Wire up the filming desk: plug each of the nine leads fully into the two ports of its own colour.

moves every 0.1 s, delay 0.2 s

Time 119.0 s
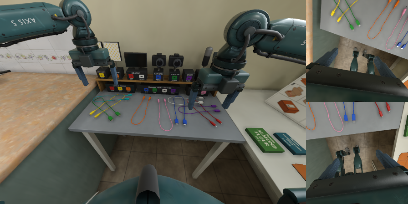C540 R550563315500600500600500504110e618521284 L452556343500600500600500503110e401513288 E498540

hold
R500497500 L500497500
R500490500e500491500 L500490500e500491500
R500482500e500482500 L500482500e500482500
R500476500e500477500 L500476500e500477500
R500475500e499477500 L500475500e501477500
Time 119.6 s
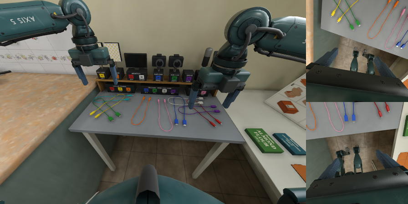C540 R550562315499600500600500504110e618522283 L452555343500600500600500503110e401514288 E498540

R500477500e500478500 L500477500e500478500
R500482500e500480500 L500482500e499479500
R500489500e501484500 L500489500e499484500
hold
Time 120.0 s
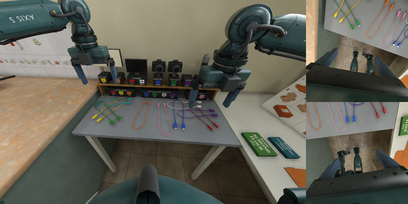C540 R550561315500600500600500504110e618521284 L452554343500600500600500503110e402513288 E498540

hold
R500500500
hold
hold
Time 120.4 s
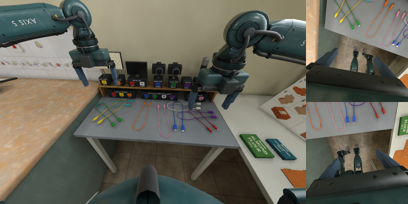C540 R550563315500600500600500504110e618521284 L452556343500600500600500503110e401513288 E498540

B503500499
B511502497
B524503494
B538505490
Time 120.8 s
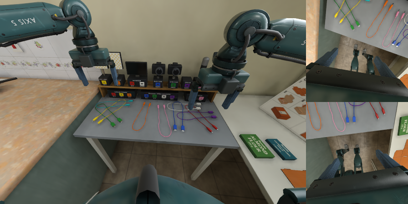C540 R550563315500600501600500504110e618521284 L452556343500600501600500503110e401513287 E498540

B549506487
L500501502 B557507484
B561508483
B562508483
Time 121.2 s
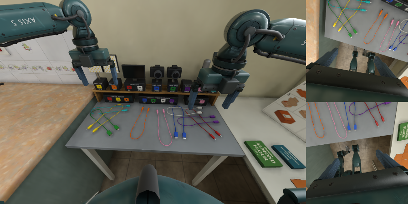C540 R550563315500600501600500504110e618521281 L452556343500600501600500503110e402513284 E498540

B559508484
B554507486
B545506488
B534504491
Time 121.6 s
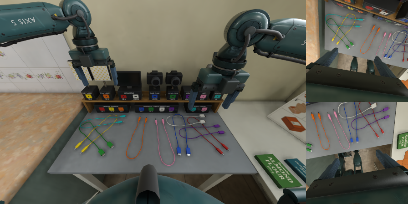C540 R550563315500600500600500504110e618521281 L452556343500600500600500503110e402512284 E498540

B521503494
hold
hold
hold
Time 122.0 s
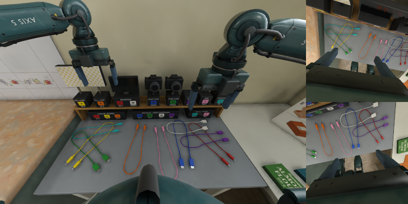C540 R550563315500600500600500504110e618521283 L452556343500600500600500503110e401512286 E498540

hold
hold
hold
hold
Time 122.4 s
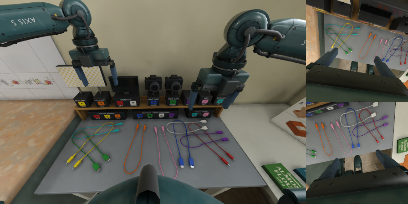C540 R550563315500600500600500504110e618521284 L452556343500600500600500503110e401512288 E498540

E501498
E504489
E508478
E509475
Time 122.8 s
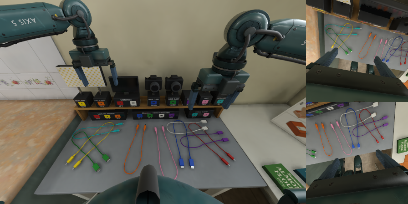C539 R550563315500600500600500504110e618521283 L452556343500600500600500502110e402513288 E498539

hold
hold
hold
hold
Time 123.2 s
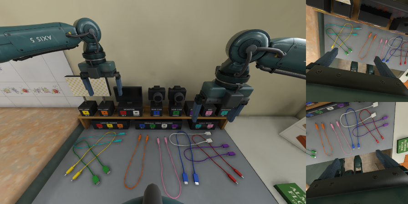C534 R553565313500600500600500501110e620523279 L456558344500600500600500499110e403514291 E500534

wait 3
R504508505502505500460 L494508495502500500460
R509517510505510500460 L487517489504500500460
R514527515507516499460 L479527484507500500460
R517533519509520498460 L474533480509500500460
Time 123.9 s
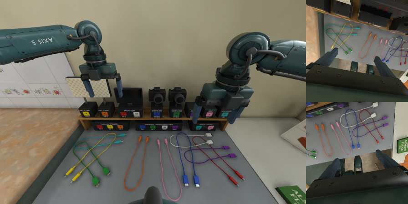C534 R554566313500600501600500498106e620523279 L455559343500600501600500499107e402515290 E500534

R520538522510523497460 L470539477510500500460
R522541523511525496460 L468542475510500499460
R524542523511525495500e503512500 L468542474511500499465
R525541523511525494500 L468542473511500500500
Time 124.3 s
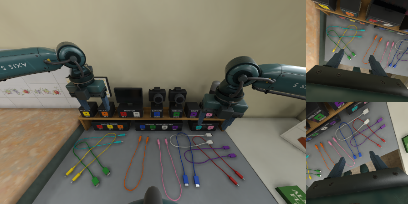C534 R561580321504599513595500470070e624529276 L445573335500599514600501499071e387523279 E500534

R525541523511526493500 L468542473511500500500
R525541523510526492500 L468541475510500500500
R525541522509525491500 L471537478509499500500
R525541521508525490500 L475531481508499500500
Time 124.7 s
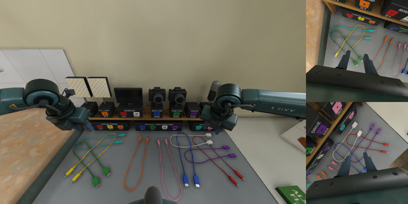C534 R571598331519595524577500437039e624535278 L430591325500595530600500499036e373537258 E500534

R525541521506526490500 L482523485506500500500
R525540520505525490500 L487516489
R522536517505522490500e477516522 L492509494
R518531514504519491500
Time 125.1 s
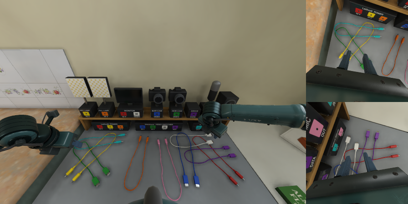C534 R582615340541588522548500412039e618542287 L420604316501591542600499500036e369547238 E500534

R513523511502513494500
R509517508501506497500
R505509505500502499500
R502504502500501500500
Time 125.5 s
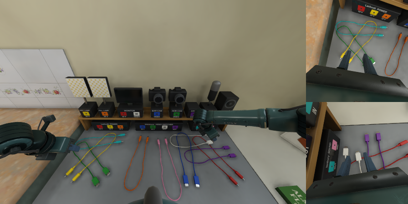C534 R590629347557581513522500403039e609549295 L418607315501591542600500500036e369548234 E500534

hold
R500500500
hold
hold
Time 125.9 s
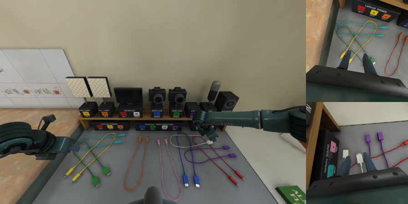C534 R592631348557581512520500402039e607551296 L418606315500591542600500500036e369548234 E500534

R500507499500499500500
R500514497500498500500
R500518497
R500518498500499500500
R500514500
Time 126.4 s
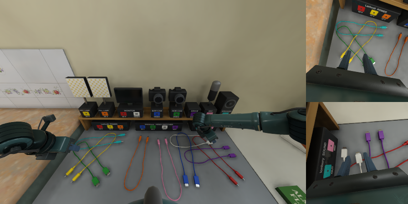C534 R592635347557581513522500402039e607552296 L418606315500591542600500500036e369548235 E500534

R500509500
R500505500
R500504500
R500503500
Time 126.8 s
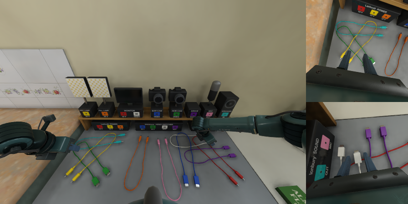C534 R592640347557581513522500402039e606555296 L418606315500591542600500500036e369548235 E500534

hold
hold
R500500500500500500461
hold
hold
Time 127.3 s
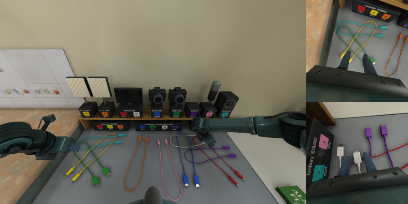C534 R592641347557581513522500402039e606556296 L418606315500591542600500500036e369548235 E500534

hold
hold
hold
hold
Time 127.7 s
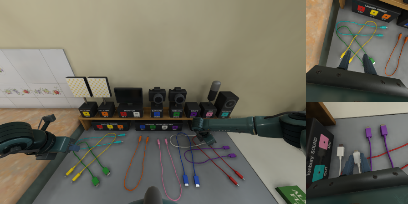C534 R592641347557581513522500402020e606556296 L418606315500591542600500500036e369548235 E500534

hold
R500487500500499499500
R499473500500497499500
R496458501501491498500 L500500500501500500500
R491450500501485497500
R483443499501480496500
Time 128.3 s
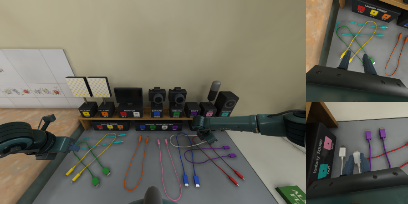C534 R591636347558580514524500403019e607553295 L418606315500591542600500500036e369548234 E500534

R475442498502478495500
R467444496503477495500
R461447494503476495500e498472498
R456449493503476496500e492471501
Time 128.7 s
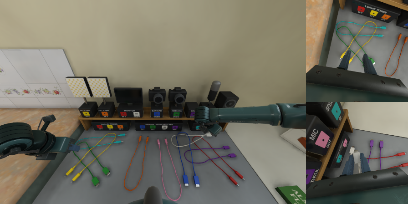C534 R584613346555577532550500413019e612541292 L418606315500591542600500500036e369548234 E500534

R453450493503476496500
R452451493504476497500
R452452492504476497500
R452451491505476498500
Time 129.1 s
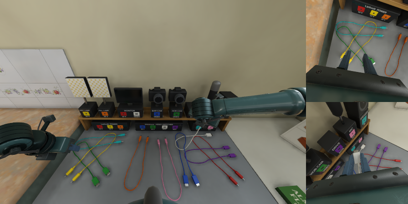C534 R566590343545571554577500436019e610529291 L418606315500591542600500500036e369548234 E500534

R452451491505476498500
R452451491505476499500
R451451491505476499500
R450451490505475500500e490476493
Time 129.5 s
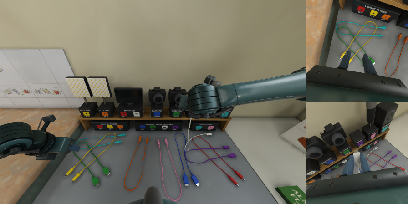C534 R546569340525565572595500468019e605518291 L418606315500591542600500500036e369548234 E500534

R450450490506475500500
R450450489506476501500
R451451489505476501500
R451451489505477501500
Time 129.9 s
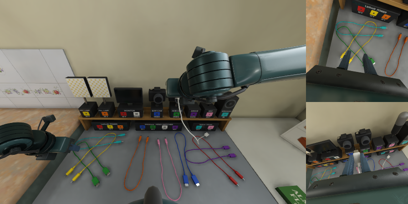C534 R524548335497559581600500504020e601508289 L418606315500591542600500500036e369548234 E500534

R452454489504478502500
R459468491503484502500
R469485495502491501500
R482502499501496500500
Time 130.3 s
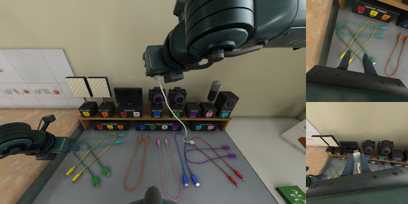C534 R503527330469553579593500537020e596503288 L418606315500591542600500500036e369548234 E500534

R493516503e496503504
R505537507498501499500e502511507
R512554511496504499500e504519512
R516564513495506498500e503525515
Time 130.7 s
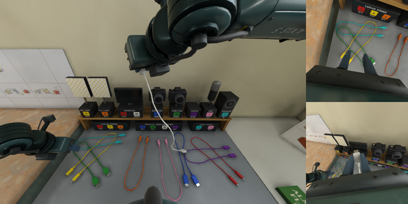C534 R494527329462552577590499545020e591502290 L418606315500591542600500500036e369548234 E500534

R517566513494508498500e501526515
R518565512494509498500e499526514
R518565511494509498500
R518565511494509498500
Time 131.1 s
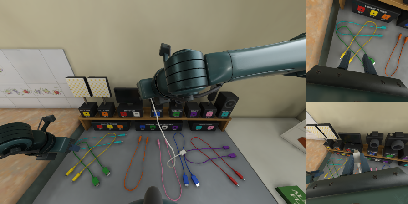C534 R500552334470558576593500537020e592511296 L418607315500591542600500500036e369548234 E500534

R519565512494509498500
R519565512494509498500
R518565512494509499500
R518564512494509499500
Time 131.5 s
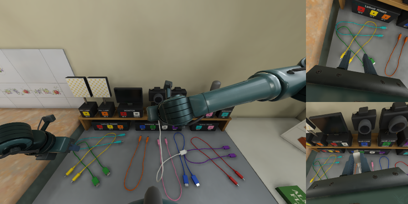C534 R508580339481565574597500524020e591525302 L418606315500591542600500500036e369548234 E500534

R518564512494508499500
R517564514494508500500
R515562515494508500500
R512552517494507500500e490525503
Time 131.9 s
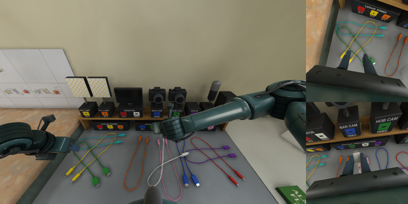C534 R516608345492572569599500512020e590540305 L418606315500591542600500500036e369548234 E500534

R508540517496506500500
R504527515497504500500
R502516512
R501507507
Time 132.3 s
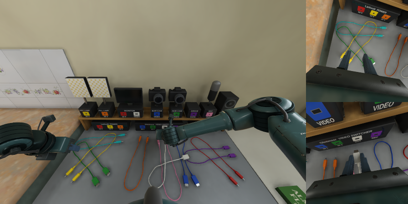C534 R521630352499577564600501501020e587552306 L418607315500591542600500500036e369548234 E500534

R500503503
hold
hold
hold
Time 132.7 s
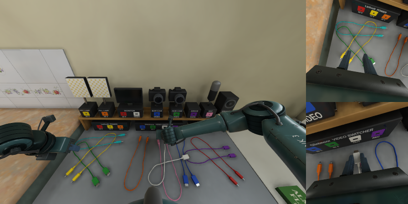C534 R522635356500578563600501499020e585555307 L418607315500591542600500500036e369548234 E500534

hold
R501497504
R503495509
R504495513
R504496514500500501500
R502498513
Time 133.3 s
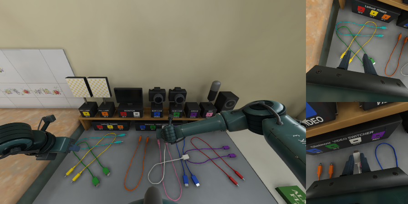C534 R522634357500578563600501499020e586554307 L418607315500591542600500500036e369548234 E500534

R501499511
R499500508
R499500507
R500500506
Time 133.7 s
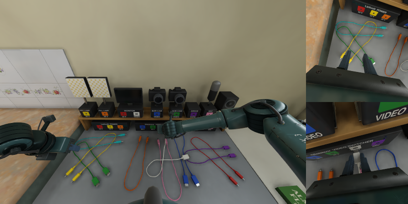C534 R523633363499578563600502500020e586554307 L418607315500591542600500500036e369548234 E500534

R501500506
R501500509501500500500
R500499511502500500500
R500499513503500500500
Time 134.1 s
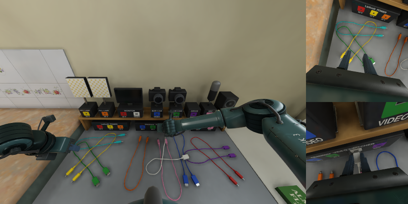C534 R523633365499578562600502500020e585554307 L418606315500590543600500500036e369548235 E500534

R500499514
R500499514
R500499511
R500499504502500500500
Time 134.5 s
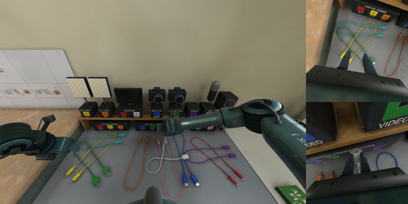C534 R523633367499578563600501499020e584554308 L418606315500590543600500500036e369548235 E500534

R500499499501500500500
R500499498
hold
hold
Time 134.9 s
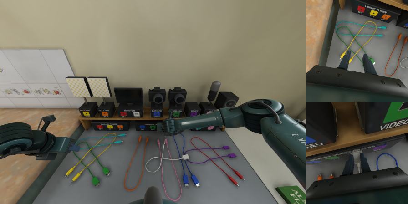C534 R523633366499578563600501499020e584554307 L418607315500591542600500500036e369548234 E500534

R500499499
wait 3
R500499499500500500514
hold
hold
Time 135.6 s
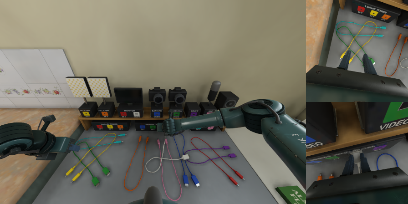C534 R523633366499577563600501500019e584554307 L418607315500591542600500500036e369548234 E500534

hold
R501499498
R501494491
R503490484500501500500
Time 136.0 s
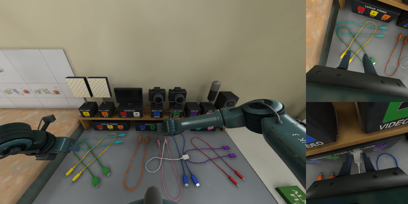C534 R523633366499577563600501500033e585554307 L418607315500591542600500500036e369548234 E500534

R508487480500502500500
R519488481499506500500
R534490485499515500500
R546493488499522500500
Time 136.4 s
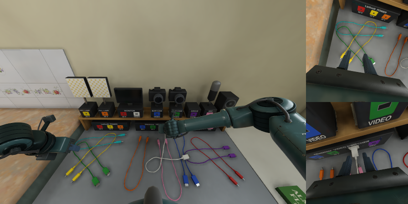C534 R526628359501577563600501497033e588551306 L418607315500591542600500500036e369548234 E500534

R554496489499526500500
R559499489499528500500
R561500488499529500500
R560500487499528500500
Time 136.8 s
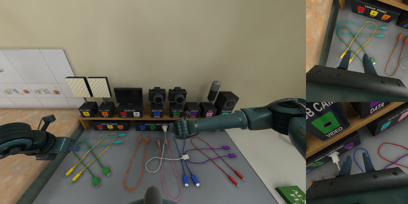C534 R546626354520578559594502465034e598550302 L418607315500591542600500500036e369548234 E500534

R560499486499528500500
R559499485498529500500e521498484
R559499485499529500500e521495483
R559500485499529500500
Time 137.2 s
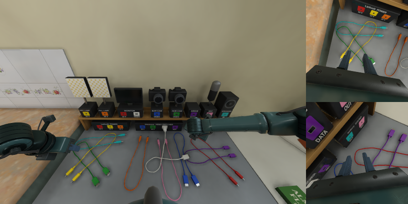C534 R572626348542580544571501430034e609550295 L418607315500591542600500500036e369548234 E500534

R558501484499528500500
R554504485499527500500
R546509487499524500500
R537511490500518500500
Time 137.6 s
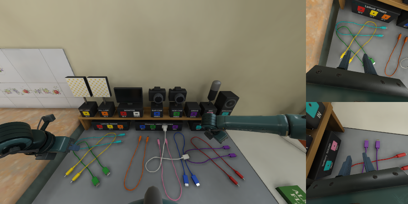C534 R597625342555580522536500407034e617548287 L418606315500591542600500500036e369548234 E500534

R526511493500511500500
R516509496500506500500
R507506498
hold
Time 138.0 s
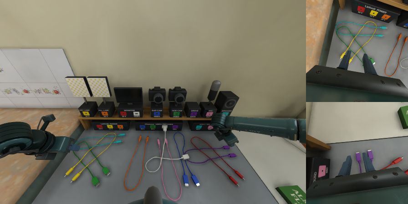C534 R611630338558581508513500401033e621551282 L418606315500591543600500500036e369548234 E500534

hold
R500500500
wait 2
R501508501
R501516502500500501500
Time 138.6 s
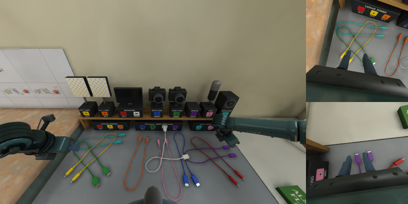C534 R612631338559581507512500401033e622551282 L418606315500591542600500500036e369548234 E500534

R501521502
R500521502
R500516501
R500511500
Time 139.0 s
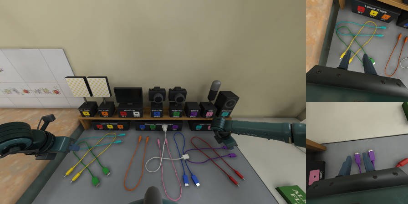C534 R613638338558581507512500401033e620554283 L418606315500591542600500500036e369548234 E500534

R500507500
R500505500
hold
hold
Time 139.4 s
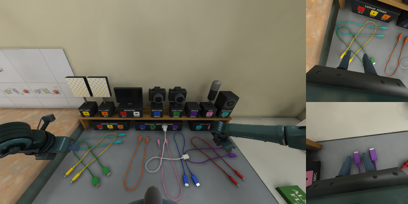C534 R613642338558581507512500401033e619556284 L418606315500591542600500500036e369548234 E500534

R500500500500500500466
hold
hold
hold
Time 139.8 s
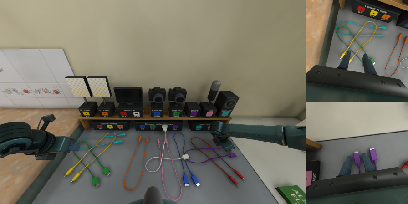C534 R613643338558581507512500401027e619557284 L418606315500591542600500500036e369548234 E500534

hold
hold
hold
hold
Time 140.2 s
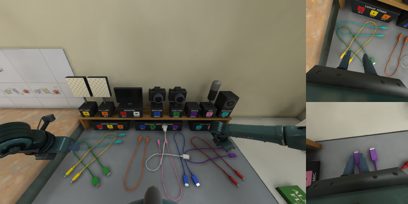C534 R613643338558581507512500401015e619557284 L418606315500591542600500500036e369548234 E500534

R500488500
R499475500500499500500
R497464502500491500500
R494460503500483500500e513478486
R485463504500480500500
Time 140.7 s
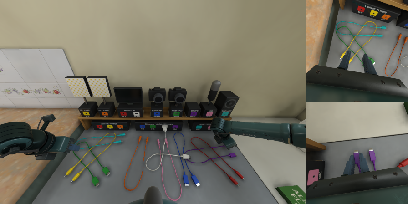C534 R612636339558581508514500401015e620554283 L418606315500591542600500500036e369548234 E500534

R474471506500479500500
R460484507500477500500
R449495508500475500500
R442503508500473500500
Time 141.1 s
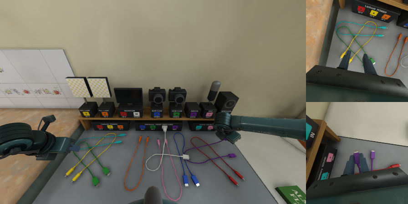C534 R604622341553581526543500410016e624547278 L418607315500591542600500500036e369548234 E500534

R440507508500472500500
R440508508500472500500e482500521
R439508508500471501500
R438507507500471501500
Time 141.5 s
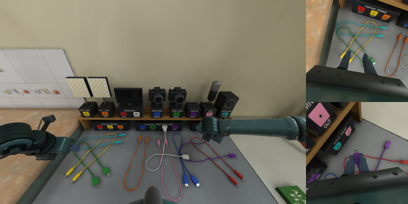C534 R579623344539581544575500434016e619548285 L418607315500591542600500500036e369548234 E500534

R439508507500472501500
R443511509500473500500
R448514513500474500500
R463515514500479501500
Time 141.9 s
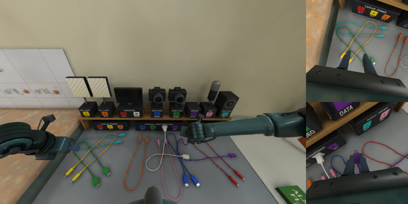C534 R553626347517581556596500471016e610548294 L418606315500591542600500500036e369548234 E500534

R480515514500485501500
R492514513500492500500
R498511511500497500500
R500507506
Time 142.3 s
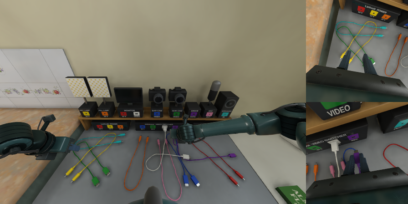C534 R540633353501581559600501498016e602551299 L418606315500591542600500500036e369548234 E500534

hold
R501500501
hold
hold
R500500500
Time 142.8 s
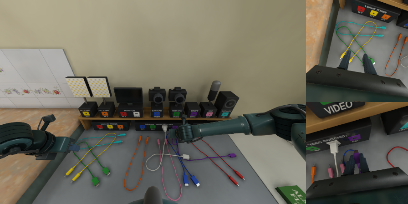C534 R539635355500581559600501499016e601553300 L418606315500591542600500500036e369548234 E500534

R500500501
R501499505
R502497510501499500500
R503496514
R503497515
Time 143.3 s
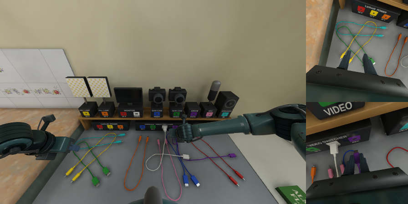C534 R540635356500581559600501499016e600553300 L418606315500591542600500500036e369548234 E500534

R501499513
R500500512e495496503
R500500509
R500500507
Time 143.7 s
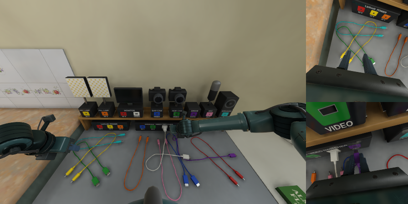C534 R541634362500580559600501500016e600552301 L418606315500591542600500500036e369548234 E500534

R500500506
R500500507
R501500509
R501500512502500500500
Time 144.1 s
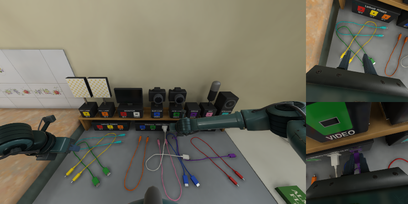C534 R541634365500581559600501500016e598552302 L418607315500591543600500500036e369548234 E500534

R501500513
R501500514503500500500
R501500514
hold
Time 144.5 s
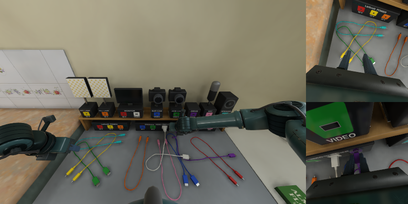C534 R540634367499581559600501500016e597552303 L418607315500590543600500500036e369548235 E500534

R501500505502500500500
R501500499501500500500
R501500498500500500500
hold
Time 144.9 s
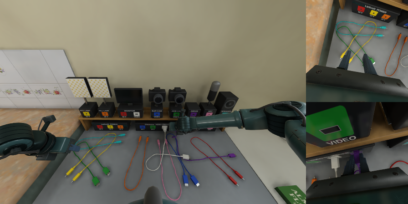C534 R541634367499581559600501500015e597552302 L418607315500590543600500500036e369548235 E500534

hold
R500500499500500500518
hold
hold
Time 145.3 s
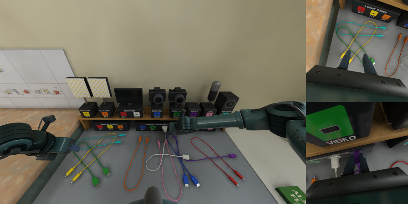C534 R541634367499580559600501500015e598552302 L418607315500591542600500500036e369548234 E500534

hold
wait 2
R500499499
R500495493
R502490486500501500500
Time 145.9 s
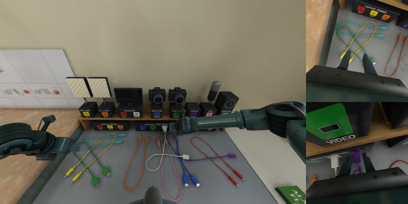C534 R541634366499580559600501500033e598552302 L418607315500591542600500500036e369548234 E500534

R507487479500503500500
R514486476500506500500
R524489479500513500500
R533492484500519500500
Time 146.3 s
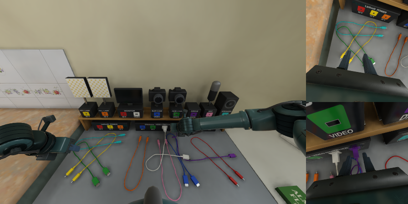C534 R542631361500580559600501499033e601550300 L418607315500591542600500500036e369548234 E500534

R541495486500524500500
R547497486500527500500
R549499482499529499500e515499488
R549499479499529499500e514497488
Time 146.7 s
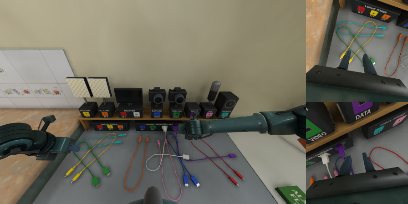C534 R555627353515580558596501473033e609549295 L418607315500591542600500500036e369548234 E500534

R549499478500529500500
R549499478500529500500
R548499477500529500500
R548499477500528499500
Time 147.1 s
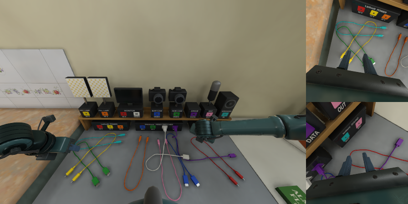C534 R576626345537581546577501436033e616548289 L418607315500591542600500500036e369548234 E500534

R547502476499528499500
R546504477499528500500
R540507480500525500500
R533510483500521500500
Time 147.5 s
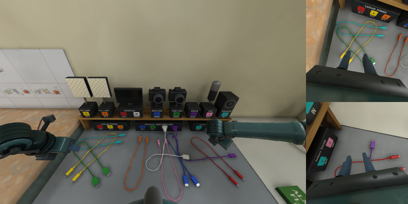C534 R597626335553581526543500410033e623549281 L418606315500591543600500500036e369548234 E500534

R524511487500514500500
R516510492500507500500
R509507496500503499500
R504503499
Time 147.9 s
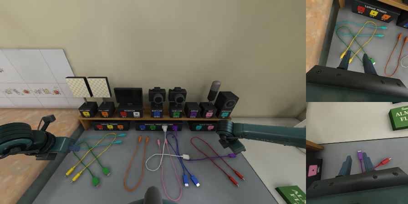C534 R611630327558581508514500401033e626551275 L418606315500591542600500500036e369548234 E500534

hold
hold
hold
R500508500
R500516500499501501500
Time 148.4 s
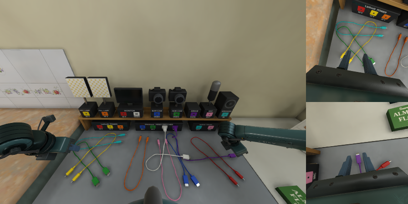C534 R614632326559581507511500401033e627551274 L418606315500591542600500500036e369548234 E500534

R500520500e495505507
R500519500e494505508
R500516500
R500511500
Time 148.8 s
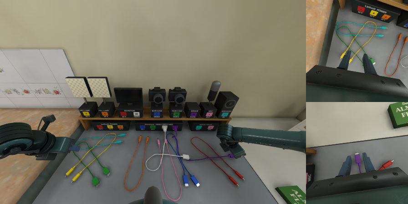C534 R614637326558581506510499401033e626553276 L418606315500591542600500500036e369548234 E500534

R500507500
R500504500
R500502500
hold
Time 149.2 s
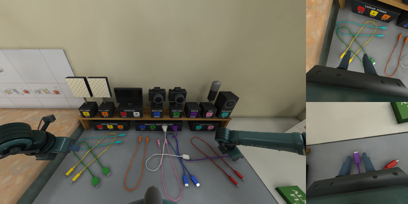C534 R614642326558581506510500401033e624555278 L418606315500591542600500500036e369548234 E500534

hold
R500500500500500500466
hold
hold
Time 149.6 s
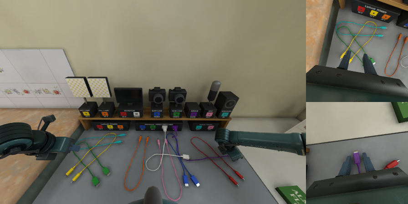C534 R614643326558581506510500401033e624555278 L418606315500591542600500500036e369548234 E500534

hold
hold
hold
hold
hold
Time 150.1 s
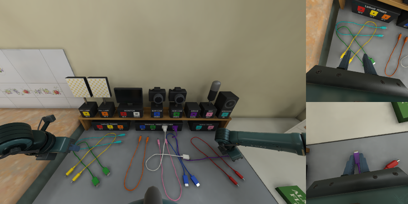C534 R614643326558581506510500401015e624555278 L418606315500591542600500500036e369548234 E500534

R500489500
R500477501500498500500
R497469503500491500500
R494467504500483500500
R488466508500477500500
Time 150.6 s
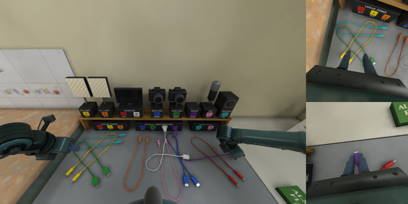C534 R614637327558581507513500401015e625553276 L418606315500591542600500500036e369548234 E500534

R482468511500475500500
R474473513500474500500
R468478515500473500500
R464482516500473500500
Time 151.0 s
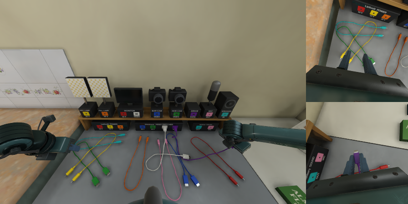C534 R607623330552581526545500411015e630548270 L418606315500591542600500500036e369548234 E500534

R461485517500473500500e494492509
R461487517500474500500e493491511
R461488517500474501500
R460487516500473501500
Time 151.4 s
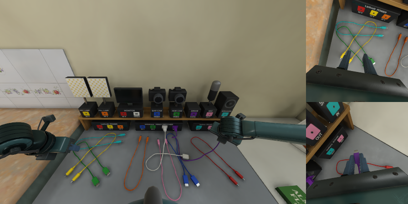C534 R592615337538581545577500436015e629544271 L418606315500591542600500500036e369548234 E500534

R460487516501473501500
R461488518501473500500
R464489521500474500500
R474491521500479500500
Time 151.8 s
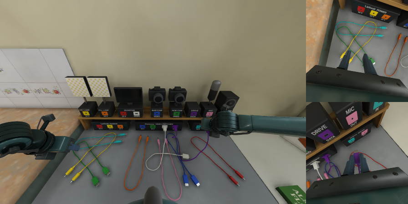C534 R575609344517581556595500470015e627541275 L418606315500591543600500500036e369548234 E500534

R484494519500485501500
R492498515500492501500
R497500511
R500501506
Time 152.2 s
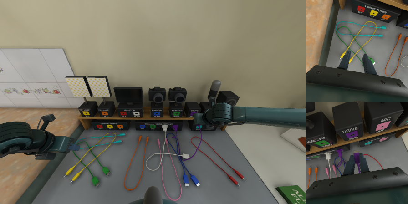C534 R565605352501581559600501498015e624539279 L418606315500591542600500500036e369548234 E500534

R501500503
hold
R500500500
hold
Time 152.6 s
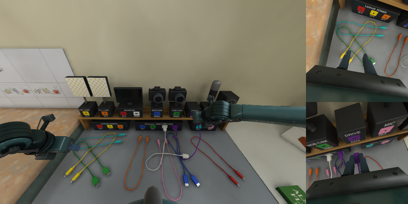C534 R565605355500581559600501499015e623539280 L418606315500591542600500500036e369548234 E500534

hold
R501499505
R502497510501499500500e496495504
R502496514e497496504
R502496514501499499500e496497505
R502498513
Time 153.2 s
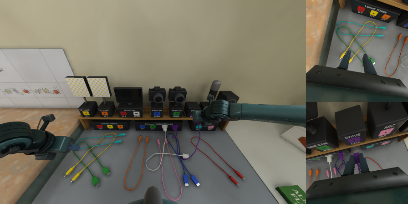C534 R565605357500581559600501499015e622538281 L418606315500591542600500500036e369548234 E500534

R501499512
R500500509
R500500507
R500500506
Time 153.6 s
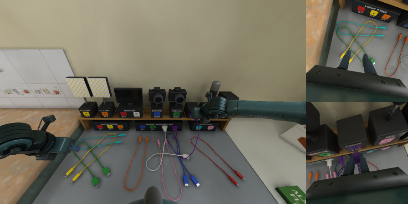C534 R566605363500580560600500500015e620538283 L418607315500591542600500500036e369548234 E500534

R500500506
R500500508
R500500510502500500500
R500500511
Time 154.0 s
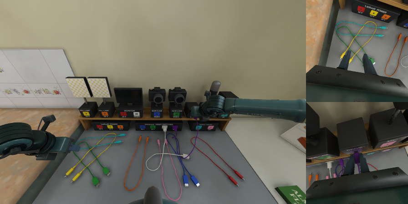C534 R566605365500580560600500500015e619538285 L418606315500590543600500500036e369548234 E500534

R500500512503500500500
hold
hold
R500499503501500501500
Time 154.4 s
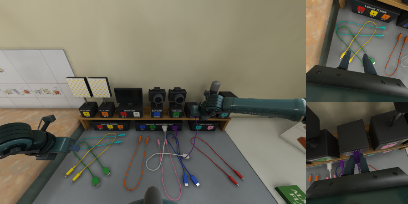C534 R565605367500580560600500500015e618539286 L418606315500590543600500500036e369548235 E500534

R500500498500500501500
R500500497
hold
R499500498499500500500
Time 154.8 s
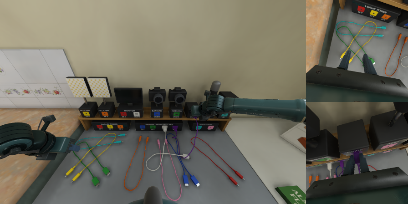C534 R566605366500580560600500500015e619539285 L418607315500591542600500500036e369548234 E500534

hold
hold
hold
L501500499
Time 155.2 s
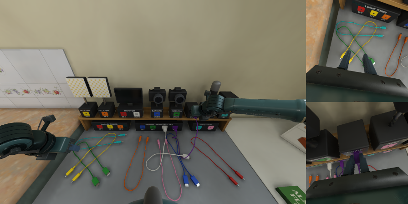C534 R566605366500580560600500500015e619539285 L418607315500591542600500500036e369548234 E500534

L504500499499499497500
L509499499499497493500
L514498499499495490500
L519497498499493487500
L523496498498492483500
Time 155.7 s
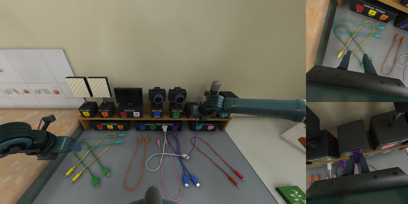C534 R566605366500580560600500500015e619539285 L420606314505591542600493503036e369548234 E500534

L527494497497490480500
L530491497496488476500
L534487498494486473500
L535482499492484470500
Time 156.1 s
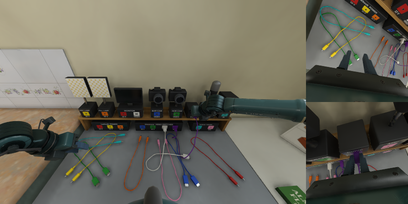C534 R566605366500580560600500500015e619539285 L431604313523589540593468516036e369548234 E500534

L537477500491483468500
L536471502489481465500
L535466504486479463500
L532461506483478461500
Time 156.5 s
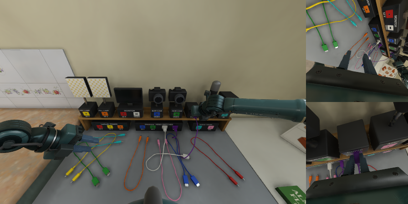C534 R566605366500580560600500500015e619539285 L446596313552576539564435542036e369548234 E500534

L528456509481477458500
L521452513479476456500
L513451516476476455500
L506450519473476454500
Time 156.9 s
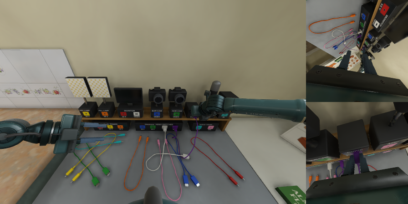C534 R566605366500580560600500500015e619539285 L459579316576548544502431572036e369548235 E500534

L498452523471476452500
L489456526470476451500
L480461528469476451500
L473469528468476450500
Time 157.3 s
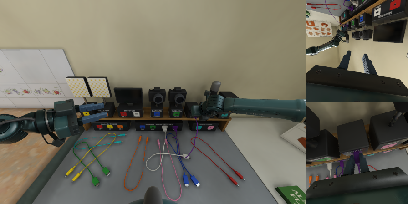C534 R566605366500580560600500500015e619539285 L461558325579515560442486580036e369547234 E500534

L468477527468476449500
L464487525468477450500
L461497523469477450500
L459507519469476451500
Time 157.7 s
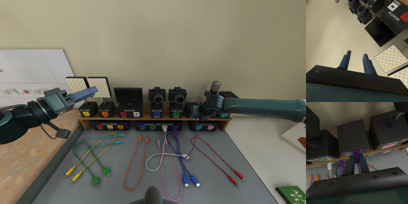C534 R566605366500580560600500500015e619539285 L449546337557498582439566544036e369547234 E500534

L461516513470476453500
L463524507470476455500
L467530501471475457500
L472534494472475460500
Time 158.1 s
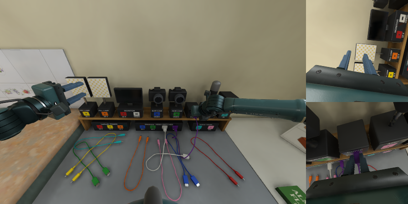C534 R566605366500580560600500500015e619539285 L432550345527509596496600491036e369547234 E500534

L477537488473475463500
L481537484475475466500
L486535479476476470500
L491533476476477473500
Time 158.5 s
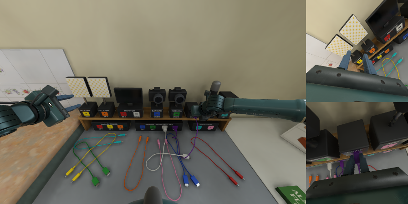C534 R566605366500580560600500500015e619539285 L420565342506540591558573464036e369546234 E500534

L494530474477478477500
L497526473479480480500
L500523472481482483500
L501519473483483486500
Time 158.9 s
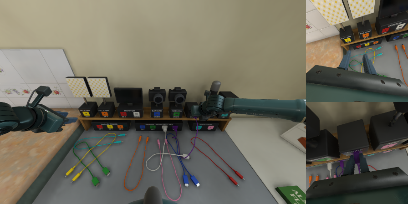C534 R566605366500580560600500500015e619539285 L417578332498568573590533472036e369546234 E500534

L501515475484485489500
L502512478486488491500
L502509481489491493500
L502507485491493495500
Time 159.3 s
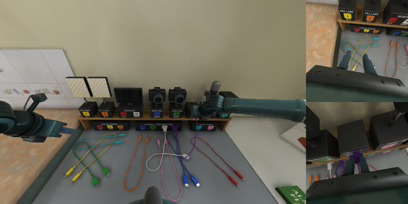C534 R566605366500580560600500500015e619539285 L417586321499585553599508489036e369546234 E500534

L501504489493494496500
L501502493
L500501497499499499500
hold
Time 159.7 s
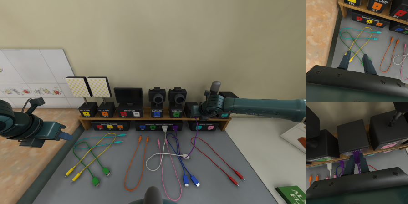C534 R566605366500580560600500500015e619539285 L418589315500590543600500499036e369546234 E500534

hold
hold
R500500500500500500500
hold
hold
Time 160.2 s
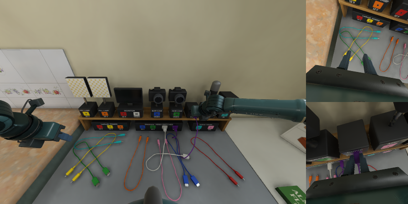C534 R566605366500580560600500500015e619539285 L418589315500591542600500499036e369546234 E500534

hold
R500500500500500500520 L504505504501505500494
R500499498 L509510510502510500500
R500494492 L514515516504516500500
R500489484499500500500 L517519520505521499500
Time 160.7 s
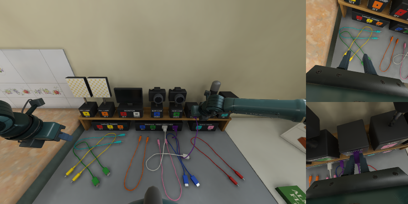C534 R566605366500580560600500500016e619539285 L418590315502590543600500497035e369546234 E500534

R499484474498500500500 L520522522505524498500
R500482465497500500500 L522524523506526498500
R502486458496500500500 L522524523506527497500
R507493454495500500500 L522524523506527496500
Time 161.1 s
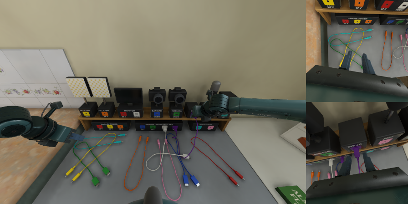C534 R565601360500581559600500500035e622537281 L425598324516588546595500468030e369546240 E500534

R516501452494500500500 L522524523505526496500
R525508452493500500500 L523525522504527496500
R534514453492500499500 L522525521504527495500
R538517455493500499500 L521525520504527495500
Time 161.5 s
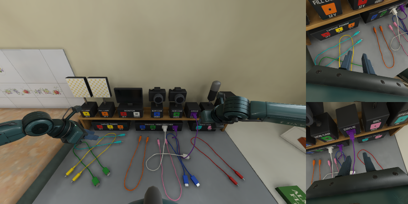C534 R569597341500584554600500500035e630537269 L435608333537583542575499434030e371548250 E500534

R536516460493500500500 L520526519504527495500e515514536
R530513467494500500500 L519527518504527495500e518516536
R523510475496500500500 L516525515503524494500e519520531
R516508482 L514521512502520495500
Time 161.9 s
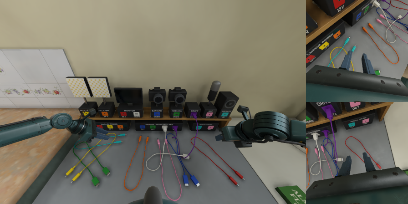C534 R583603322500589546600500500035e638544246 L444619342557577527544499410030e376554266 E500534

R509504490 L510518509501513497500
L507514507501507499500
L503509504501503500500
R500500501 L501503502
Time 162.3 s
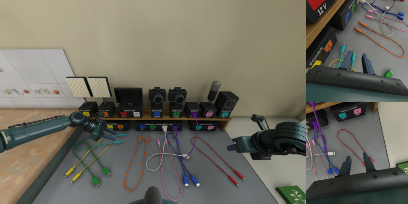C534 R591606314500590543600500500035e639548233 L451629348568572511516499401030e384562277 E500534

L500501500500500500500
hold
hold
hold
L501508501500497500500
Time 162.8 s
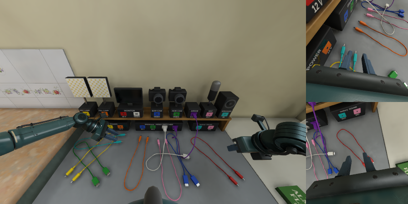C534 R591606314500591542600500500035e639548233 L452631349569572509513500401030e386564279 E500534

L502516501500495500500
L502520500500496500500
L501519500500497500500
L500515500
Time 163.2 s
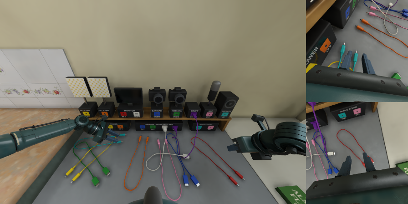C534 R591606314500591542600500500035e639548233 L452636349568572512518500402030e386565279 E500534

L500511500
L500507501
L500505500
hold
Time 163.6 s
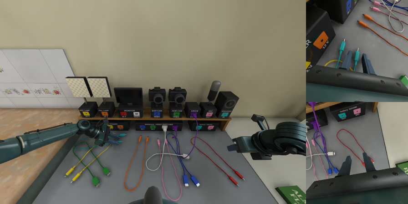C534 R591606314500591542600500500035e639548233 L452642349568572513520500402030e387568279 E500534

hold
L500500500500500500470
hold
hold
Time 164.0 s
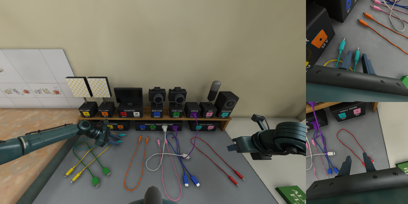C534 R591606314500591542600500500035e639548233 L452642349568572513520500402030e388569279 E500534

hold
hold
hold
hold
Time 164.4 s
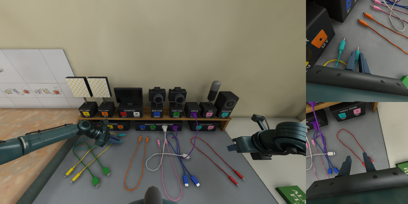C534 R591606314500591542600500500035e639548233 L452643349568572513520500402012e388569279 E500534

hold
L500488500
L501473500500499500500e492484497
L502458501501496499500e488477494
L505449501501493498500e486475490
L510443500501491497500e486476487
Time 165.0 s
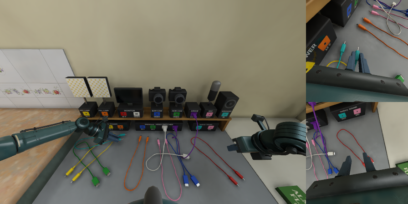C534 R591606314500591542600500500035e639548233 L453635349568572514521500402012e386566279 E500534

L516439499501490496500e488475488
L523439499501490496500e492474493
L527440499501490497500
L529441499501489497500
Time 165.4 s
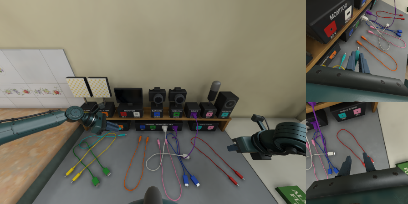C534 R591606314500591542600500500035e639548233 L457610349568569525534501406012e380555274 E500534

L529440499501489496500
L529441498501489496500
L529441498502489497500e507475509
L529441498502489497500e510471511
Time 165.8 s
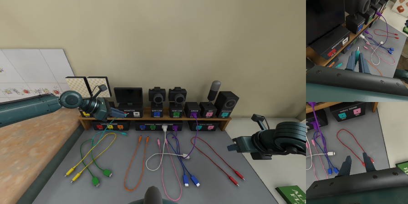C534 R591606314500591542600500500035e639548233 L470584348567565537548500412012e380545274 E500534

L529440499502489496500e513470513
L529441499502489496500e516470514
L529440499502489497500
L528440498502489497500
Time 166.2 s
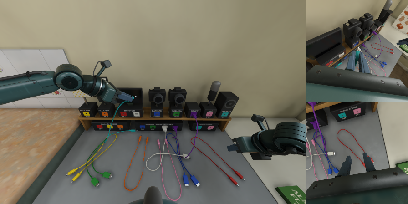C534 R591606314500591542600500500035e639548233 L482559347563560549562501421012e384534278 E500534

L528440498502489497500
L528440498503489497500e529461510
L528440499503490498500e532459507
L528440498503490498500e535460504
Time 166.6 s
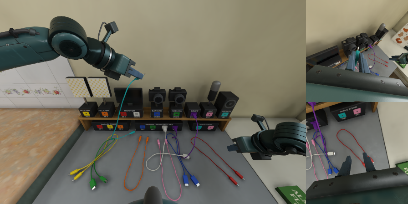C534 R591606314500591542600500500035e639548233 L494533346556556561573500432012e393520284 E500534

L527442498503489498500e537463501
L524448498503490498500e535468499
L519457498502493498500e530474497
L514468499502496498500
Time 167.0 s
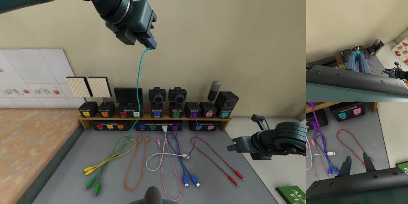C534 R591606314500591542600500500035e639548233 L506508345547552571583501444012e408503286 E500534

L510478499501498499500
L505489500
L501496500
hold
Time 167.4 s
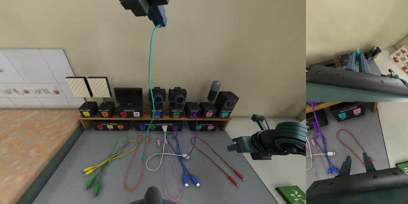C534 R591606314500591542600500500035e639548233 L512496344544550574586500449012e418495285 E500534

hold
hold
B500499497
B501496488
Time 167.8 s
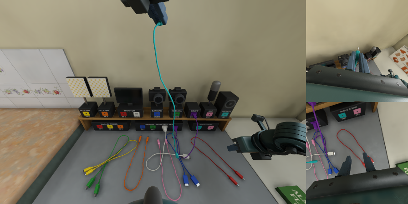C534 R591606314500591542600500500035e639548233 L512496344544550574586500449012e419494285 E500534

B502491475
B503487461
B504482448
B504479438
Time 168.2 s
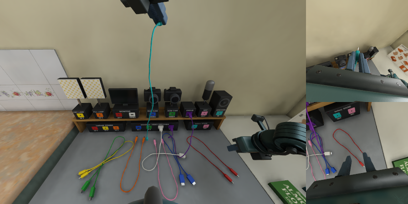C534 R591606314500591542600500500035e638548235 L512496344545550574586500449012e417494284 E500534

L501500500 B505476431
B505475426
B505475425
B504475426
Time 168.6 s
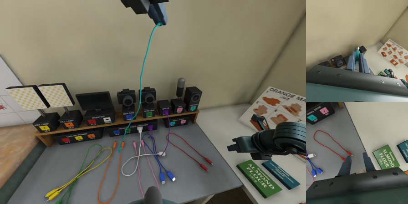C534 R591606314500591543600500500035e637548236 L512496344544550574586500449012e416494282 E500534

B504477431
B504479438
B504483448
B503486460
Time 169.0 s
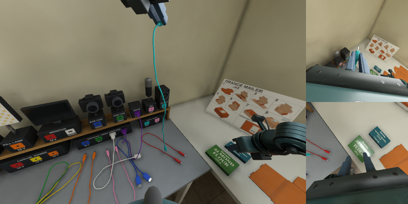C534 R591606314500591543600500500035e637548236 L512496344544550574586500449012e416494283 E500534

B502491474
B501496488
hold
hold
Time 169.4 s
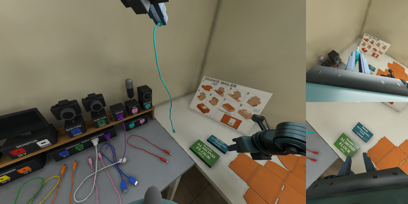C534 R591606314500590543600500500035e638548234 L512496344544550574586500449012e418494285 E500534

hold
hold
hold
hold
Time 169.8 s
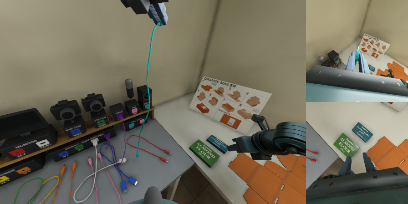C534 R591606314500591542600500500035e639548233 L512496344544550574586500449012e419494285 E500534

hold
hold
hold
hold
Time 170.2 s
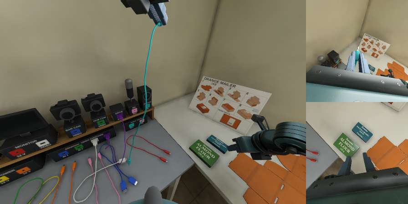C534 R591606314500591542600500500035e639548233 L512496344544550574586500449012e419494285 E500534

L499500501500499500500
L498500507500494500500
L497500515500489500500
L495501524500482500500
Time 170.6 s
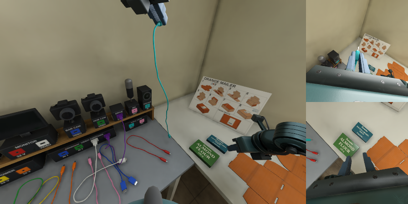C534 R591606314500591542600500500035e639548233 L512496345543550575587500450012e419494285 E500534

L493504531500477500500
L490512535500473501500
L488522534500473501500e534496505
L487536527499479501500e522502508
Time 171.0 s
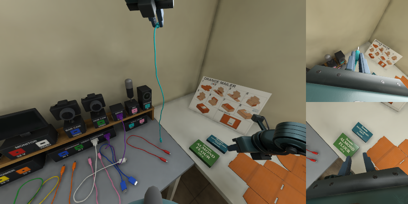C534 R591606314500591542600500500035e639548233 L509497356521551584597499476012e427491286 E500534

L486549517498485500500e508509511
L486560507497489500500e498513512
L487565499497492500500e494515512
L487566495496492500500e494516512
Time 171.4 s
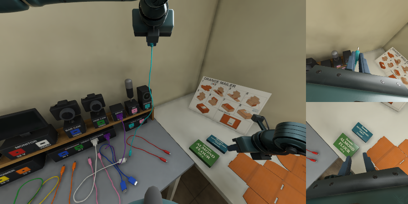C534 R591606314500591543600500500035e639548233 L504515366495553585600500505012e437492289 E500534

L486566494496492499500e496517513
L486566494496492499500e499518514
L487566493496492499500e501520515
L487567493496492499500e503523516
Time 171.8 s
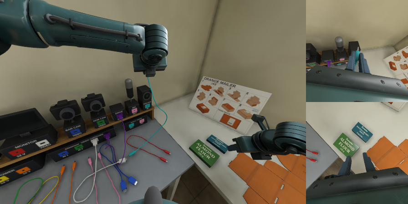C534 R591606314500591543600500500035e639548233 L498543364486557581599500517012e435499295 E500534

L487566494496492499500e504526516
L487566494496492499500e505528516
L487566493496492499500e506530515
L487566493496493499500e507531514
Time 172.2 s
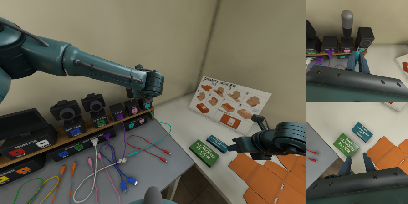C534 R591606314500591542600500500035e639548233 L492571362478562576596500528012e436509301 E500534

L487566494496493499500
L487565494496492499500
L487566493497492499500e509541511
L487564495497493498500e507541508
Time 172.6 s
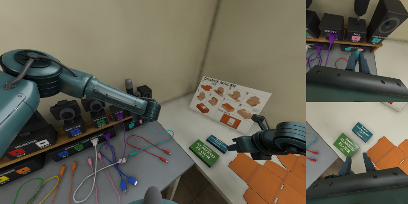C534 R591606314500591543600500500035e639548233 L487600359470566569592500539012e439522308 E500534

L487562498497493498500e498547505
Re500500501 L487551504497494498500e496545502
L487539509498495499500e493536499
L490525511e493527498
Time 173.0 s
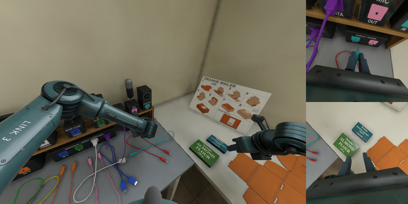C534 R591606314500591542600500500035e639548233 L481627358464570562587500549012e441542311 E500534

L492515510e494517498
L496506507
L499502503500500499500
hold
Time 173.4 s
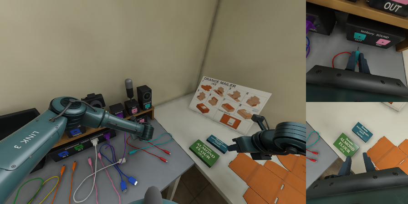C534 R591606314500591542600500500035e639548233 L477637362463571560585501552012e438554311 E500534

hold
hold
L497496503
L494493505
L493493507500500499500
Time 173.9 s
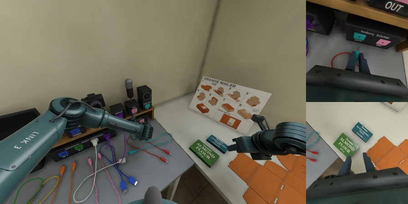C534 R591606314500591542600500500035e639548233 L477637363463571560585500552012e438554311 E500534

L493494508
L494496508
L496498507
L496500506
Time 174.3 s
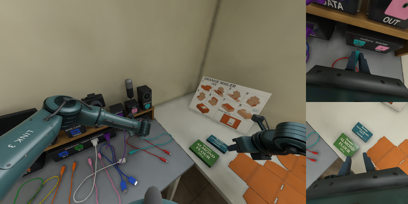C534 R591606314500591542600500500035e639548233 L474634366464572560585499552012e435553311 E500534

L497500505
L496501506
L496500507
L495500508
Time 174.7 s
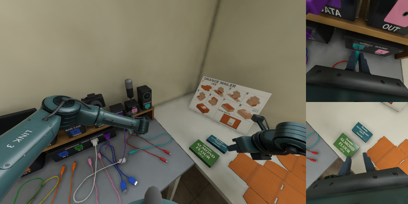C534 R591606314500591542600500500035e639548233 L473634368464572560585499552012e435552310 E500534

L493500511501500501500
L494500511502500501500
L494500511
L494500509502500501500
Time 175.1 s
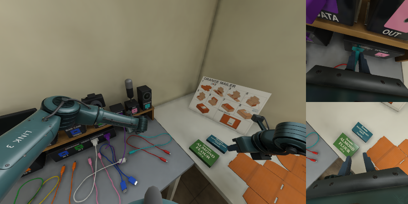C534 R591606314500590543600500500035e639548233 L471634371464572560585500552012e434553311 E500534

L496500506
L499500502501500500500
L501500498500500499500e502496501
L502500497e500496500
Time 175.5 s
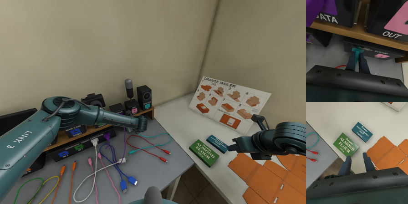C534 R591606314500590543600500500035e638548233 L471634372464571560585499552012e434553311 E500534

hold
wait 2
L500500500500500500500
hold
hold
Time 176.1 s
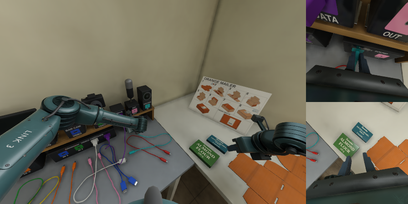C534 R591606314500591542600500500035e639548233 L471634371464571560585499552012e434553310 E500534

hold
L500500499500500500519
hold
hold
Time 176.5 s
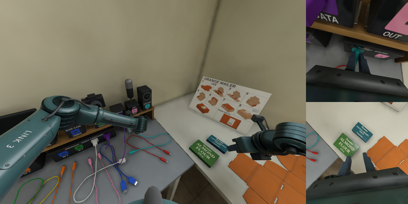C534 R591606314500591542600500500035e639548233 L471634371464571560585499552013e434553310 E500534

hold
L502498497
L507494490499500500500
L512490482499502500500
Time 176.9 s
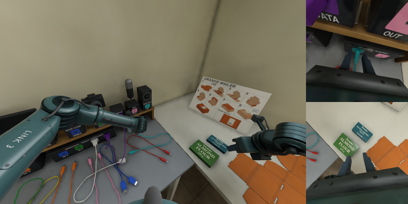C534 R591606314500591542600500500035e639548233 L471634371464571560585499552031e434553310 E500534

L517486478499506500500
L519485478499512500500
L521488482498520499500e490483499
L520491486498526499500e486482497
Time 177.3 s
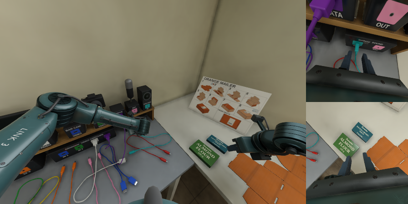C534 R591606314500591542600500500035e639548233 L477629363468572562588499547031e433550310 E500534

L521494490497529499500e484484496
L521496491497529500500e486488496
L522497491497529500500e484494495
L522499490497529500500e483501495
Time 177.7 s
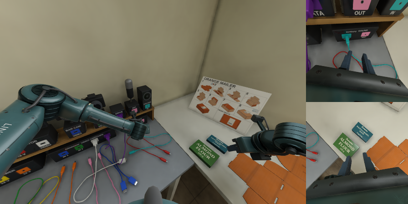C534 R591606314500591542600500500035e639548233 L485626357494574567599499510031e428543309 E500534

L521500490497529500500
L521500490498529500500
L521502490498530501500e493498497
L520501491497529501500e496496498
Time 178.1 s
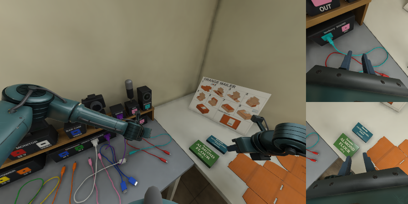C534 R591607314500591543600500500035e639548233 L495626353521577561595499467031e422542308 E500534

L518500491497529501500e499495499
L518500491498529501500e502491500
L516502491498528502500e509490502
L516501491498527502500e521480504
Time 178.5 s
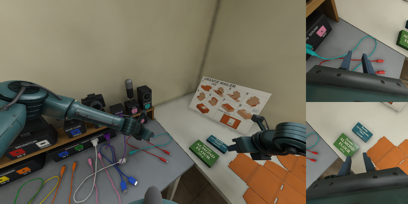C534 R591606314500591543600500500035e639548233 L503625349543579544572499431031e420539307 E500534

L513499493499522501500e524478504
L511499494500517501500e511492502
L510501493500515501500e495515501
L510502491499517501500e485533500
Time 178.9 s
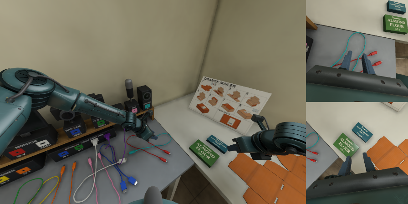C534 R591606314500591543600500500035e638548233 L509625346553581525544499410031e426532308 E500534

L513503488499523502500e489537500
L516503485500528502500
L518504484500530502500
L518505485500530502500
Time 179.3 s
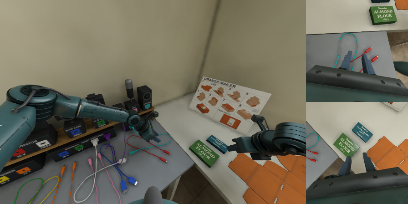C534 R591606314500591543600500500035e639548233 L514626341556582509517499401031e423543308 E500534

L517506486500530502500
L514506488501529502500e525516504
L511507490501526501500e526511504
L510507492501521501500
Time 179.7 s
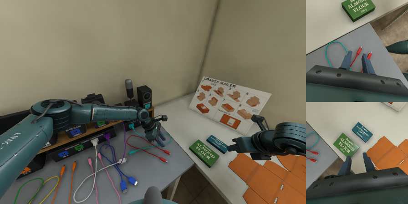C534 R591607314500591542600500500035e639548233 L521628335552584485473499404031e429555309 E500534

L509508493501513501500
L508506495501507501500
L504504497500503500500
L502502499500501500500
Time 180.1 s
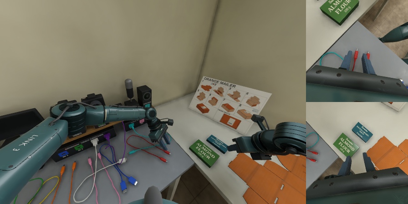C534 R591606314500591542600500500035e639548233 L525631332545585473449500414031e439559310 E500534

hold
hold
hold
hold
L500508500500499500500
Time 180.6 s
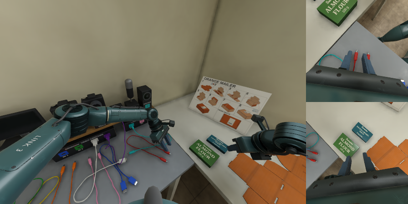C534 R591606314500591542600500500035e639548233 L526632331545585472448500415031e440560310 E500534

L501516499500498500500
L501521498500498499500
L501520499
L500516500500499500500
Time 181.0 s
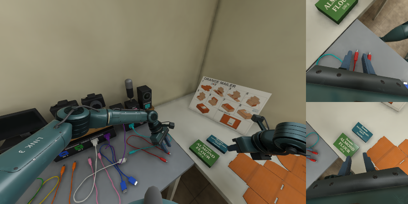C534 R591606314500591542600500500035e639548233 L526636331545585473449500414031e441562310 E500534

L500511500
L500507500
L500505500
hold
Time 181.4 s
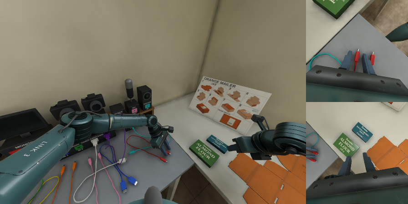C534 R591606314500591542600500500035e639548233 L526643331546585473450500413031e442566309 E500534

hold
L500502500500500500469
hold
hold
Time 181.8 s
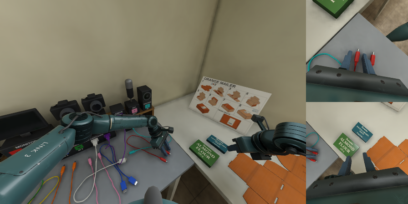C534 R591606314500591543600500500035e639548233 L527643331546585473450500413030e442567309 E500534

hold
hold
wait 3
L499489499e499490503
L499475498499499500500e492481504
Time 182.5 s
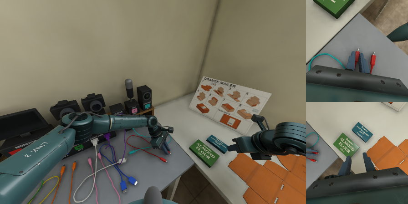C534 R591606314500591542600500500035e639548233 L527643331547585474450501413012e442567309 E500534

L500458499499495498500e483473504
L499448498498490496500e476470503
L497438498498487495500e469465500
L495435496497486494500e466465496
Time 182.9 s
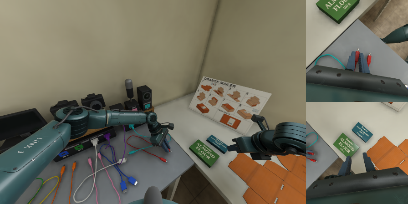C534 R591606314500591542600500500035e639548233 L526634330548584474453500412012e438561310 E500534

L494433494497486493500e466464492
L494433494498486493500e469465490
L494434494498486493500e471464487
L493434495498486493500e474465485
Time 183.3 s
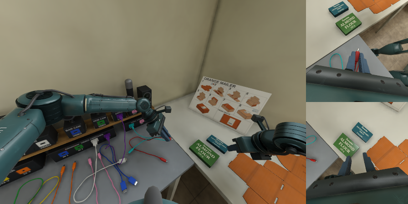C534 R591607314500591543600500500035e639548233 L524607329559579483472500404012e425545309 E500534

L493433495499486493500e475465482
L493433495500486493500e477466480
L493434495500486493500e481467479
L492434496500486493500e483467477
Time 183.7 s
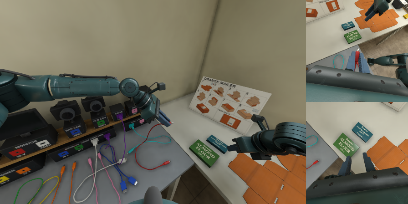C534 R591606314500591542600500500035e639548233 L521578327569572495493500400012e413529302 E500534

L492434496500485493500e485467475
L492433496501485493500e488468474
L492433496501486493500e490470473
L492433496502486493500e493471472
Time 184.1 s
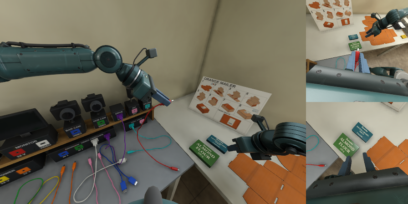C534 R591606314500591542600500500035e639548233 L518549325576564511514500401012e405515292 E500534

L491434496502486494500e496472472
L491434496502486494500e498473473
L492442497502487494500e500478476
L493452498502489496500e502482481
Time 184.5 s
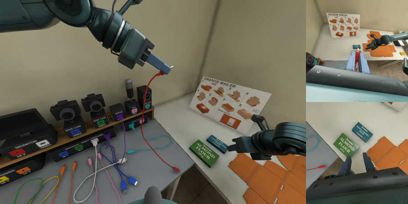C534 R591606314500591542600500500035e639548233 L514521323577556529535500406012e402502280 E500534

L495465498502494498500e503488488
L497476498501497499500
L499488499
L500496500
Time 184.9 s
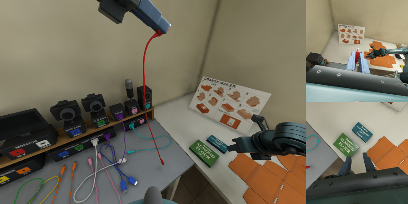C534 R591606314500590543600500500035e639548233 L511500321575551542548500413012e402494272 E500534

hold
hold
hold
hold
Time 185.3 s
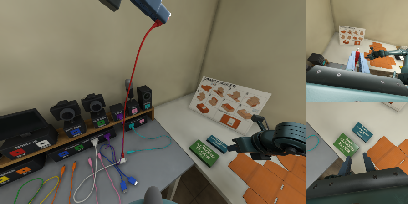C534 R591607314500591542600500500035e639548233 L511496321575550543549500413012e403494271 E500534

hold
hold
hold
L500500501 B500502507
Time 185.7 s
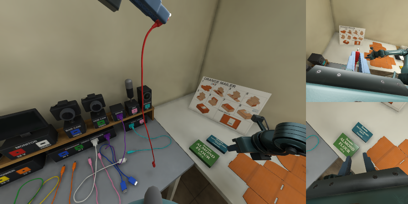C534 R591607314500591542600500500035e639548233 L511497321575550543549500413012e403494271 E500534

B499506519
B497510533
L497500499 B495514546
B494518558
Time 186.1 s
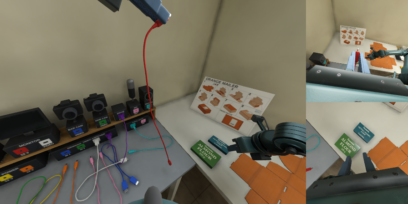C534 R591607314500591542600500500035e638548233 L511497321575551543549500413012e402494271 E500534

B493520566
B492522572
B492522574
B492522574
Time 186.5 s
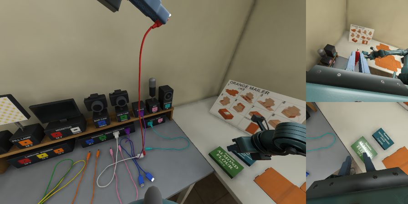C534 R591607314500591542600500500035e639548233 L511497321575550543549500413012e403494271 E500534

B492521571
B493520565
B494517556
B496513544
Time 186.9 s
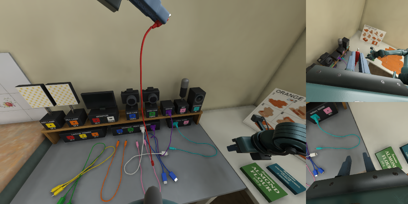C534 R591607314500591542600500500035e639548233 L511497321575550543549500413012e403494271 E500534

B497509531
B499505517
hold
hold
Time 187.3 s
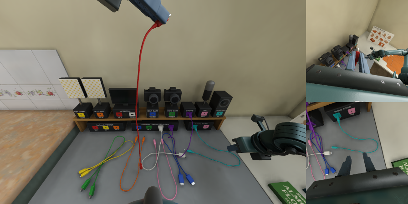C534 R591606314500591542600500500035e639548233 L511497321575550543549500413012e403494271 E500534

hold
hold
hold
hold
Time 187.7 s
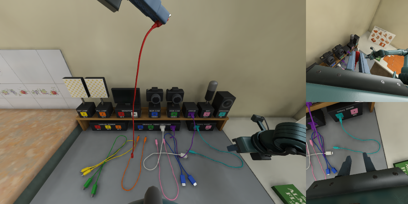C534 R591607314500591542600500500035e638548233 L511497321575550543549500413012e403494271 E500534

hold
hold
hold
hold
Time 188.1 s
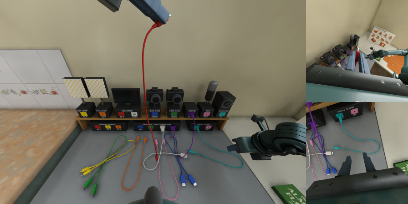C534 R591607314500591542600500500035e639548233 L511497321575550543549500413012e403494271 E500534

L488500501500495500500
L473500502500490500500
L457499503500484500500
L446500504500480500500
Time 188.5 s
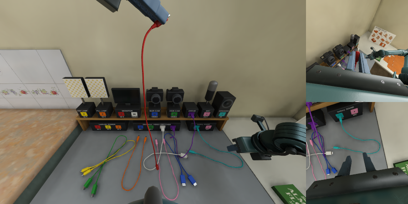C534 R591607314500591542600500500035e638548233 L509497321574550545552500414012e402494270 E500534

L439501504500477500500e472518479
L434501504499475501500e473524486
L432500505499474501500e477525489
L431500505500474500500e480524488
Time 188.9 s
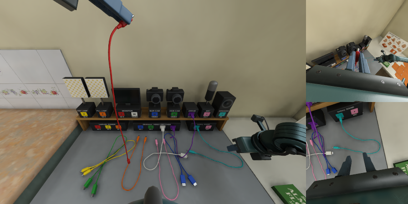C534 R591607314500591543600500500035e639548233 L487497323559550563573500432012e391499260 E500534

L431500504500474500500e482522488
L430500503500474501500e485520489
L430501503499474501500
L430501503499474501500
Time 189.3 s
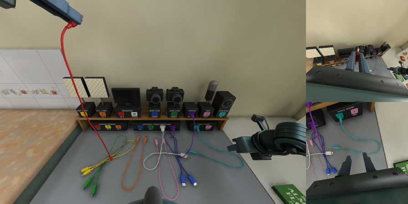C534 R591606314500591542600500500035e639548233 L458496325532550581593499463012e381509255 E500534

L431502502500475501500
L433506502500476501500
L441516503499480500500
L452527505497485500500
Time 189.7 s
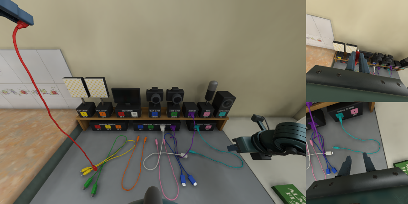C534 R591606314500591542600500500035e639548233 L428497326500550587600500500012e376517250 E500534

L466540507496492500500
L480550509495497500500
L493557510494501499500
L501561510494503498500
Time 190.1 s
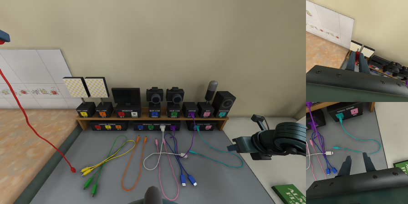C534 R591606314500591542600500500035e639548233 L407507328481552583598500522012e372527247 E500534

L505564510494503498500
L505564510493503499500
L505564510493504499500
L505564510493504498500
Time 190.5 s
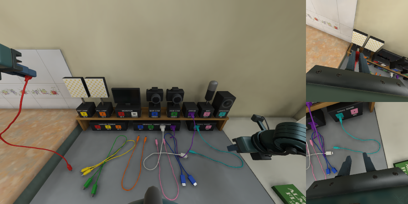C534 R591606314500591542600500500035e639548233 L406533333484560579598500520012e370538242 E500534

L505564510493504498500
L504563510493504499500
L504563510494503499500
L504564509494503499500
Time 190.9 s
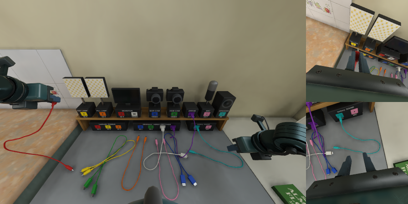C534 R591606314500591542600500500035e639548233 L408561337490568573599500514012e369544240 E500534

L504564509493504500500e503497515
L504563510493504500500e504495521
L504563510494503499500
L503563510494503499500
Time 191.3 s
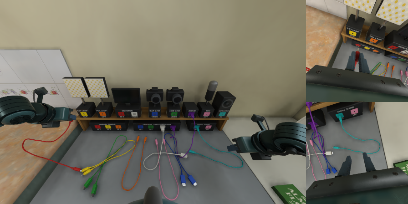C534 R591607314500591543600500500035e639548233 L410589342494575566600500509012e369544244 E500534

L503562512493504500500
L503559515493504500500
L503550516494503500500
L502538517496502500500
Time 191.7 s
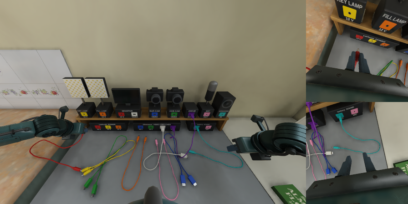C534 R591607314500591543600500500035e639548233 L412616347498581559600500504012e372544257 E500534

L500525515498501500500
L500515512
L500507507
L500502503
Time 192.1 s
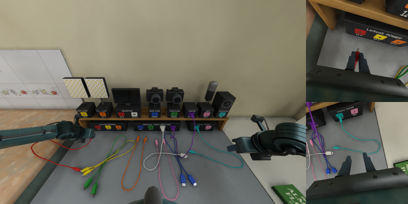C534 R591607314500591542600500500035e639548233 L413634353500585553600500500012e378548270 E500534

hold
hold
hold
L500500500
hold
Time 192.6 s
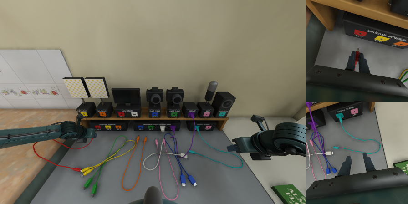C534 R591607314500591542600500500035e639548233 L413636355500585553600500500012e379549272 E500534

L501500500
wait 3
L499498506
L498496512
L497495516
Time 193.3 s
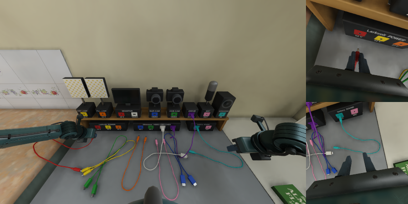C534 R591607314500591542600500500035e639548233 L413636355500585553600500500012e379549272 E500534

L497496517
L498498516
L500499514
L500500510
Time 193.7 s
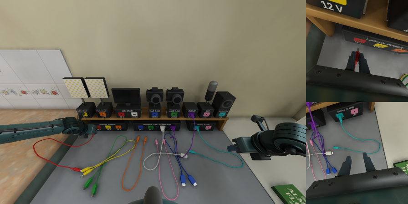C534 R591607314500591542600500500035e639548233 L412634361500585553600500500012e381548276 E500534

L500500507
L500501506
L500500507
L500500508501500501500
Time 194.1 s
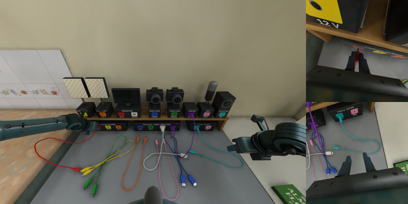C534 R591607314500591542600500500035e639548233 L412634366500585553600500500012e383548279 E500534

L500499510
L500498511503500500500
L500498512
hold
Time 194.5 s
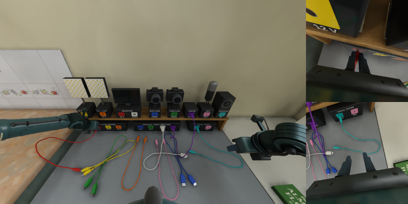C534 R591607314500590543600500500035e639548233 L412635368499585553600501500012e384549281 E500534

hold
L500498502501500500500
L501498497
L501498496500500500500
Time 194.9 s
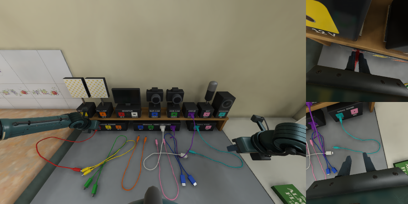C534 R591607314500590543600500500035e639548234 L412635369500585553600500500012e385549282 E500534

L501498496
hold
hold
L500499499500500500500
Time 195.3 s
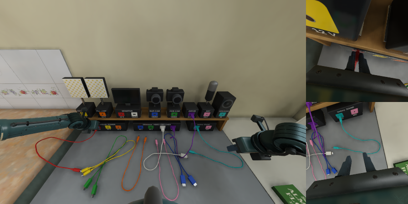C534 R591607314500591542600500500035e639548233 L412635369499584554600500500012e385549280 E500534

hold
hold
hold
L500500500
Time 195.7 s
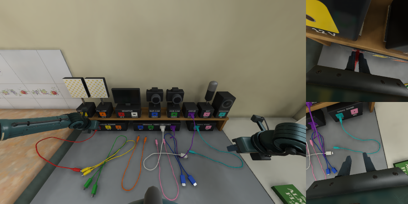C534 R591607314500591542600500500035e639548233 L412635369499584554600500500012e385549281 E500534

hold
hold
hold
R489503500501500500494 L500500500500500500524
R477507502501499500500 L500499499
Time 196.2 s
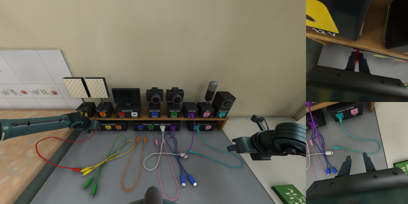C534 R591607314500591542600500500035e639548233 L412635369499584554600500500012e385549281 E500534

R465511505502498500500 L501494492
R456513507503498500500 L501488483
R448515506503498500500 L502482475499500500500
R444516505503498500500e476496572 L502479469
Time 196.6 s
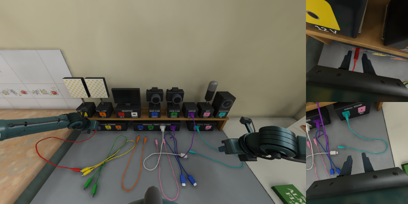C534 R580610315500590544600500502029e638546242 L412633367499584554600501500035e384549280 E500534

R442515502504498501500e468501571 L504477465497500499500
R442514499504498501500e460508567 L506476461496501499500
R442515497503498501500e454514562 L507476455495501500500
R443515498503498501500 L507478451495500500500
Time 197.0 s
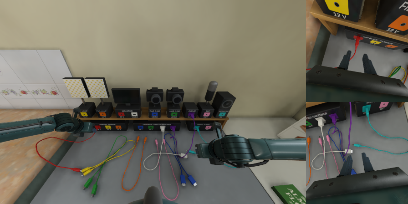C534 R556617317498587549600500505029e629545271 L413624353500586551600500500036e377545268 E500534

R445513503503498501500 L508478449495500499500
R448512511503498501500 L508478449495500499500
R455509524503498500500 L507480455496500500500
R462506534503498500500 L506484462497501500500
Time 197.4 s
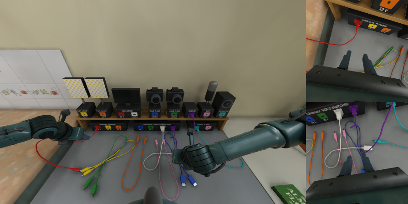C534 R532623317496585552600500507029e608552295 L416614332500589546600500500036e371545252 E500534

R468505544503498501500 L504489471497501500500
R472506549503498501500 L503491479
R478509545503498500500 L502495489
R483511537502498500500
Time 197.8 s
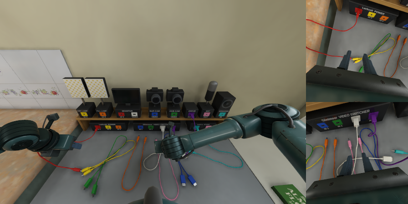C534 R516626333495583556600500509029e591556304 L418607317500591542600500499036e369547238 E500534

R488511526502498501500
R493510517
R497506509
R499503504
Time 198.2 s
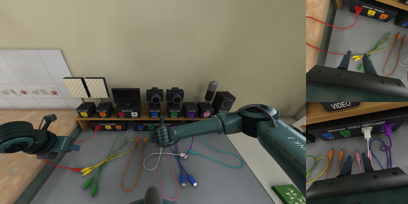C534 R509631347493581558599500512029e583558307 L418606315500591542600500499036e369548236 E500534

hold
hold
hold
R500508500
R500516500500499500500
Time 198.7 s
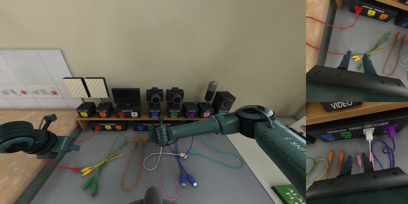C534 R509632349493581558599500512029e582559307 L418606316500591542600500499036e369548236 E500534

R500520500
R500520500500499499500
R499516500
R500511500
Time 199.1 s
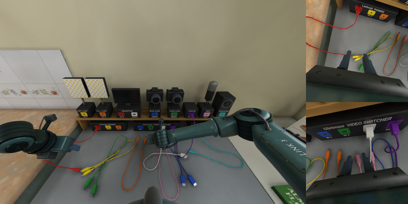C534 R509637349492581558599500513029e581562307 L418606316500591542600500499036e369548236 E500534

R500507500
R500505500
hold
hold
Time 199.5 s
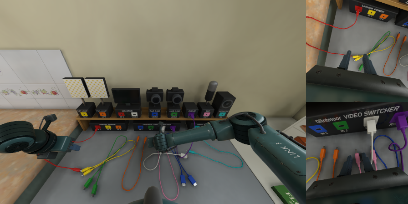C534 R508643349493581558599499513029e579565307 L418606316500591542600500499036e369548236 E500534

R500500500500500500470
hold
hold
hold
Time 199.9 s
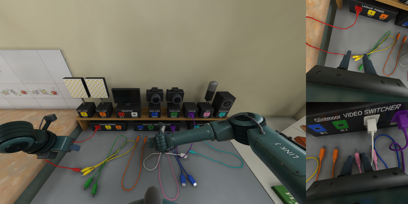C534 R508643349493581558599499513023e579566306 L418606316500591542600500499036e369548236 E500534

hold
hold
R501499494
R502499488
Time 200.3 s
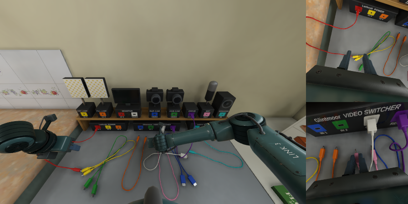C534 R508643349493581558599499513012e579566306 L418606316500591542600500499036e369548236 E500534

R503499480
R504499474
R504499470
R504499471
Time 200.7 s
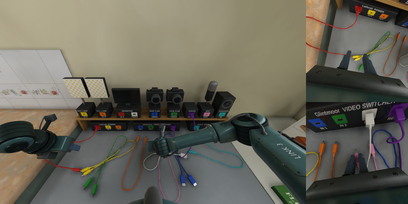C534 R509643342493581558599500513012e581566306 L418606316500591542600500499036e369548236 E500534

R503499477
R502499485
R501500492
hold
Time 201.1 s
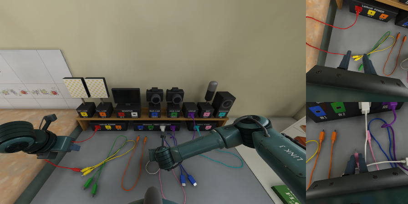C534 R511642332493581558599499513012e583567305 L418606316500591542600500499036e369548236 E500534

hold
hold
hold
R500487500
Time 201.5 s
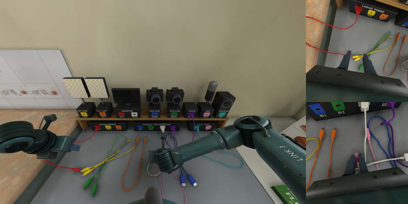C534 R511643330493581558599499513012e584568305 L418606316500591542600500499036e369548236 E500534

R500472500500499501500
R500457500502498501500
R500447500504496501500
R500438500505495501500
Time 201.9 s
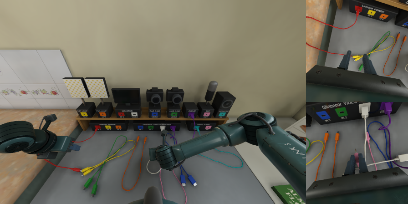C534 R511635330491581558599500514012e585564305 L418606316500591542600500499036e369548236 E500534

R501434500506495501500
R501432499506495501500
R501431499506495501500
R501431499506495501500
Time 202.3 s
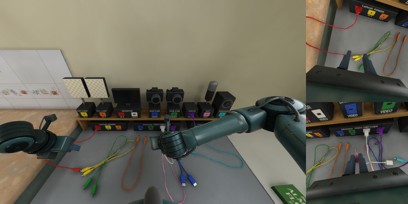C534 R511608330486576564598500521012e591550305 L418606316500591542600500499036e369548236 E500534

R501432499506494502500
R500432499506494502500e515462485
R501432499506495502500e514464483
R501432499506495502500e513468482
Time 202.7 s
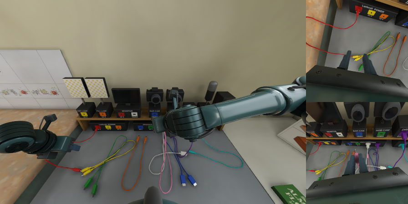C534 R512578329478569569595500530011e597534301 L418606316500591542600500499036e369548236 E500534

R501432499506494502500e513473481
R501431499505494502500e511475481
R501432498505494503500e509479482
R500432498506495503500e507480484
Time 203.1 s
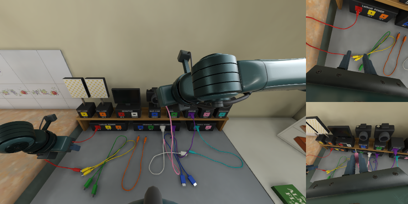C534 R512549328471562572593500538011e603520294 L418606316500591542600500499036e369548236 E500534

R501433498506495503500
R506434499505496503500
R512437499504498502500
R525447499504502502500
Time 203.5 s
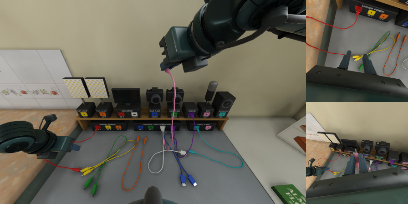C534 R513520327463555575589500545011e606511287 L418606316500591542600500499036e369548236 E500534

R537458499503506501500
R551473500502510501500
R561485501501513500500e527507474
R567495502500517500500e528511472
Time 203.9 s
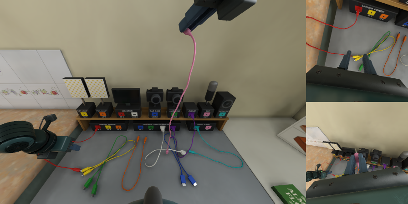C534 R525499327465551579591500541011e610507280 L418606316500591542600500499036e369548236 E500534

R570499501500519500500e526514473
R571501500500519500500e524517475
R572501500499519499500e522517476 L500500500
R572501500499519499500e518517478
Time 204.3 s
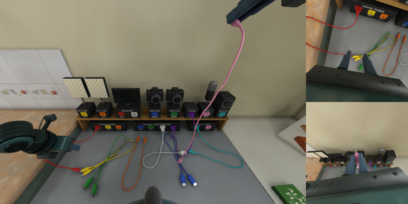C534 R554496327485550585598501517011e621512269 L418606316500591542600500499036e369548236 E500534

R571502500500519500500e516518478
R567508501500517500500e516521478
R560516503499514500500
R548530505498510500500
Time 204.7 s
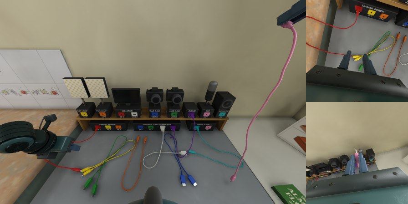C534 R585497327508550586600501490012e630520258 L418606316500591542600500499036e369548236 E500534

R533542507497506500500
R518553508496503500500
R506561509496500501500
R498565510495498501500
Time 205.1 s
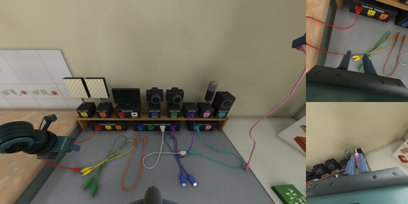C534 R603512330519553583597500478012e635531250 L418607316500591542600500499036e369548236 E500534

R496567511494497501500
R495567511494496501500
R495567511495496501500
R495567510495496501500
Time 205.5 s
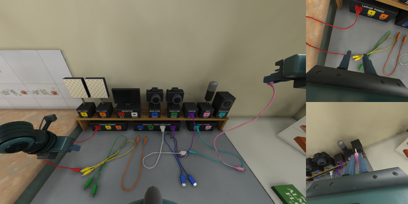C534 R603540334516559579598500480012e638541242 L418607316500591542600500499036e369548236 E500534

R495568510494496501500
R495567510494496501500
R495566511494496501500
R495567511494496501500
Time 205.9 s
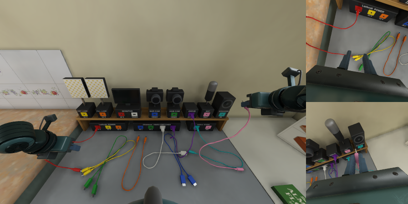C534 R600569339511566575599500486012e639545238 L418607316500591542600500499036e369548236 E500534

R496567510495496501500
R496567510495496500500e497503523 Le500501500
R496567511494496500500
R496565514494497500500
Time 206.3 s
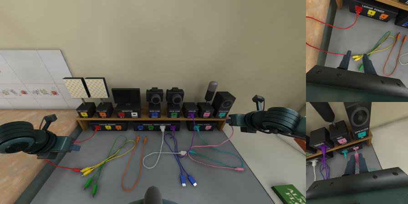C534 R598598343505572569600500492011e638547243 L418607316500591542600500499036e369548236 E500534

R496565514494497501500
R497554516496497500500
R498542516497497500500
R499528515498498500500e489506525
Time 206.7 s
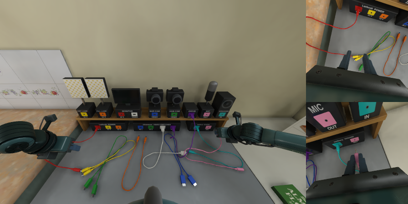C534 R597626349502577563600501497011e635550257 L418607315500591542600500499036e369548236 E500534

R500517512e492503517
R500506508499500500500
R500503503
hold
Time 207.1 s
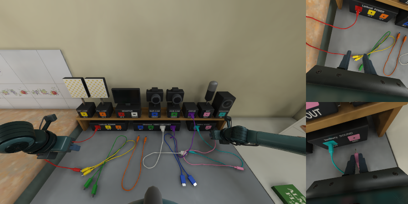C534 R596636355500579561600500499011e631553267 L418606315500591542600500499036e369548236 E500534

hold
hold
R501497504
R502495509501500500500
R502494513
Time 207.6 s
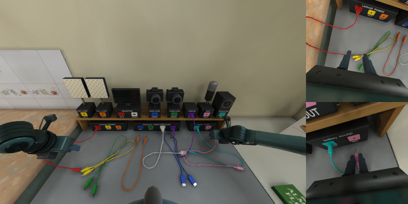C534 R596637356500579561600500499011e630553268 L418606316500591542600500499036e369548236 E500534

R502495513
R501497512
R500499510
R500500508
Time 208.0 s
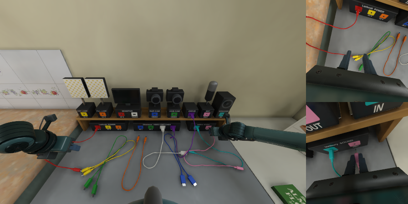C534 R597635360500579561600500499011e629553270 L418606316500591542600500499036e369548236 E500534

R500500507
R500500509
R500500510
R500499509
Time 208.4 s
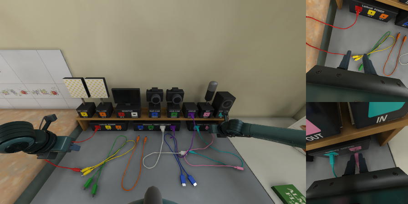C534 R597634364500579561600500499011e627553273 L418606316500591542600500499036e369548236 E500534

hold
hold
R500499507
R500499510502500500500
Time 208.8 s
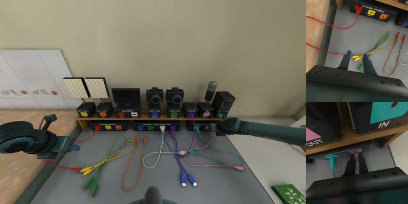C534 R597634366500580561600500499011e627553275 L418606316500591542600500499036e369548236 E500534

R500499512
R500499513503500500500
R500499513
R500499513
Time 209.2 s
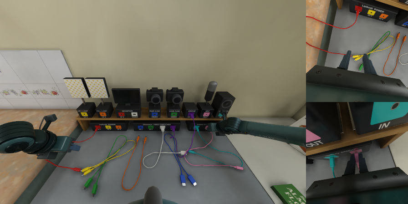C534 R597635367500580560600500499011e626553276 L418606316500591542600500499036e369548236 E500534

R500499511503500500500
R500499510
R500499506502500500500
R500499501501500500500
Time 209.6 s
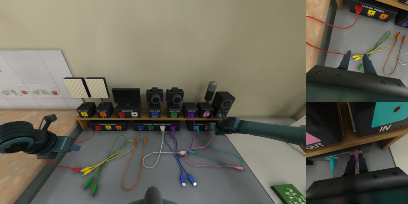C534 R597635368500579561600500499011e626553277 L418606316500591542600500499036e369548236 E500534

hold
R500499501
hold
hold
R500499501501500500519
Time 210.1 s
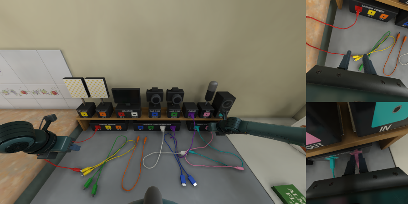C534 R597634367500579561600500499011e626553275 L418606316500591542600500499036e369548236 E500534

hold
hold
R500501499
hold
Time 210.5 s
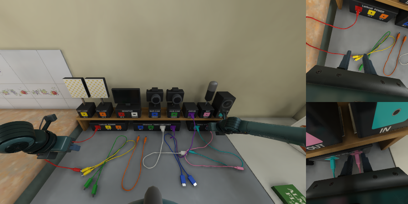C534 R597634367500579562600500499030e626553275 L418606316500591542600500499036e369548236 E500534

hold
R500497496
R500493489
R502489482500502500500
R503487476500506500500
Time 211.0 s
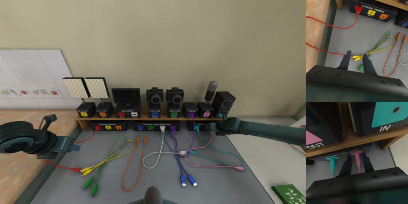C534 R597634367500579562600500499030e627553275 L418606315500591542600500499036e369548236 E500534

R505488475500513501500
R507491478500521500500
R509494479499526500500
R510496478499528500500
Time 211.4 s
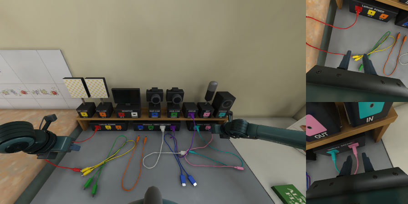C534 R598629357506579561599501489030e631552267 L418606316500591542600500499036e369548236 E500534

R510497476500528500500e498499504
R510498475500528500500
R510499474500528500500
R510500472499528500500
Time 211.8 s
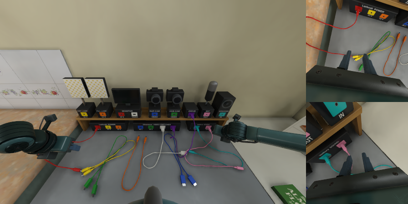C534 R602627348529579553588500452030e631552266 L418606316500591542600500499036e369548236 E500534

R509500472499528500500
R509500471500528501500
R508501471500528501500
R508502471500528500500
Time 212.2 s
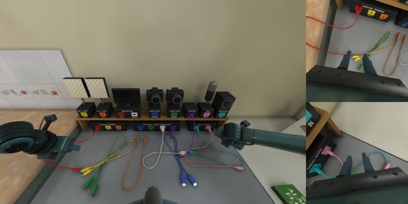C534 R607627336548580537561500421030e630553268 L418607316500591542600500499036e369548236 E500534

R507504472499528500500
R507505472499528500500
R506506474500526500500
R506508477500523500500
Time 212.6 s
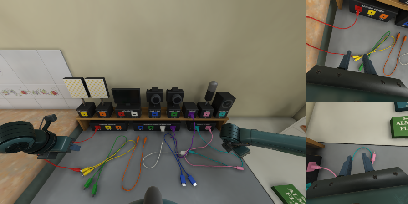C534 R610628324558580514523501403030e630555269 L418607316500591542600500499036e369548236 E500534

R504508482500517501500
R503508485500510501500
R503506490500505500500
R502504494
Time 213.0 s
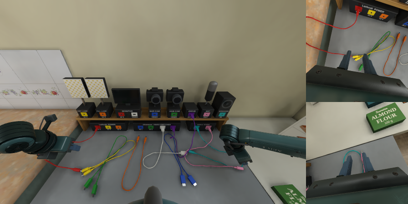C534 R612631314558581495490500400030e630557268 L418607316500591542600500499036e369548236 E500534

R500502498500501500500
hold
hold
hold
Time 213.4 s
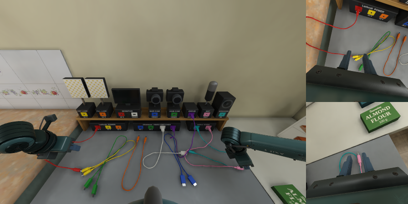C534 R613632311558581492485500401030e630557267 L418607316500591542600500499036e369548236 E500534

R499507500
R498515500e496503507
R498519499
R498518500
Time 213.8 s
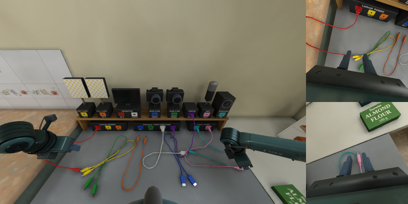C534 R613635311558581492485500401030e630558268 L418607316500591542600500499036e369548236 E500534

R499515499
R500510500
R500507500
R500505500
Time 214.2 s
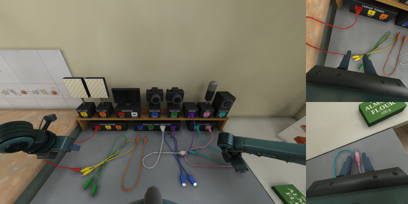C534 R612641311558581491485500401030e628560270 L418606316500591542600500499036e369548236 E500534

hold
hold
R500500500499500500469
hold
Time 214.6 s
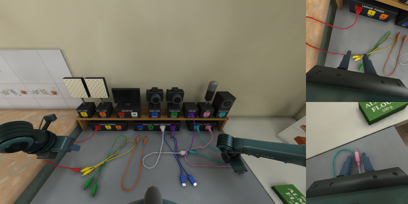C534 R612643311558581492485500401030e628561271 L418606316500591542600500499036e369548236 E500534

hold
hold
hold
hold
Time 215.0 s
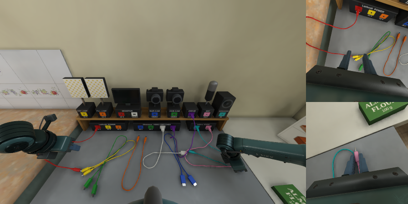C534 R612643311558581491485500401012e627561271 L418606316500591542600500499036e369548236 E500534

hold
hold
R500488500500499500500
R501475500500497500500
R503461501500490500500
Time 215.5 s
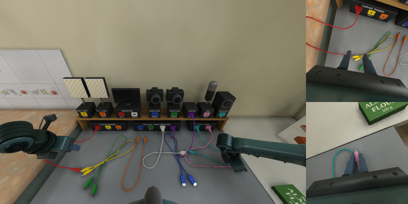C534 R612643311558581491485500401012e627561271 L418606316500591542600500499036e369548236 E500534

R506452501500482500500
R509446500500476500500
R512443499500473500500
R514442498500472500500
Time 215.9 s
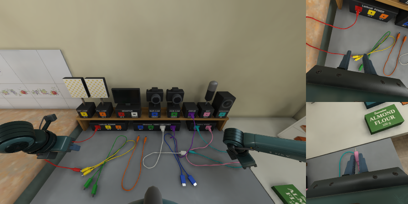C534 R613628311558581500500500400012e632554264 L418606316500591542600500499036e369548236 E500534

R515442498500472500500
R515442498499472499500
R514443498499472500500
R514443497500472500500e496503449
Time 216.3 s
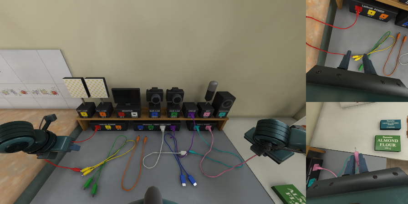C534 R619603310553581524540501408012e638547241 L418606316500591542600500499036e369548236 E500534

R513443498500472500500e495509460
R509448501500474500500
R504456504499479500500
R499473507499486499500
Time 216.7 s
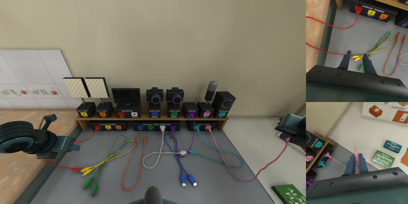C534 R625578309540581543573500432012e637548220 L418606316500591542600500499036e369548236 E500534

R493490511500492499500
R483508519500492500500
R474522526500490500500
R468533531500488500500
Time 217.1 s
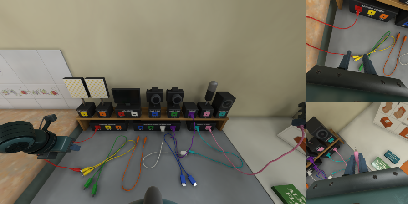C534 R624566312530581551587500450012e637549220 L418606316500591542600500499036e369548236 E500534

R465539532500487500500
R464541532500487500500
R463541532501487500500
R463542533501487501500
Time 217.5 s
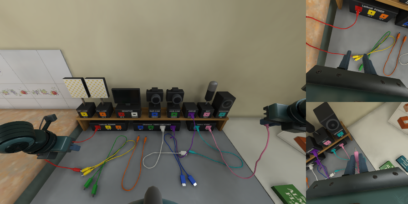C534 R612578324521581555594499465012e639546230 L418606316500591542600500499036e369548236 E500534

R464542533500486501500
R465540535500486500500
R467537536500487500500e489505545
R475528532500490500500
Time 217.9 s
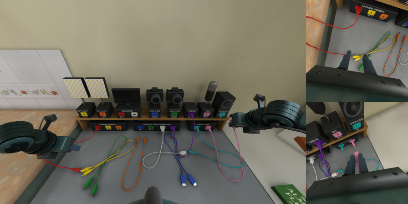C534 R596596338509581558599500484012e637546247 L418606316500591542600500499036e369548236 E500534

R484517527501493500500
R492508519
R498503513500499500500
R500500507
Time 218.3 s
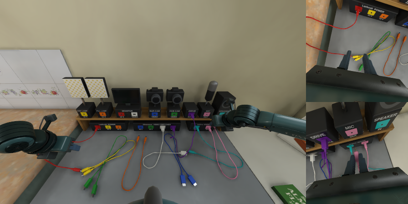C534 R585608352501581559600500499012e633548263 L418606315500591542600500499036e369548236 E500534

hold
hold
hold
R502497505
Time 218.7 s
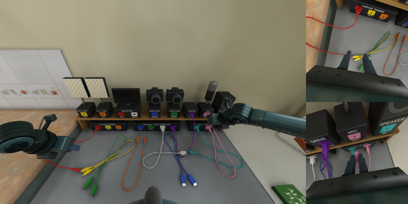C534 R585609355500581559600500500012e631549266 L418606316500591542600500499036e369548236 E500534

R503495510501500501500
R503494513
R502495513
R501496512
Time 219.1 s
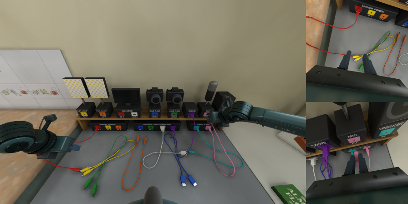C534 R585607358500581559600500500012e631549267 L418606316500591542600500499036e369548236 E500534

R501499510
R500500508
R500500507
R500500507
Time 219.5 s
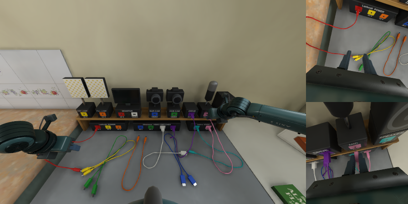C534 R586606363499580559600501500012e630548270 L418606316500591542600500499036e369548236 E500534

R500500509
R500500511501500500500
R500500513502500500500
R500500514
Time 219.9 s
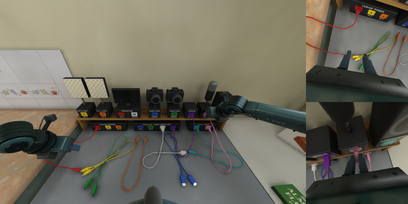C534 R586606365499581559600500500012e629549272 L418606316500591542600500499036e369548236 E500534

R500500513503500500500
R500500514
R500500513
R500500508503500500500
R500500503502500500500
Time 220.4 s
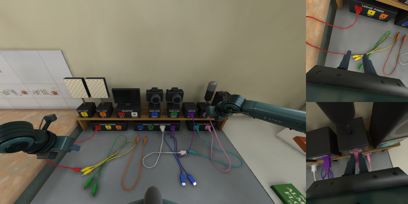C534 R586606367499581559600500500012e628549274 L418606316500591542600500499036e369548237 E500534

R500500502
hold
hold
R500500500500500500500
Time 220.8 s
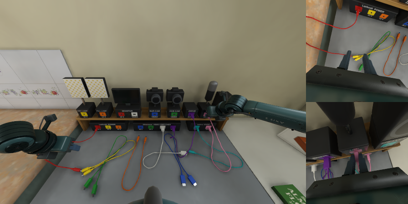C534 R586606366500581559600500500012e628549273 L418606316500591542600500499036e369548236 E500534

hold
hold
hold
R500500500500500500524 L501501499500505500485
R500499499 L502502499500512500500
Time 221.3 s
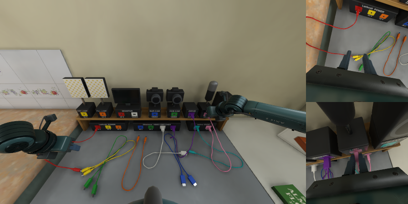C534 R586606366500581559600500500012e628549272 L418606316500591542600500499036e369548236 E500534

R500494494 L502504499501518499500
R500489486 L503505498501523499500
R500484474499500500500 L504506497501527499500
R500482464498500500500 L504506497501530499500
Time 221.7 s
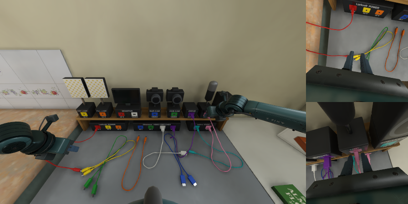C534 R586605365500581559600500500030e629548271 L419607315507591542599500484021e369549233 E500534

R501487454495500500500 L504505496501530499500
R503494446493500500500 L504505496501531500500
R505504441491500500500 L503505496501531500500
R507513439491500500500 L503506496501530499500
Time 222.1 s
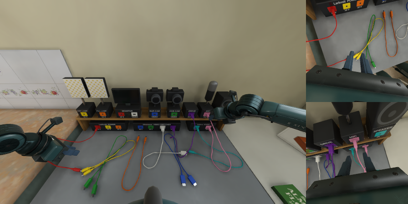C534 R586599350500583556600500500036e634547261 L420610314525590536584499445021e369549229 E500534

R508517444492500500500 L503506495501530499500
R508516452493501500500 L502506495501531499500
R506513464495501500500 L502506495500531499500
R504510475497500500500 L502506494500530499500
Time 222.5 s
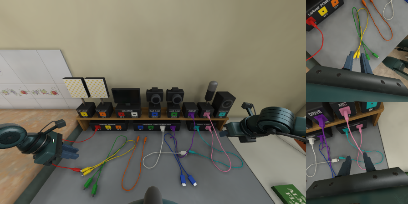C534 R589602326500588547600500500036e638547244 L422612312539589523552500414021e369549232 E500534

R502505487 L501506494501530499500
R501502495 L501506494501530499500
L500506495500531499500
Re500501500 L500505495500531499500e504493526
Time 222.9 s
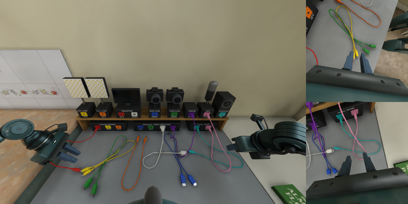C534 R591606314500590543600500500036e639546234 L422615310546589504510500400021e369547240 E500534

L500505495500530499500
L499505495500530499500
L498507494499530499500
L498506495500530499500
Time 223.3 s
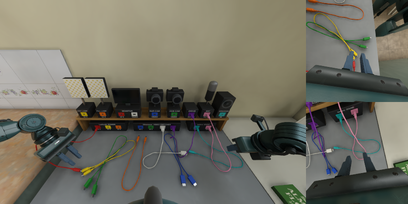C534 R591607314500591542600500500036e639547234 L422617307544588484465500406021e371545250 E500534

L498506495500530499500
L498506495500530499500e509495523
L497506495499530499500
L497505496499530500500
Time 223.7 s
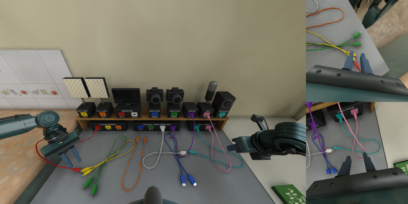C534 R591607314500591542600500500036e639547234 L422620305534587465428500431021e373544260 E500534

L497505496499530500500
L497506497499530500500
L496506497499530499500
L496506498499530499500
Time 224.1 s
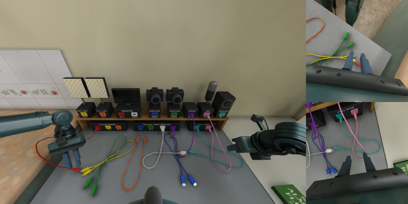C534 R591607314500591542600500500036e639547234 L421622303515587452405500469021e378543270 E500534

L496506498500529500500
L497506498500529500500
L497506498499530500500
L497506499499530500500
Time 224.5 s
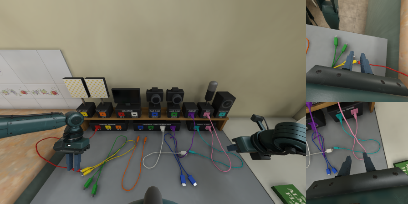C534 R591607314500591542600500500036e639547234 L419625302494586449401500513021e381544276 E500534

L496505500499530500500
L497505500499529500500
L497505500499526501500e505497507
L499505500500522500500e512485513
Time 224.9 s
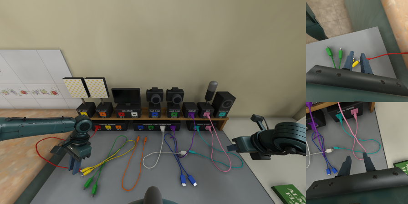C534 R591607314500591542600500500036e639547234 L418627302472585456416500555021e384545281 E500534

L501508500500515500500e516476517
L500509498500508500500e518474517
Le513482511
L499502499
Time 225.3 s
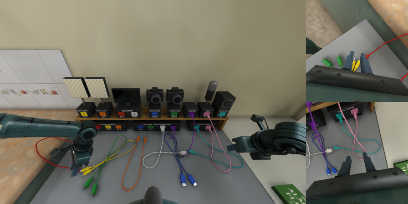C534 R591606314500591542600500500036e639547234 L417630302458585467438500579021e389539286 E500534

hold
hold
hold
L500508500e501509502
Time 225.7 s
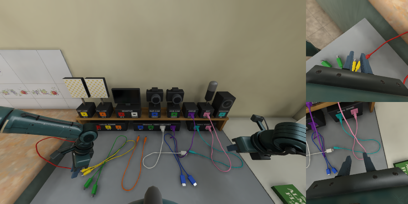C534 R591607314500591542600500500036e639547234 L417632301458585468440500580021e392535289 E500534

L501517500e498518501
L500521500e497523500
L500520500501500501500e498522500
R500500500 L500516500e498518500
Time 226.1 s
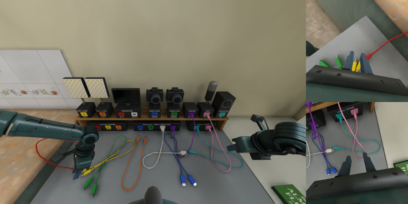C534 R591607314500591542600500500036e639547234 L417636301458585468440501580021e392539289 E500534

L500511500500500500500e499512499
L499507501e498508498
Re500501500 L500505501e498508498
L505502503e500506500
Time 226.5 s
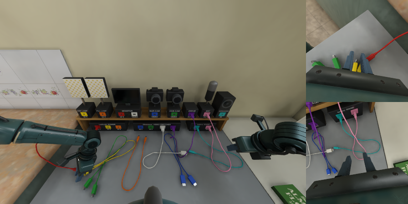C534 R591606314500591542600500500036e639547234 L417642301457585468440500580021e392546289 E500534

L509501506e505508504
L511500508e506508505
L510501509e506508505
L511501509e508506507
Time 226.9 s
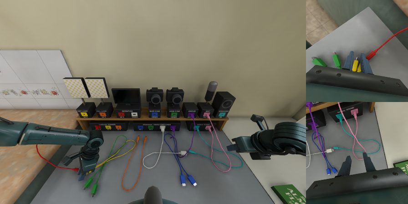C534 R591607314500591542600500500036e639547234 L420644303457585468440500580021e392550289 E500534

L510501508e509502508
L507502506e507502506
L504501504
L502502502
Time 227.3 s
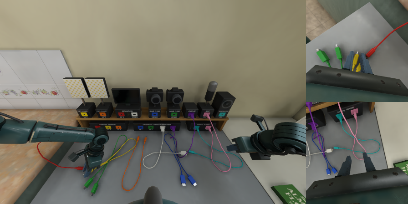C534 R591607314500591542600500500036e639547234 L424643306457585468440500580021e395552292 E500534

L501502501500500500479
hold
hold
L501501500500500499500
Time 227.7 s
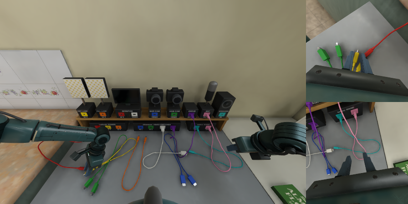C534 R591607314500591542600500500036e639547234 L424643307457584468440499580016e396552293 E500534

hold
L500501500
hold
hold
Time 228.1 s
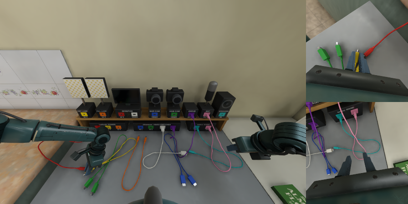C534 R591607314500591542600500500036e639547234 L425643307457584468440500580011e396552293 E500534

hold
L504501503
L509501507
L517500513
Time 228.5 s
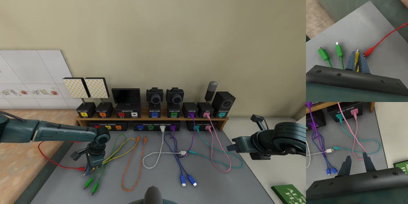C534 R591607314500591542600500500036e639547234 L425643307457584468440500580011e396552293 E500534

L522500518
L524499519
L523499518
L518499514
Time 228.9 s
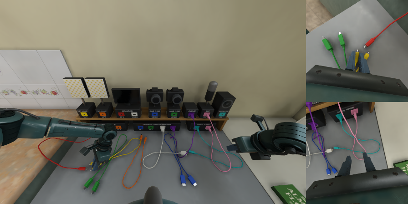C534 R591607314500591542600500500036e639547234 L432643313457585468440500580011e402554297 E500534

L512499509
L506500505
L502500502
hold
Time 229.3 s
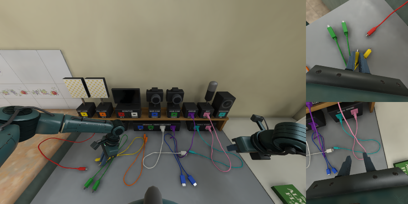C534 R591607314500591542600500500036e639547234 L439643318458585468440500580011e409555301 E500534

hold
hold
hold
hold
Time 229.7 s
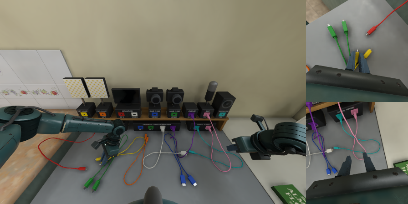C534 R591607314500591542600500500036e639547234 L439643318458585468440500580011e409555302 E500534

hold
L500488499500499500500
L500475499500497501500e495483499
L502465498499488501500
L504461496497479502500
L505457496497474503500
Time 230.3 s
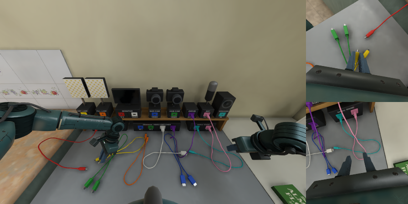C534 R591607314500591542600500500036e639547234 L440636318458584466437499577011e408552301 E500534

L506455496496472503500
L507454496495471503500e493483495
L508454497495471502500e491483493
L509454498496471501500e489484491
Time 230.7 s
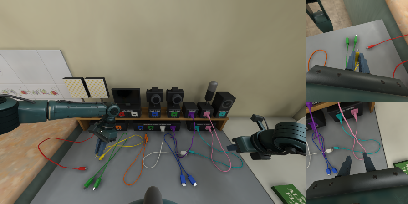C534 R591607314500591542600500500036e639547234 L442617316472581449412500548011e404545299 E500534

L509455498495471501500e489485490
L509455499495471501500e488487489
L510455499495471500500e487486487
L510456500495471499500
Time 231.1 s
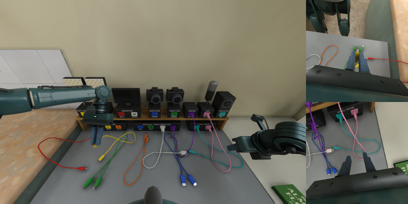C534 R591606314500591542600500500036e639547234 L445597315496577436400500506011e400538295 E500534

L510456501495471499500
L510455502495471498500
L510455502496471498500e484488480
L509455502496471498500e484487478
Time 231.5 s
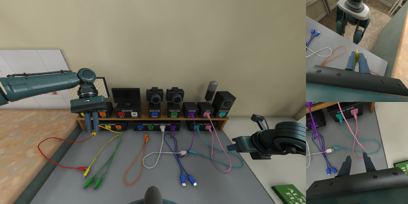C534 R591606314500591542600500500036e639547234 L449578315525572436407500464011e394532289 E500534

L509455503496471497500e484488476
L509455505496471496500e485491476
L509455506497471496500e486493477
L509455506497471496500e486494475
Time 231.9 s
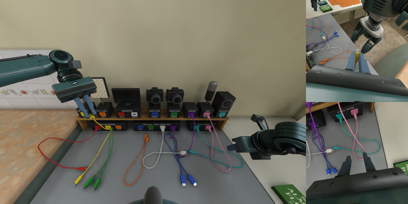C534 R591606314500591542600500500036e639547234 L453558316554567449431500428011e387527280 E500534

L508455505497471496500e487494475
L507455506498471496500e488495475
L506455507499471495500e490495476
L506454507499471495500e492495477
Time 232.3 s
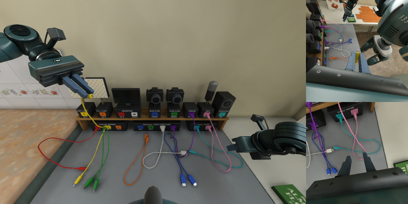C534 R591607314500591542600500500036e639547234 L457539319574562474467500405011e381525270 E500534

L505454507500470495500e494494479
L502452507500470495500e495492480
L497451507501472495500e498489483
L486453507501475496500
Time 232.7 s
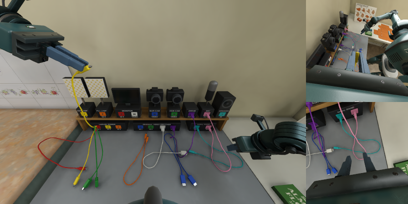C534 R591606314500591542600500500036e639547234 L459519321582556509511501401011e377522260 E500534

L474457506501479497500
L460468504500485498500
L449480502500490499500
L441492502500495499500
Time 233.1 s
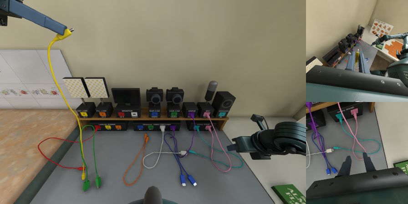C534 R591606314500591542600500500036e639547234 L451499324577551538544501410011e376518254 E500534

L439502502500498500500
L444514503500498501500
L454524505499496502500
L468537508498494503500
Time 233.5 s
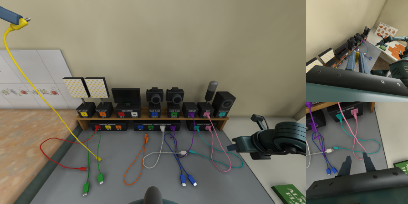C534 R591606314500591542600500500036e639547234 L427497325575550543550500414011e374523250 E500534

L482548510498492504500
L496557512497489504500
L505561513496487504500
L509564513496486505500
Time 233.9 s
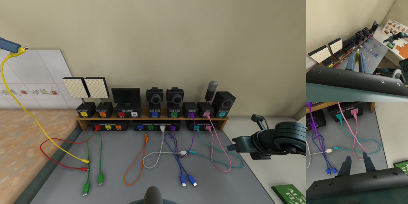C534 R591606314500591542600500500036e639547234 L414514328568554550559500419011e371533245 E500534

L509564513496486505500
L509564513495485505500
L509564512494485504500
L510564512494485504500
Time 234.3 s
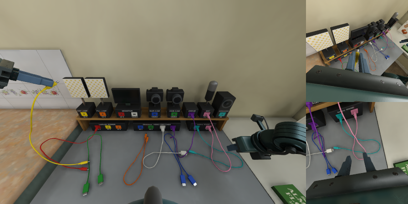C534 R591606314500591542600500500036e639547234 L418541334553561559574500433011e369543239 E500534

L509565512495485504500
L509564512495486504500
L508564512494485503500
L508563512494485503500e504491526
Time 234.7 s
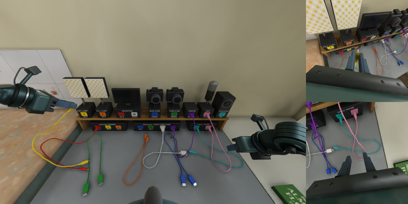C534 R591606314500591542600500500036e639547234 L422569340535569563587500451011e369545238 E500534

L508563511494485503500e505489532
L508563511494485502500e508495540
L507564512494485502500e513500547
L507564514494485502500
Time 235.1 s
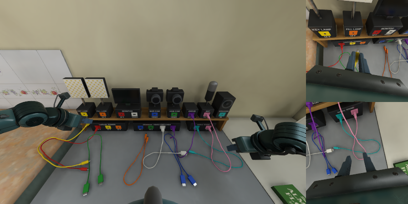C534 R591607314500591542600500500036e639547234 L426597345519575563596500470011e370542249 E500534

L506560517494485502500
L504551518495487501500
L503539518496490500500
L500526516498493500500
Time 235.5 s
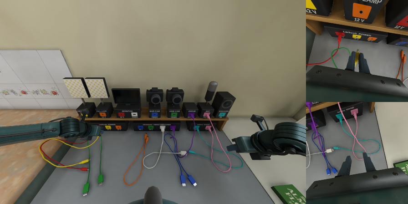C534 R591607314500591542600500500036e639547234 L430624351505581558600500491011e377545269 E500534

L500515512e512504517
L499507507500499500500e506501508
L499502503
hold
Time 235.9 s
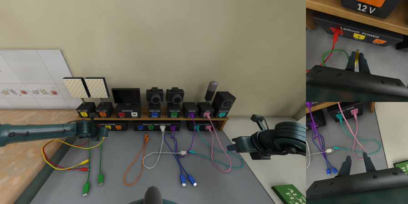C534 R591606314500591542600500500036e639546234 L431634357501583556600500499011e384549280 E500534

hold
hold
L499499506
L498498511
L497498514
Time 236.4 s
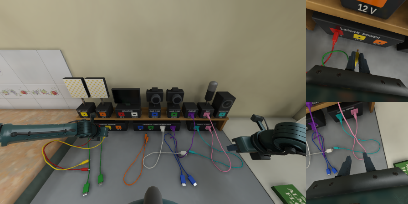C534 R591607314500591542600500500036e639547234 L430634357501583556600500499011e384549281 E500534

L497498515500499500500
L498499514
L500499512
L500500509
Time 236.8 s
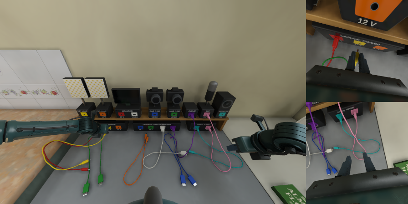C534 R591607314500591542600500500036e639547234 L429634363500583556600500500011e386549283 E500534

L500500507
L500500506
L500500507
L500499509
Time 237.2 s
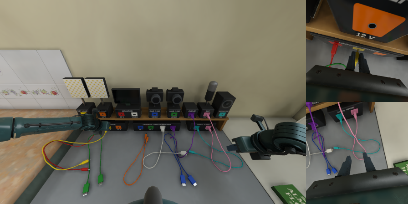C534 R591607314500591542600500500036e639547234 L429634367500583556600500500011e388549286 E500534

L499499512502500500500
L499499513
L499499514504500501500e504499504
L498499514
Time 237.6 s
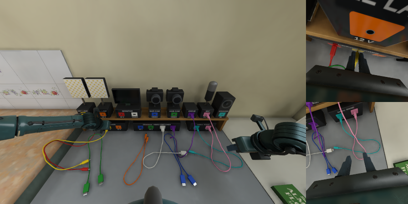C534 R591607314500591543600500500036e639547234 L429634369500584555600500500011e390549287 E500534

L499499509503500500500
L499499504501500500500
L499499499500500500500
L499499498
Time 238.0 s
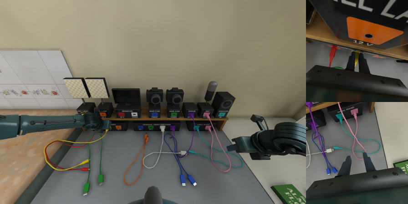C534 R591607314500590543600500500036e639547234 L429634370500583556600500500011e390549288 E500534

hold
hold
L500499499
hold
hold
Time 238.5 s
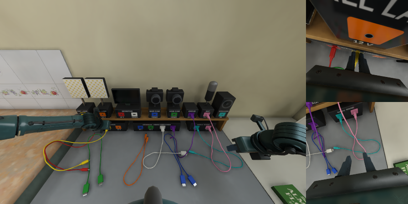C534 R591607314500591542600500500036e639547234 L429634369500583556600500499011e390549287 E500534

hold
L500499499500500500519
hold
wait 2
L499499498
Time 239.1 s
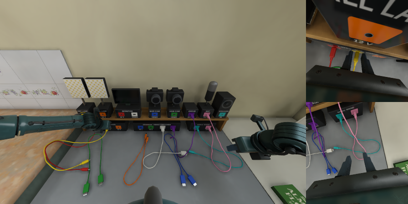C534 R591607314500591542600500500036e639547234 L429634369500583556600500499030e390549287 E500534

L499494492
L498489484
L497486477499504500500
L495487471499510500500
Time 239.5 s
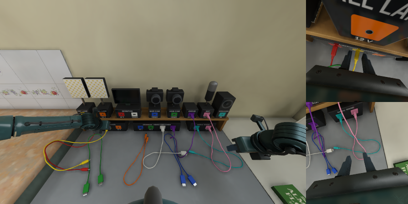C534 R591607314500591542600500500036e639547234 L429632367500583556600500499030e389548286 E500534

L493490467498517500500
L492493464498523500500e477497460
L490497461498526500500e477503456
L489499459498526500500e480505455
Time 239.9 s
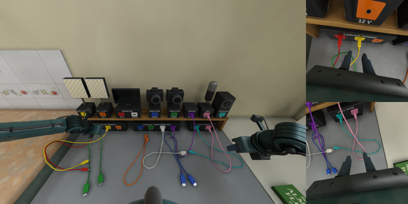C534 R591607314500591542600500500036e639547234 L426627354510584553598500481030e380545275 E500534

L489501459498526500500
L489503459498526501500
L489506459498527501500
L490507463499525501500
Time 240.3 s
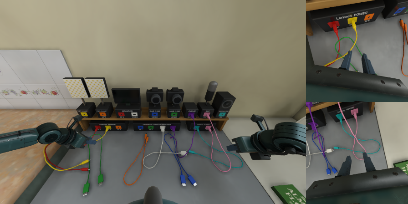C534 R591607314500591542600500500036e639547234 L421626337528585544585500447030e372546256 E500534

L493506473499519500500
L495506482499512500500
L496509488
L497510491500502501500
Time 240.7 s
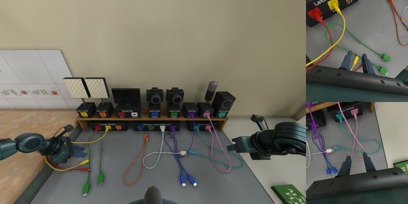C534 R591607314500591542600500500036e639547234 L417629323539586532564500423030e369548244 E500534

L498506495
L499502498
hold
hold
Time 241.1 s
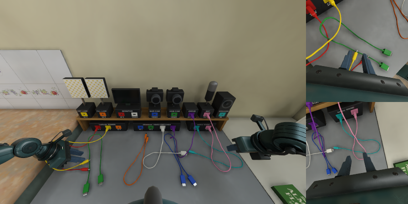C534 R591607314500591542600500500036e639547234 L416632320539587531562500421030e369548242 E500534

hold
hold
hold
L501500501
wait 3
L499508500
L498516500500499499500
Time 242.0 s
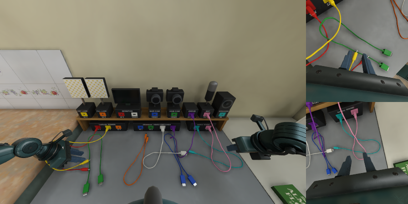C534 R591607314500591542600500500036e639547234 L416632320539587531562500421030e369548242 E500534

L498521500
L499520501500499500500
L499516500
L499511500
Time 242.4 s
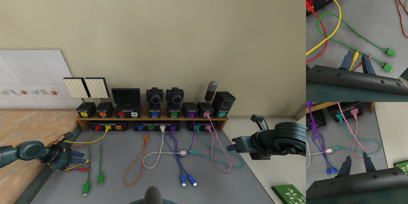C534 R591607314500591542600500500036e639547234 L416638320540586531562500422030e370549245 E500534

L500507500
L500505500
hold
hold
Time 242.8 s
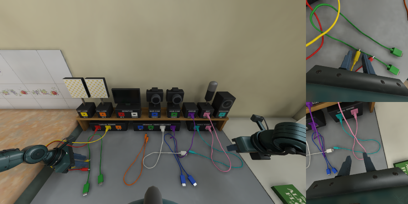C534 R591607314500591542600500500036e639547234 L416643320539587531563500422030e370550248 E500534

hold
L500500500500500500469
hold
hold
hold
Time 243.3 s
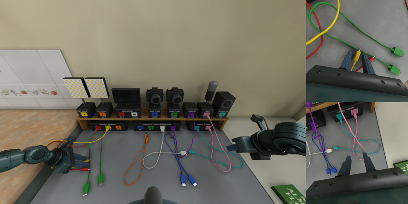C534 R591607314500591542600500500036e639547234 L416644320539587531563500422027e370550248 E500534

hold
hold
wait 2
L500488500
L500475500
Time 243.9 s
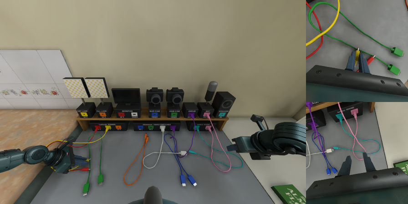C534 R591607314500591542600500500036e639547234 L416644320539587531563500422012e370550248 E500534

L500462501
L501457501
L500470501500499500500
L499488502500496500500
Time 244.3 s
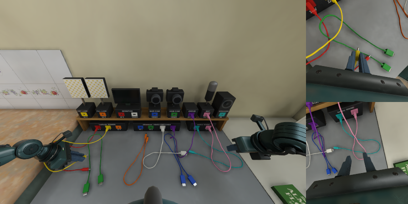C534 R591607314500591542600500500036e639547234 L415632320539587531563500422012e369549243 E500534

L498500505500492499500
L497502508500489500500
L496499508500489500500
L496492509500490500500
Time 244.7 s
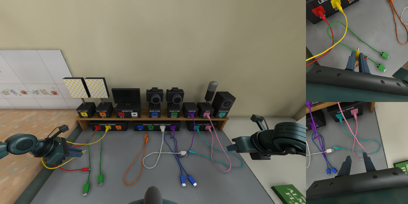C534 R591607314500591542600500500036e639547234 L415627322537586534569499428012e369548239 E500534

L493476517500485500500
L489459526500478501500
L485451533500474501500
L484454535500474500500
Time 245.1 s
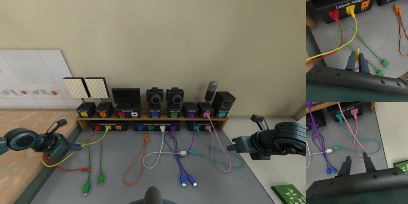C534 R591607314500591542600500500036e639547234 L412620328529587541582500443012e369548239 E500534

L484465533500477500500
L485479529500482500500
L485497524500485500500
L486510520500487500500
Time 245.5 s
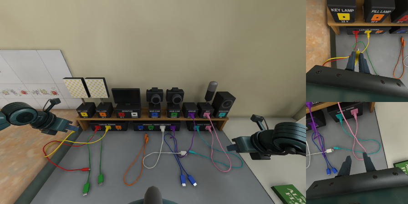C534 R591607314500591542600500500036e639547234 L406602342513587548597500475012e370546245 E500534

L489514520500488500500
L492512521500489501500
L495507519500493501500
L498503515500497500500
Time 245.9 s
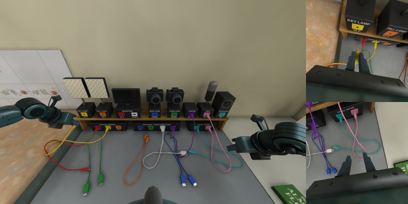C534 R591607314500591542600500500036e639547234 L401605351504587550600499494012e371545253 E500534

L499500509e504497509
L500500504e502496505
hold
hold
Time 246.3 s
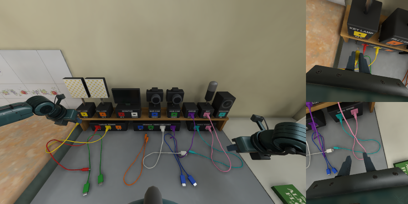C534 R591607314500591542600500500036e639547234 L400607357501587549600500499012e373544260 E500534

L499499505
L498498511501500501500
L498497515
L497498516501500501500
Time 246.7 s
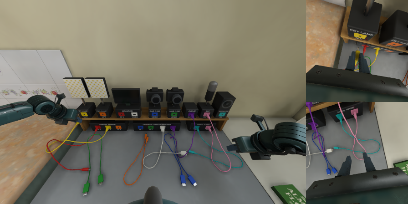C534 R591607314500591542600500500036e639547234 L399606358501587550600500499012e374544261 E500534

L498498514
L499499512501500500500
L500500510
L500500507
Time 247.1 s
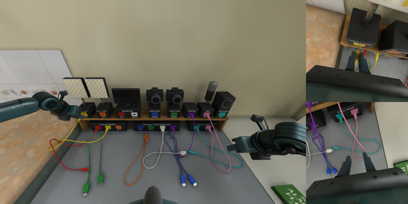C534 R591607314500591542600500500036e639547234 L399606364500586551600501499012e375544265 E500534

L500499506
L500499507
L500499510
L499498512503499500500
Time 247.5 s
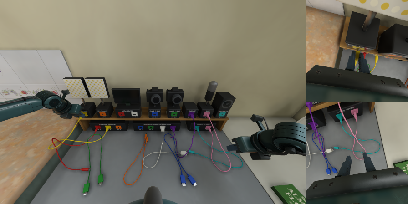C534 R591607314500591542600500500036e639547234 L399606367500586550600500498012e377544268 E500534

L499498513
L499498512
L499498512504500500500
L499498511
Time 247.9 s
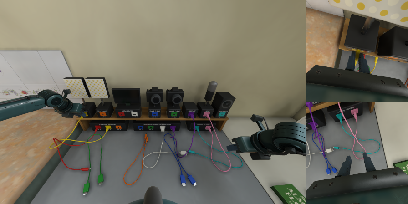C534 R591607315500590543600500500036e639547234 L399606369500587550600500499012e378544271 E500534

L499498506503500500500
L499499501502500501500
L499499500
L500499500501500500500
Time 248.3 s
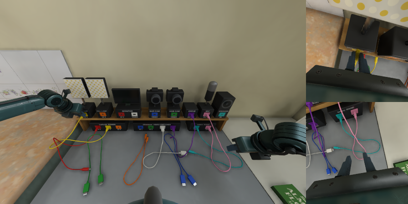C534 R591607314500591542600500500036e639547234 L399606369500586550600500499012e378544270 E500534

hold
hold
L500498500500500500510
hold
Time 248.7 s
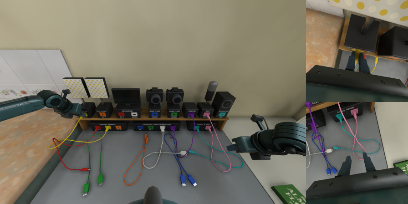C534 R591607314500591542600500500036e639547234 L399606368500586551600501499012e377544269 E500534

hold
hold
L499500499
L500495493
L500488486
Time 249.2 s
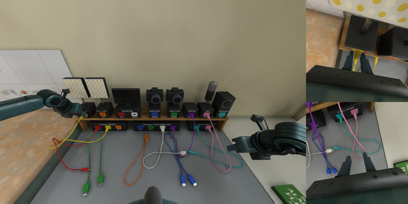C534 R591607314500591542600500500036e639547234 L399605368500586551600500499022e377544269 E500534

L500482475501500500500
L501481465
L504486456
L510493452501501500500
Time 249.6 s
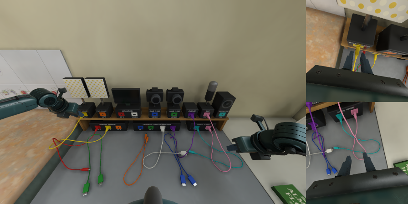C534 R591607314500591542600500500036e639547234 L399601362500586551600501499022e375543263 E500534

L523503453
L535511455501502499500
L544516458
L547518460500501500500
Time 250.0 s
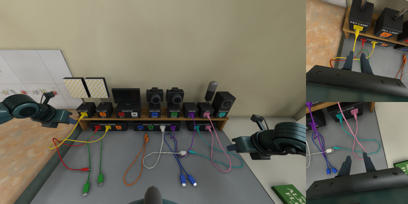C534 R591607314500591542600500500036e639547234 L403597343500585553600501498022e370545246 E500534

L549518466501501500500
L550518474501502500500
Re501500500 L550517490e508497544
L550516506500501500500e516495562
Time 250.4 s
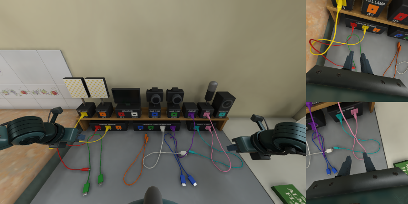C534 R591607314500591542600500500036e639547234 L423605326501584554600501496022e369547243 E500534

L549514524501501500500
L549514534501501500500
L550513539501501499500
L551513539502502499500e544506556
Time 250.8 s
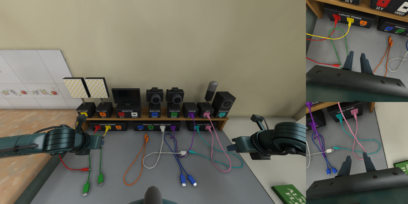C534 R591607314500591542600500500036e639547234 L444611327503583555600501494022e376546267 E500534

L551513540e546507549
L551513540502502500500e550510543
L550515539e550511536
L547518538
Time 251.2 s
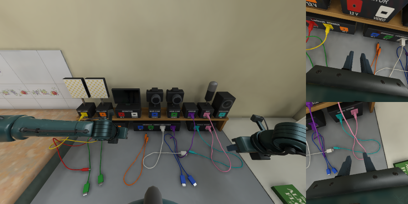C534 R591607314500591542600500500036e639547234 L466617344504582557600500492022e395549292 E500534

L540520532501501499500
L531522525502502499500
L520520518
L513516512
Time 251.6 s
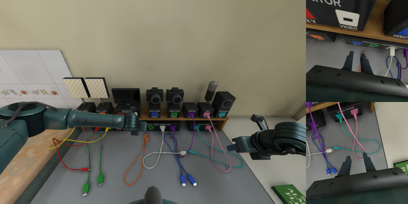C534 R591607314500591542600500500036e639547234 L486625359505582558600500491022e416555305 E500534

L506509507
L502504503
hold
hold
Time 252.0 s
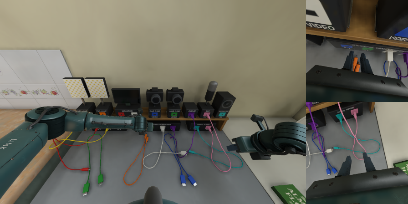C534 R591607314500591542600500500036e639547234 L493632364506581559599500490022e424560307 E500534

L501508499
L502516498500501501500e505506500
L502521497e507508500
L502520498500501500500
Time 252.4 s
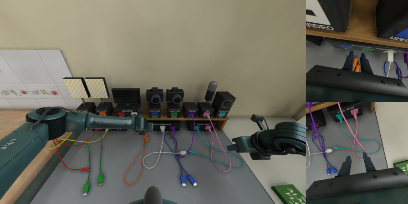C534 R591607314500591542600500500036e639547234 L493633365506581559599500490022e424561307 E500534

L501516499
L500511500
L500507500
L500505498
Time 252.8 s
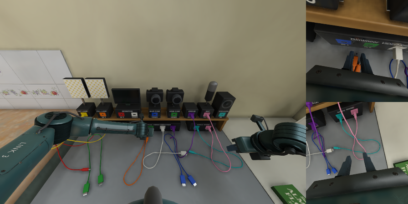C534 R591607314500591542600500500036e639547234 L494641364507581558599500488022e427565307 E500534

L499502493
L498500488
L498500490
L499500495
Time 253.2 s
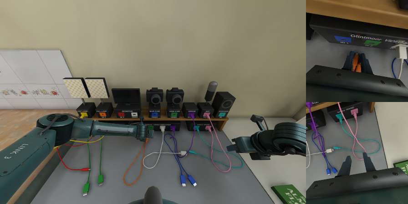C534 R591607314500591542600500500036e639547234 L494643362507581558599500488022e426567306 E500534

hold
hold
L501500500500500500478
hold
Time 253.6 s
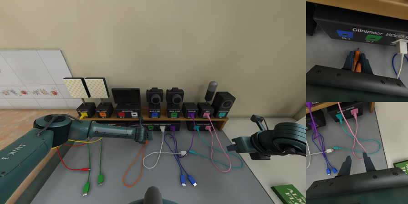C534 R591607314500591542600500500036e639547234 L494643360507581558599500488022e425567306 E500534

L500500500
hold
hold
hold
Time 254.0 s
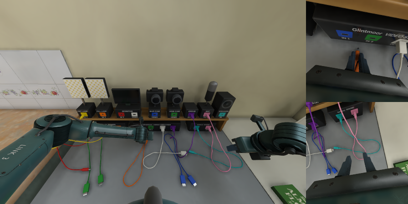C534 R591607314500591542600500500036e639547234 L494643360507581558599500488012e425567306 E500534

L500489500
L499477500e495484503
L496468500500499500500
L490467499500498500500
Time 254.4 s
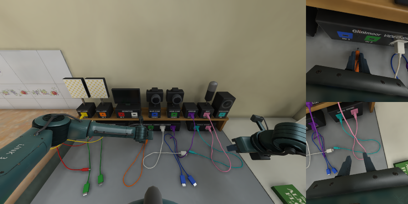C534 R591607314500591542600500500036e639547234 L494640360507581559599500488011e425566306 E500534

L480471498500498500500
L470478497500498500500
L459489496500497500500e467489486
L450498495500497500500e463491481
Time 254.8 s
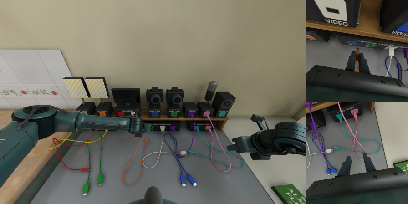C534 R591607314500591542600500500036e639547234 L487627359505581559600500491011e418558305 E500534

L443504494500497500500e459494475
L441506494500496500500e459497471
L445510496500496500500e465498472
L452514497500497500500
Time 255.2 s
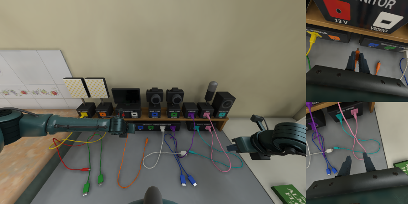C534 R591607314500591542600500500036e639547234 L465627357503581559600500495011e402554297 E500534

L467515500
L482514502500499500500
L494512502
L499510502
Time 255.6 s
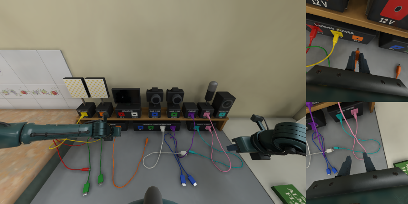C534 R591607314500591542600500500036e639547234 L448632357501580559600500499011e391554287 E500534

L500506502
L500503501
hold
hold
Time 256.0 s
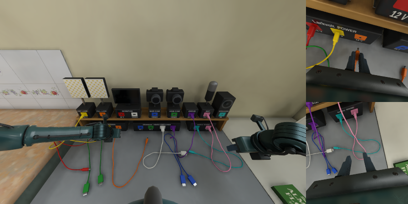C534 R591607314500591542600500500036e639547234 L447636357501581559600500499011e391557287 E500534

hold
L500498505
L500497510501500500500
L500497513
L500497513501500500500
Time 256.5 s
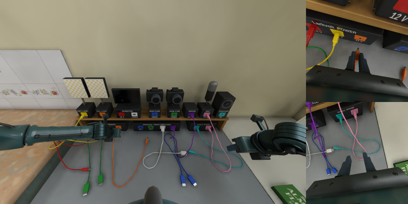C534 R591607314500591542600500500036e639547234 L447635359500580559600500499011e391557288 E500534

L499498513
L499499511
L500500508e505498505
L500500507e505498505
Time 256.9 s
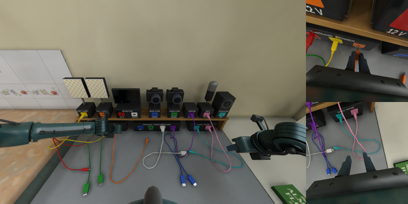C534 R591607314500591542600500500036e639547234 L447634364500580560600500499011e393556289 E500534

L500500506e504498504
L500500507
hold
L499500505
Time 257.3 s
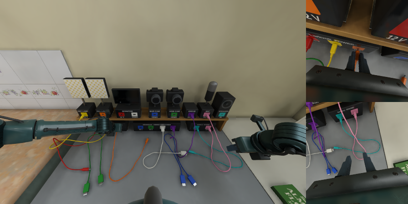C534 R591607314500591542600500500036e639547234 L447635367501580560600500499011e394556291 E500534

hold
hold
L500500507
L500499510502500500500
L500499511
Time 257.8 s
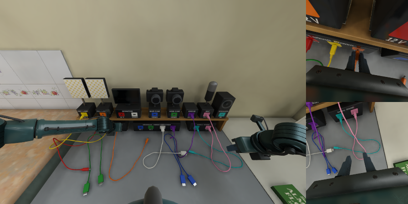C534 R591607314500591542600500500036e639547234 L447635367501580560600500499011e395556292 E500534

L500499510502500500500
L500499511503500500500
L500499512
hold
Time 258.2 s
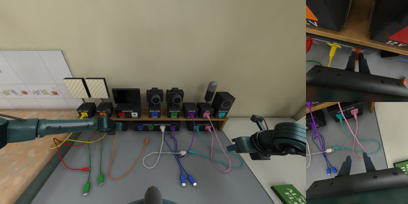C534 R591607315500590543600500500036e639547235 L447635369500580560600500499011e396556293 E500534

hold
L500499507502500500500
L500499502501500500500
L500499501
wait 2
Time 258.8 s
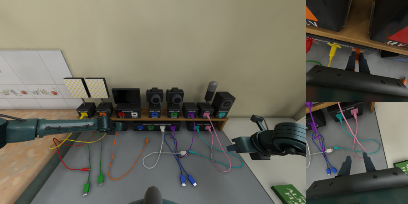C534 R591607314500591542600500500036e639547234 L447634368500580559600500499011e395556292 E500534

L501499501501500500519
hold
hold
L500501500
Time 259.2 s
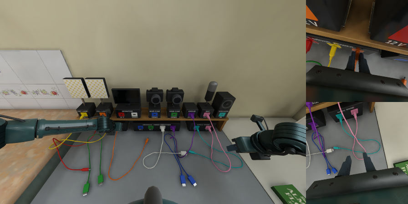C534 R591607314500591542600500500036e639547234 L447634368500580560600500499016e395556291 E500534

hold
hold
L500497497
L500493491
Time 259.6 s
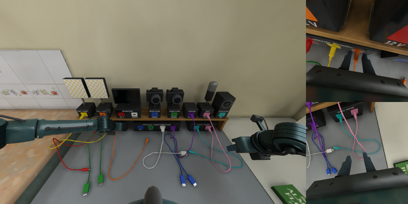C534 R591607314500591542600500500036e639547234 L447634368500580560600500499030e395556292 E500534

L503489485
L508487483
L518488485500502500500
L530490489499505500500e507494508
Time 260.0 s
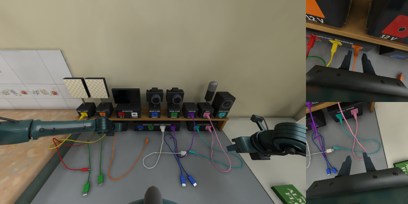C534 R591607314500591542600500500036e639547234 L448631364500580560600500499030e393555290 E500534

L543493491499508500500e517496516
L554495491499510500500e525499521
L560499490499511500500e531503523
L561502490499511500500e535505523
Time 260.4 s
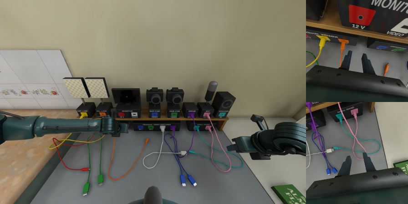C534 R591607314500591542600500500036e639547234 L463627359506580560600500490030e396553293 E500534

L556506490499510500500e535507520
L546509492500508500500e530509515
L535511494500506500500
L523511496500504500500
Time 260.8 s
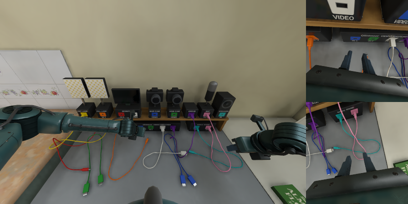C534 R591607314500591542600500500036e639547234 L487628354514581557597500475030e410555302 E500534

L514508497
hold
L502501499
hold
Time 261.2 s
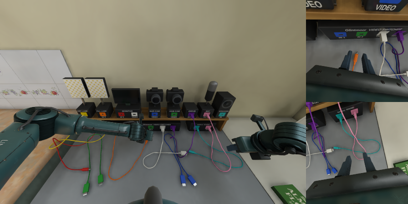C534 R591607314500591542600500500036e639547234 L496632352517581556596500471030e418559305 E500534

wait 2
L499508499500501500500
L499516498500502500500
L500521498500502500500
L500520499
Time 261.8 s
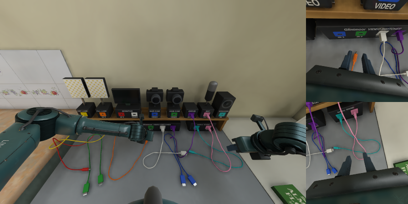C534 R591607314500591542600500500036e639547234 L496633352517581556596500470030e419560305 E500534

L500515499500501500500e504506500
L500511500
L500507500
L500505500
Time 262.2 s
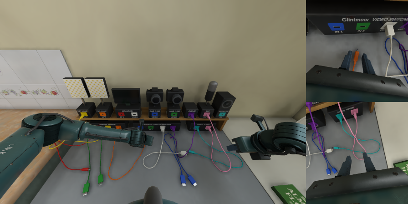C534 R591607314500591542600500500036e639547234 L496641351518581556595500469030e420564305 E500534

L500502500
hold
L500500500500500500469
L500500500
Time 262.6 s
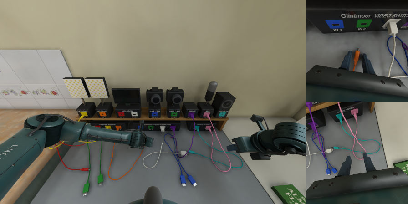C534 R591607314500591542600500500036e639547234 L496644352518581556595500468030e420565305 E500534

hold
hold
hold
hold
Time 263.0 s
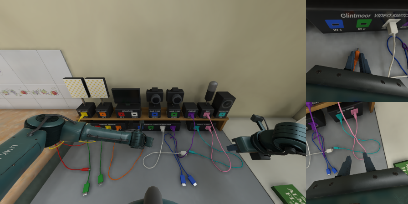C534 R591607314500591542600500500036e639547234 L496644352518581556595500468012e420565305 E500534

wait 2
L500488500
L500474500
L497461500500497500500e492476502
L491455500499495500500e490472501
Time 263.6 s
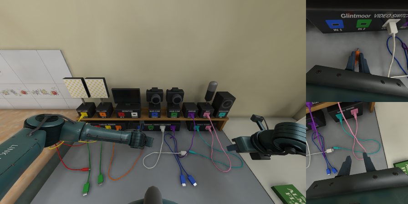C534 R591607314500591542600500500036e639547234 L496642351518581556595500468011e420565305 E500534

L479456501499494500500e479472495
L466464501500494500500e470478488
L452474500500493500500e463482481
L443482500500493500500e458486474
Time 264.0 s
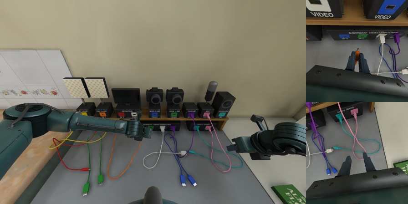C534 R591607314500591542600500500036e638547234 L492624352515581556596500474011e414554304 E500534

L437487500500493500500e456488468
L434488500500492500500e456490463
L433488499499492500500e461492459
L435487500500492500500e466492459
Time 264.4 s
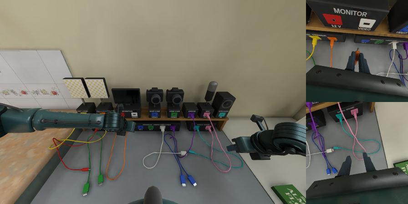C534 R591607314500591542600500500036e639547234 L469615352510581558599500483011e396547293 E500534

L436489503500492500500
L442490506500493500500
L460493508
L481496508500498501500
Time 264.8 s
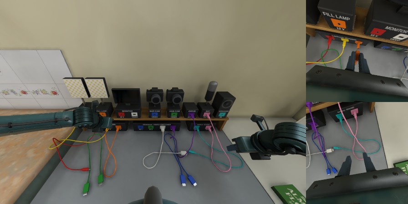C534 R591607314500591542600500500036e639547234 L440610352503581558600500495011e381544276 E500534

L494498508
L499500506
L500500504
hold
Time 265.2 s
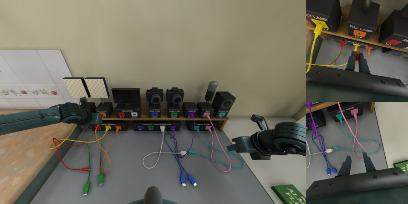C534 R591607314500591542600500500036e639547234 L429608356500581558600500499011e378544271 E500534

hold
hold
hold
hold
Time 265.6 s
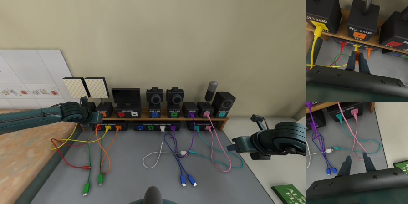C534 R591607314500591542600500500036e639547234 L429608357500581559600500499011e379544272 E500534

hold
hold
hold
L499498505
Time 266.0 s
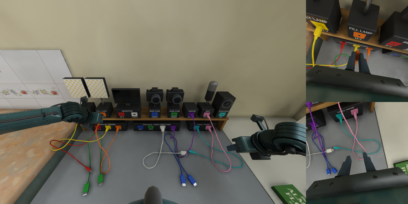C534 R591607314500591542600500500036e639547234 L429608357500581559600500499011e379544272 E500534

L497496510
L497495514501500499500
L497496514
L498497513
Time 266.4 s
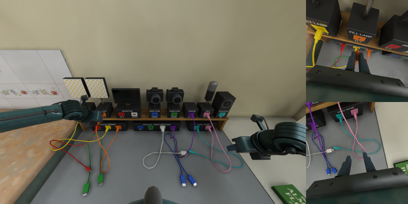C534 R591607314500591542600500500036e639547234 L428607360500581559600500499011e379543273 E500534

L499499511e506496509
L500500509
L500499507
L500500506
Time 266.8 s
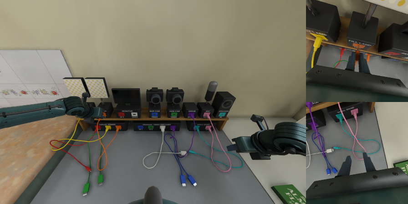C534 R591607314500591542600500500036e639547234 L428606365501581559600500499011e381543275 E500534

L499500506
L499499508501500500500
L500499511502500501500
L500499512503500501500
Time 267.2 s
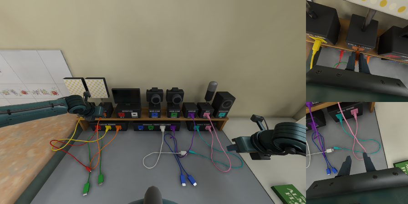C534 R591607314500591542600500500036e639547234 L428606367501581559600499499011e382542277 E500534

L500499513
L499499511503500500500
hold
L500499504502500500500
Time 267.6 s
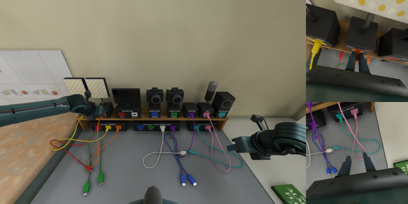C534 R591607314500590543600500500036e639547234 L428606369500581559600500499011e383543279 E500534

L500500498501500500500
L500500497
hold
hold
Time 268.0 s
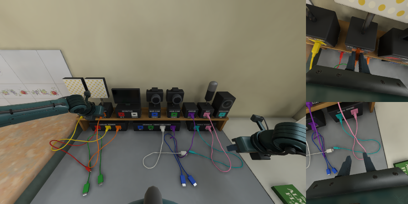C534 R591607314500591542600500500036e639547233 L428606368500580560600500499011e382543277 E500534

L500499499
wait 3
L500500500
hold
hold
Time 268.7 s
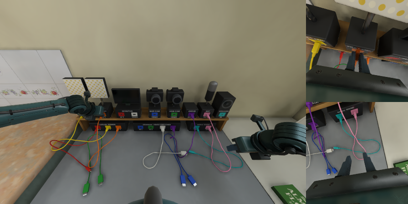C534 R591607314500591542600500500036e639547234 L428606368500580560600500499011e382543277 E500534

hold
R497501500500505500497 L500500499500500500524
R494503499501511500500 L500499498
R491505499501518500500 L500494492
R489506499501523499500 L500488483499500500500
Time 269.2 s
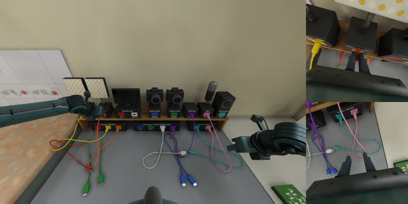C534 R590607314501591542600500497033e639547235 L428606368500580560600500499014e382543278 E500534

R487506499501526499500 L500483472498500500500
R486506498502528499500 L500482462496500499500
R486506497502529499500 L499487452494500499500
R485507495502529500500 L496496445493500500500
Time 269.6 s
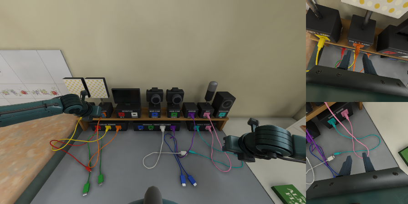C534 R586610314515590541594500466033e637548247 L428601361500581559600500499035e379542273 E500534

R485507493501529500500e482505544 L490506441492500500500
R484508491501529499500 L486514440492500500500
R484507492501529499500 L484518444492500500500
R484507492501529499500 L485518452493500500500
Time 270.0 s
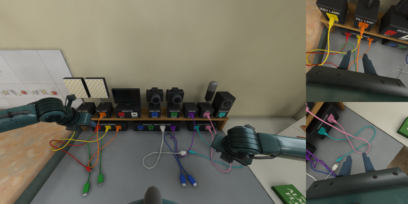C534 R580613312531589533572500431033e631550266 L425599339501586551600500499035e372543257 E500534

R485507493501529499500e476506532 L488514464495500500500
R484508493501529499500e474495532 L492510475497500500500
R484508494501529499500e473489530 L496505487498500500500
R483507493500529498500e473485528
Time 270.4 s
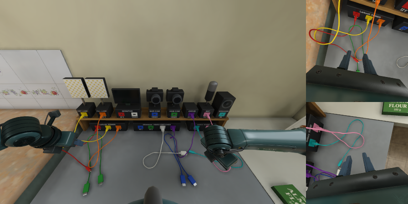C534 R573616308544588517537500407033e621554282 L419606319500590544600500499035e369547239 E500534

R483508493500529499500e474484524
R483509493500528499500e477489519
R484509493500528499500e482501513
R483510493500529499500e487508509 L500500500
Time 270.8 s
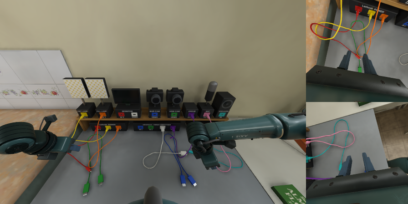C534 R566619305549587497495500400033e609548294 L418607315500591542600500499035e369547236 E500534

R483511493500529499500
R483511493500529499500
R483512493499528499500
R484512494499528499500
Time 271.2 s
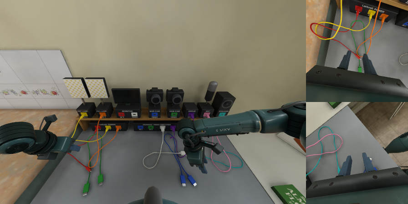C534 R559623302545586476454500411033e603550299 L418607315500591542600500499035e369547236 E500534

R486511495500525499500
R488510496500521500500
R489510497499514500500
R491510498500508500500
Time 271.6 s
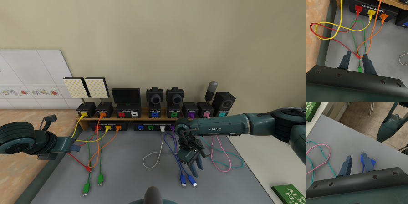C534 R552628300534585459422501437033e601556300 L418607315500591542600500499035e369547236 E500534

R494507498
R498503500
R500501500500500500500
hold
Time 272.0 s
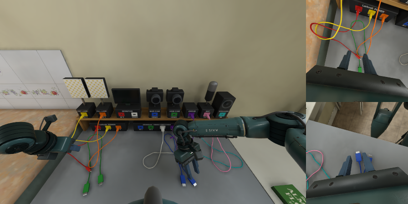C534 R548632299527585455414500449033e600559300 L418607315500591542600500499035e369547236 E500534

hold
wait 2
L499500499
hold
hold
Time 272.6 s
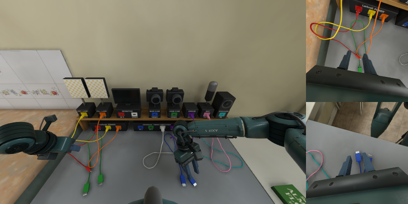C534 R548632299527585455414500449033e599559300 L418607315500591542600500499035e369547236 E500534

hold
R500508499500501500500
R501516499500503500500
R501520499
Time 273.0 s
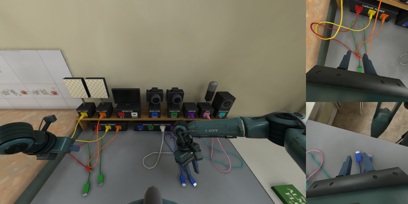C534 R548632299527585455414500449033e599559300 L418607315500591542600500499035e369547235 E500534

R501520499500502500500
R500516499
R500511500
R500507500
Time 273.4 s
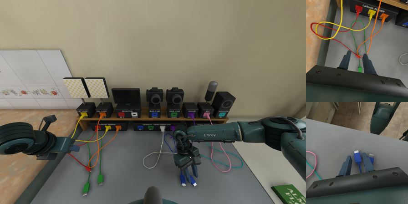C534 R548641298525585453412500452033e599563299 L418607315500591542600500499035e369547235 E500534

R500505500
hold
R500501500
R500500500500500500467
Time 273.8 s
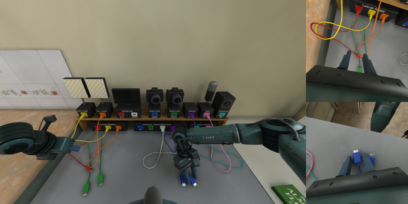C534 R548644298526585453412500452033e598565299 L418607315500591542600500499035e369547235 E500534

hold
hold
hold
hold
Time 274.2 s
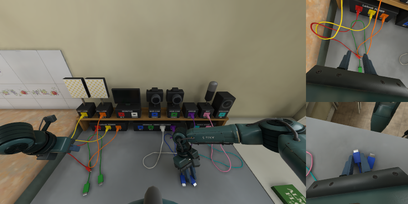C534 R548644298526585453412500452020e598565299 L418607315500591542600500499035e369547235 E500534

hold
R500487500500499500500
R500474501500496500500
R499465502498488499500
R498461502497479498500
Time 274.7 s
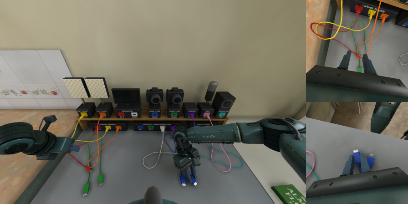C534 R548640298526585454413500451019e598564299 L418607315500591542600500499035e369547235 E500534

R494457504496473497500e479467516
R491455506496471497500e469453519
R487456507497470496500e460446517
R484457508498470496500e459449511
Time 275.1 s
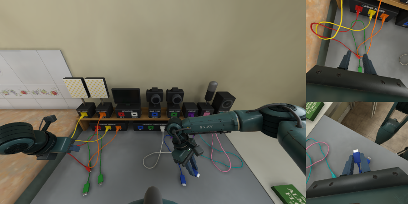C534 R547623300542582462433500426019e594554303 L418607315500591542600500499035e369547235 E500534

R480459509498470496500e454452506
R477461510498471495500e453452500
R475462512499470495500e453452494
R473464512499470496500e457456488
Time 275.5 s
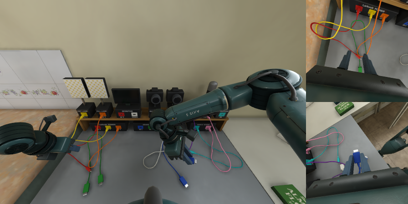C534 R539605303560578482472500404019e577533308 L418607315500591542600500499035e369548235 E500534

R472464512500470496500e461458483
R472463512500471496500e464459478
R472463512501471496500e471462476
R471463513502470496500e480471479
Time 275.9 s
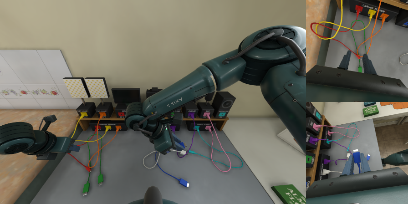C534 R528589308567573511516500401019e558513304 L418607315500591542600500499035e369547235 E500534

R470463513502470496500e484473477
R470464512502470496500e487472475
R469464512503470496500e494476478
R469463511504470497500e501482483
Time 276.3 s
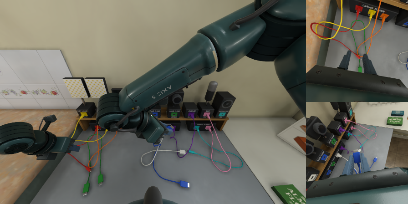C534 R516573314560569541556500417019e548499294 L418607315500591542600500499035e369547235 E500534

R468463512504470498500e507485486
R468463511504470498500
R467464511504470498500
R467464510504470498500
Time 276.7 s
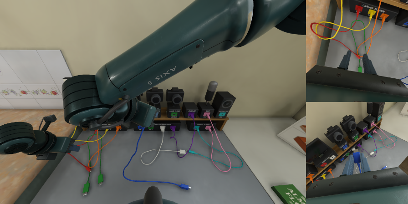C534 R502557318538563567587500450019e548490286 L418607315500591542600500499035e369547235 E500534

R467463510505470499500e519496499
R466463509505470500500e521500503
R466464508505470500500
R465463508505471501500
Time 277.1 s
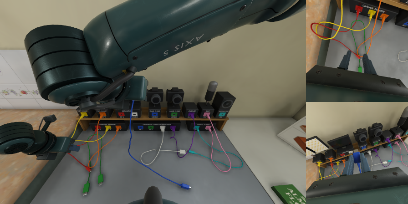C534 R487542322506558581600500492020e554487284 L418607315500591542600500499035e369547235 E500534

R463466509503473501500
R463472511502477501500
R472487511502484501500
R483505510500492500500
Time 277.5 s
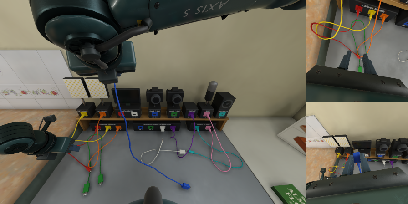C534 R472527326472553580594500533020e562488286 L418607315500591542600500499035e369547235 E500534

R494528511498497499500
R500547513496500498500
R506560514495504497500
R510566513493507497500
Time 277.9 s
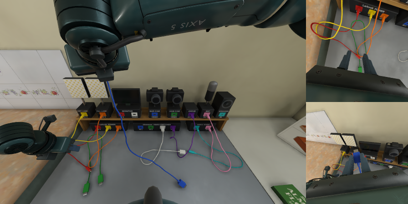C534 R466532331464554576590500543020e561493290 L418607315500591542600500499035e369547235 E500534

R511567513492509497500
R511567512492509497500e486524515
R512567513492509497500e486526515
R512567512492509497500e487530515
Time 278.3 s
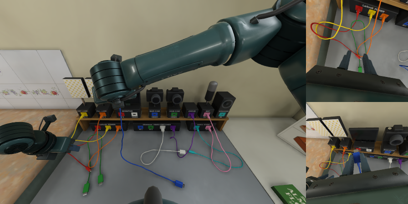C534 R470560337474563573594500534020e557502298 L418607315500591542600500499035e369547235 E500534

R511567512492509498500
R511567512492509498500
R511566512492509498500
R511566512491509499500
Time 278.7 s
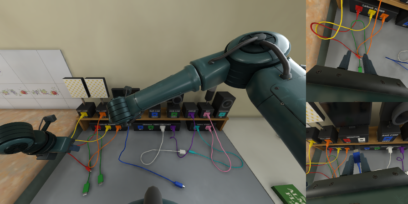C534 R474589342486572567598500521020e551515304 L418607315500591542600500499035e369547235 E500534

R510566514491508499500
R510563516492508499500
R507553517493507499500
R505541517495506500500e497540501 Le500499500
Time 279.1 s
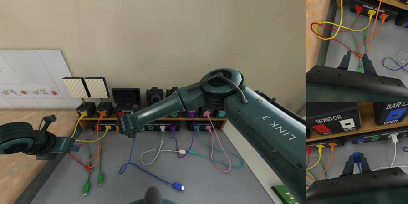C534 R479617348496581559600500508020e547533309 L418607315500591542600500499035e369547235 E500534

R503528515497504500500e498533500
R502517512
R500507507
R500503503500500500500
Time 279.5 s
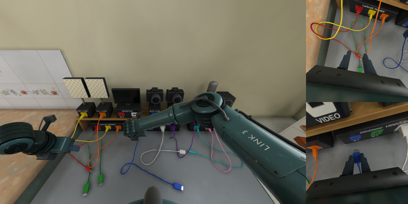C534 R481633355500585553600499500020e544549309 L418607315500591542600500499035e369547235 E500534

hold
hold
hold
R502499505
R504499510
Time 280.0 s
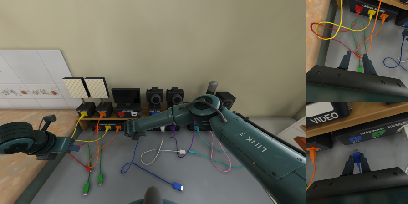C534 R481635356500585553600499500020e544551309 L418607315500591542600500499035e369547235 E500534

R504500513
R503500513500499501500
R501500512
R501500511500500500500
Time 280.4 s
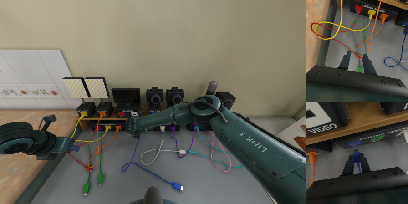C534 R482634361500585553600499500020e544552309 L418607315500591542600500499035e369547235 E500534

R500500508
R500500506
R500501506
R500501507
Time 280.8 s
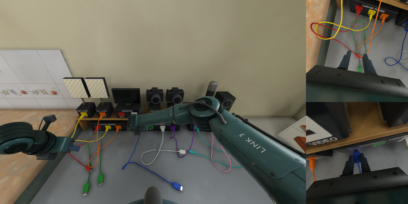C534 R482634365500585553600500501020e544553309 L418607315500591542600500499035e369547235 E500534

R500501510501500500500
R501501512
R501501514503500500500
R501501516
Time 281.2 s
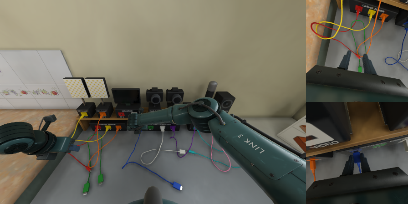C534 R482634366500585553600500501020e543554309 L418607315500591542600500499035e369547236 E500534

hold
R501501512
R501501505502500501500
R501501500501500501500
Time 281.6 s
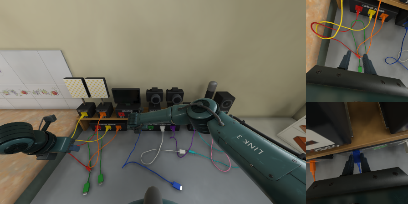C534 R482634368500585553600499500020e542554309 L418607315500591542600500499035e369547236 E500534

R501501499500500500500
hold
hold
hold
R500501499499500500516 L502502500500505500503
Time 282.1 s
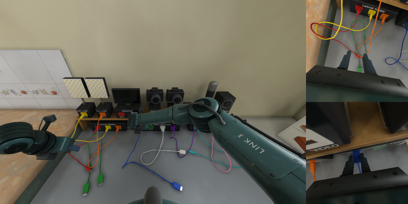C534 R482634367500584554600500501019e543554309 L418607315500591542600500499035e369547235 E500534

R500500498 L505503499501512500500
R501495494 L508505498501518500500
R502488489 L510507497501523499500
R507484480 L511508496501526499500
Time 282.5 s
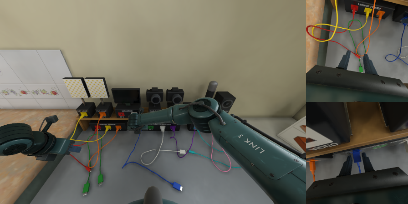C534 R482634366500585553600500501035e543554309 L419608315505590542599500488038e369547234 E500534

R513482472 L512508496501528499500
R525483464499500500500 L513508496501530499500
R536486459498500500500 L513508495502530499500
R543490456 L512508494502530499500
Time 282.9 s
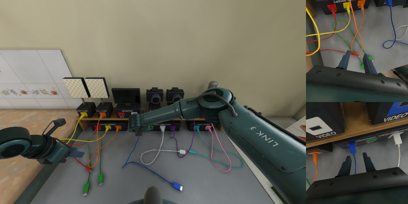C534 R487627356500585553600500501035e549546310 L424611313522590538587500451038e369548232 E500534

R545492454498501500500 L512508494501530499500
R546492454497501500500 L511509494501530499500
R545492455 L511509494501529499500
R546492456498500499500 L511509494501529498500
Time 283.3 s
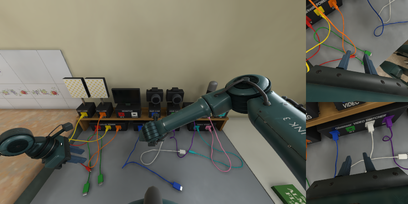C534 R505623337499586551600500500035e567537311 L429615311538589527558500418038e369547234 E500534

R549492460498500499500 L510508494500530498500
R553491470498501500500 L509508493500530499500e501498524
R556491479497501500500e559493472 L510509493501530499500e502496526
R559490489e574509458 L509509493501530498500
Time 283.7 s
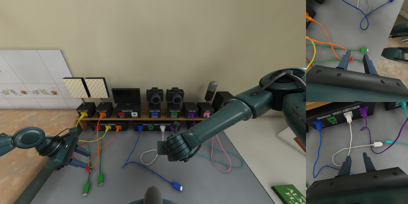C534 R525619320500587548600500500035e585532306 L434619308548588508518499402038e369548241 E500534

R562490497498500499500e582521442 L508508494500530499500
R564490501497500499500e573517431 L508508493500529499500
R564490501e560518423 L508509493500529499500
R564489499498501500500e548523416 L506510493499530499500
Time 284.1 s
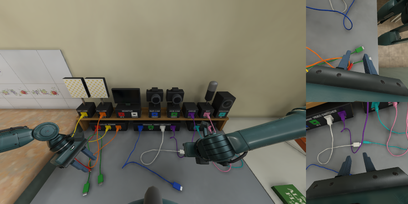C534 R550615316500589546600500500035e615534288 L438622305548587487474500403038e371547253 E500534

R564490495498501500500e535523415 L506509494499530498500
R557491494498500499500 L506509494499529498500
R547492494498500499500 L505509494500528499500
R536494496 L504509495500526500500
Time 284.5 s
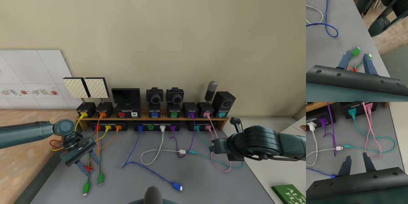C534 R576610315499590543600501499035e636543253 L440627303540585467436500423038e375548265 E500534

R526495497 L504508496499522499500
R514498499 L505508497499514499500
R505499500 L506508497500507500500e508500512
L504506498500503500500
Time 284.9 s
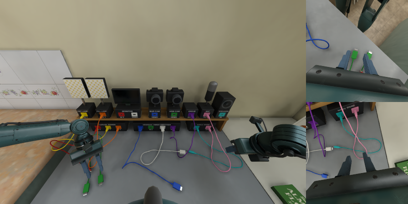C534 R590608313500591542600501500035e638548234 L443631300527585454413500451038e381549276 E500534

L502503500500501500500
L500501500
L500500500
hold
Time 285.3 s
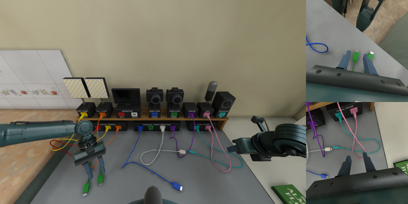C534 R591608313500591542600500500035e639549233 L444632300524585453411500455038e383549279 E500534

hold
L499508501500501500500
L498516501
L498520501500501501500
L499520501
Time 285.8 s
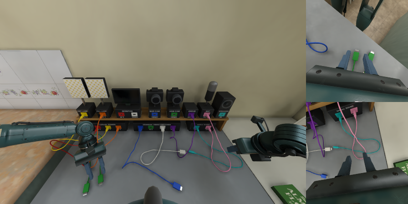C534 R591608313500591542600500499035e639549233 L444635300524585452411500455038e384550280 E500534

L500516501
L500511500501500500500
L500507500
L500505500
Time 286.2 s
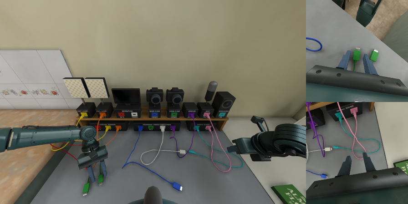C534 R591608313500591542600500499035e639549233 L444642300523585452410500456038e386554282 E500534

L500502500
hold
L500500500500500500461
hold
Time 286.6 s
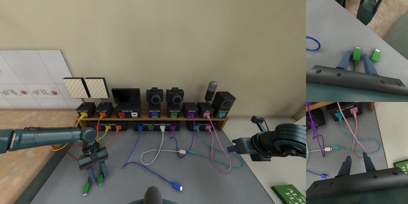C534 R591608313500591542600500499035e639549233 L444644300523585453410500456038e386555282 E500534

L500500500
hold
hold
hold
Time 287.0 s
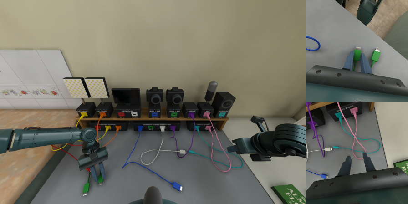C534 R591608313500591542600500499035e639549233 L444644300523585453410500456020e386555282 E500534

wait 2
L500488499500499500500
L501475499500497500500
L503465502500489499500e489483487
L506460505499480499500
L508457508499475499500
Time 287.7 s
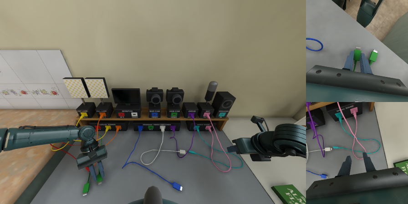C534 R591608313500591542600500499035e639549233 L444639300524585454411500454019e384553280 E500534

L510455510498472499500
L510454512499471499500
L511455514499471499500
L511456515499472499500
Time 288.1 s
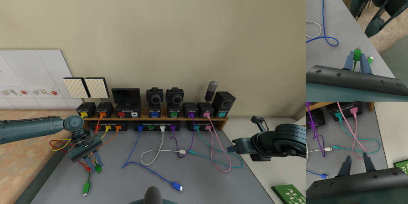C534 R591608313500591542600500500035e639549233 L447620303540584464432500427019e378546271 E500534

L510456515499472499500e494489483
L510455515499471498500e494488482
L510455515500471498500
L509456515500471499500
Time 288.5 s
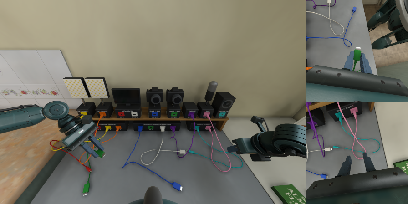C534 R591608313500591542600500499035e639549233 L451601309552583483468500405019e374542262 E500534

L509456516500471499500
L510456517500471499500
L511458517500472499500
L515466519500475499500
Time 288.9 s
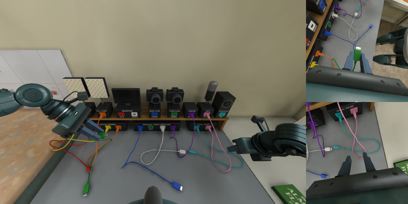C534 R591607313500591542600500500035e639549233 L455581316557582507511501401019e373538256 E500534

L520478520500478499500
L524497520500481500500e513480524
L527515520500482500500
L529533520499481501500
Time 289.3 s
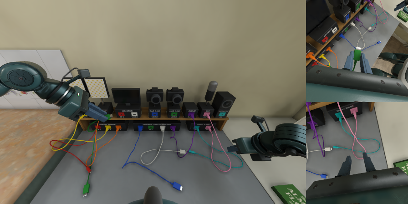C534 R591607313500591542600500499035e639549233 L462567323551581527546501411019e375532261 E500534

L530545520499479501500
L530551519499478501500
L530553519499477501500
L531553519499477501500
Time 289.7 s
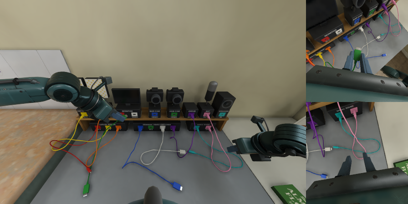C534 R591608313500591542600500499035e639549233 L474579332541582540569500428020e384526276 E500534

L530553518499477501500e550520547
L530553518499477501500e554527542
L529553519499477501500e554534535
L528553520499478500500e553538527
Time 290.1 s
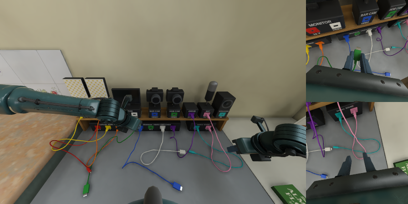C534 R591608313500591542600500499035e639549233 L487601340525583549589500454020e403531297 E500534

Re500501499 L525552521499478500500e552539520
L518545521499481501500e544535512
L510536520500486501500e533527506
L504525516500491500500
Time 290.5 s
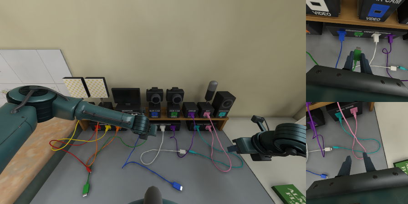C534 R591607313500591542600500499035e639549233 L500622348509584553599499485020e427545309 E500534

L500517512
L499509507
L499504503
L500501500500499500500
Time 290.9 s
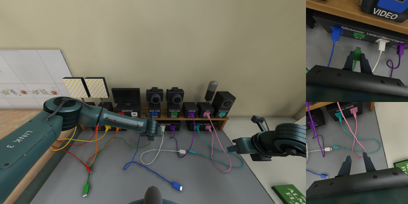C534 R591607313500591542600500499035e639549233 L503634355501585553600500499020e436554311 E500534

L500500500
hold
hold
L499499504
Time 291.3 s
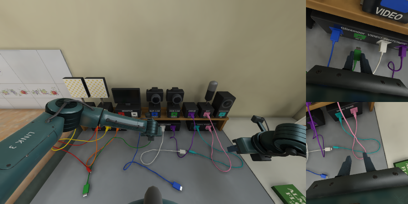C534 R591607313500591542600500500035e639549233 L503635356500585553600500500020e437555311 E500534

L498499509
L498498513
L498499514499500499500
L499499513
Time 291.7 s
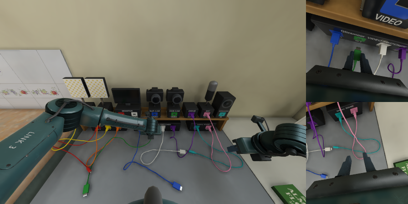C534 R591607313500591542600500499035e639549233 L502634359500585553600500500020e437555311 E500534

L500500511
L501500508
L500500506
L500499506
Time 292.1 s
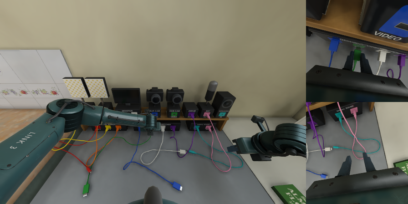C534 R591607313500591542600500499035e639549233 L502634364501585552600499500020e437555311 E500534

L499500508501500500500
L499500511
R500501501 L500500512502500500500
L500500514503500500500e506498501
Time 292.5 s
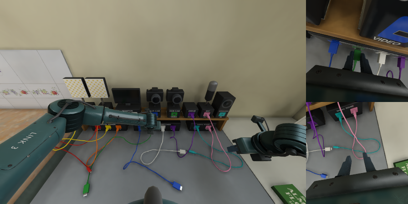C534 R591607314500591542600500499035e639549233 L502634365501585552600499500020e438556311 E500534

L500500515e503498500
L500500515
L500500510
L500500505
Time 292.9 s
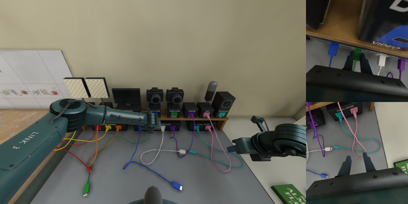C534 R591607314500591542600500499035e639549233 L502634367501585552600499500020e439555311 E500534

L500500500501500500500
L500500499
hold
hold
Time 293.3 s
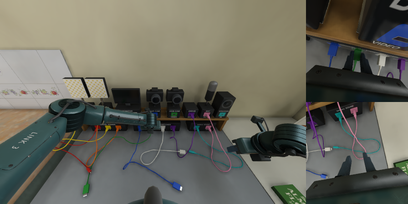C534 R591608313500591542600500500035e639549233 L502634366501585553600499500019e439555311 E500534

hold
hold
L501500499
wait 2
L501500498499500499514
hold
L500500500500500500500
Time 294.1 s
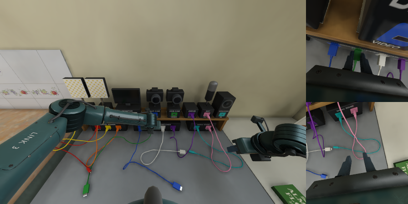C534 R591608313500591542600500499035e639549233 L502634366501585553600499500020e439556311 E500534

L499500501
L499497497
L500491490
L503487481500502500500
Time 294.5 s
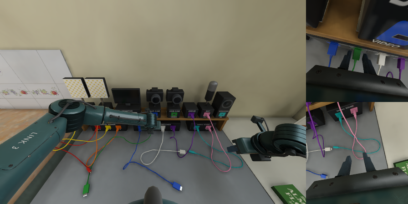C534 R591608313500591542600500499035e639549233 L502634366501585553600499499033e438556311 E500534

L507485473500507500500e491486500
L514486469500515500500e492485500
L520490469501522500500e490488499
L524494469501528500500e492492499
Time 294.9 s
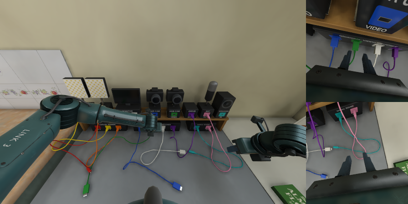C534 R591608313500591542600500500035e639549233 L504629357505585553600499492033e435552311 E500534

L526497468501530500500e494495499
L527498466501530499500e499494500
L528499463500530499500
L528499462500530499500
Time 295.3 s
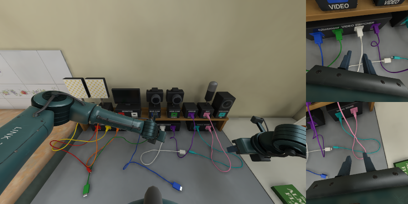C534 R591608313500591542600500500035e639549233 L515627343526584548588500453033e432549310 E500534

L527498461500530499500
L527498462501530499500e510492502
Re500501500 L529499465501529499500e518487503
L529500475500526499500
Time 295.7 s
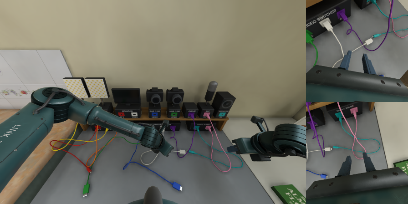C534 R591608313500591542600500499035e639549233 L526626327545583533559499419033e433546311 E500534

L525501489499521499500
L520500502500517499500
L514502509500514500500
L512502514500513500500e517493499
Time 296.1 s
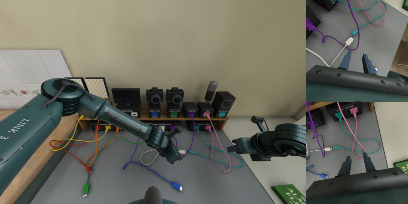C534 R591608313500591542600500499035e639549233 L537626318555582515527499404033e442540311 E500534

L512502515500513499500e503517502
L511505514500515499500e490538503
L512509517500518499500e493554501
L512512517500519499500
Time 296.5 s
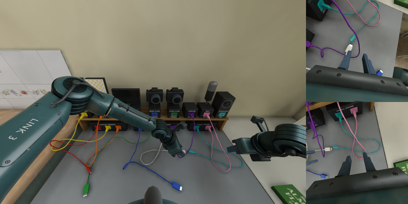C534 R591608313500591542600500500035e638549233 L543627324558582504508500400033e449539311 E500534

L510512514500514499500
L508509510500508499500
L505506506501504500500
hold
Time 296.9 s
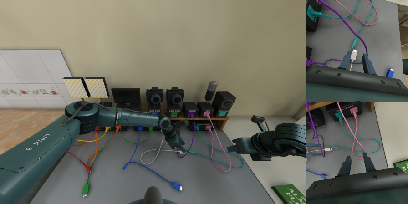C534 R591607313500591542600500499035e639549233 L548631330558581491486499401033e449558311 E500534

L501500501
hold
hold
hold
hold
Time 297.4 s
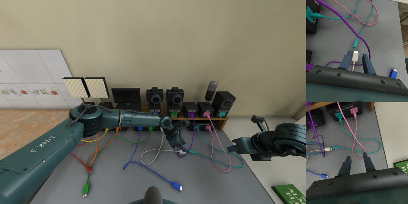C534 R591607313500591542600500499035e639549233 L549632331558581490484500401033e451560310 E500534

L499508500
L498516500
L498520500500499500500
L499519500
L499516500
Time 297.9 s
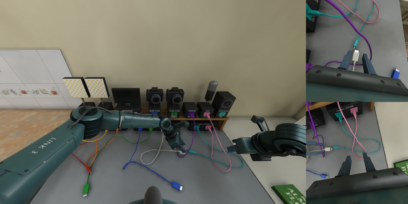C534 R591607313500591542600500499035e639549233 L548635331558581490484500401033e451563310 E500534

L500511500
L500507500
L500504500
hold
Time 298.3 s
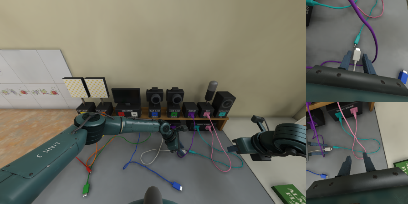C534 R591607313500591542600500499035e639549233 L548641331558581491485500401033e452567308 E500534

hold
L500500500500500500466
hold
hold
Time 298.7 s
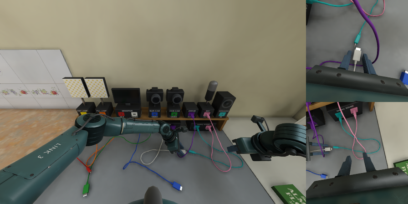C534 R591607313500591542600500499035e639549233 L548643331558581491485500401033e453568308 E500534

hold
hold
hold
hold
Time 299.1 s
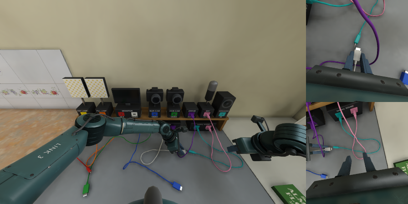C534 R591607313500591542600500499035e639549233 L548643331558581491485500401019e453568308 E500534

hold
L496493497e494491502
L491485495e488483505
L482479496
L474478499499499500500
L467478508499494500500
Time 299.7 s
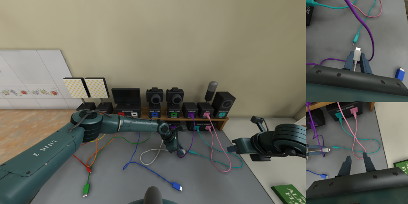C534 R591608314500591542600500499035e639549233 L545639330558581491485500401019e450565309 E500534

L465480515500488500500
L466482516500480500500e471466500
L468484513500474500500e479455500
L469485510500473500500e487455498
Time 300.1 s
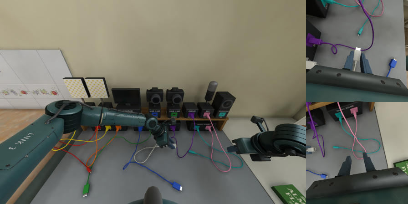C534 R591608313500591542600500500035e639549233 L532630334559581499498500400019e436556310 E500534

L471487508499475500500e483469495
L471488508499475500500e475494493
L469487509500472500500e469507491
L466486510500470500500
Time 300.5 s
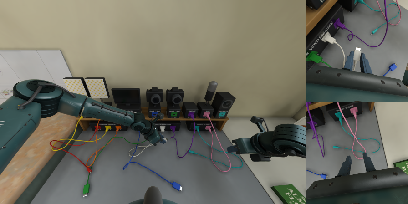C534 R591608313500591542600500499035e638549233 L518624338555581520534500406019e428540309 E500534

L466485510500470500500
L466485509500471500500
L465486509500471500500
L465486508500471500500e487496493
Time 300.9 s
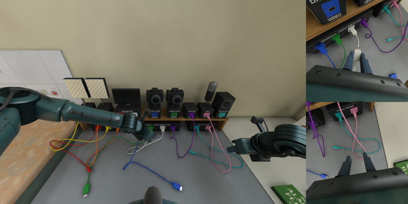C534 R591608313500591542600500500035e639549233 L504618343542581541570499429019e415543305 E500534

L465486508500471500500
L465486510500471501500
L466487513500471501500
L472488515500475500500
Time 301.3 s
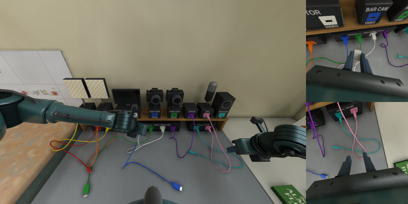C534 R591608313500591542600500500035e639549233 L489612346522581555593499464019e408542302 E500534

L480492515500481500500
L489496514500488500500
L496499512e504497502
L499500508
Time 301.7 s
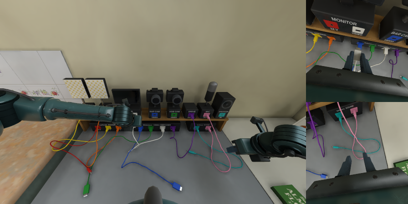C534 R591608313500591542600500499035e639549233 L478608352502581558600499497019e407542301 E500534

L500500504
hold
L500500501
hold
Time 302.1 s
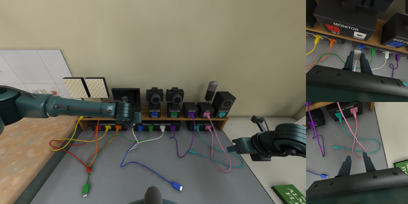C534 R591607313500591542600500499035e639549233 L478607355501581559600499499019e408540301 E500534

L500500500
hold
L499499503
L498497508
L497496513
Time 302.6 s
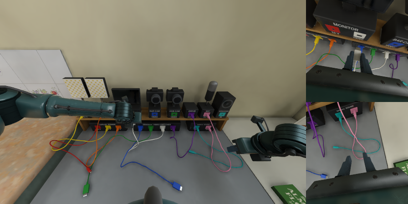C534 R591607313500591542600500499035e639549233 L478607356501581559600499499019e408540301 E500534

L498496515501500500500
L499497514
L499499513
L499500511
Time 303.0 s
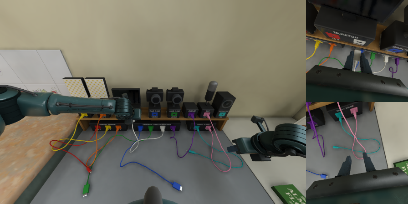C534 R591607313500591542600500499035e639549233 L477605361501581559600499499019e409540302 E500534

L500500508
L501500506
L500500506
L500500508
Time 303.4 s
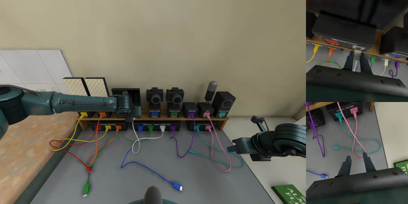C534 R591607314500591542600500499035e639549233 L477605365501581559600499499019e410540302 E500534

L500500511502500500500e504498502
L499500513
L499500515503500500500
L499500515
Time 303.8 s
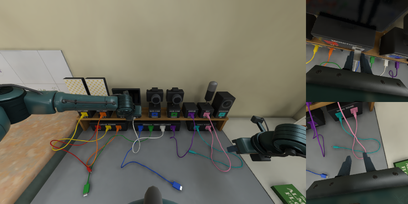C534 R591607314500591542600500500035e639549234 L477606367501581559600499499019e411540303 E500534

hold
L499500507
L499500501501500500500
L499500499
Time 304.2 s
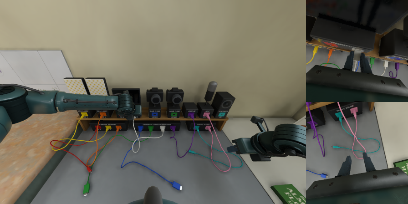C534 R591608314500591542600500499035e639549234 L477606368501581559600499499019e411540304 E500534

hold
L500500499
hold
L500500499500500500519
hold
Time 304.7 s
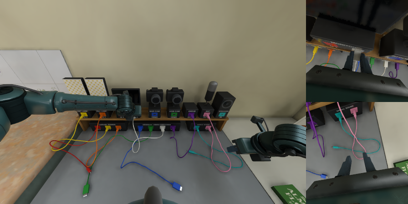C534 R591608313500591542600500499035e639549233 L477606367501580559600499499019e411540303 E500534

hold
hold
hold
L500496496
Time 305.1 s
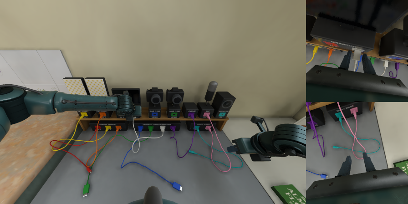C534 R591608314500591542600500499035e639549233 L477606367501580559600499499037e411540303 E500534

L500490489
L500486480500504500500
L501484474499510500500
L503486470499517500500e479489485
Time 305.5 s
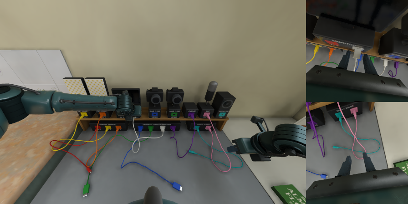C534 R591608313500591542600500499035e639549233 L477604364501581559600499499038e410539302 E500534

L504489469499525500500e473491480
L503494468499529500500e471495477
L501498468499530499500e471498475
L498503467499530500500
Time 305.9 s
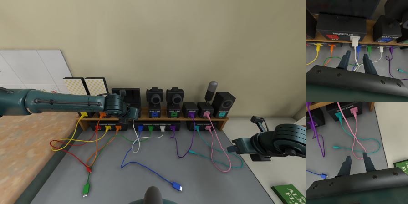C534 R591608313500591542600500500035e639549233 L478598352515581557597500475038e400535296 E500534

L495506467499531500500
L493509467499531500500
L490510468500530500500
L488511468500531500500
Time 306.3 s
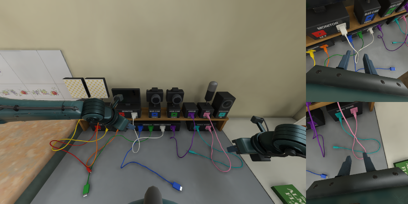C534 R591608313500591542600500500035e639549233 L477598338538581544576499435038e388536285 E500534

L487512468500531500500
L486514469500531500500
L484514469499531501500
L482514471500531501500
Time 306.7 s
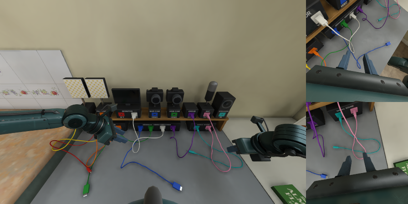C534 R591608313500591542600500500035e639549233 L472603325553581524541499409038e380539274 E500534

L480514472500531500500e494507488
L478515474500532500500e496506493
L477515476500532500500e498505496
L475516477500531500500e499504499
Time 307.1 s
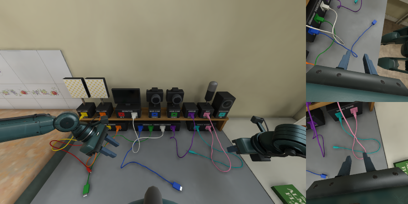C534 R591608313500591542600500499035e639549233 L464609312557582498498499400038e376543267 E500534

L473516478500531500500
L472517480501531500500
L473518481501530500500
L473519482501530501500
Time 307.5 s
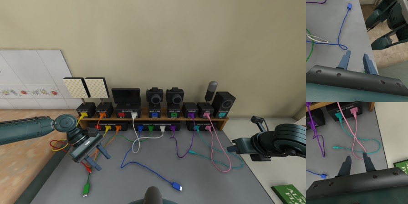C534 R591608313500591542600500500035e639549233 L453616302550582473454499411038e376546266 E500534

L473520483500531501500
L476519485500529500500e505501511
L479518487500525500500
L484515490501518500500
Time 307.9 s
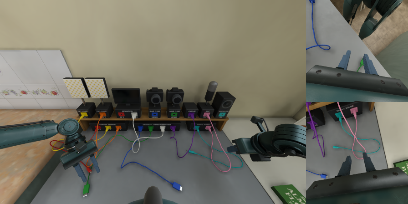C534 R591608313500591542600500499035e639549233 L441624295533583455420500440038e377548268 E500534

L487513492500510500500
L491509495500505500500
L496505498
hold
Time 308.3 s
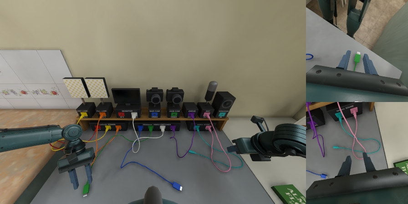C534 R591608313500591542600500500035e639549233 L434631290520583447407500464038e378549270 E500534

L500501500
L500500500
hold
hold
hold
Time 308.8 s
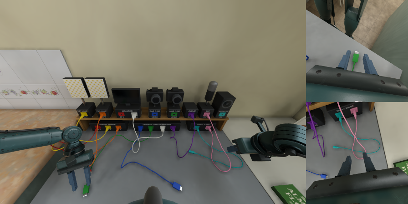C534 R591608313500591542600500499035e639549233 L433632290519583447406500466038e378549270 E500534

hold
L500500501
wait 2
L500501500
L499508502500501500500
L497516503
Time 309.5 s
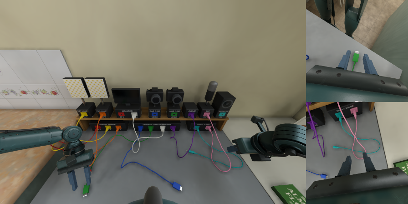C534 R591608313500591542600500499035e639549233 L433632290519583447406500466038e378549270 E500534

L497520503
L498521502501501501500
L499516501
L500511501
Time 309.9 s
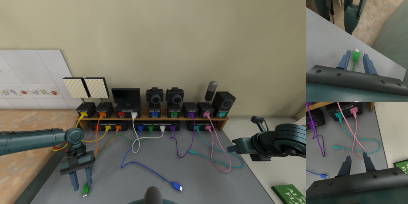C534 R591608313500591542600500499035e639549233 L432637291519583447406500467038e379552272 E500534

L499507501
L500505500
hold
L500501500
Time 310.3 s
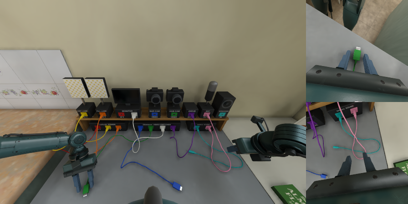C534 R591608313500591542600500499035e639549233 L432643291517583447405499468038e381554274 E500534

L500500500500500500461
hold
hold
hold
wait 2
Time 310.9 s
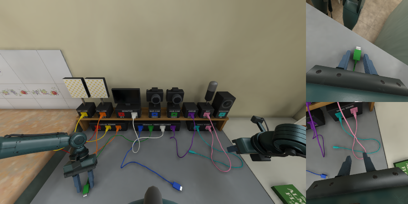C534 R591608313500591542600500499035e639549233 L432644291517583447405499468038e381554274 E500534

hold
hold
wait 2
L500488500500499500500
L501474501500497500500e494487492
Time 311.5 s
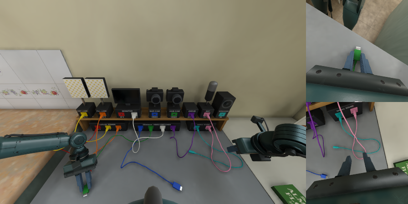C534 R591608313500591542600500499035e639549233 L432644291517583447405499468019e381554274 E500534

L504464502500489499500
L508460503500480500500
L518460508499473500500
L529464513499471500500
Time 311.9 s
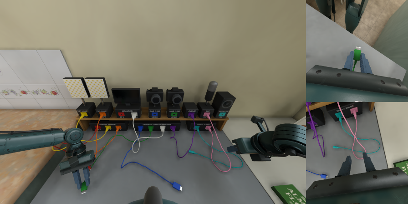C534 R591608313500591542600500499035e639549233 L432634292522583449408500461019e378550270 E500534

L539474519500470500500
L545485523500470500500e503495510
L547492524500470500500e507495516
L548494525500469500500e509496518
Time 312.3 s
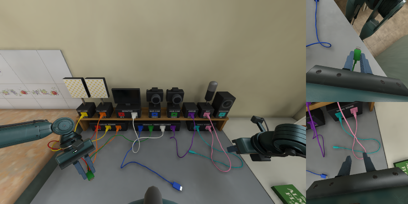C534 R591608313500591542600500499035e639549233 L444619297540583462432500427019e375547264 E500534

L548495525500469500500e511496521
L547496525500470500500e513494524
L546496526501469500500
L545496526501469501500
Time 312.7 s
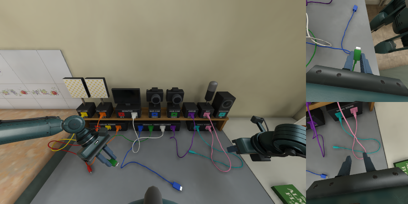C534 R591608313500591542600500499035e639549233 L464616307553583483470499405019e379545273 E500534

L543495525501471501500
L540495523500473500500e528494531
L540496523500472500500e528511529
L542496524501470500500e534522531
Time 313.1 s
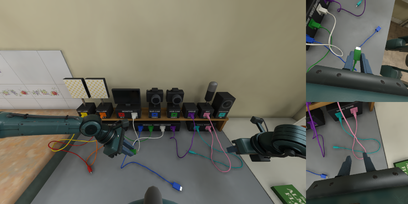C534 R591608313500591542600500499035e639549233 L484615317554584507514500401019e389541286 E500534

Re500502498 L544495526501469500500e542518532
L544494526501469499500e549512531
L543493525501468500500
L542494524501468500500
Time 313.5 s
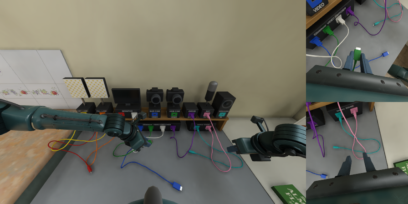C534 R591608313500591542600500499035e639549233 L502612327547583529552500415019e404546299 E500534

L542495524500469500500
L541495524500469500500e567503514
L540495525501470500500
L539494526501470500500
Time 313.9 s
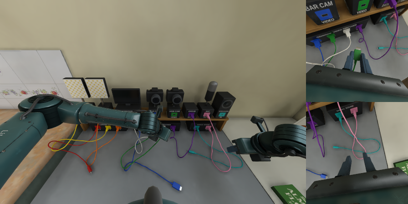C534 R591608313500591542600500499035e639549233 L520610337530583547585500447019e430551310 E500534

L531495525500473500500
L521497524500479499500
L510499521501487499500
L503500516
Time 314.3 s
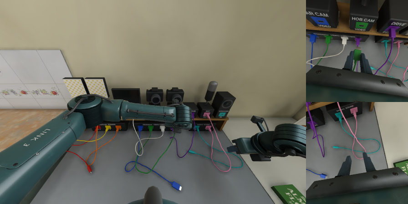C534 R591608313500591542600500499035e638549233 L537607348507583555599500487019e458552311 E500534

L500500510
hold
L500500502
L500500501
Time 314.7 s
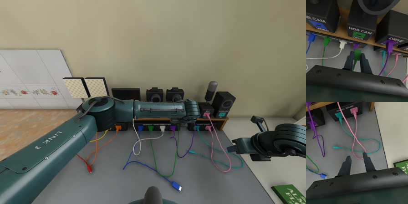C534 R591608313500591542600500499035e639549233 L540607355502583556600499499020e465553309 E500534

hold
hold
L498498505
L497497510
L496497513
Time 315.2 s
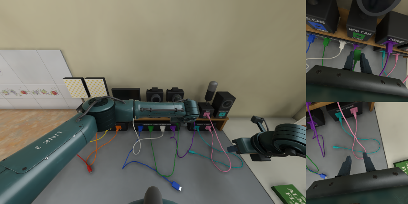C534 R591608313500591542600500499035e639549233 L540607355502583556600499499019e465553309 E500534

L497497514e500496500
L498498513e503495500
L499499511
L500500509
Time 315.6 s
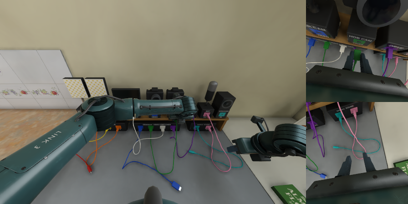C534 R591608313500591542600500499035e639549233 L538606360502583556600499499019e465552309 E500534

L501500507
L501500506
L500500507
L500500510
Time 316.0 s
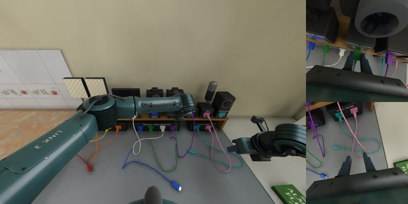C534 R591608314500591542600500499035e639549233 L538605364501583556600499499019e466551309 E500534

L500500513502500499500
L500500515504500499500
L500500516
hold
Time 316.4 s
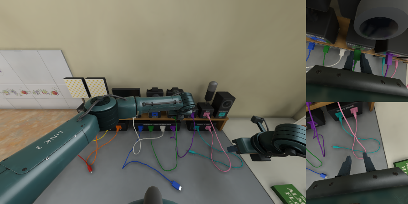C534 R591607314500591542600500499035e639549233 L538605365501584555600499499019e468552309 E500534

L500500514
L500500506503500499500
L500500501501500499500
L500500499
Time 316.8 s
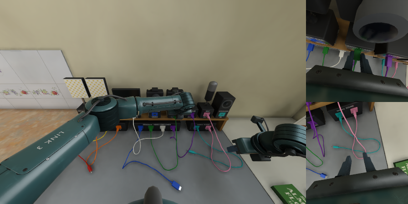C534 R591607314500591542600500499035e639549233 L538605366501583555600499499019e468552309 E500534

hold
hold
hold
hold
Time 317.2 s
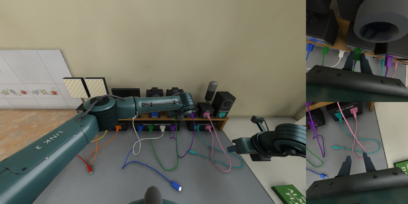C534 R591608313500591542600500499035e639549233 L538605366502583556600498499019e467552309 E500534

hold
hold
L500500498
hold
hold
L500500500500500500500
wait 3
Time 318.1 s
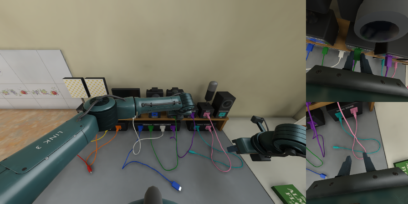C534 R591608313500591542600500499035e639549233 L538605366502583556600498499019e466552309 E500534

L500500500500500500519
hold
hold
hold
L500498497
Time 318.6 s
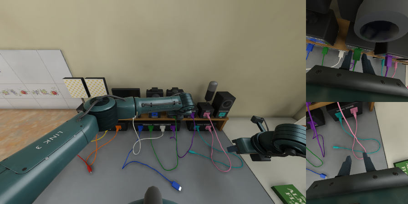C534 R591608313500591542600500499035e639549233 L538605366502583556600498499034e466552309 E500534

L500493490499500501500
L500487483499502501500
L501484477500507500500
L502485473500513500500
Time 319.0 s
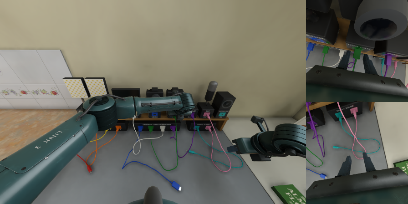C534 R591608313500591542600500499035e639549233 L538604364502583556600499499038e466551309 E500534

L503488471500520500500
L503492470499525500500e472493504
L503497469499528500500e472495503
L502502468499528500500
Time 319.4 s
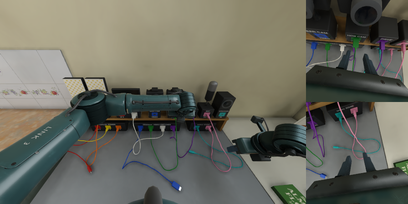C534 R591608313500591542600500500035e639549233 L539598353512583555598499480038e458548311 E500534

L502506466499528500500
L501508466499528500500
L500511466500528500500
L499514466500528500500e480506498
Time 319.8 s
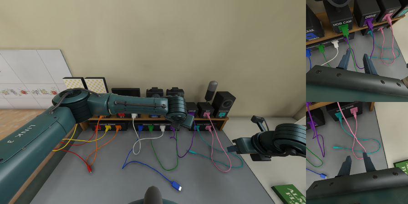C534 R591607313500591542600500500035e639549233 L540598339533583545582499443038e446548312 E500534

L499515467499528500500e483504498
L498516468499528500500
L497519468500528501500
L496518469500528500500
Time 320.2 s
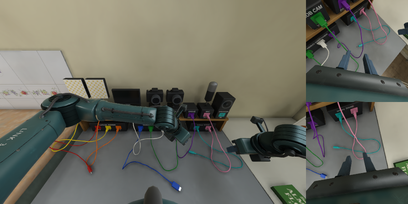C534 R591608314500591542600500500035e639549233 L540604325548583528552499414038e438551311 E500534

L495521470499528500500
L494522472499528500500
L494524474500528500500
L493525475500528500500
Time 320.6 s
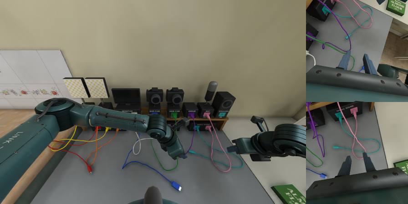C534 R591608313500591542600500500035e639549233 L538611311555583506513499401038e432555310 E500534

L492526476500528500500e501513498
L492525478500527500500e503514498
L493522481500524500500e505514498
L493519484500519500500
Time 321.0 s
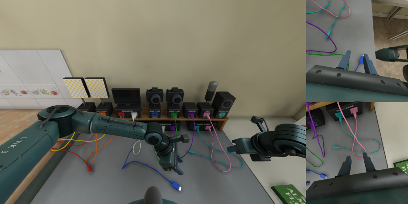C534 R591608313500591542600500499035e639549233 L535622300553583484472499404038e431560309 E500534

L494516487500513500500
L496512491500507500500
L498506495
L499502498
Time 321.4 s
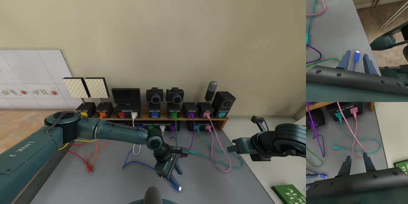C534 R591607313500591542600500499035e639549233 L532630294547583470446499416038e433566308 E500534

hold
hold
hold
hold
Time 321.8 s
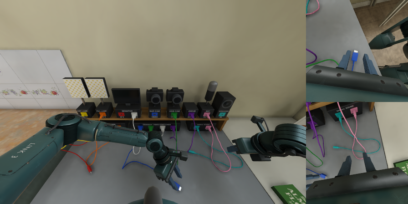C534 R591608313500591542600500499035e639549233 L531632292546583469445499417038e433567308 E500534

L500500501
hold
L500500501
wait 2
L499508500501500499500
L499516501
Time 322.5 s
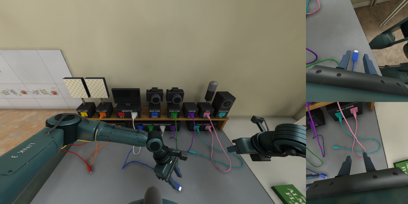C534 R591608313500591542600500499035e639549233 L531632292546583469445499417038e433567308 E500534

L499520501
L500519501500501500500
L500515500
L500510500
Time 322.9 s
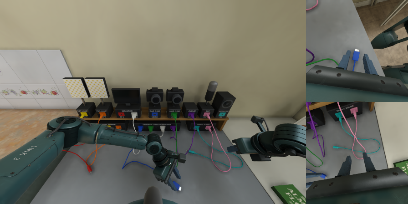C534 R591608313500591542600500499035e639549233 L531637293547583469445500417038e433570306 E500534

L500507500
L500505500
hold
hold
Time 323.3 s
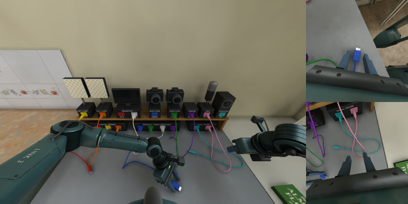C534 R591608313500591542600500499035e639549233 L531642293546583469444500417038e434573306 E500534

L500500500500500500461
hold
hold
hold
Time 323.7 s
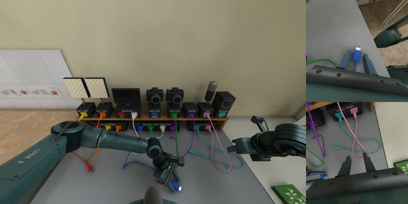C534 R591608313500591542600500499035e639549233 L531643293546583469444500417033e434574305 E500534

hold
hold
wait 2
L500488500e498490503
L500475501500497500500e495483505
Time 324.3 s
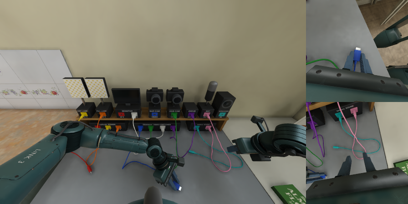C534 R591608313500591542600500499035e639549233 L531643293546583469444500417019e434574305 E500534

L500470503500489500500e490480505
L500471506500480500500
L499470510500473500500
L497470515500470500500
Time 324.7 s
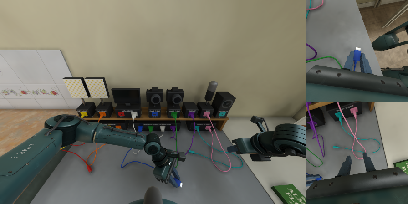C534 R591608313500591542600500499035e639549233 L531633294550583474453500412019e431568307 E500534

L495473521500470500500
L493478527500470500500
L490483531500470500500
L488487533500469500500
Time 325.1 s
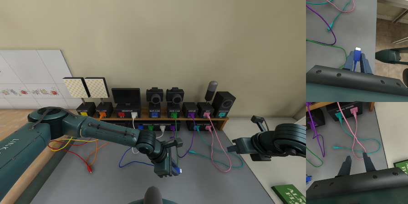C534 R591607314500591542600500500035e639549233 L529621301556583497494501400019e425560307 E500534

L488489534499469500500
L487491534499470500500
L486491534500470500500
L486491534501469500500
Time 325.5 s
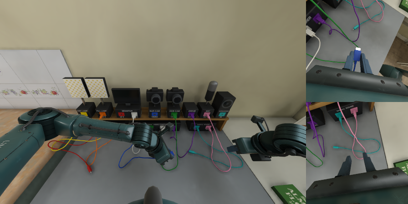C534 R591607313500591542600500499035e639549233 L524615315552583521538500408019e421560306 E500534

L486491534500469500500e506500502
L486491533500470500500e507498503
L485491533501470500500e510497504
L485491532500470500500e513496505
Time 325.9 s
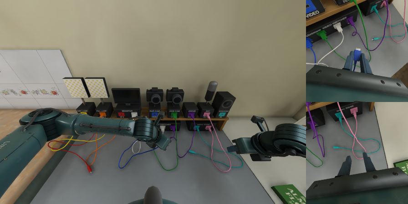C534 R591607313500591542600500499035e639549233 L518612330538583541575499433019e422561306 E500534

L486491533500470500500
L487492532500471500500
L489495528501474500500
L492496524501479500500
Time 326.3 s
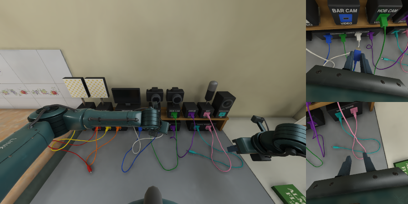C534 R591607313500591542600500499035e639549233 L512608344516583553596499472019e427560308 E500534

L496498519500487500500
L498499515
L499499509500499500500
L500499504
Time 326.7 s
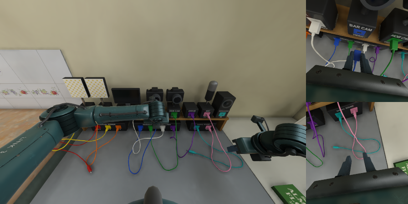C534 R591607313500591542600500499035e639549233 L509606353502583556600499498019e433560309 E500534

L501500501
hold
hold
L500500500
L500500501
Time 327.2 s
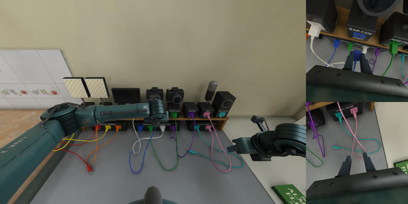C534 R591607313500591542600500499035e639549233 L509606355502583556600499498019e434560309 E500534

L499499505
L497498510501499499500
L497497514
L497498515
L499499514e502495501
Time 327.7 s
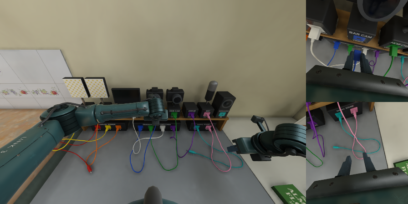C534 R591607313500591542600500499035e639549233 L509606358502583556600498499019e434560309 E500534

L500499512
L500499509
L500500507
L500500506
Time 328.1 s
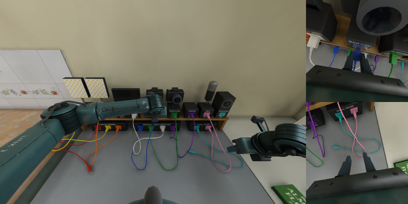C534 R591607313500591542600500499035e639549233 L508606364502583556600498499019e435558310 E500534

L500500508
L499500511501500500500
L500500513502500500500
L500500515503500499500
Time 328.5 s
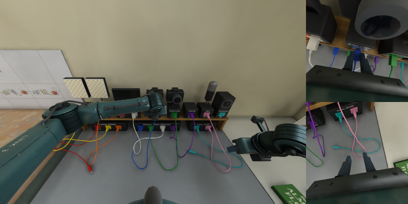C534 R591607314500591542600500499035e639549233 L508605366502583555600498499019e436558310 E500534

L500500516504500499500
hold
L500500510
L500500505502500500500
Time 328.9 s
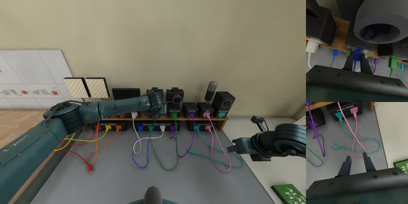C534 R591607314500591542600500499035e639549233 L508605368502583556600498499020e437559311 E500534

L500500500501500500500
L500500499
hold
hold
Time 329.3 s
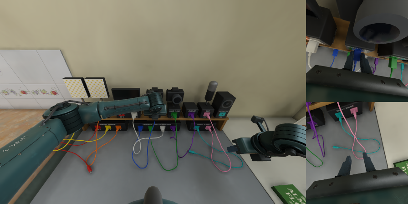C534 R591607313500591542600500500035e639549233 L508605367502583556600498499019e436558310 E500534

hold
hold
L500500499
hold
L500500498
hold
hold
L500500500500500500500
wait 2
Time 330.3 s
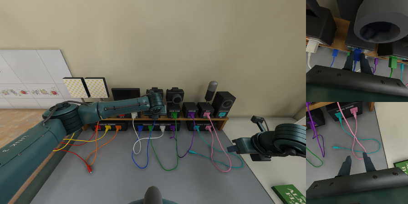C534 R591607313500591542600500499035e639549233 L508605367502582557600498499019e436559310 E500534

hold
L500500500500500500511
hold
hold
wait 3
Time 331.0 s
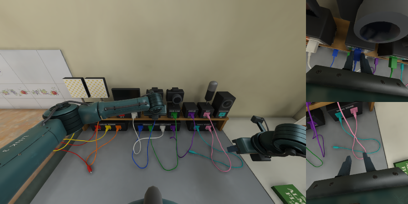C534 R591607313500591542600500499035e639549233 L508605367502582557600498499019e436559310 E500534

L500497497
L500492490
L500487481499502500500
L501483470499508500500
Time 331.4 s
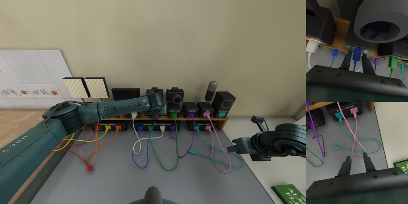C534 R591607313500591542600500499035e639549233 L508605366502582557600498499030e436559310 E500534

L501483462500515500500
L500488456500522500500e471493494
L496495453499528500500
L489503453499530500500
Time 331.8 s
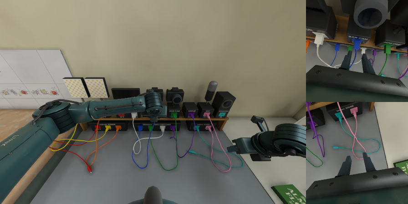C534 R591607313500591542600500500035e639549233 L508599355509583556599498487030e429557309 E500534

L481508454499531500500
L475512455499531500500
L471515457500530500500e449500466
L468516460500530500500
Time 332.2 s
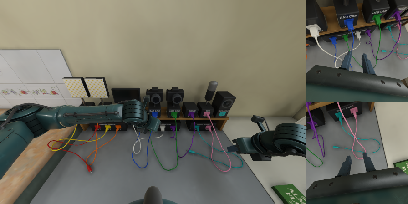C534 R591607313500591542600500500035e639549233 L504598335530583547585498448030e412556303 E500534

L465517465499531500500
L461519471499531500500
L457520479499530500500
L456520487500529500500
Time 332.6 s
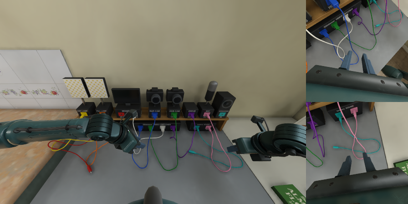C534 R591607313500591542600500500035e639549233 L490605318548583530554499416030e390556286 E500534

L457519493500528500500
L456519495500529500500
L455519495500529500500
L453519495500530500500
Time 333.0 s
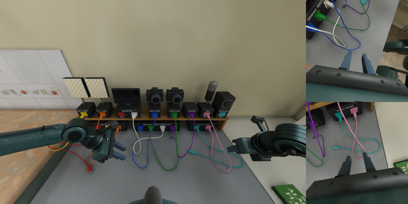C534 R591607313500591542600500500035e639549233 L472613312556583508515499401030e378554269 E500534

L451519495501531500500
L450518496501531499500
L450517496500530499500e501502502
L455516497500527500500e503501507
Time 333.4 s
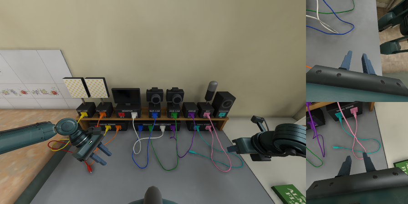C534 R591607313500591542600500499035e639549233 L451622310554583484473500404030e375555263 E500534

L463516498501523500500e504501509
L472515499501516500500e503503506
L480512499501509501500
L489508499500504501500
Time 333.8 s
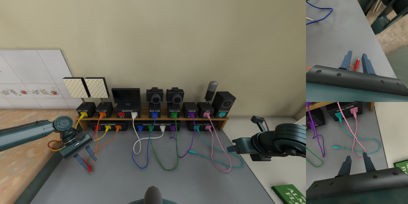C534 R591607313500591542600500499035e639549233 L432629309545582465438500422030e376556265 E500534

hold
hold
L500500500
hold
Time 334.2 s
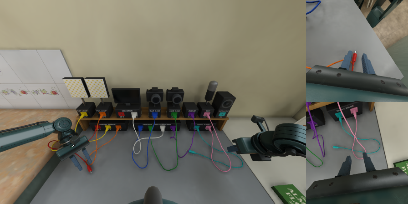C534 R591607313500591542600500500035e639549233 L426632309541583462432500427030e377557266 E500534

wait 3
L500500501
hold
L500500501
hold
hold
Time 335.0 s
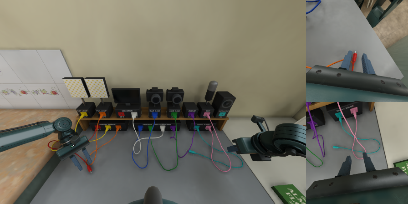C534 R591607313500591542600500499035e639549233 L426632309541583462432500427030e377557266 E500534

L500508501
L499515503500501500500
L499520503
L499519502
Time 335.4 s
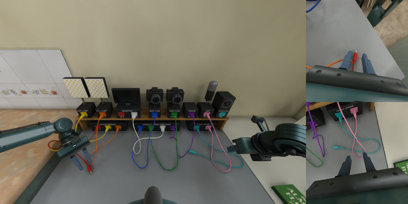C534 R591607313500591542600500499035e639549233 L426634310541583462432500427030e377558267 E500534

L499515501
L500510500
L500507500
L500505500
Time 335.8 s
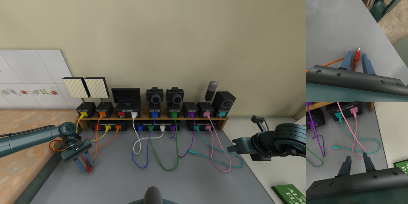C534 R591607313500591542600500499035e639549233 L426641311541583461431500428030e379561269 E500534

hold
hold
L500500500500500500469
hold
hold
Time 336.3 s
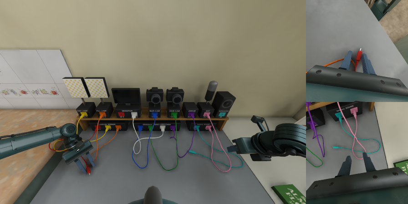C534 R591607313500591542600500499035e639549233 L426643310541583461431500428030e379562269 E500534

hold
hold
hold
hold
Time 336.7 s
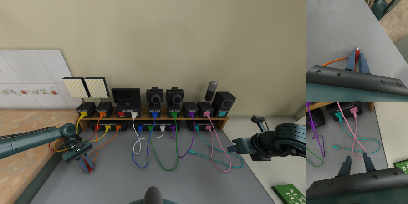C534 R591607313500591542600500499035e639549233 L426643310541583461431500428012e379562269 E500534

hold
L500488497
L500476495500498500500
L502470497500490500500
L505471500499481499500
L507472507499475499500
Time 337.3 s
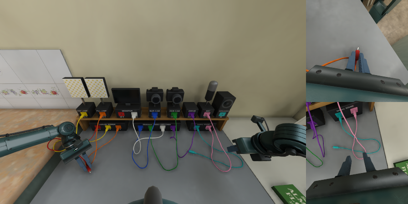C534 R591607313500591542600500499035e639549233 L426638309541583462432500427011e378560267 E500534

L509475512499473499500
L511480517500471499500
L514484519500470499500
L516486520500470500500e497493492
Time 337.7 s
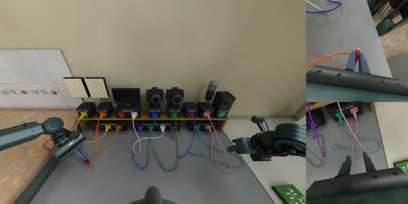C534 R591607313500591542600500499035e639549233 L429626312552582477460500409011e373555259 E500534

L517487521500470500500e498492495
L518489521500470499500
L519490521500470499500
L518491522500470499500
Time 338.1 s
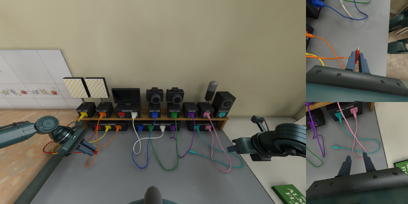C534 R591607313500591542600500499035e639549233 L435620320557582502503500400011e372552255 E500534

L518491522501470499500
L518492521501470500500
L517492521500470500500
L516492521500469500500
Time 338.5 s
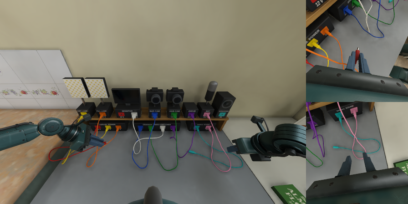C534 R591608313500591542600500499035e639549233 L443616329552581527545500411011e372552255 E500534

L516492521500469500500
L515491521501469499500
L514491522502469499500
L512492523502469500500e521506537
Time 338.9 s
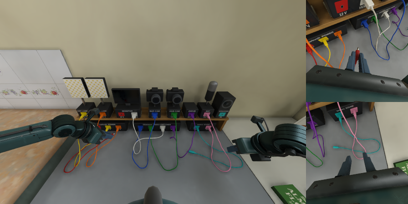C534 R591608313500591542600500499035e639549233 L451612338536581547579500438011e375553263 E500534

L511492523501470500500
L507494521501473500500
L504496518501478500500
L502498515501488500500
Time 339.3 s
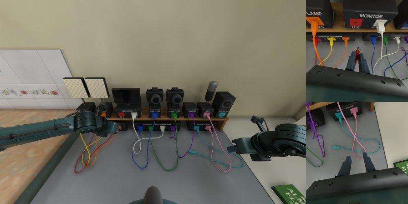C534 R591608313500591542600500499035e639549233 L456609347513579559598500478011e384556278 E500534

L501499513500496500500
L500500508
L500500504
hold
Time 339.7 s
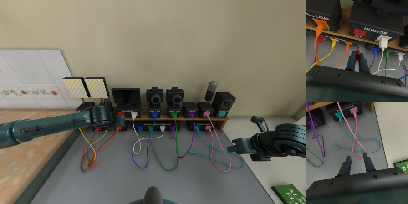C534 R591608313500591542600500499035e639549233 L458608354501579561600500499011e390558286 E500534

hold
hold
L499498505500499499500
L498495511501499499500
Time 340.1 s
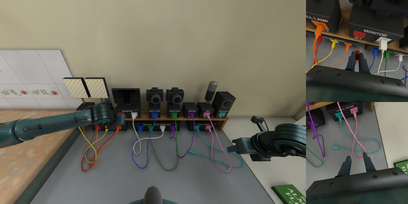C534 R591608313500591542600500500035e639549233 L458608355501579561600500498011e391558287 E500534

L497494515
L497495515
L498496515
L500498513
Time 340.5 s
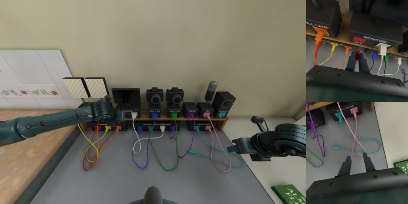C534 R591608313500591542600500499035e639549233 L457606360501579562600499499011e391558287 E500534

L501500510
L500500507
L499500506
L500500507501500500500
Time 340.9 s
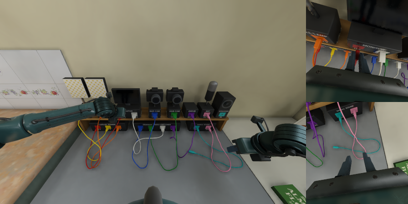C534 R591608313500591542600500499035e639549233 L457605365501579562600499499011e393558289 E500534

L500499510e502496503
L500500512502500500500
L500499513503500500500
L500499514504500500500
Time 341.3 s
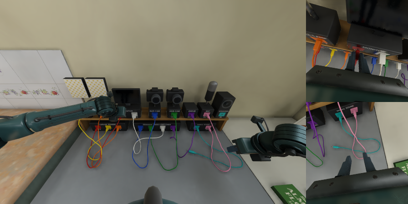C534 R591607314500591542600500499035e639549233 L457605367501579561600499499011e394557291 E500534

hold
hold
L500500505502500499500
L500500500501500499500
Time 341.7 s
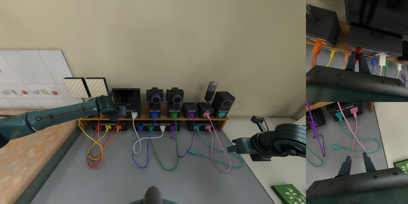C534 R591607314500591542600500499035e639549234 L457605368501579562600500499011e395557292 E500534

L500500499
L500500499501500500500
hold
hold
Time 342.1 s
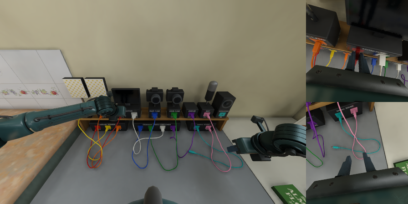C534 R591607313500591542600500499035e639549233 L457605367501578562600499499011e394557290 E500534

hold
R498500499500500501500
R495501498499501503500
R492501498498502505500
R489501498498502508500
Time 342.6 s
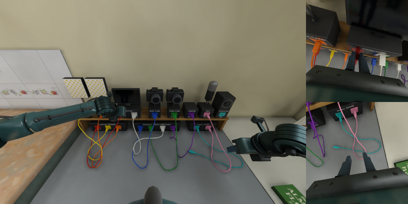C534 R590608313499591542600501499035e639549233 L457605367501578562600499499011e394557290 E500534

R486501497497503510500
R483500495496504512500
R480499495496505514500
R477498495495506517500
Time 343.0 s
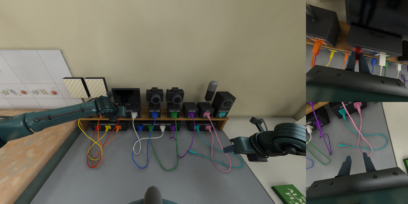C534 R585608312490592538599513495035e639549233 L457605367501578562600499499011e394557290 E500534

R474496495494507519500
R472493496494508520500
R471490496493509522500
R470487497492511524500
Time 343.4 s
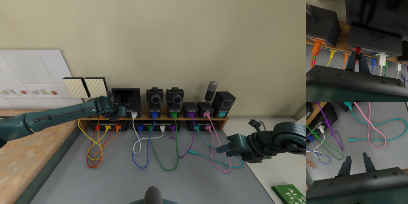C534 R575607310470589533591537484035e639548233 L457605367501578562600499499011e394557290 E500534

R469483499490512526500
R469479502489514527500
R471475505488515528500
R474471508487517529500
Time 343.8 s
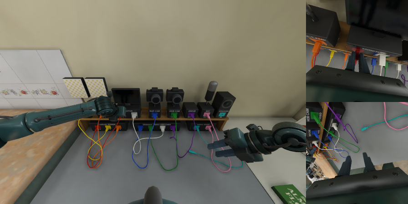C534 R562600309444578529569563463035e639548234 L457605367501578562600499499011e394557290 E500534

R478469511486519530500
R482467515485520531500
R487465519483521531500
R493465523481522531500
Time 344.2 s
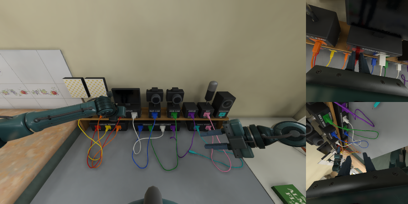C534 R552588313424555534525573437035e639548235 L457605367501578562600499499011e394557290 E500534

R499467526480523532500
R505470529479524532500
R511474531478524531500
R517480532476525531500
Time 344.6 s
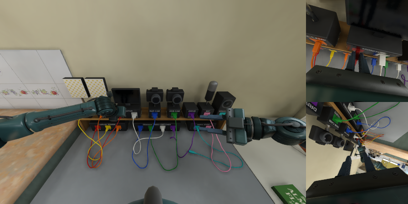C534 R550574324418529549470551419035e639547236 L457605367501578562600499499011e394557290 E500534

R523486532475525531500
R527493531474525531500
R529500528473525530500
R530507525472525529500
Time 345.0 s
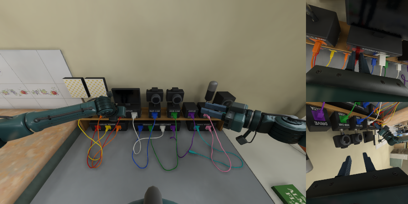C534 R558566338430515570429498429036e639547238 L457605367501578562600499499011e394557290 E500534

R531514521471525529500
R529521515470524528500
R526526509470523526500
R523529504470522525500
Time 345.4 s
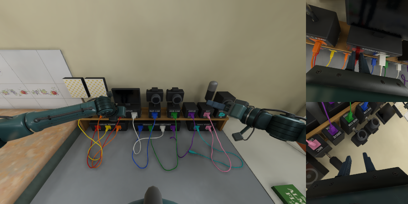C534 R571571348451522585424442471036e638547239 L457605367501578562600499499011e394557290 E500534

R520532498470521524500e499501503
R515533493470520523500e499501503
R510533488471518522500e499501503
R505531484471517521500e499500503
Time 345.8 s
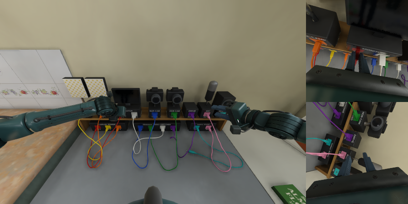C534 R580584349466545583450417525035e638546240 L457605367501578562600499499011e394557290 E500534

R501529480472515520500e499500503
R497525477473514518500e499500503
R494522476473512517500e499500503
R492518475475511516500e499500503
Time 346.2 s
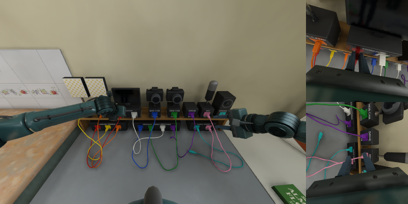C534 R582596341468567567486427566035e638546241 L457605367501578562600499499011e394557290 E500534

R491514475477510514500e499500503
R490511476478508513500e499500503
R489508477480506512500e499500503
R489505479482506511500e499500502
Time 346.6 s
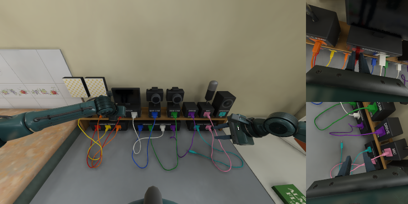C534 R578603331460579546513455589035e638546242 L457605367501578562600499499011e394557290 E500534

R489502481483505510500
R490501483485504508500
R492500485488503507500
R493499488491502506500
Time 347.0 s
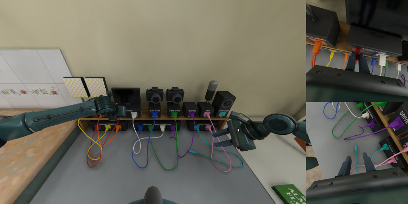C534 R574605322450582528525483595035e638546243 L457605367501578562600499499011e394557290 E500534

R495499491493501504500
R496499493494501503500
hold
R499500499
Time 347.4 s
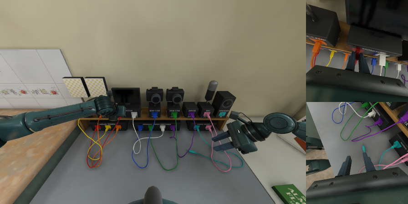C534 R571605317445581518529498596035e638546243 L457605367501578562600499499011e394557290 E500534

hold
hold
R496509496500500500494 L500500499500500500524
R491519494 L500499498499500500500
R487527497 L500494493
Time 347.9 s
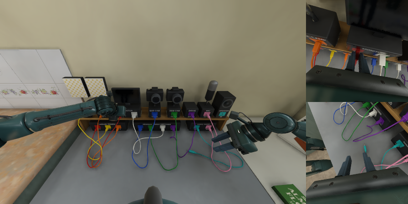C534 R570605317444581518529500596035e638546243 L457605367501578562600499499012e394557290 E500534

R486531505 L500489487
R485535517 L500486476
R484536527 L499484467498500500500
R486531528 L498486460496500500500
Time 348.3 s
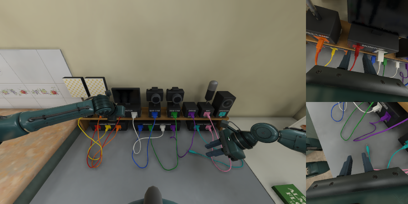C534 R565617317444581517529500596029e637547248 L457601363501578562600499499035e393556289 E500534

R489523524500500500500 L494491457495500500500
R493516520e489503525 L485498457494499500500e481491477
R495511517 L474504458493499500500e477492468
R497506512 L464509461493500500500
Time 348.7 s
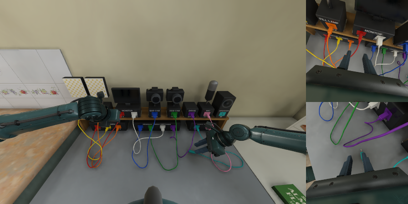C534 R559629328444581517529500596029e632550265 L455596346501582558600499499035e386553283 E500534

R499503505 L457512463493500500500
L454513464493500500500
L454512466494500500500
L459511469494500500500
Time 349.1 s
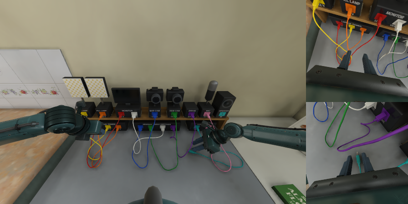C534 R558632332444581517529500596029e629551271 L439600329501587550600499500035e376551265 E500534

L466510474495499500500
L474508481496499500500
L481505487
L490503493
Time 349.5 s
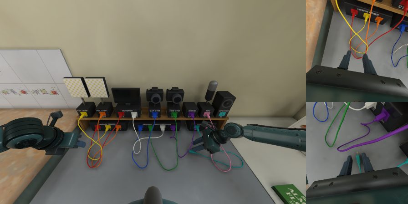C534 R558632332444581517529500596029e629551271 L422605317500590543600499500035e369547242 E500534

L497501497
hold
hold
R500507499500501500500
R500515499500502500500
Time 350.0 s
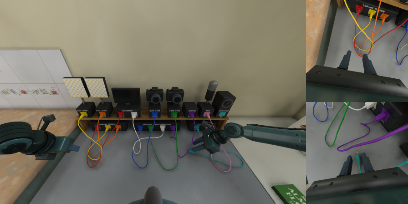C534 R558632332444581517529500596029e629551271 L418606315500591542600499500035e369546235 E500534

R500520499500502500500
R500520499
R500515499
R500510500
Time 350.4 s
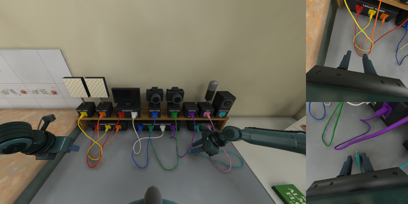C534 R558637332444581518531500595029e628553272 L418606315500591542600500500035e369546235 E500534

R500507500
R500505500
hold
hold
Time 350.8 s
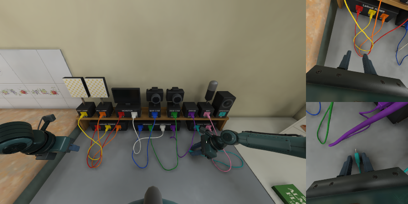C534 R558642332444581518531500595029e627555273 L418606315500591542600500500035e369546235 E500534

R500500500500500500470
hold
hold
hold
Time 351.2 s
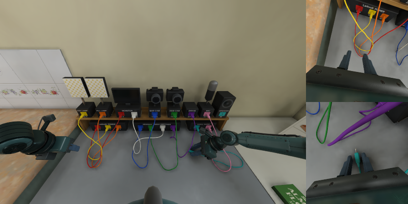C534 R558643332444581518531500595024e627556273 L418606315500591542600500500035e369546235 E500534

hold
hold
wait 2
R504493494
R508485486
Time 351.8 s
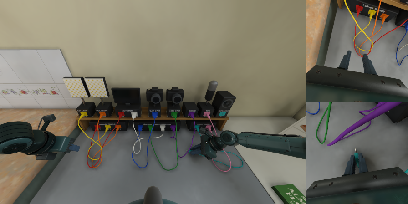C534 R558643332444581518532500595011e627556273 L418606315500591542600500500035e369546235 E500534

R514480475 L500500500
R518477468
R524475469
R528474475500501500500
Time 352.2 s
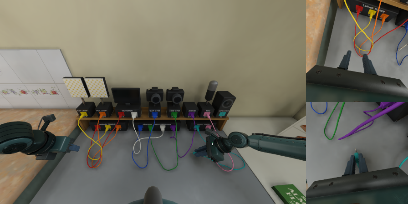C534 R563637324444581519532500595011e631553266 L418606315500591542600500500035e369546235 E500534

R534473480500507500500
R539472482500513500500
R543473486500520500500
R544474492500524500500e497501444
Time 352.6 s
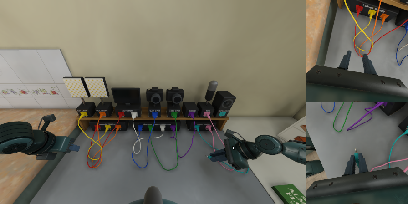C534 R576625314446581523538499592011e638549245 L418606315500591542600500500035e369546235 E500534

R543476502499526500500e496504457
R541478511500526501500
R535483524500525500500
R527486535500524500500
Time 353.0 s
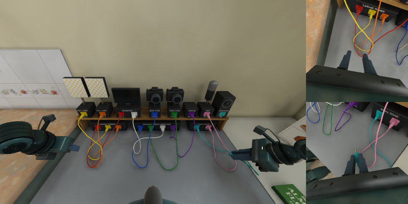C534 R594614312457581540568500573011e638549222 L418606315500591542600500500035e369546235 E500534

R518490546500525500500
R512494551500527500500
R509496552500527500500
R508496551501527500500
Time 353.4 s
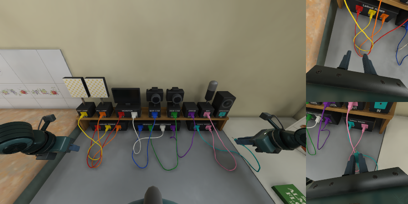C534 R605609328474581553590500544011e638548226 L418606315500591542600500500035e369546235 E500534

R506497545501524500500
R505498538500520500500
R503499528500512500500
R501500519500506500500
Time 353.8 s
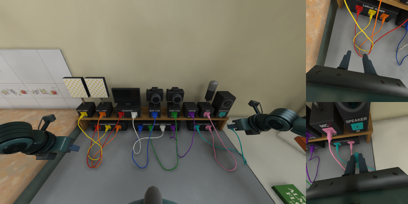C534 R608607348495581559600500508012e638547245 L418606315500591542600500500035e369546235 E500534

R500500510
R500499504
hold
R500500500
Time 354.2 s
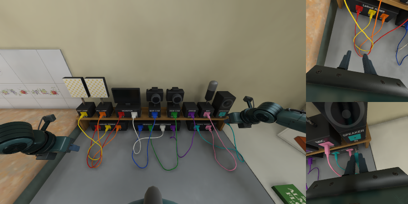C534 R609607355500581559600500499012e636547254 L418606315500591542600500500035e369546235 E500534

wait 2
R501498504
R503496509
R503495512
R503496512e497495510 Le500501500
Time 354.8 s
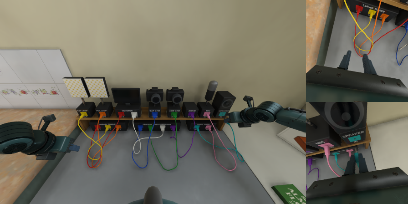C534 R609607356500581559600500500012e636547255 L418606315500591542600500500035e369546235 E500534

R502497511
R500498509
R500500507
R500501506
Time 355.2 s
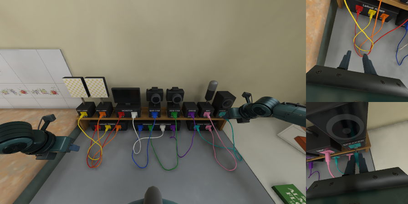C534 R610605361500581559600500500012e634545259 L418606315500591542600500500035e369546235 E500534

R500500507
R500500509
R500499511501500499500
R500499513502500499500
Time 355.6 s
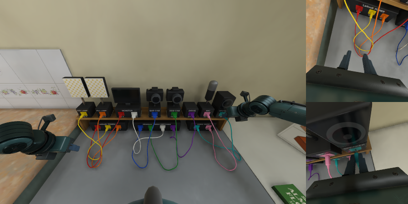C534 R610605364500581558600500500011e633545262 L418606315500591542600500500035e369546235 E500534

R500499512503500500500
R500499513
hold
hold
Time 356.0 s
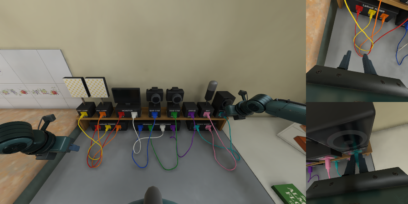C534 R610605367500581559600500500012e632545265 L418606315500591542600500500035e369546236 E500534

R500499504502499500500
R500499499501499500500
R500499498
hold
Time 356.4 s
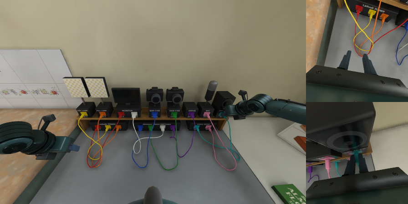C534 R610605367500581559600500500011e632545264 L418606315500591542600500500035e369546235 E500534

hold
R500499499500500500500
hold
R500499499
hold
R500499499500500500524
hold
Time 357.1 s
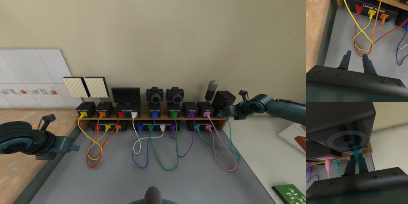C534 R610605366500581559600500500011e633545264 L418606315500591542600500500035e369546235 E500534

hold
hold
hold
hold
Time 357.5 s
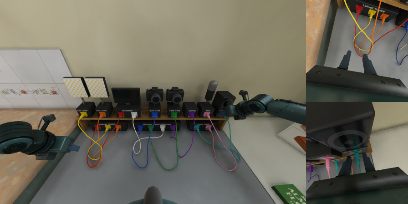C534 R610605366500581559600500500035e633545264 L418606315500591542600500500035e369546235 E500534

R500499497
R500494491
R500488482
R500483472499500500500
R500483464497500500500
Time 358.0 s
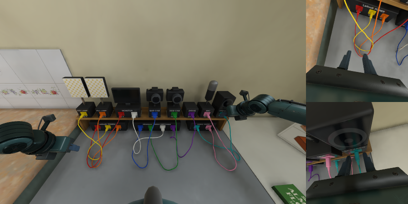C534 R610604364500581559600500500035e633545262 L418606315500591542600500500035e369546235 E500534

R498488459495500500500
R494494456494500500500
R488502453494500500500
R480508452494500501500
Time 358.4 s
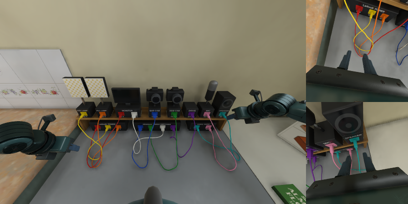C534 R610598350500583556600499500035e637545249 L418606315500591542600500500035e369546235 E500534

R474514452493500501500
R472516455493500500500
R473516460494500500500
R477513467495500500500
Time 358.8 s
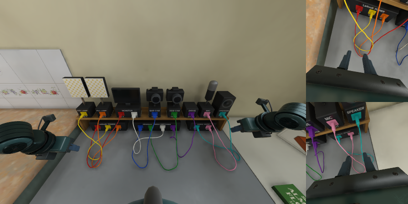C534 R602600330500587549600500500035e639546237 L418606315500591542600500500035e369546235 E500534

R483510475496500501500
R489507484
R495503493
R499501498
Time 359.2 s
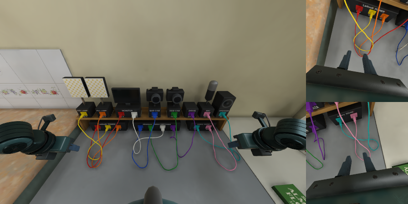C534 R593606316500590543600500500035e639547233 L418606315500591542600500500035e369546235 E500534

R500500500
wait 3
R500500501
hold
hold
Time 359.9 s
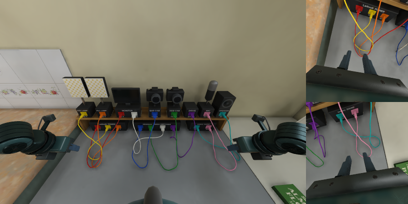C534 R591606314500591542600500500035e639547233 L418606315500591542600500500035e369546235 E500534

hold
hold
hold
hold
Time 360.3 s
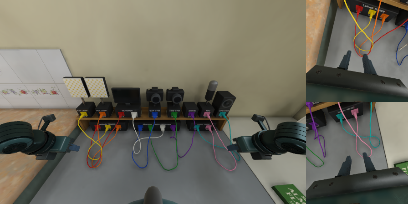C534 R591606314500591542600500500035e639547233 L418606315500591542600500500035e369546235 E500534

hold
hold
hold
hold
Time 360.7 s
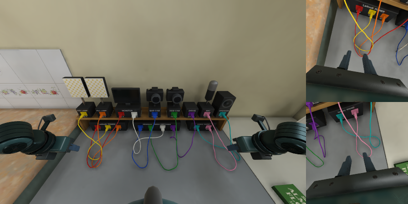C534 R591606314500591542600500500035e639547233 L418606315500591542600500500035e369546235 E500534

done
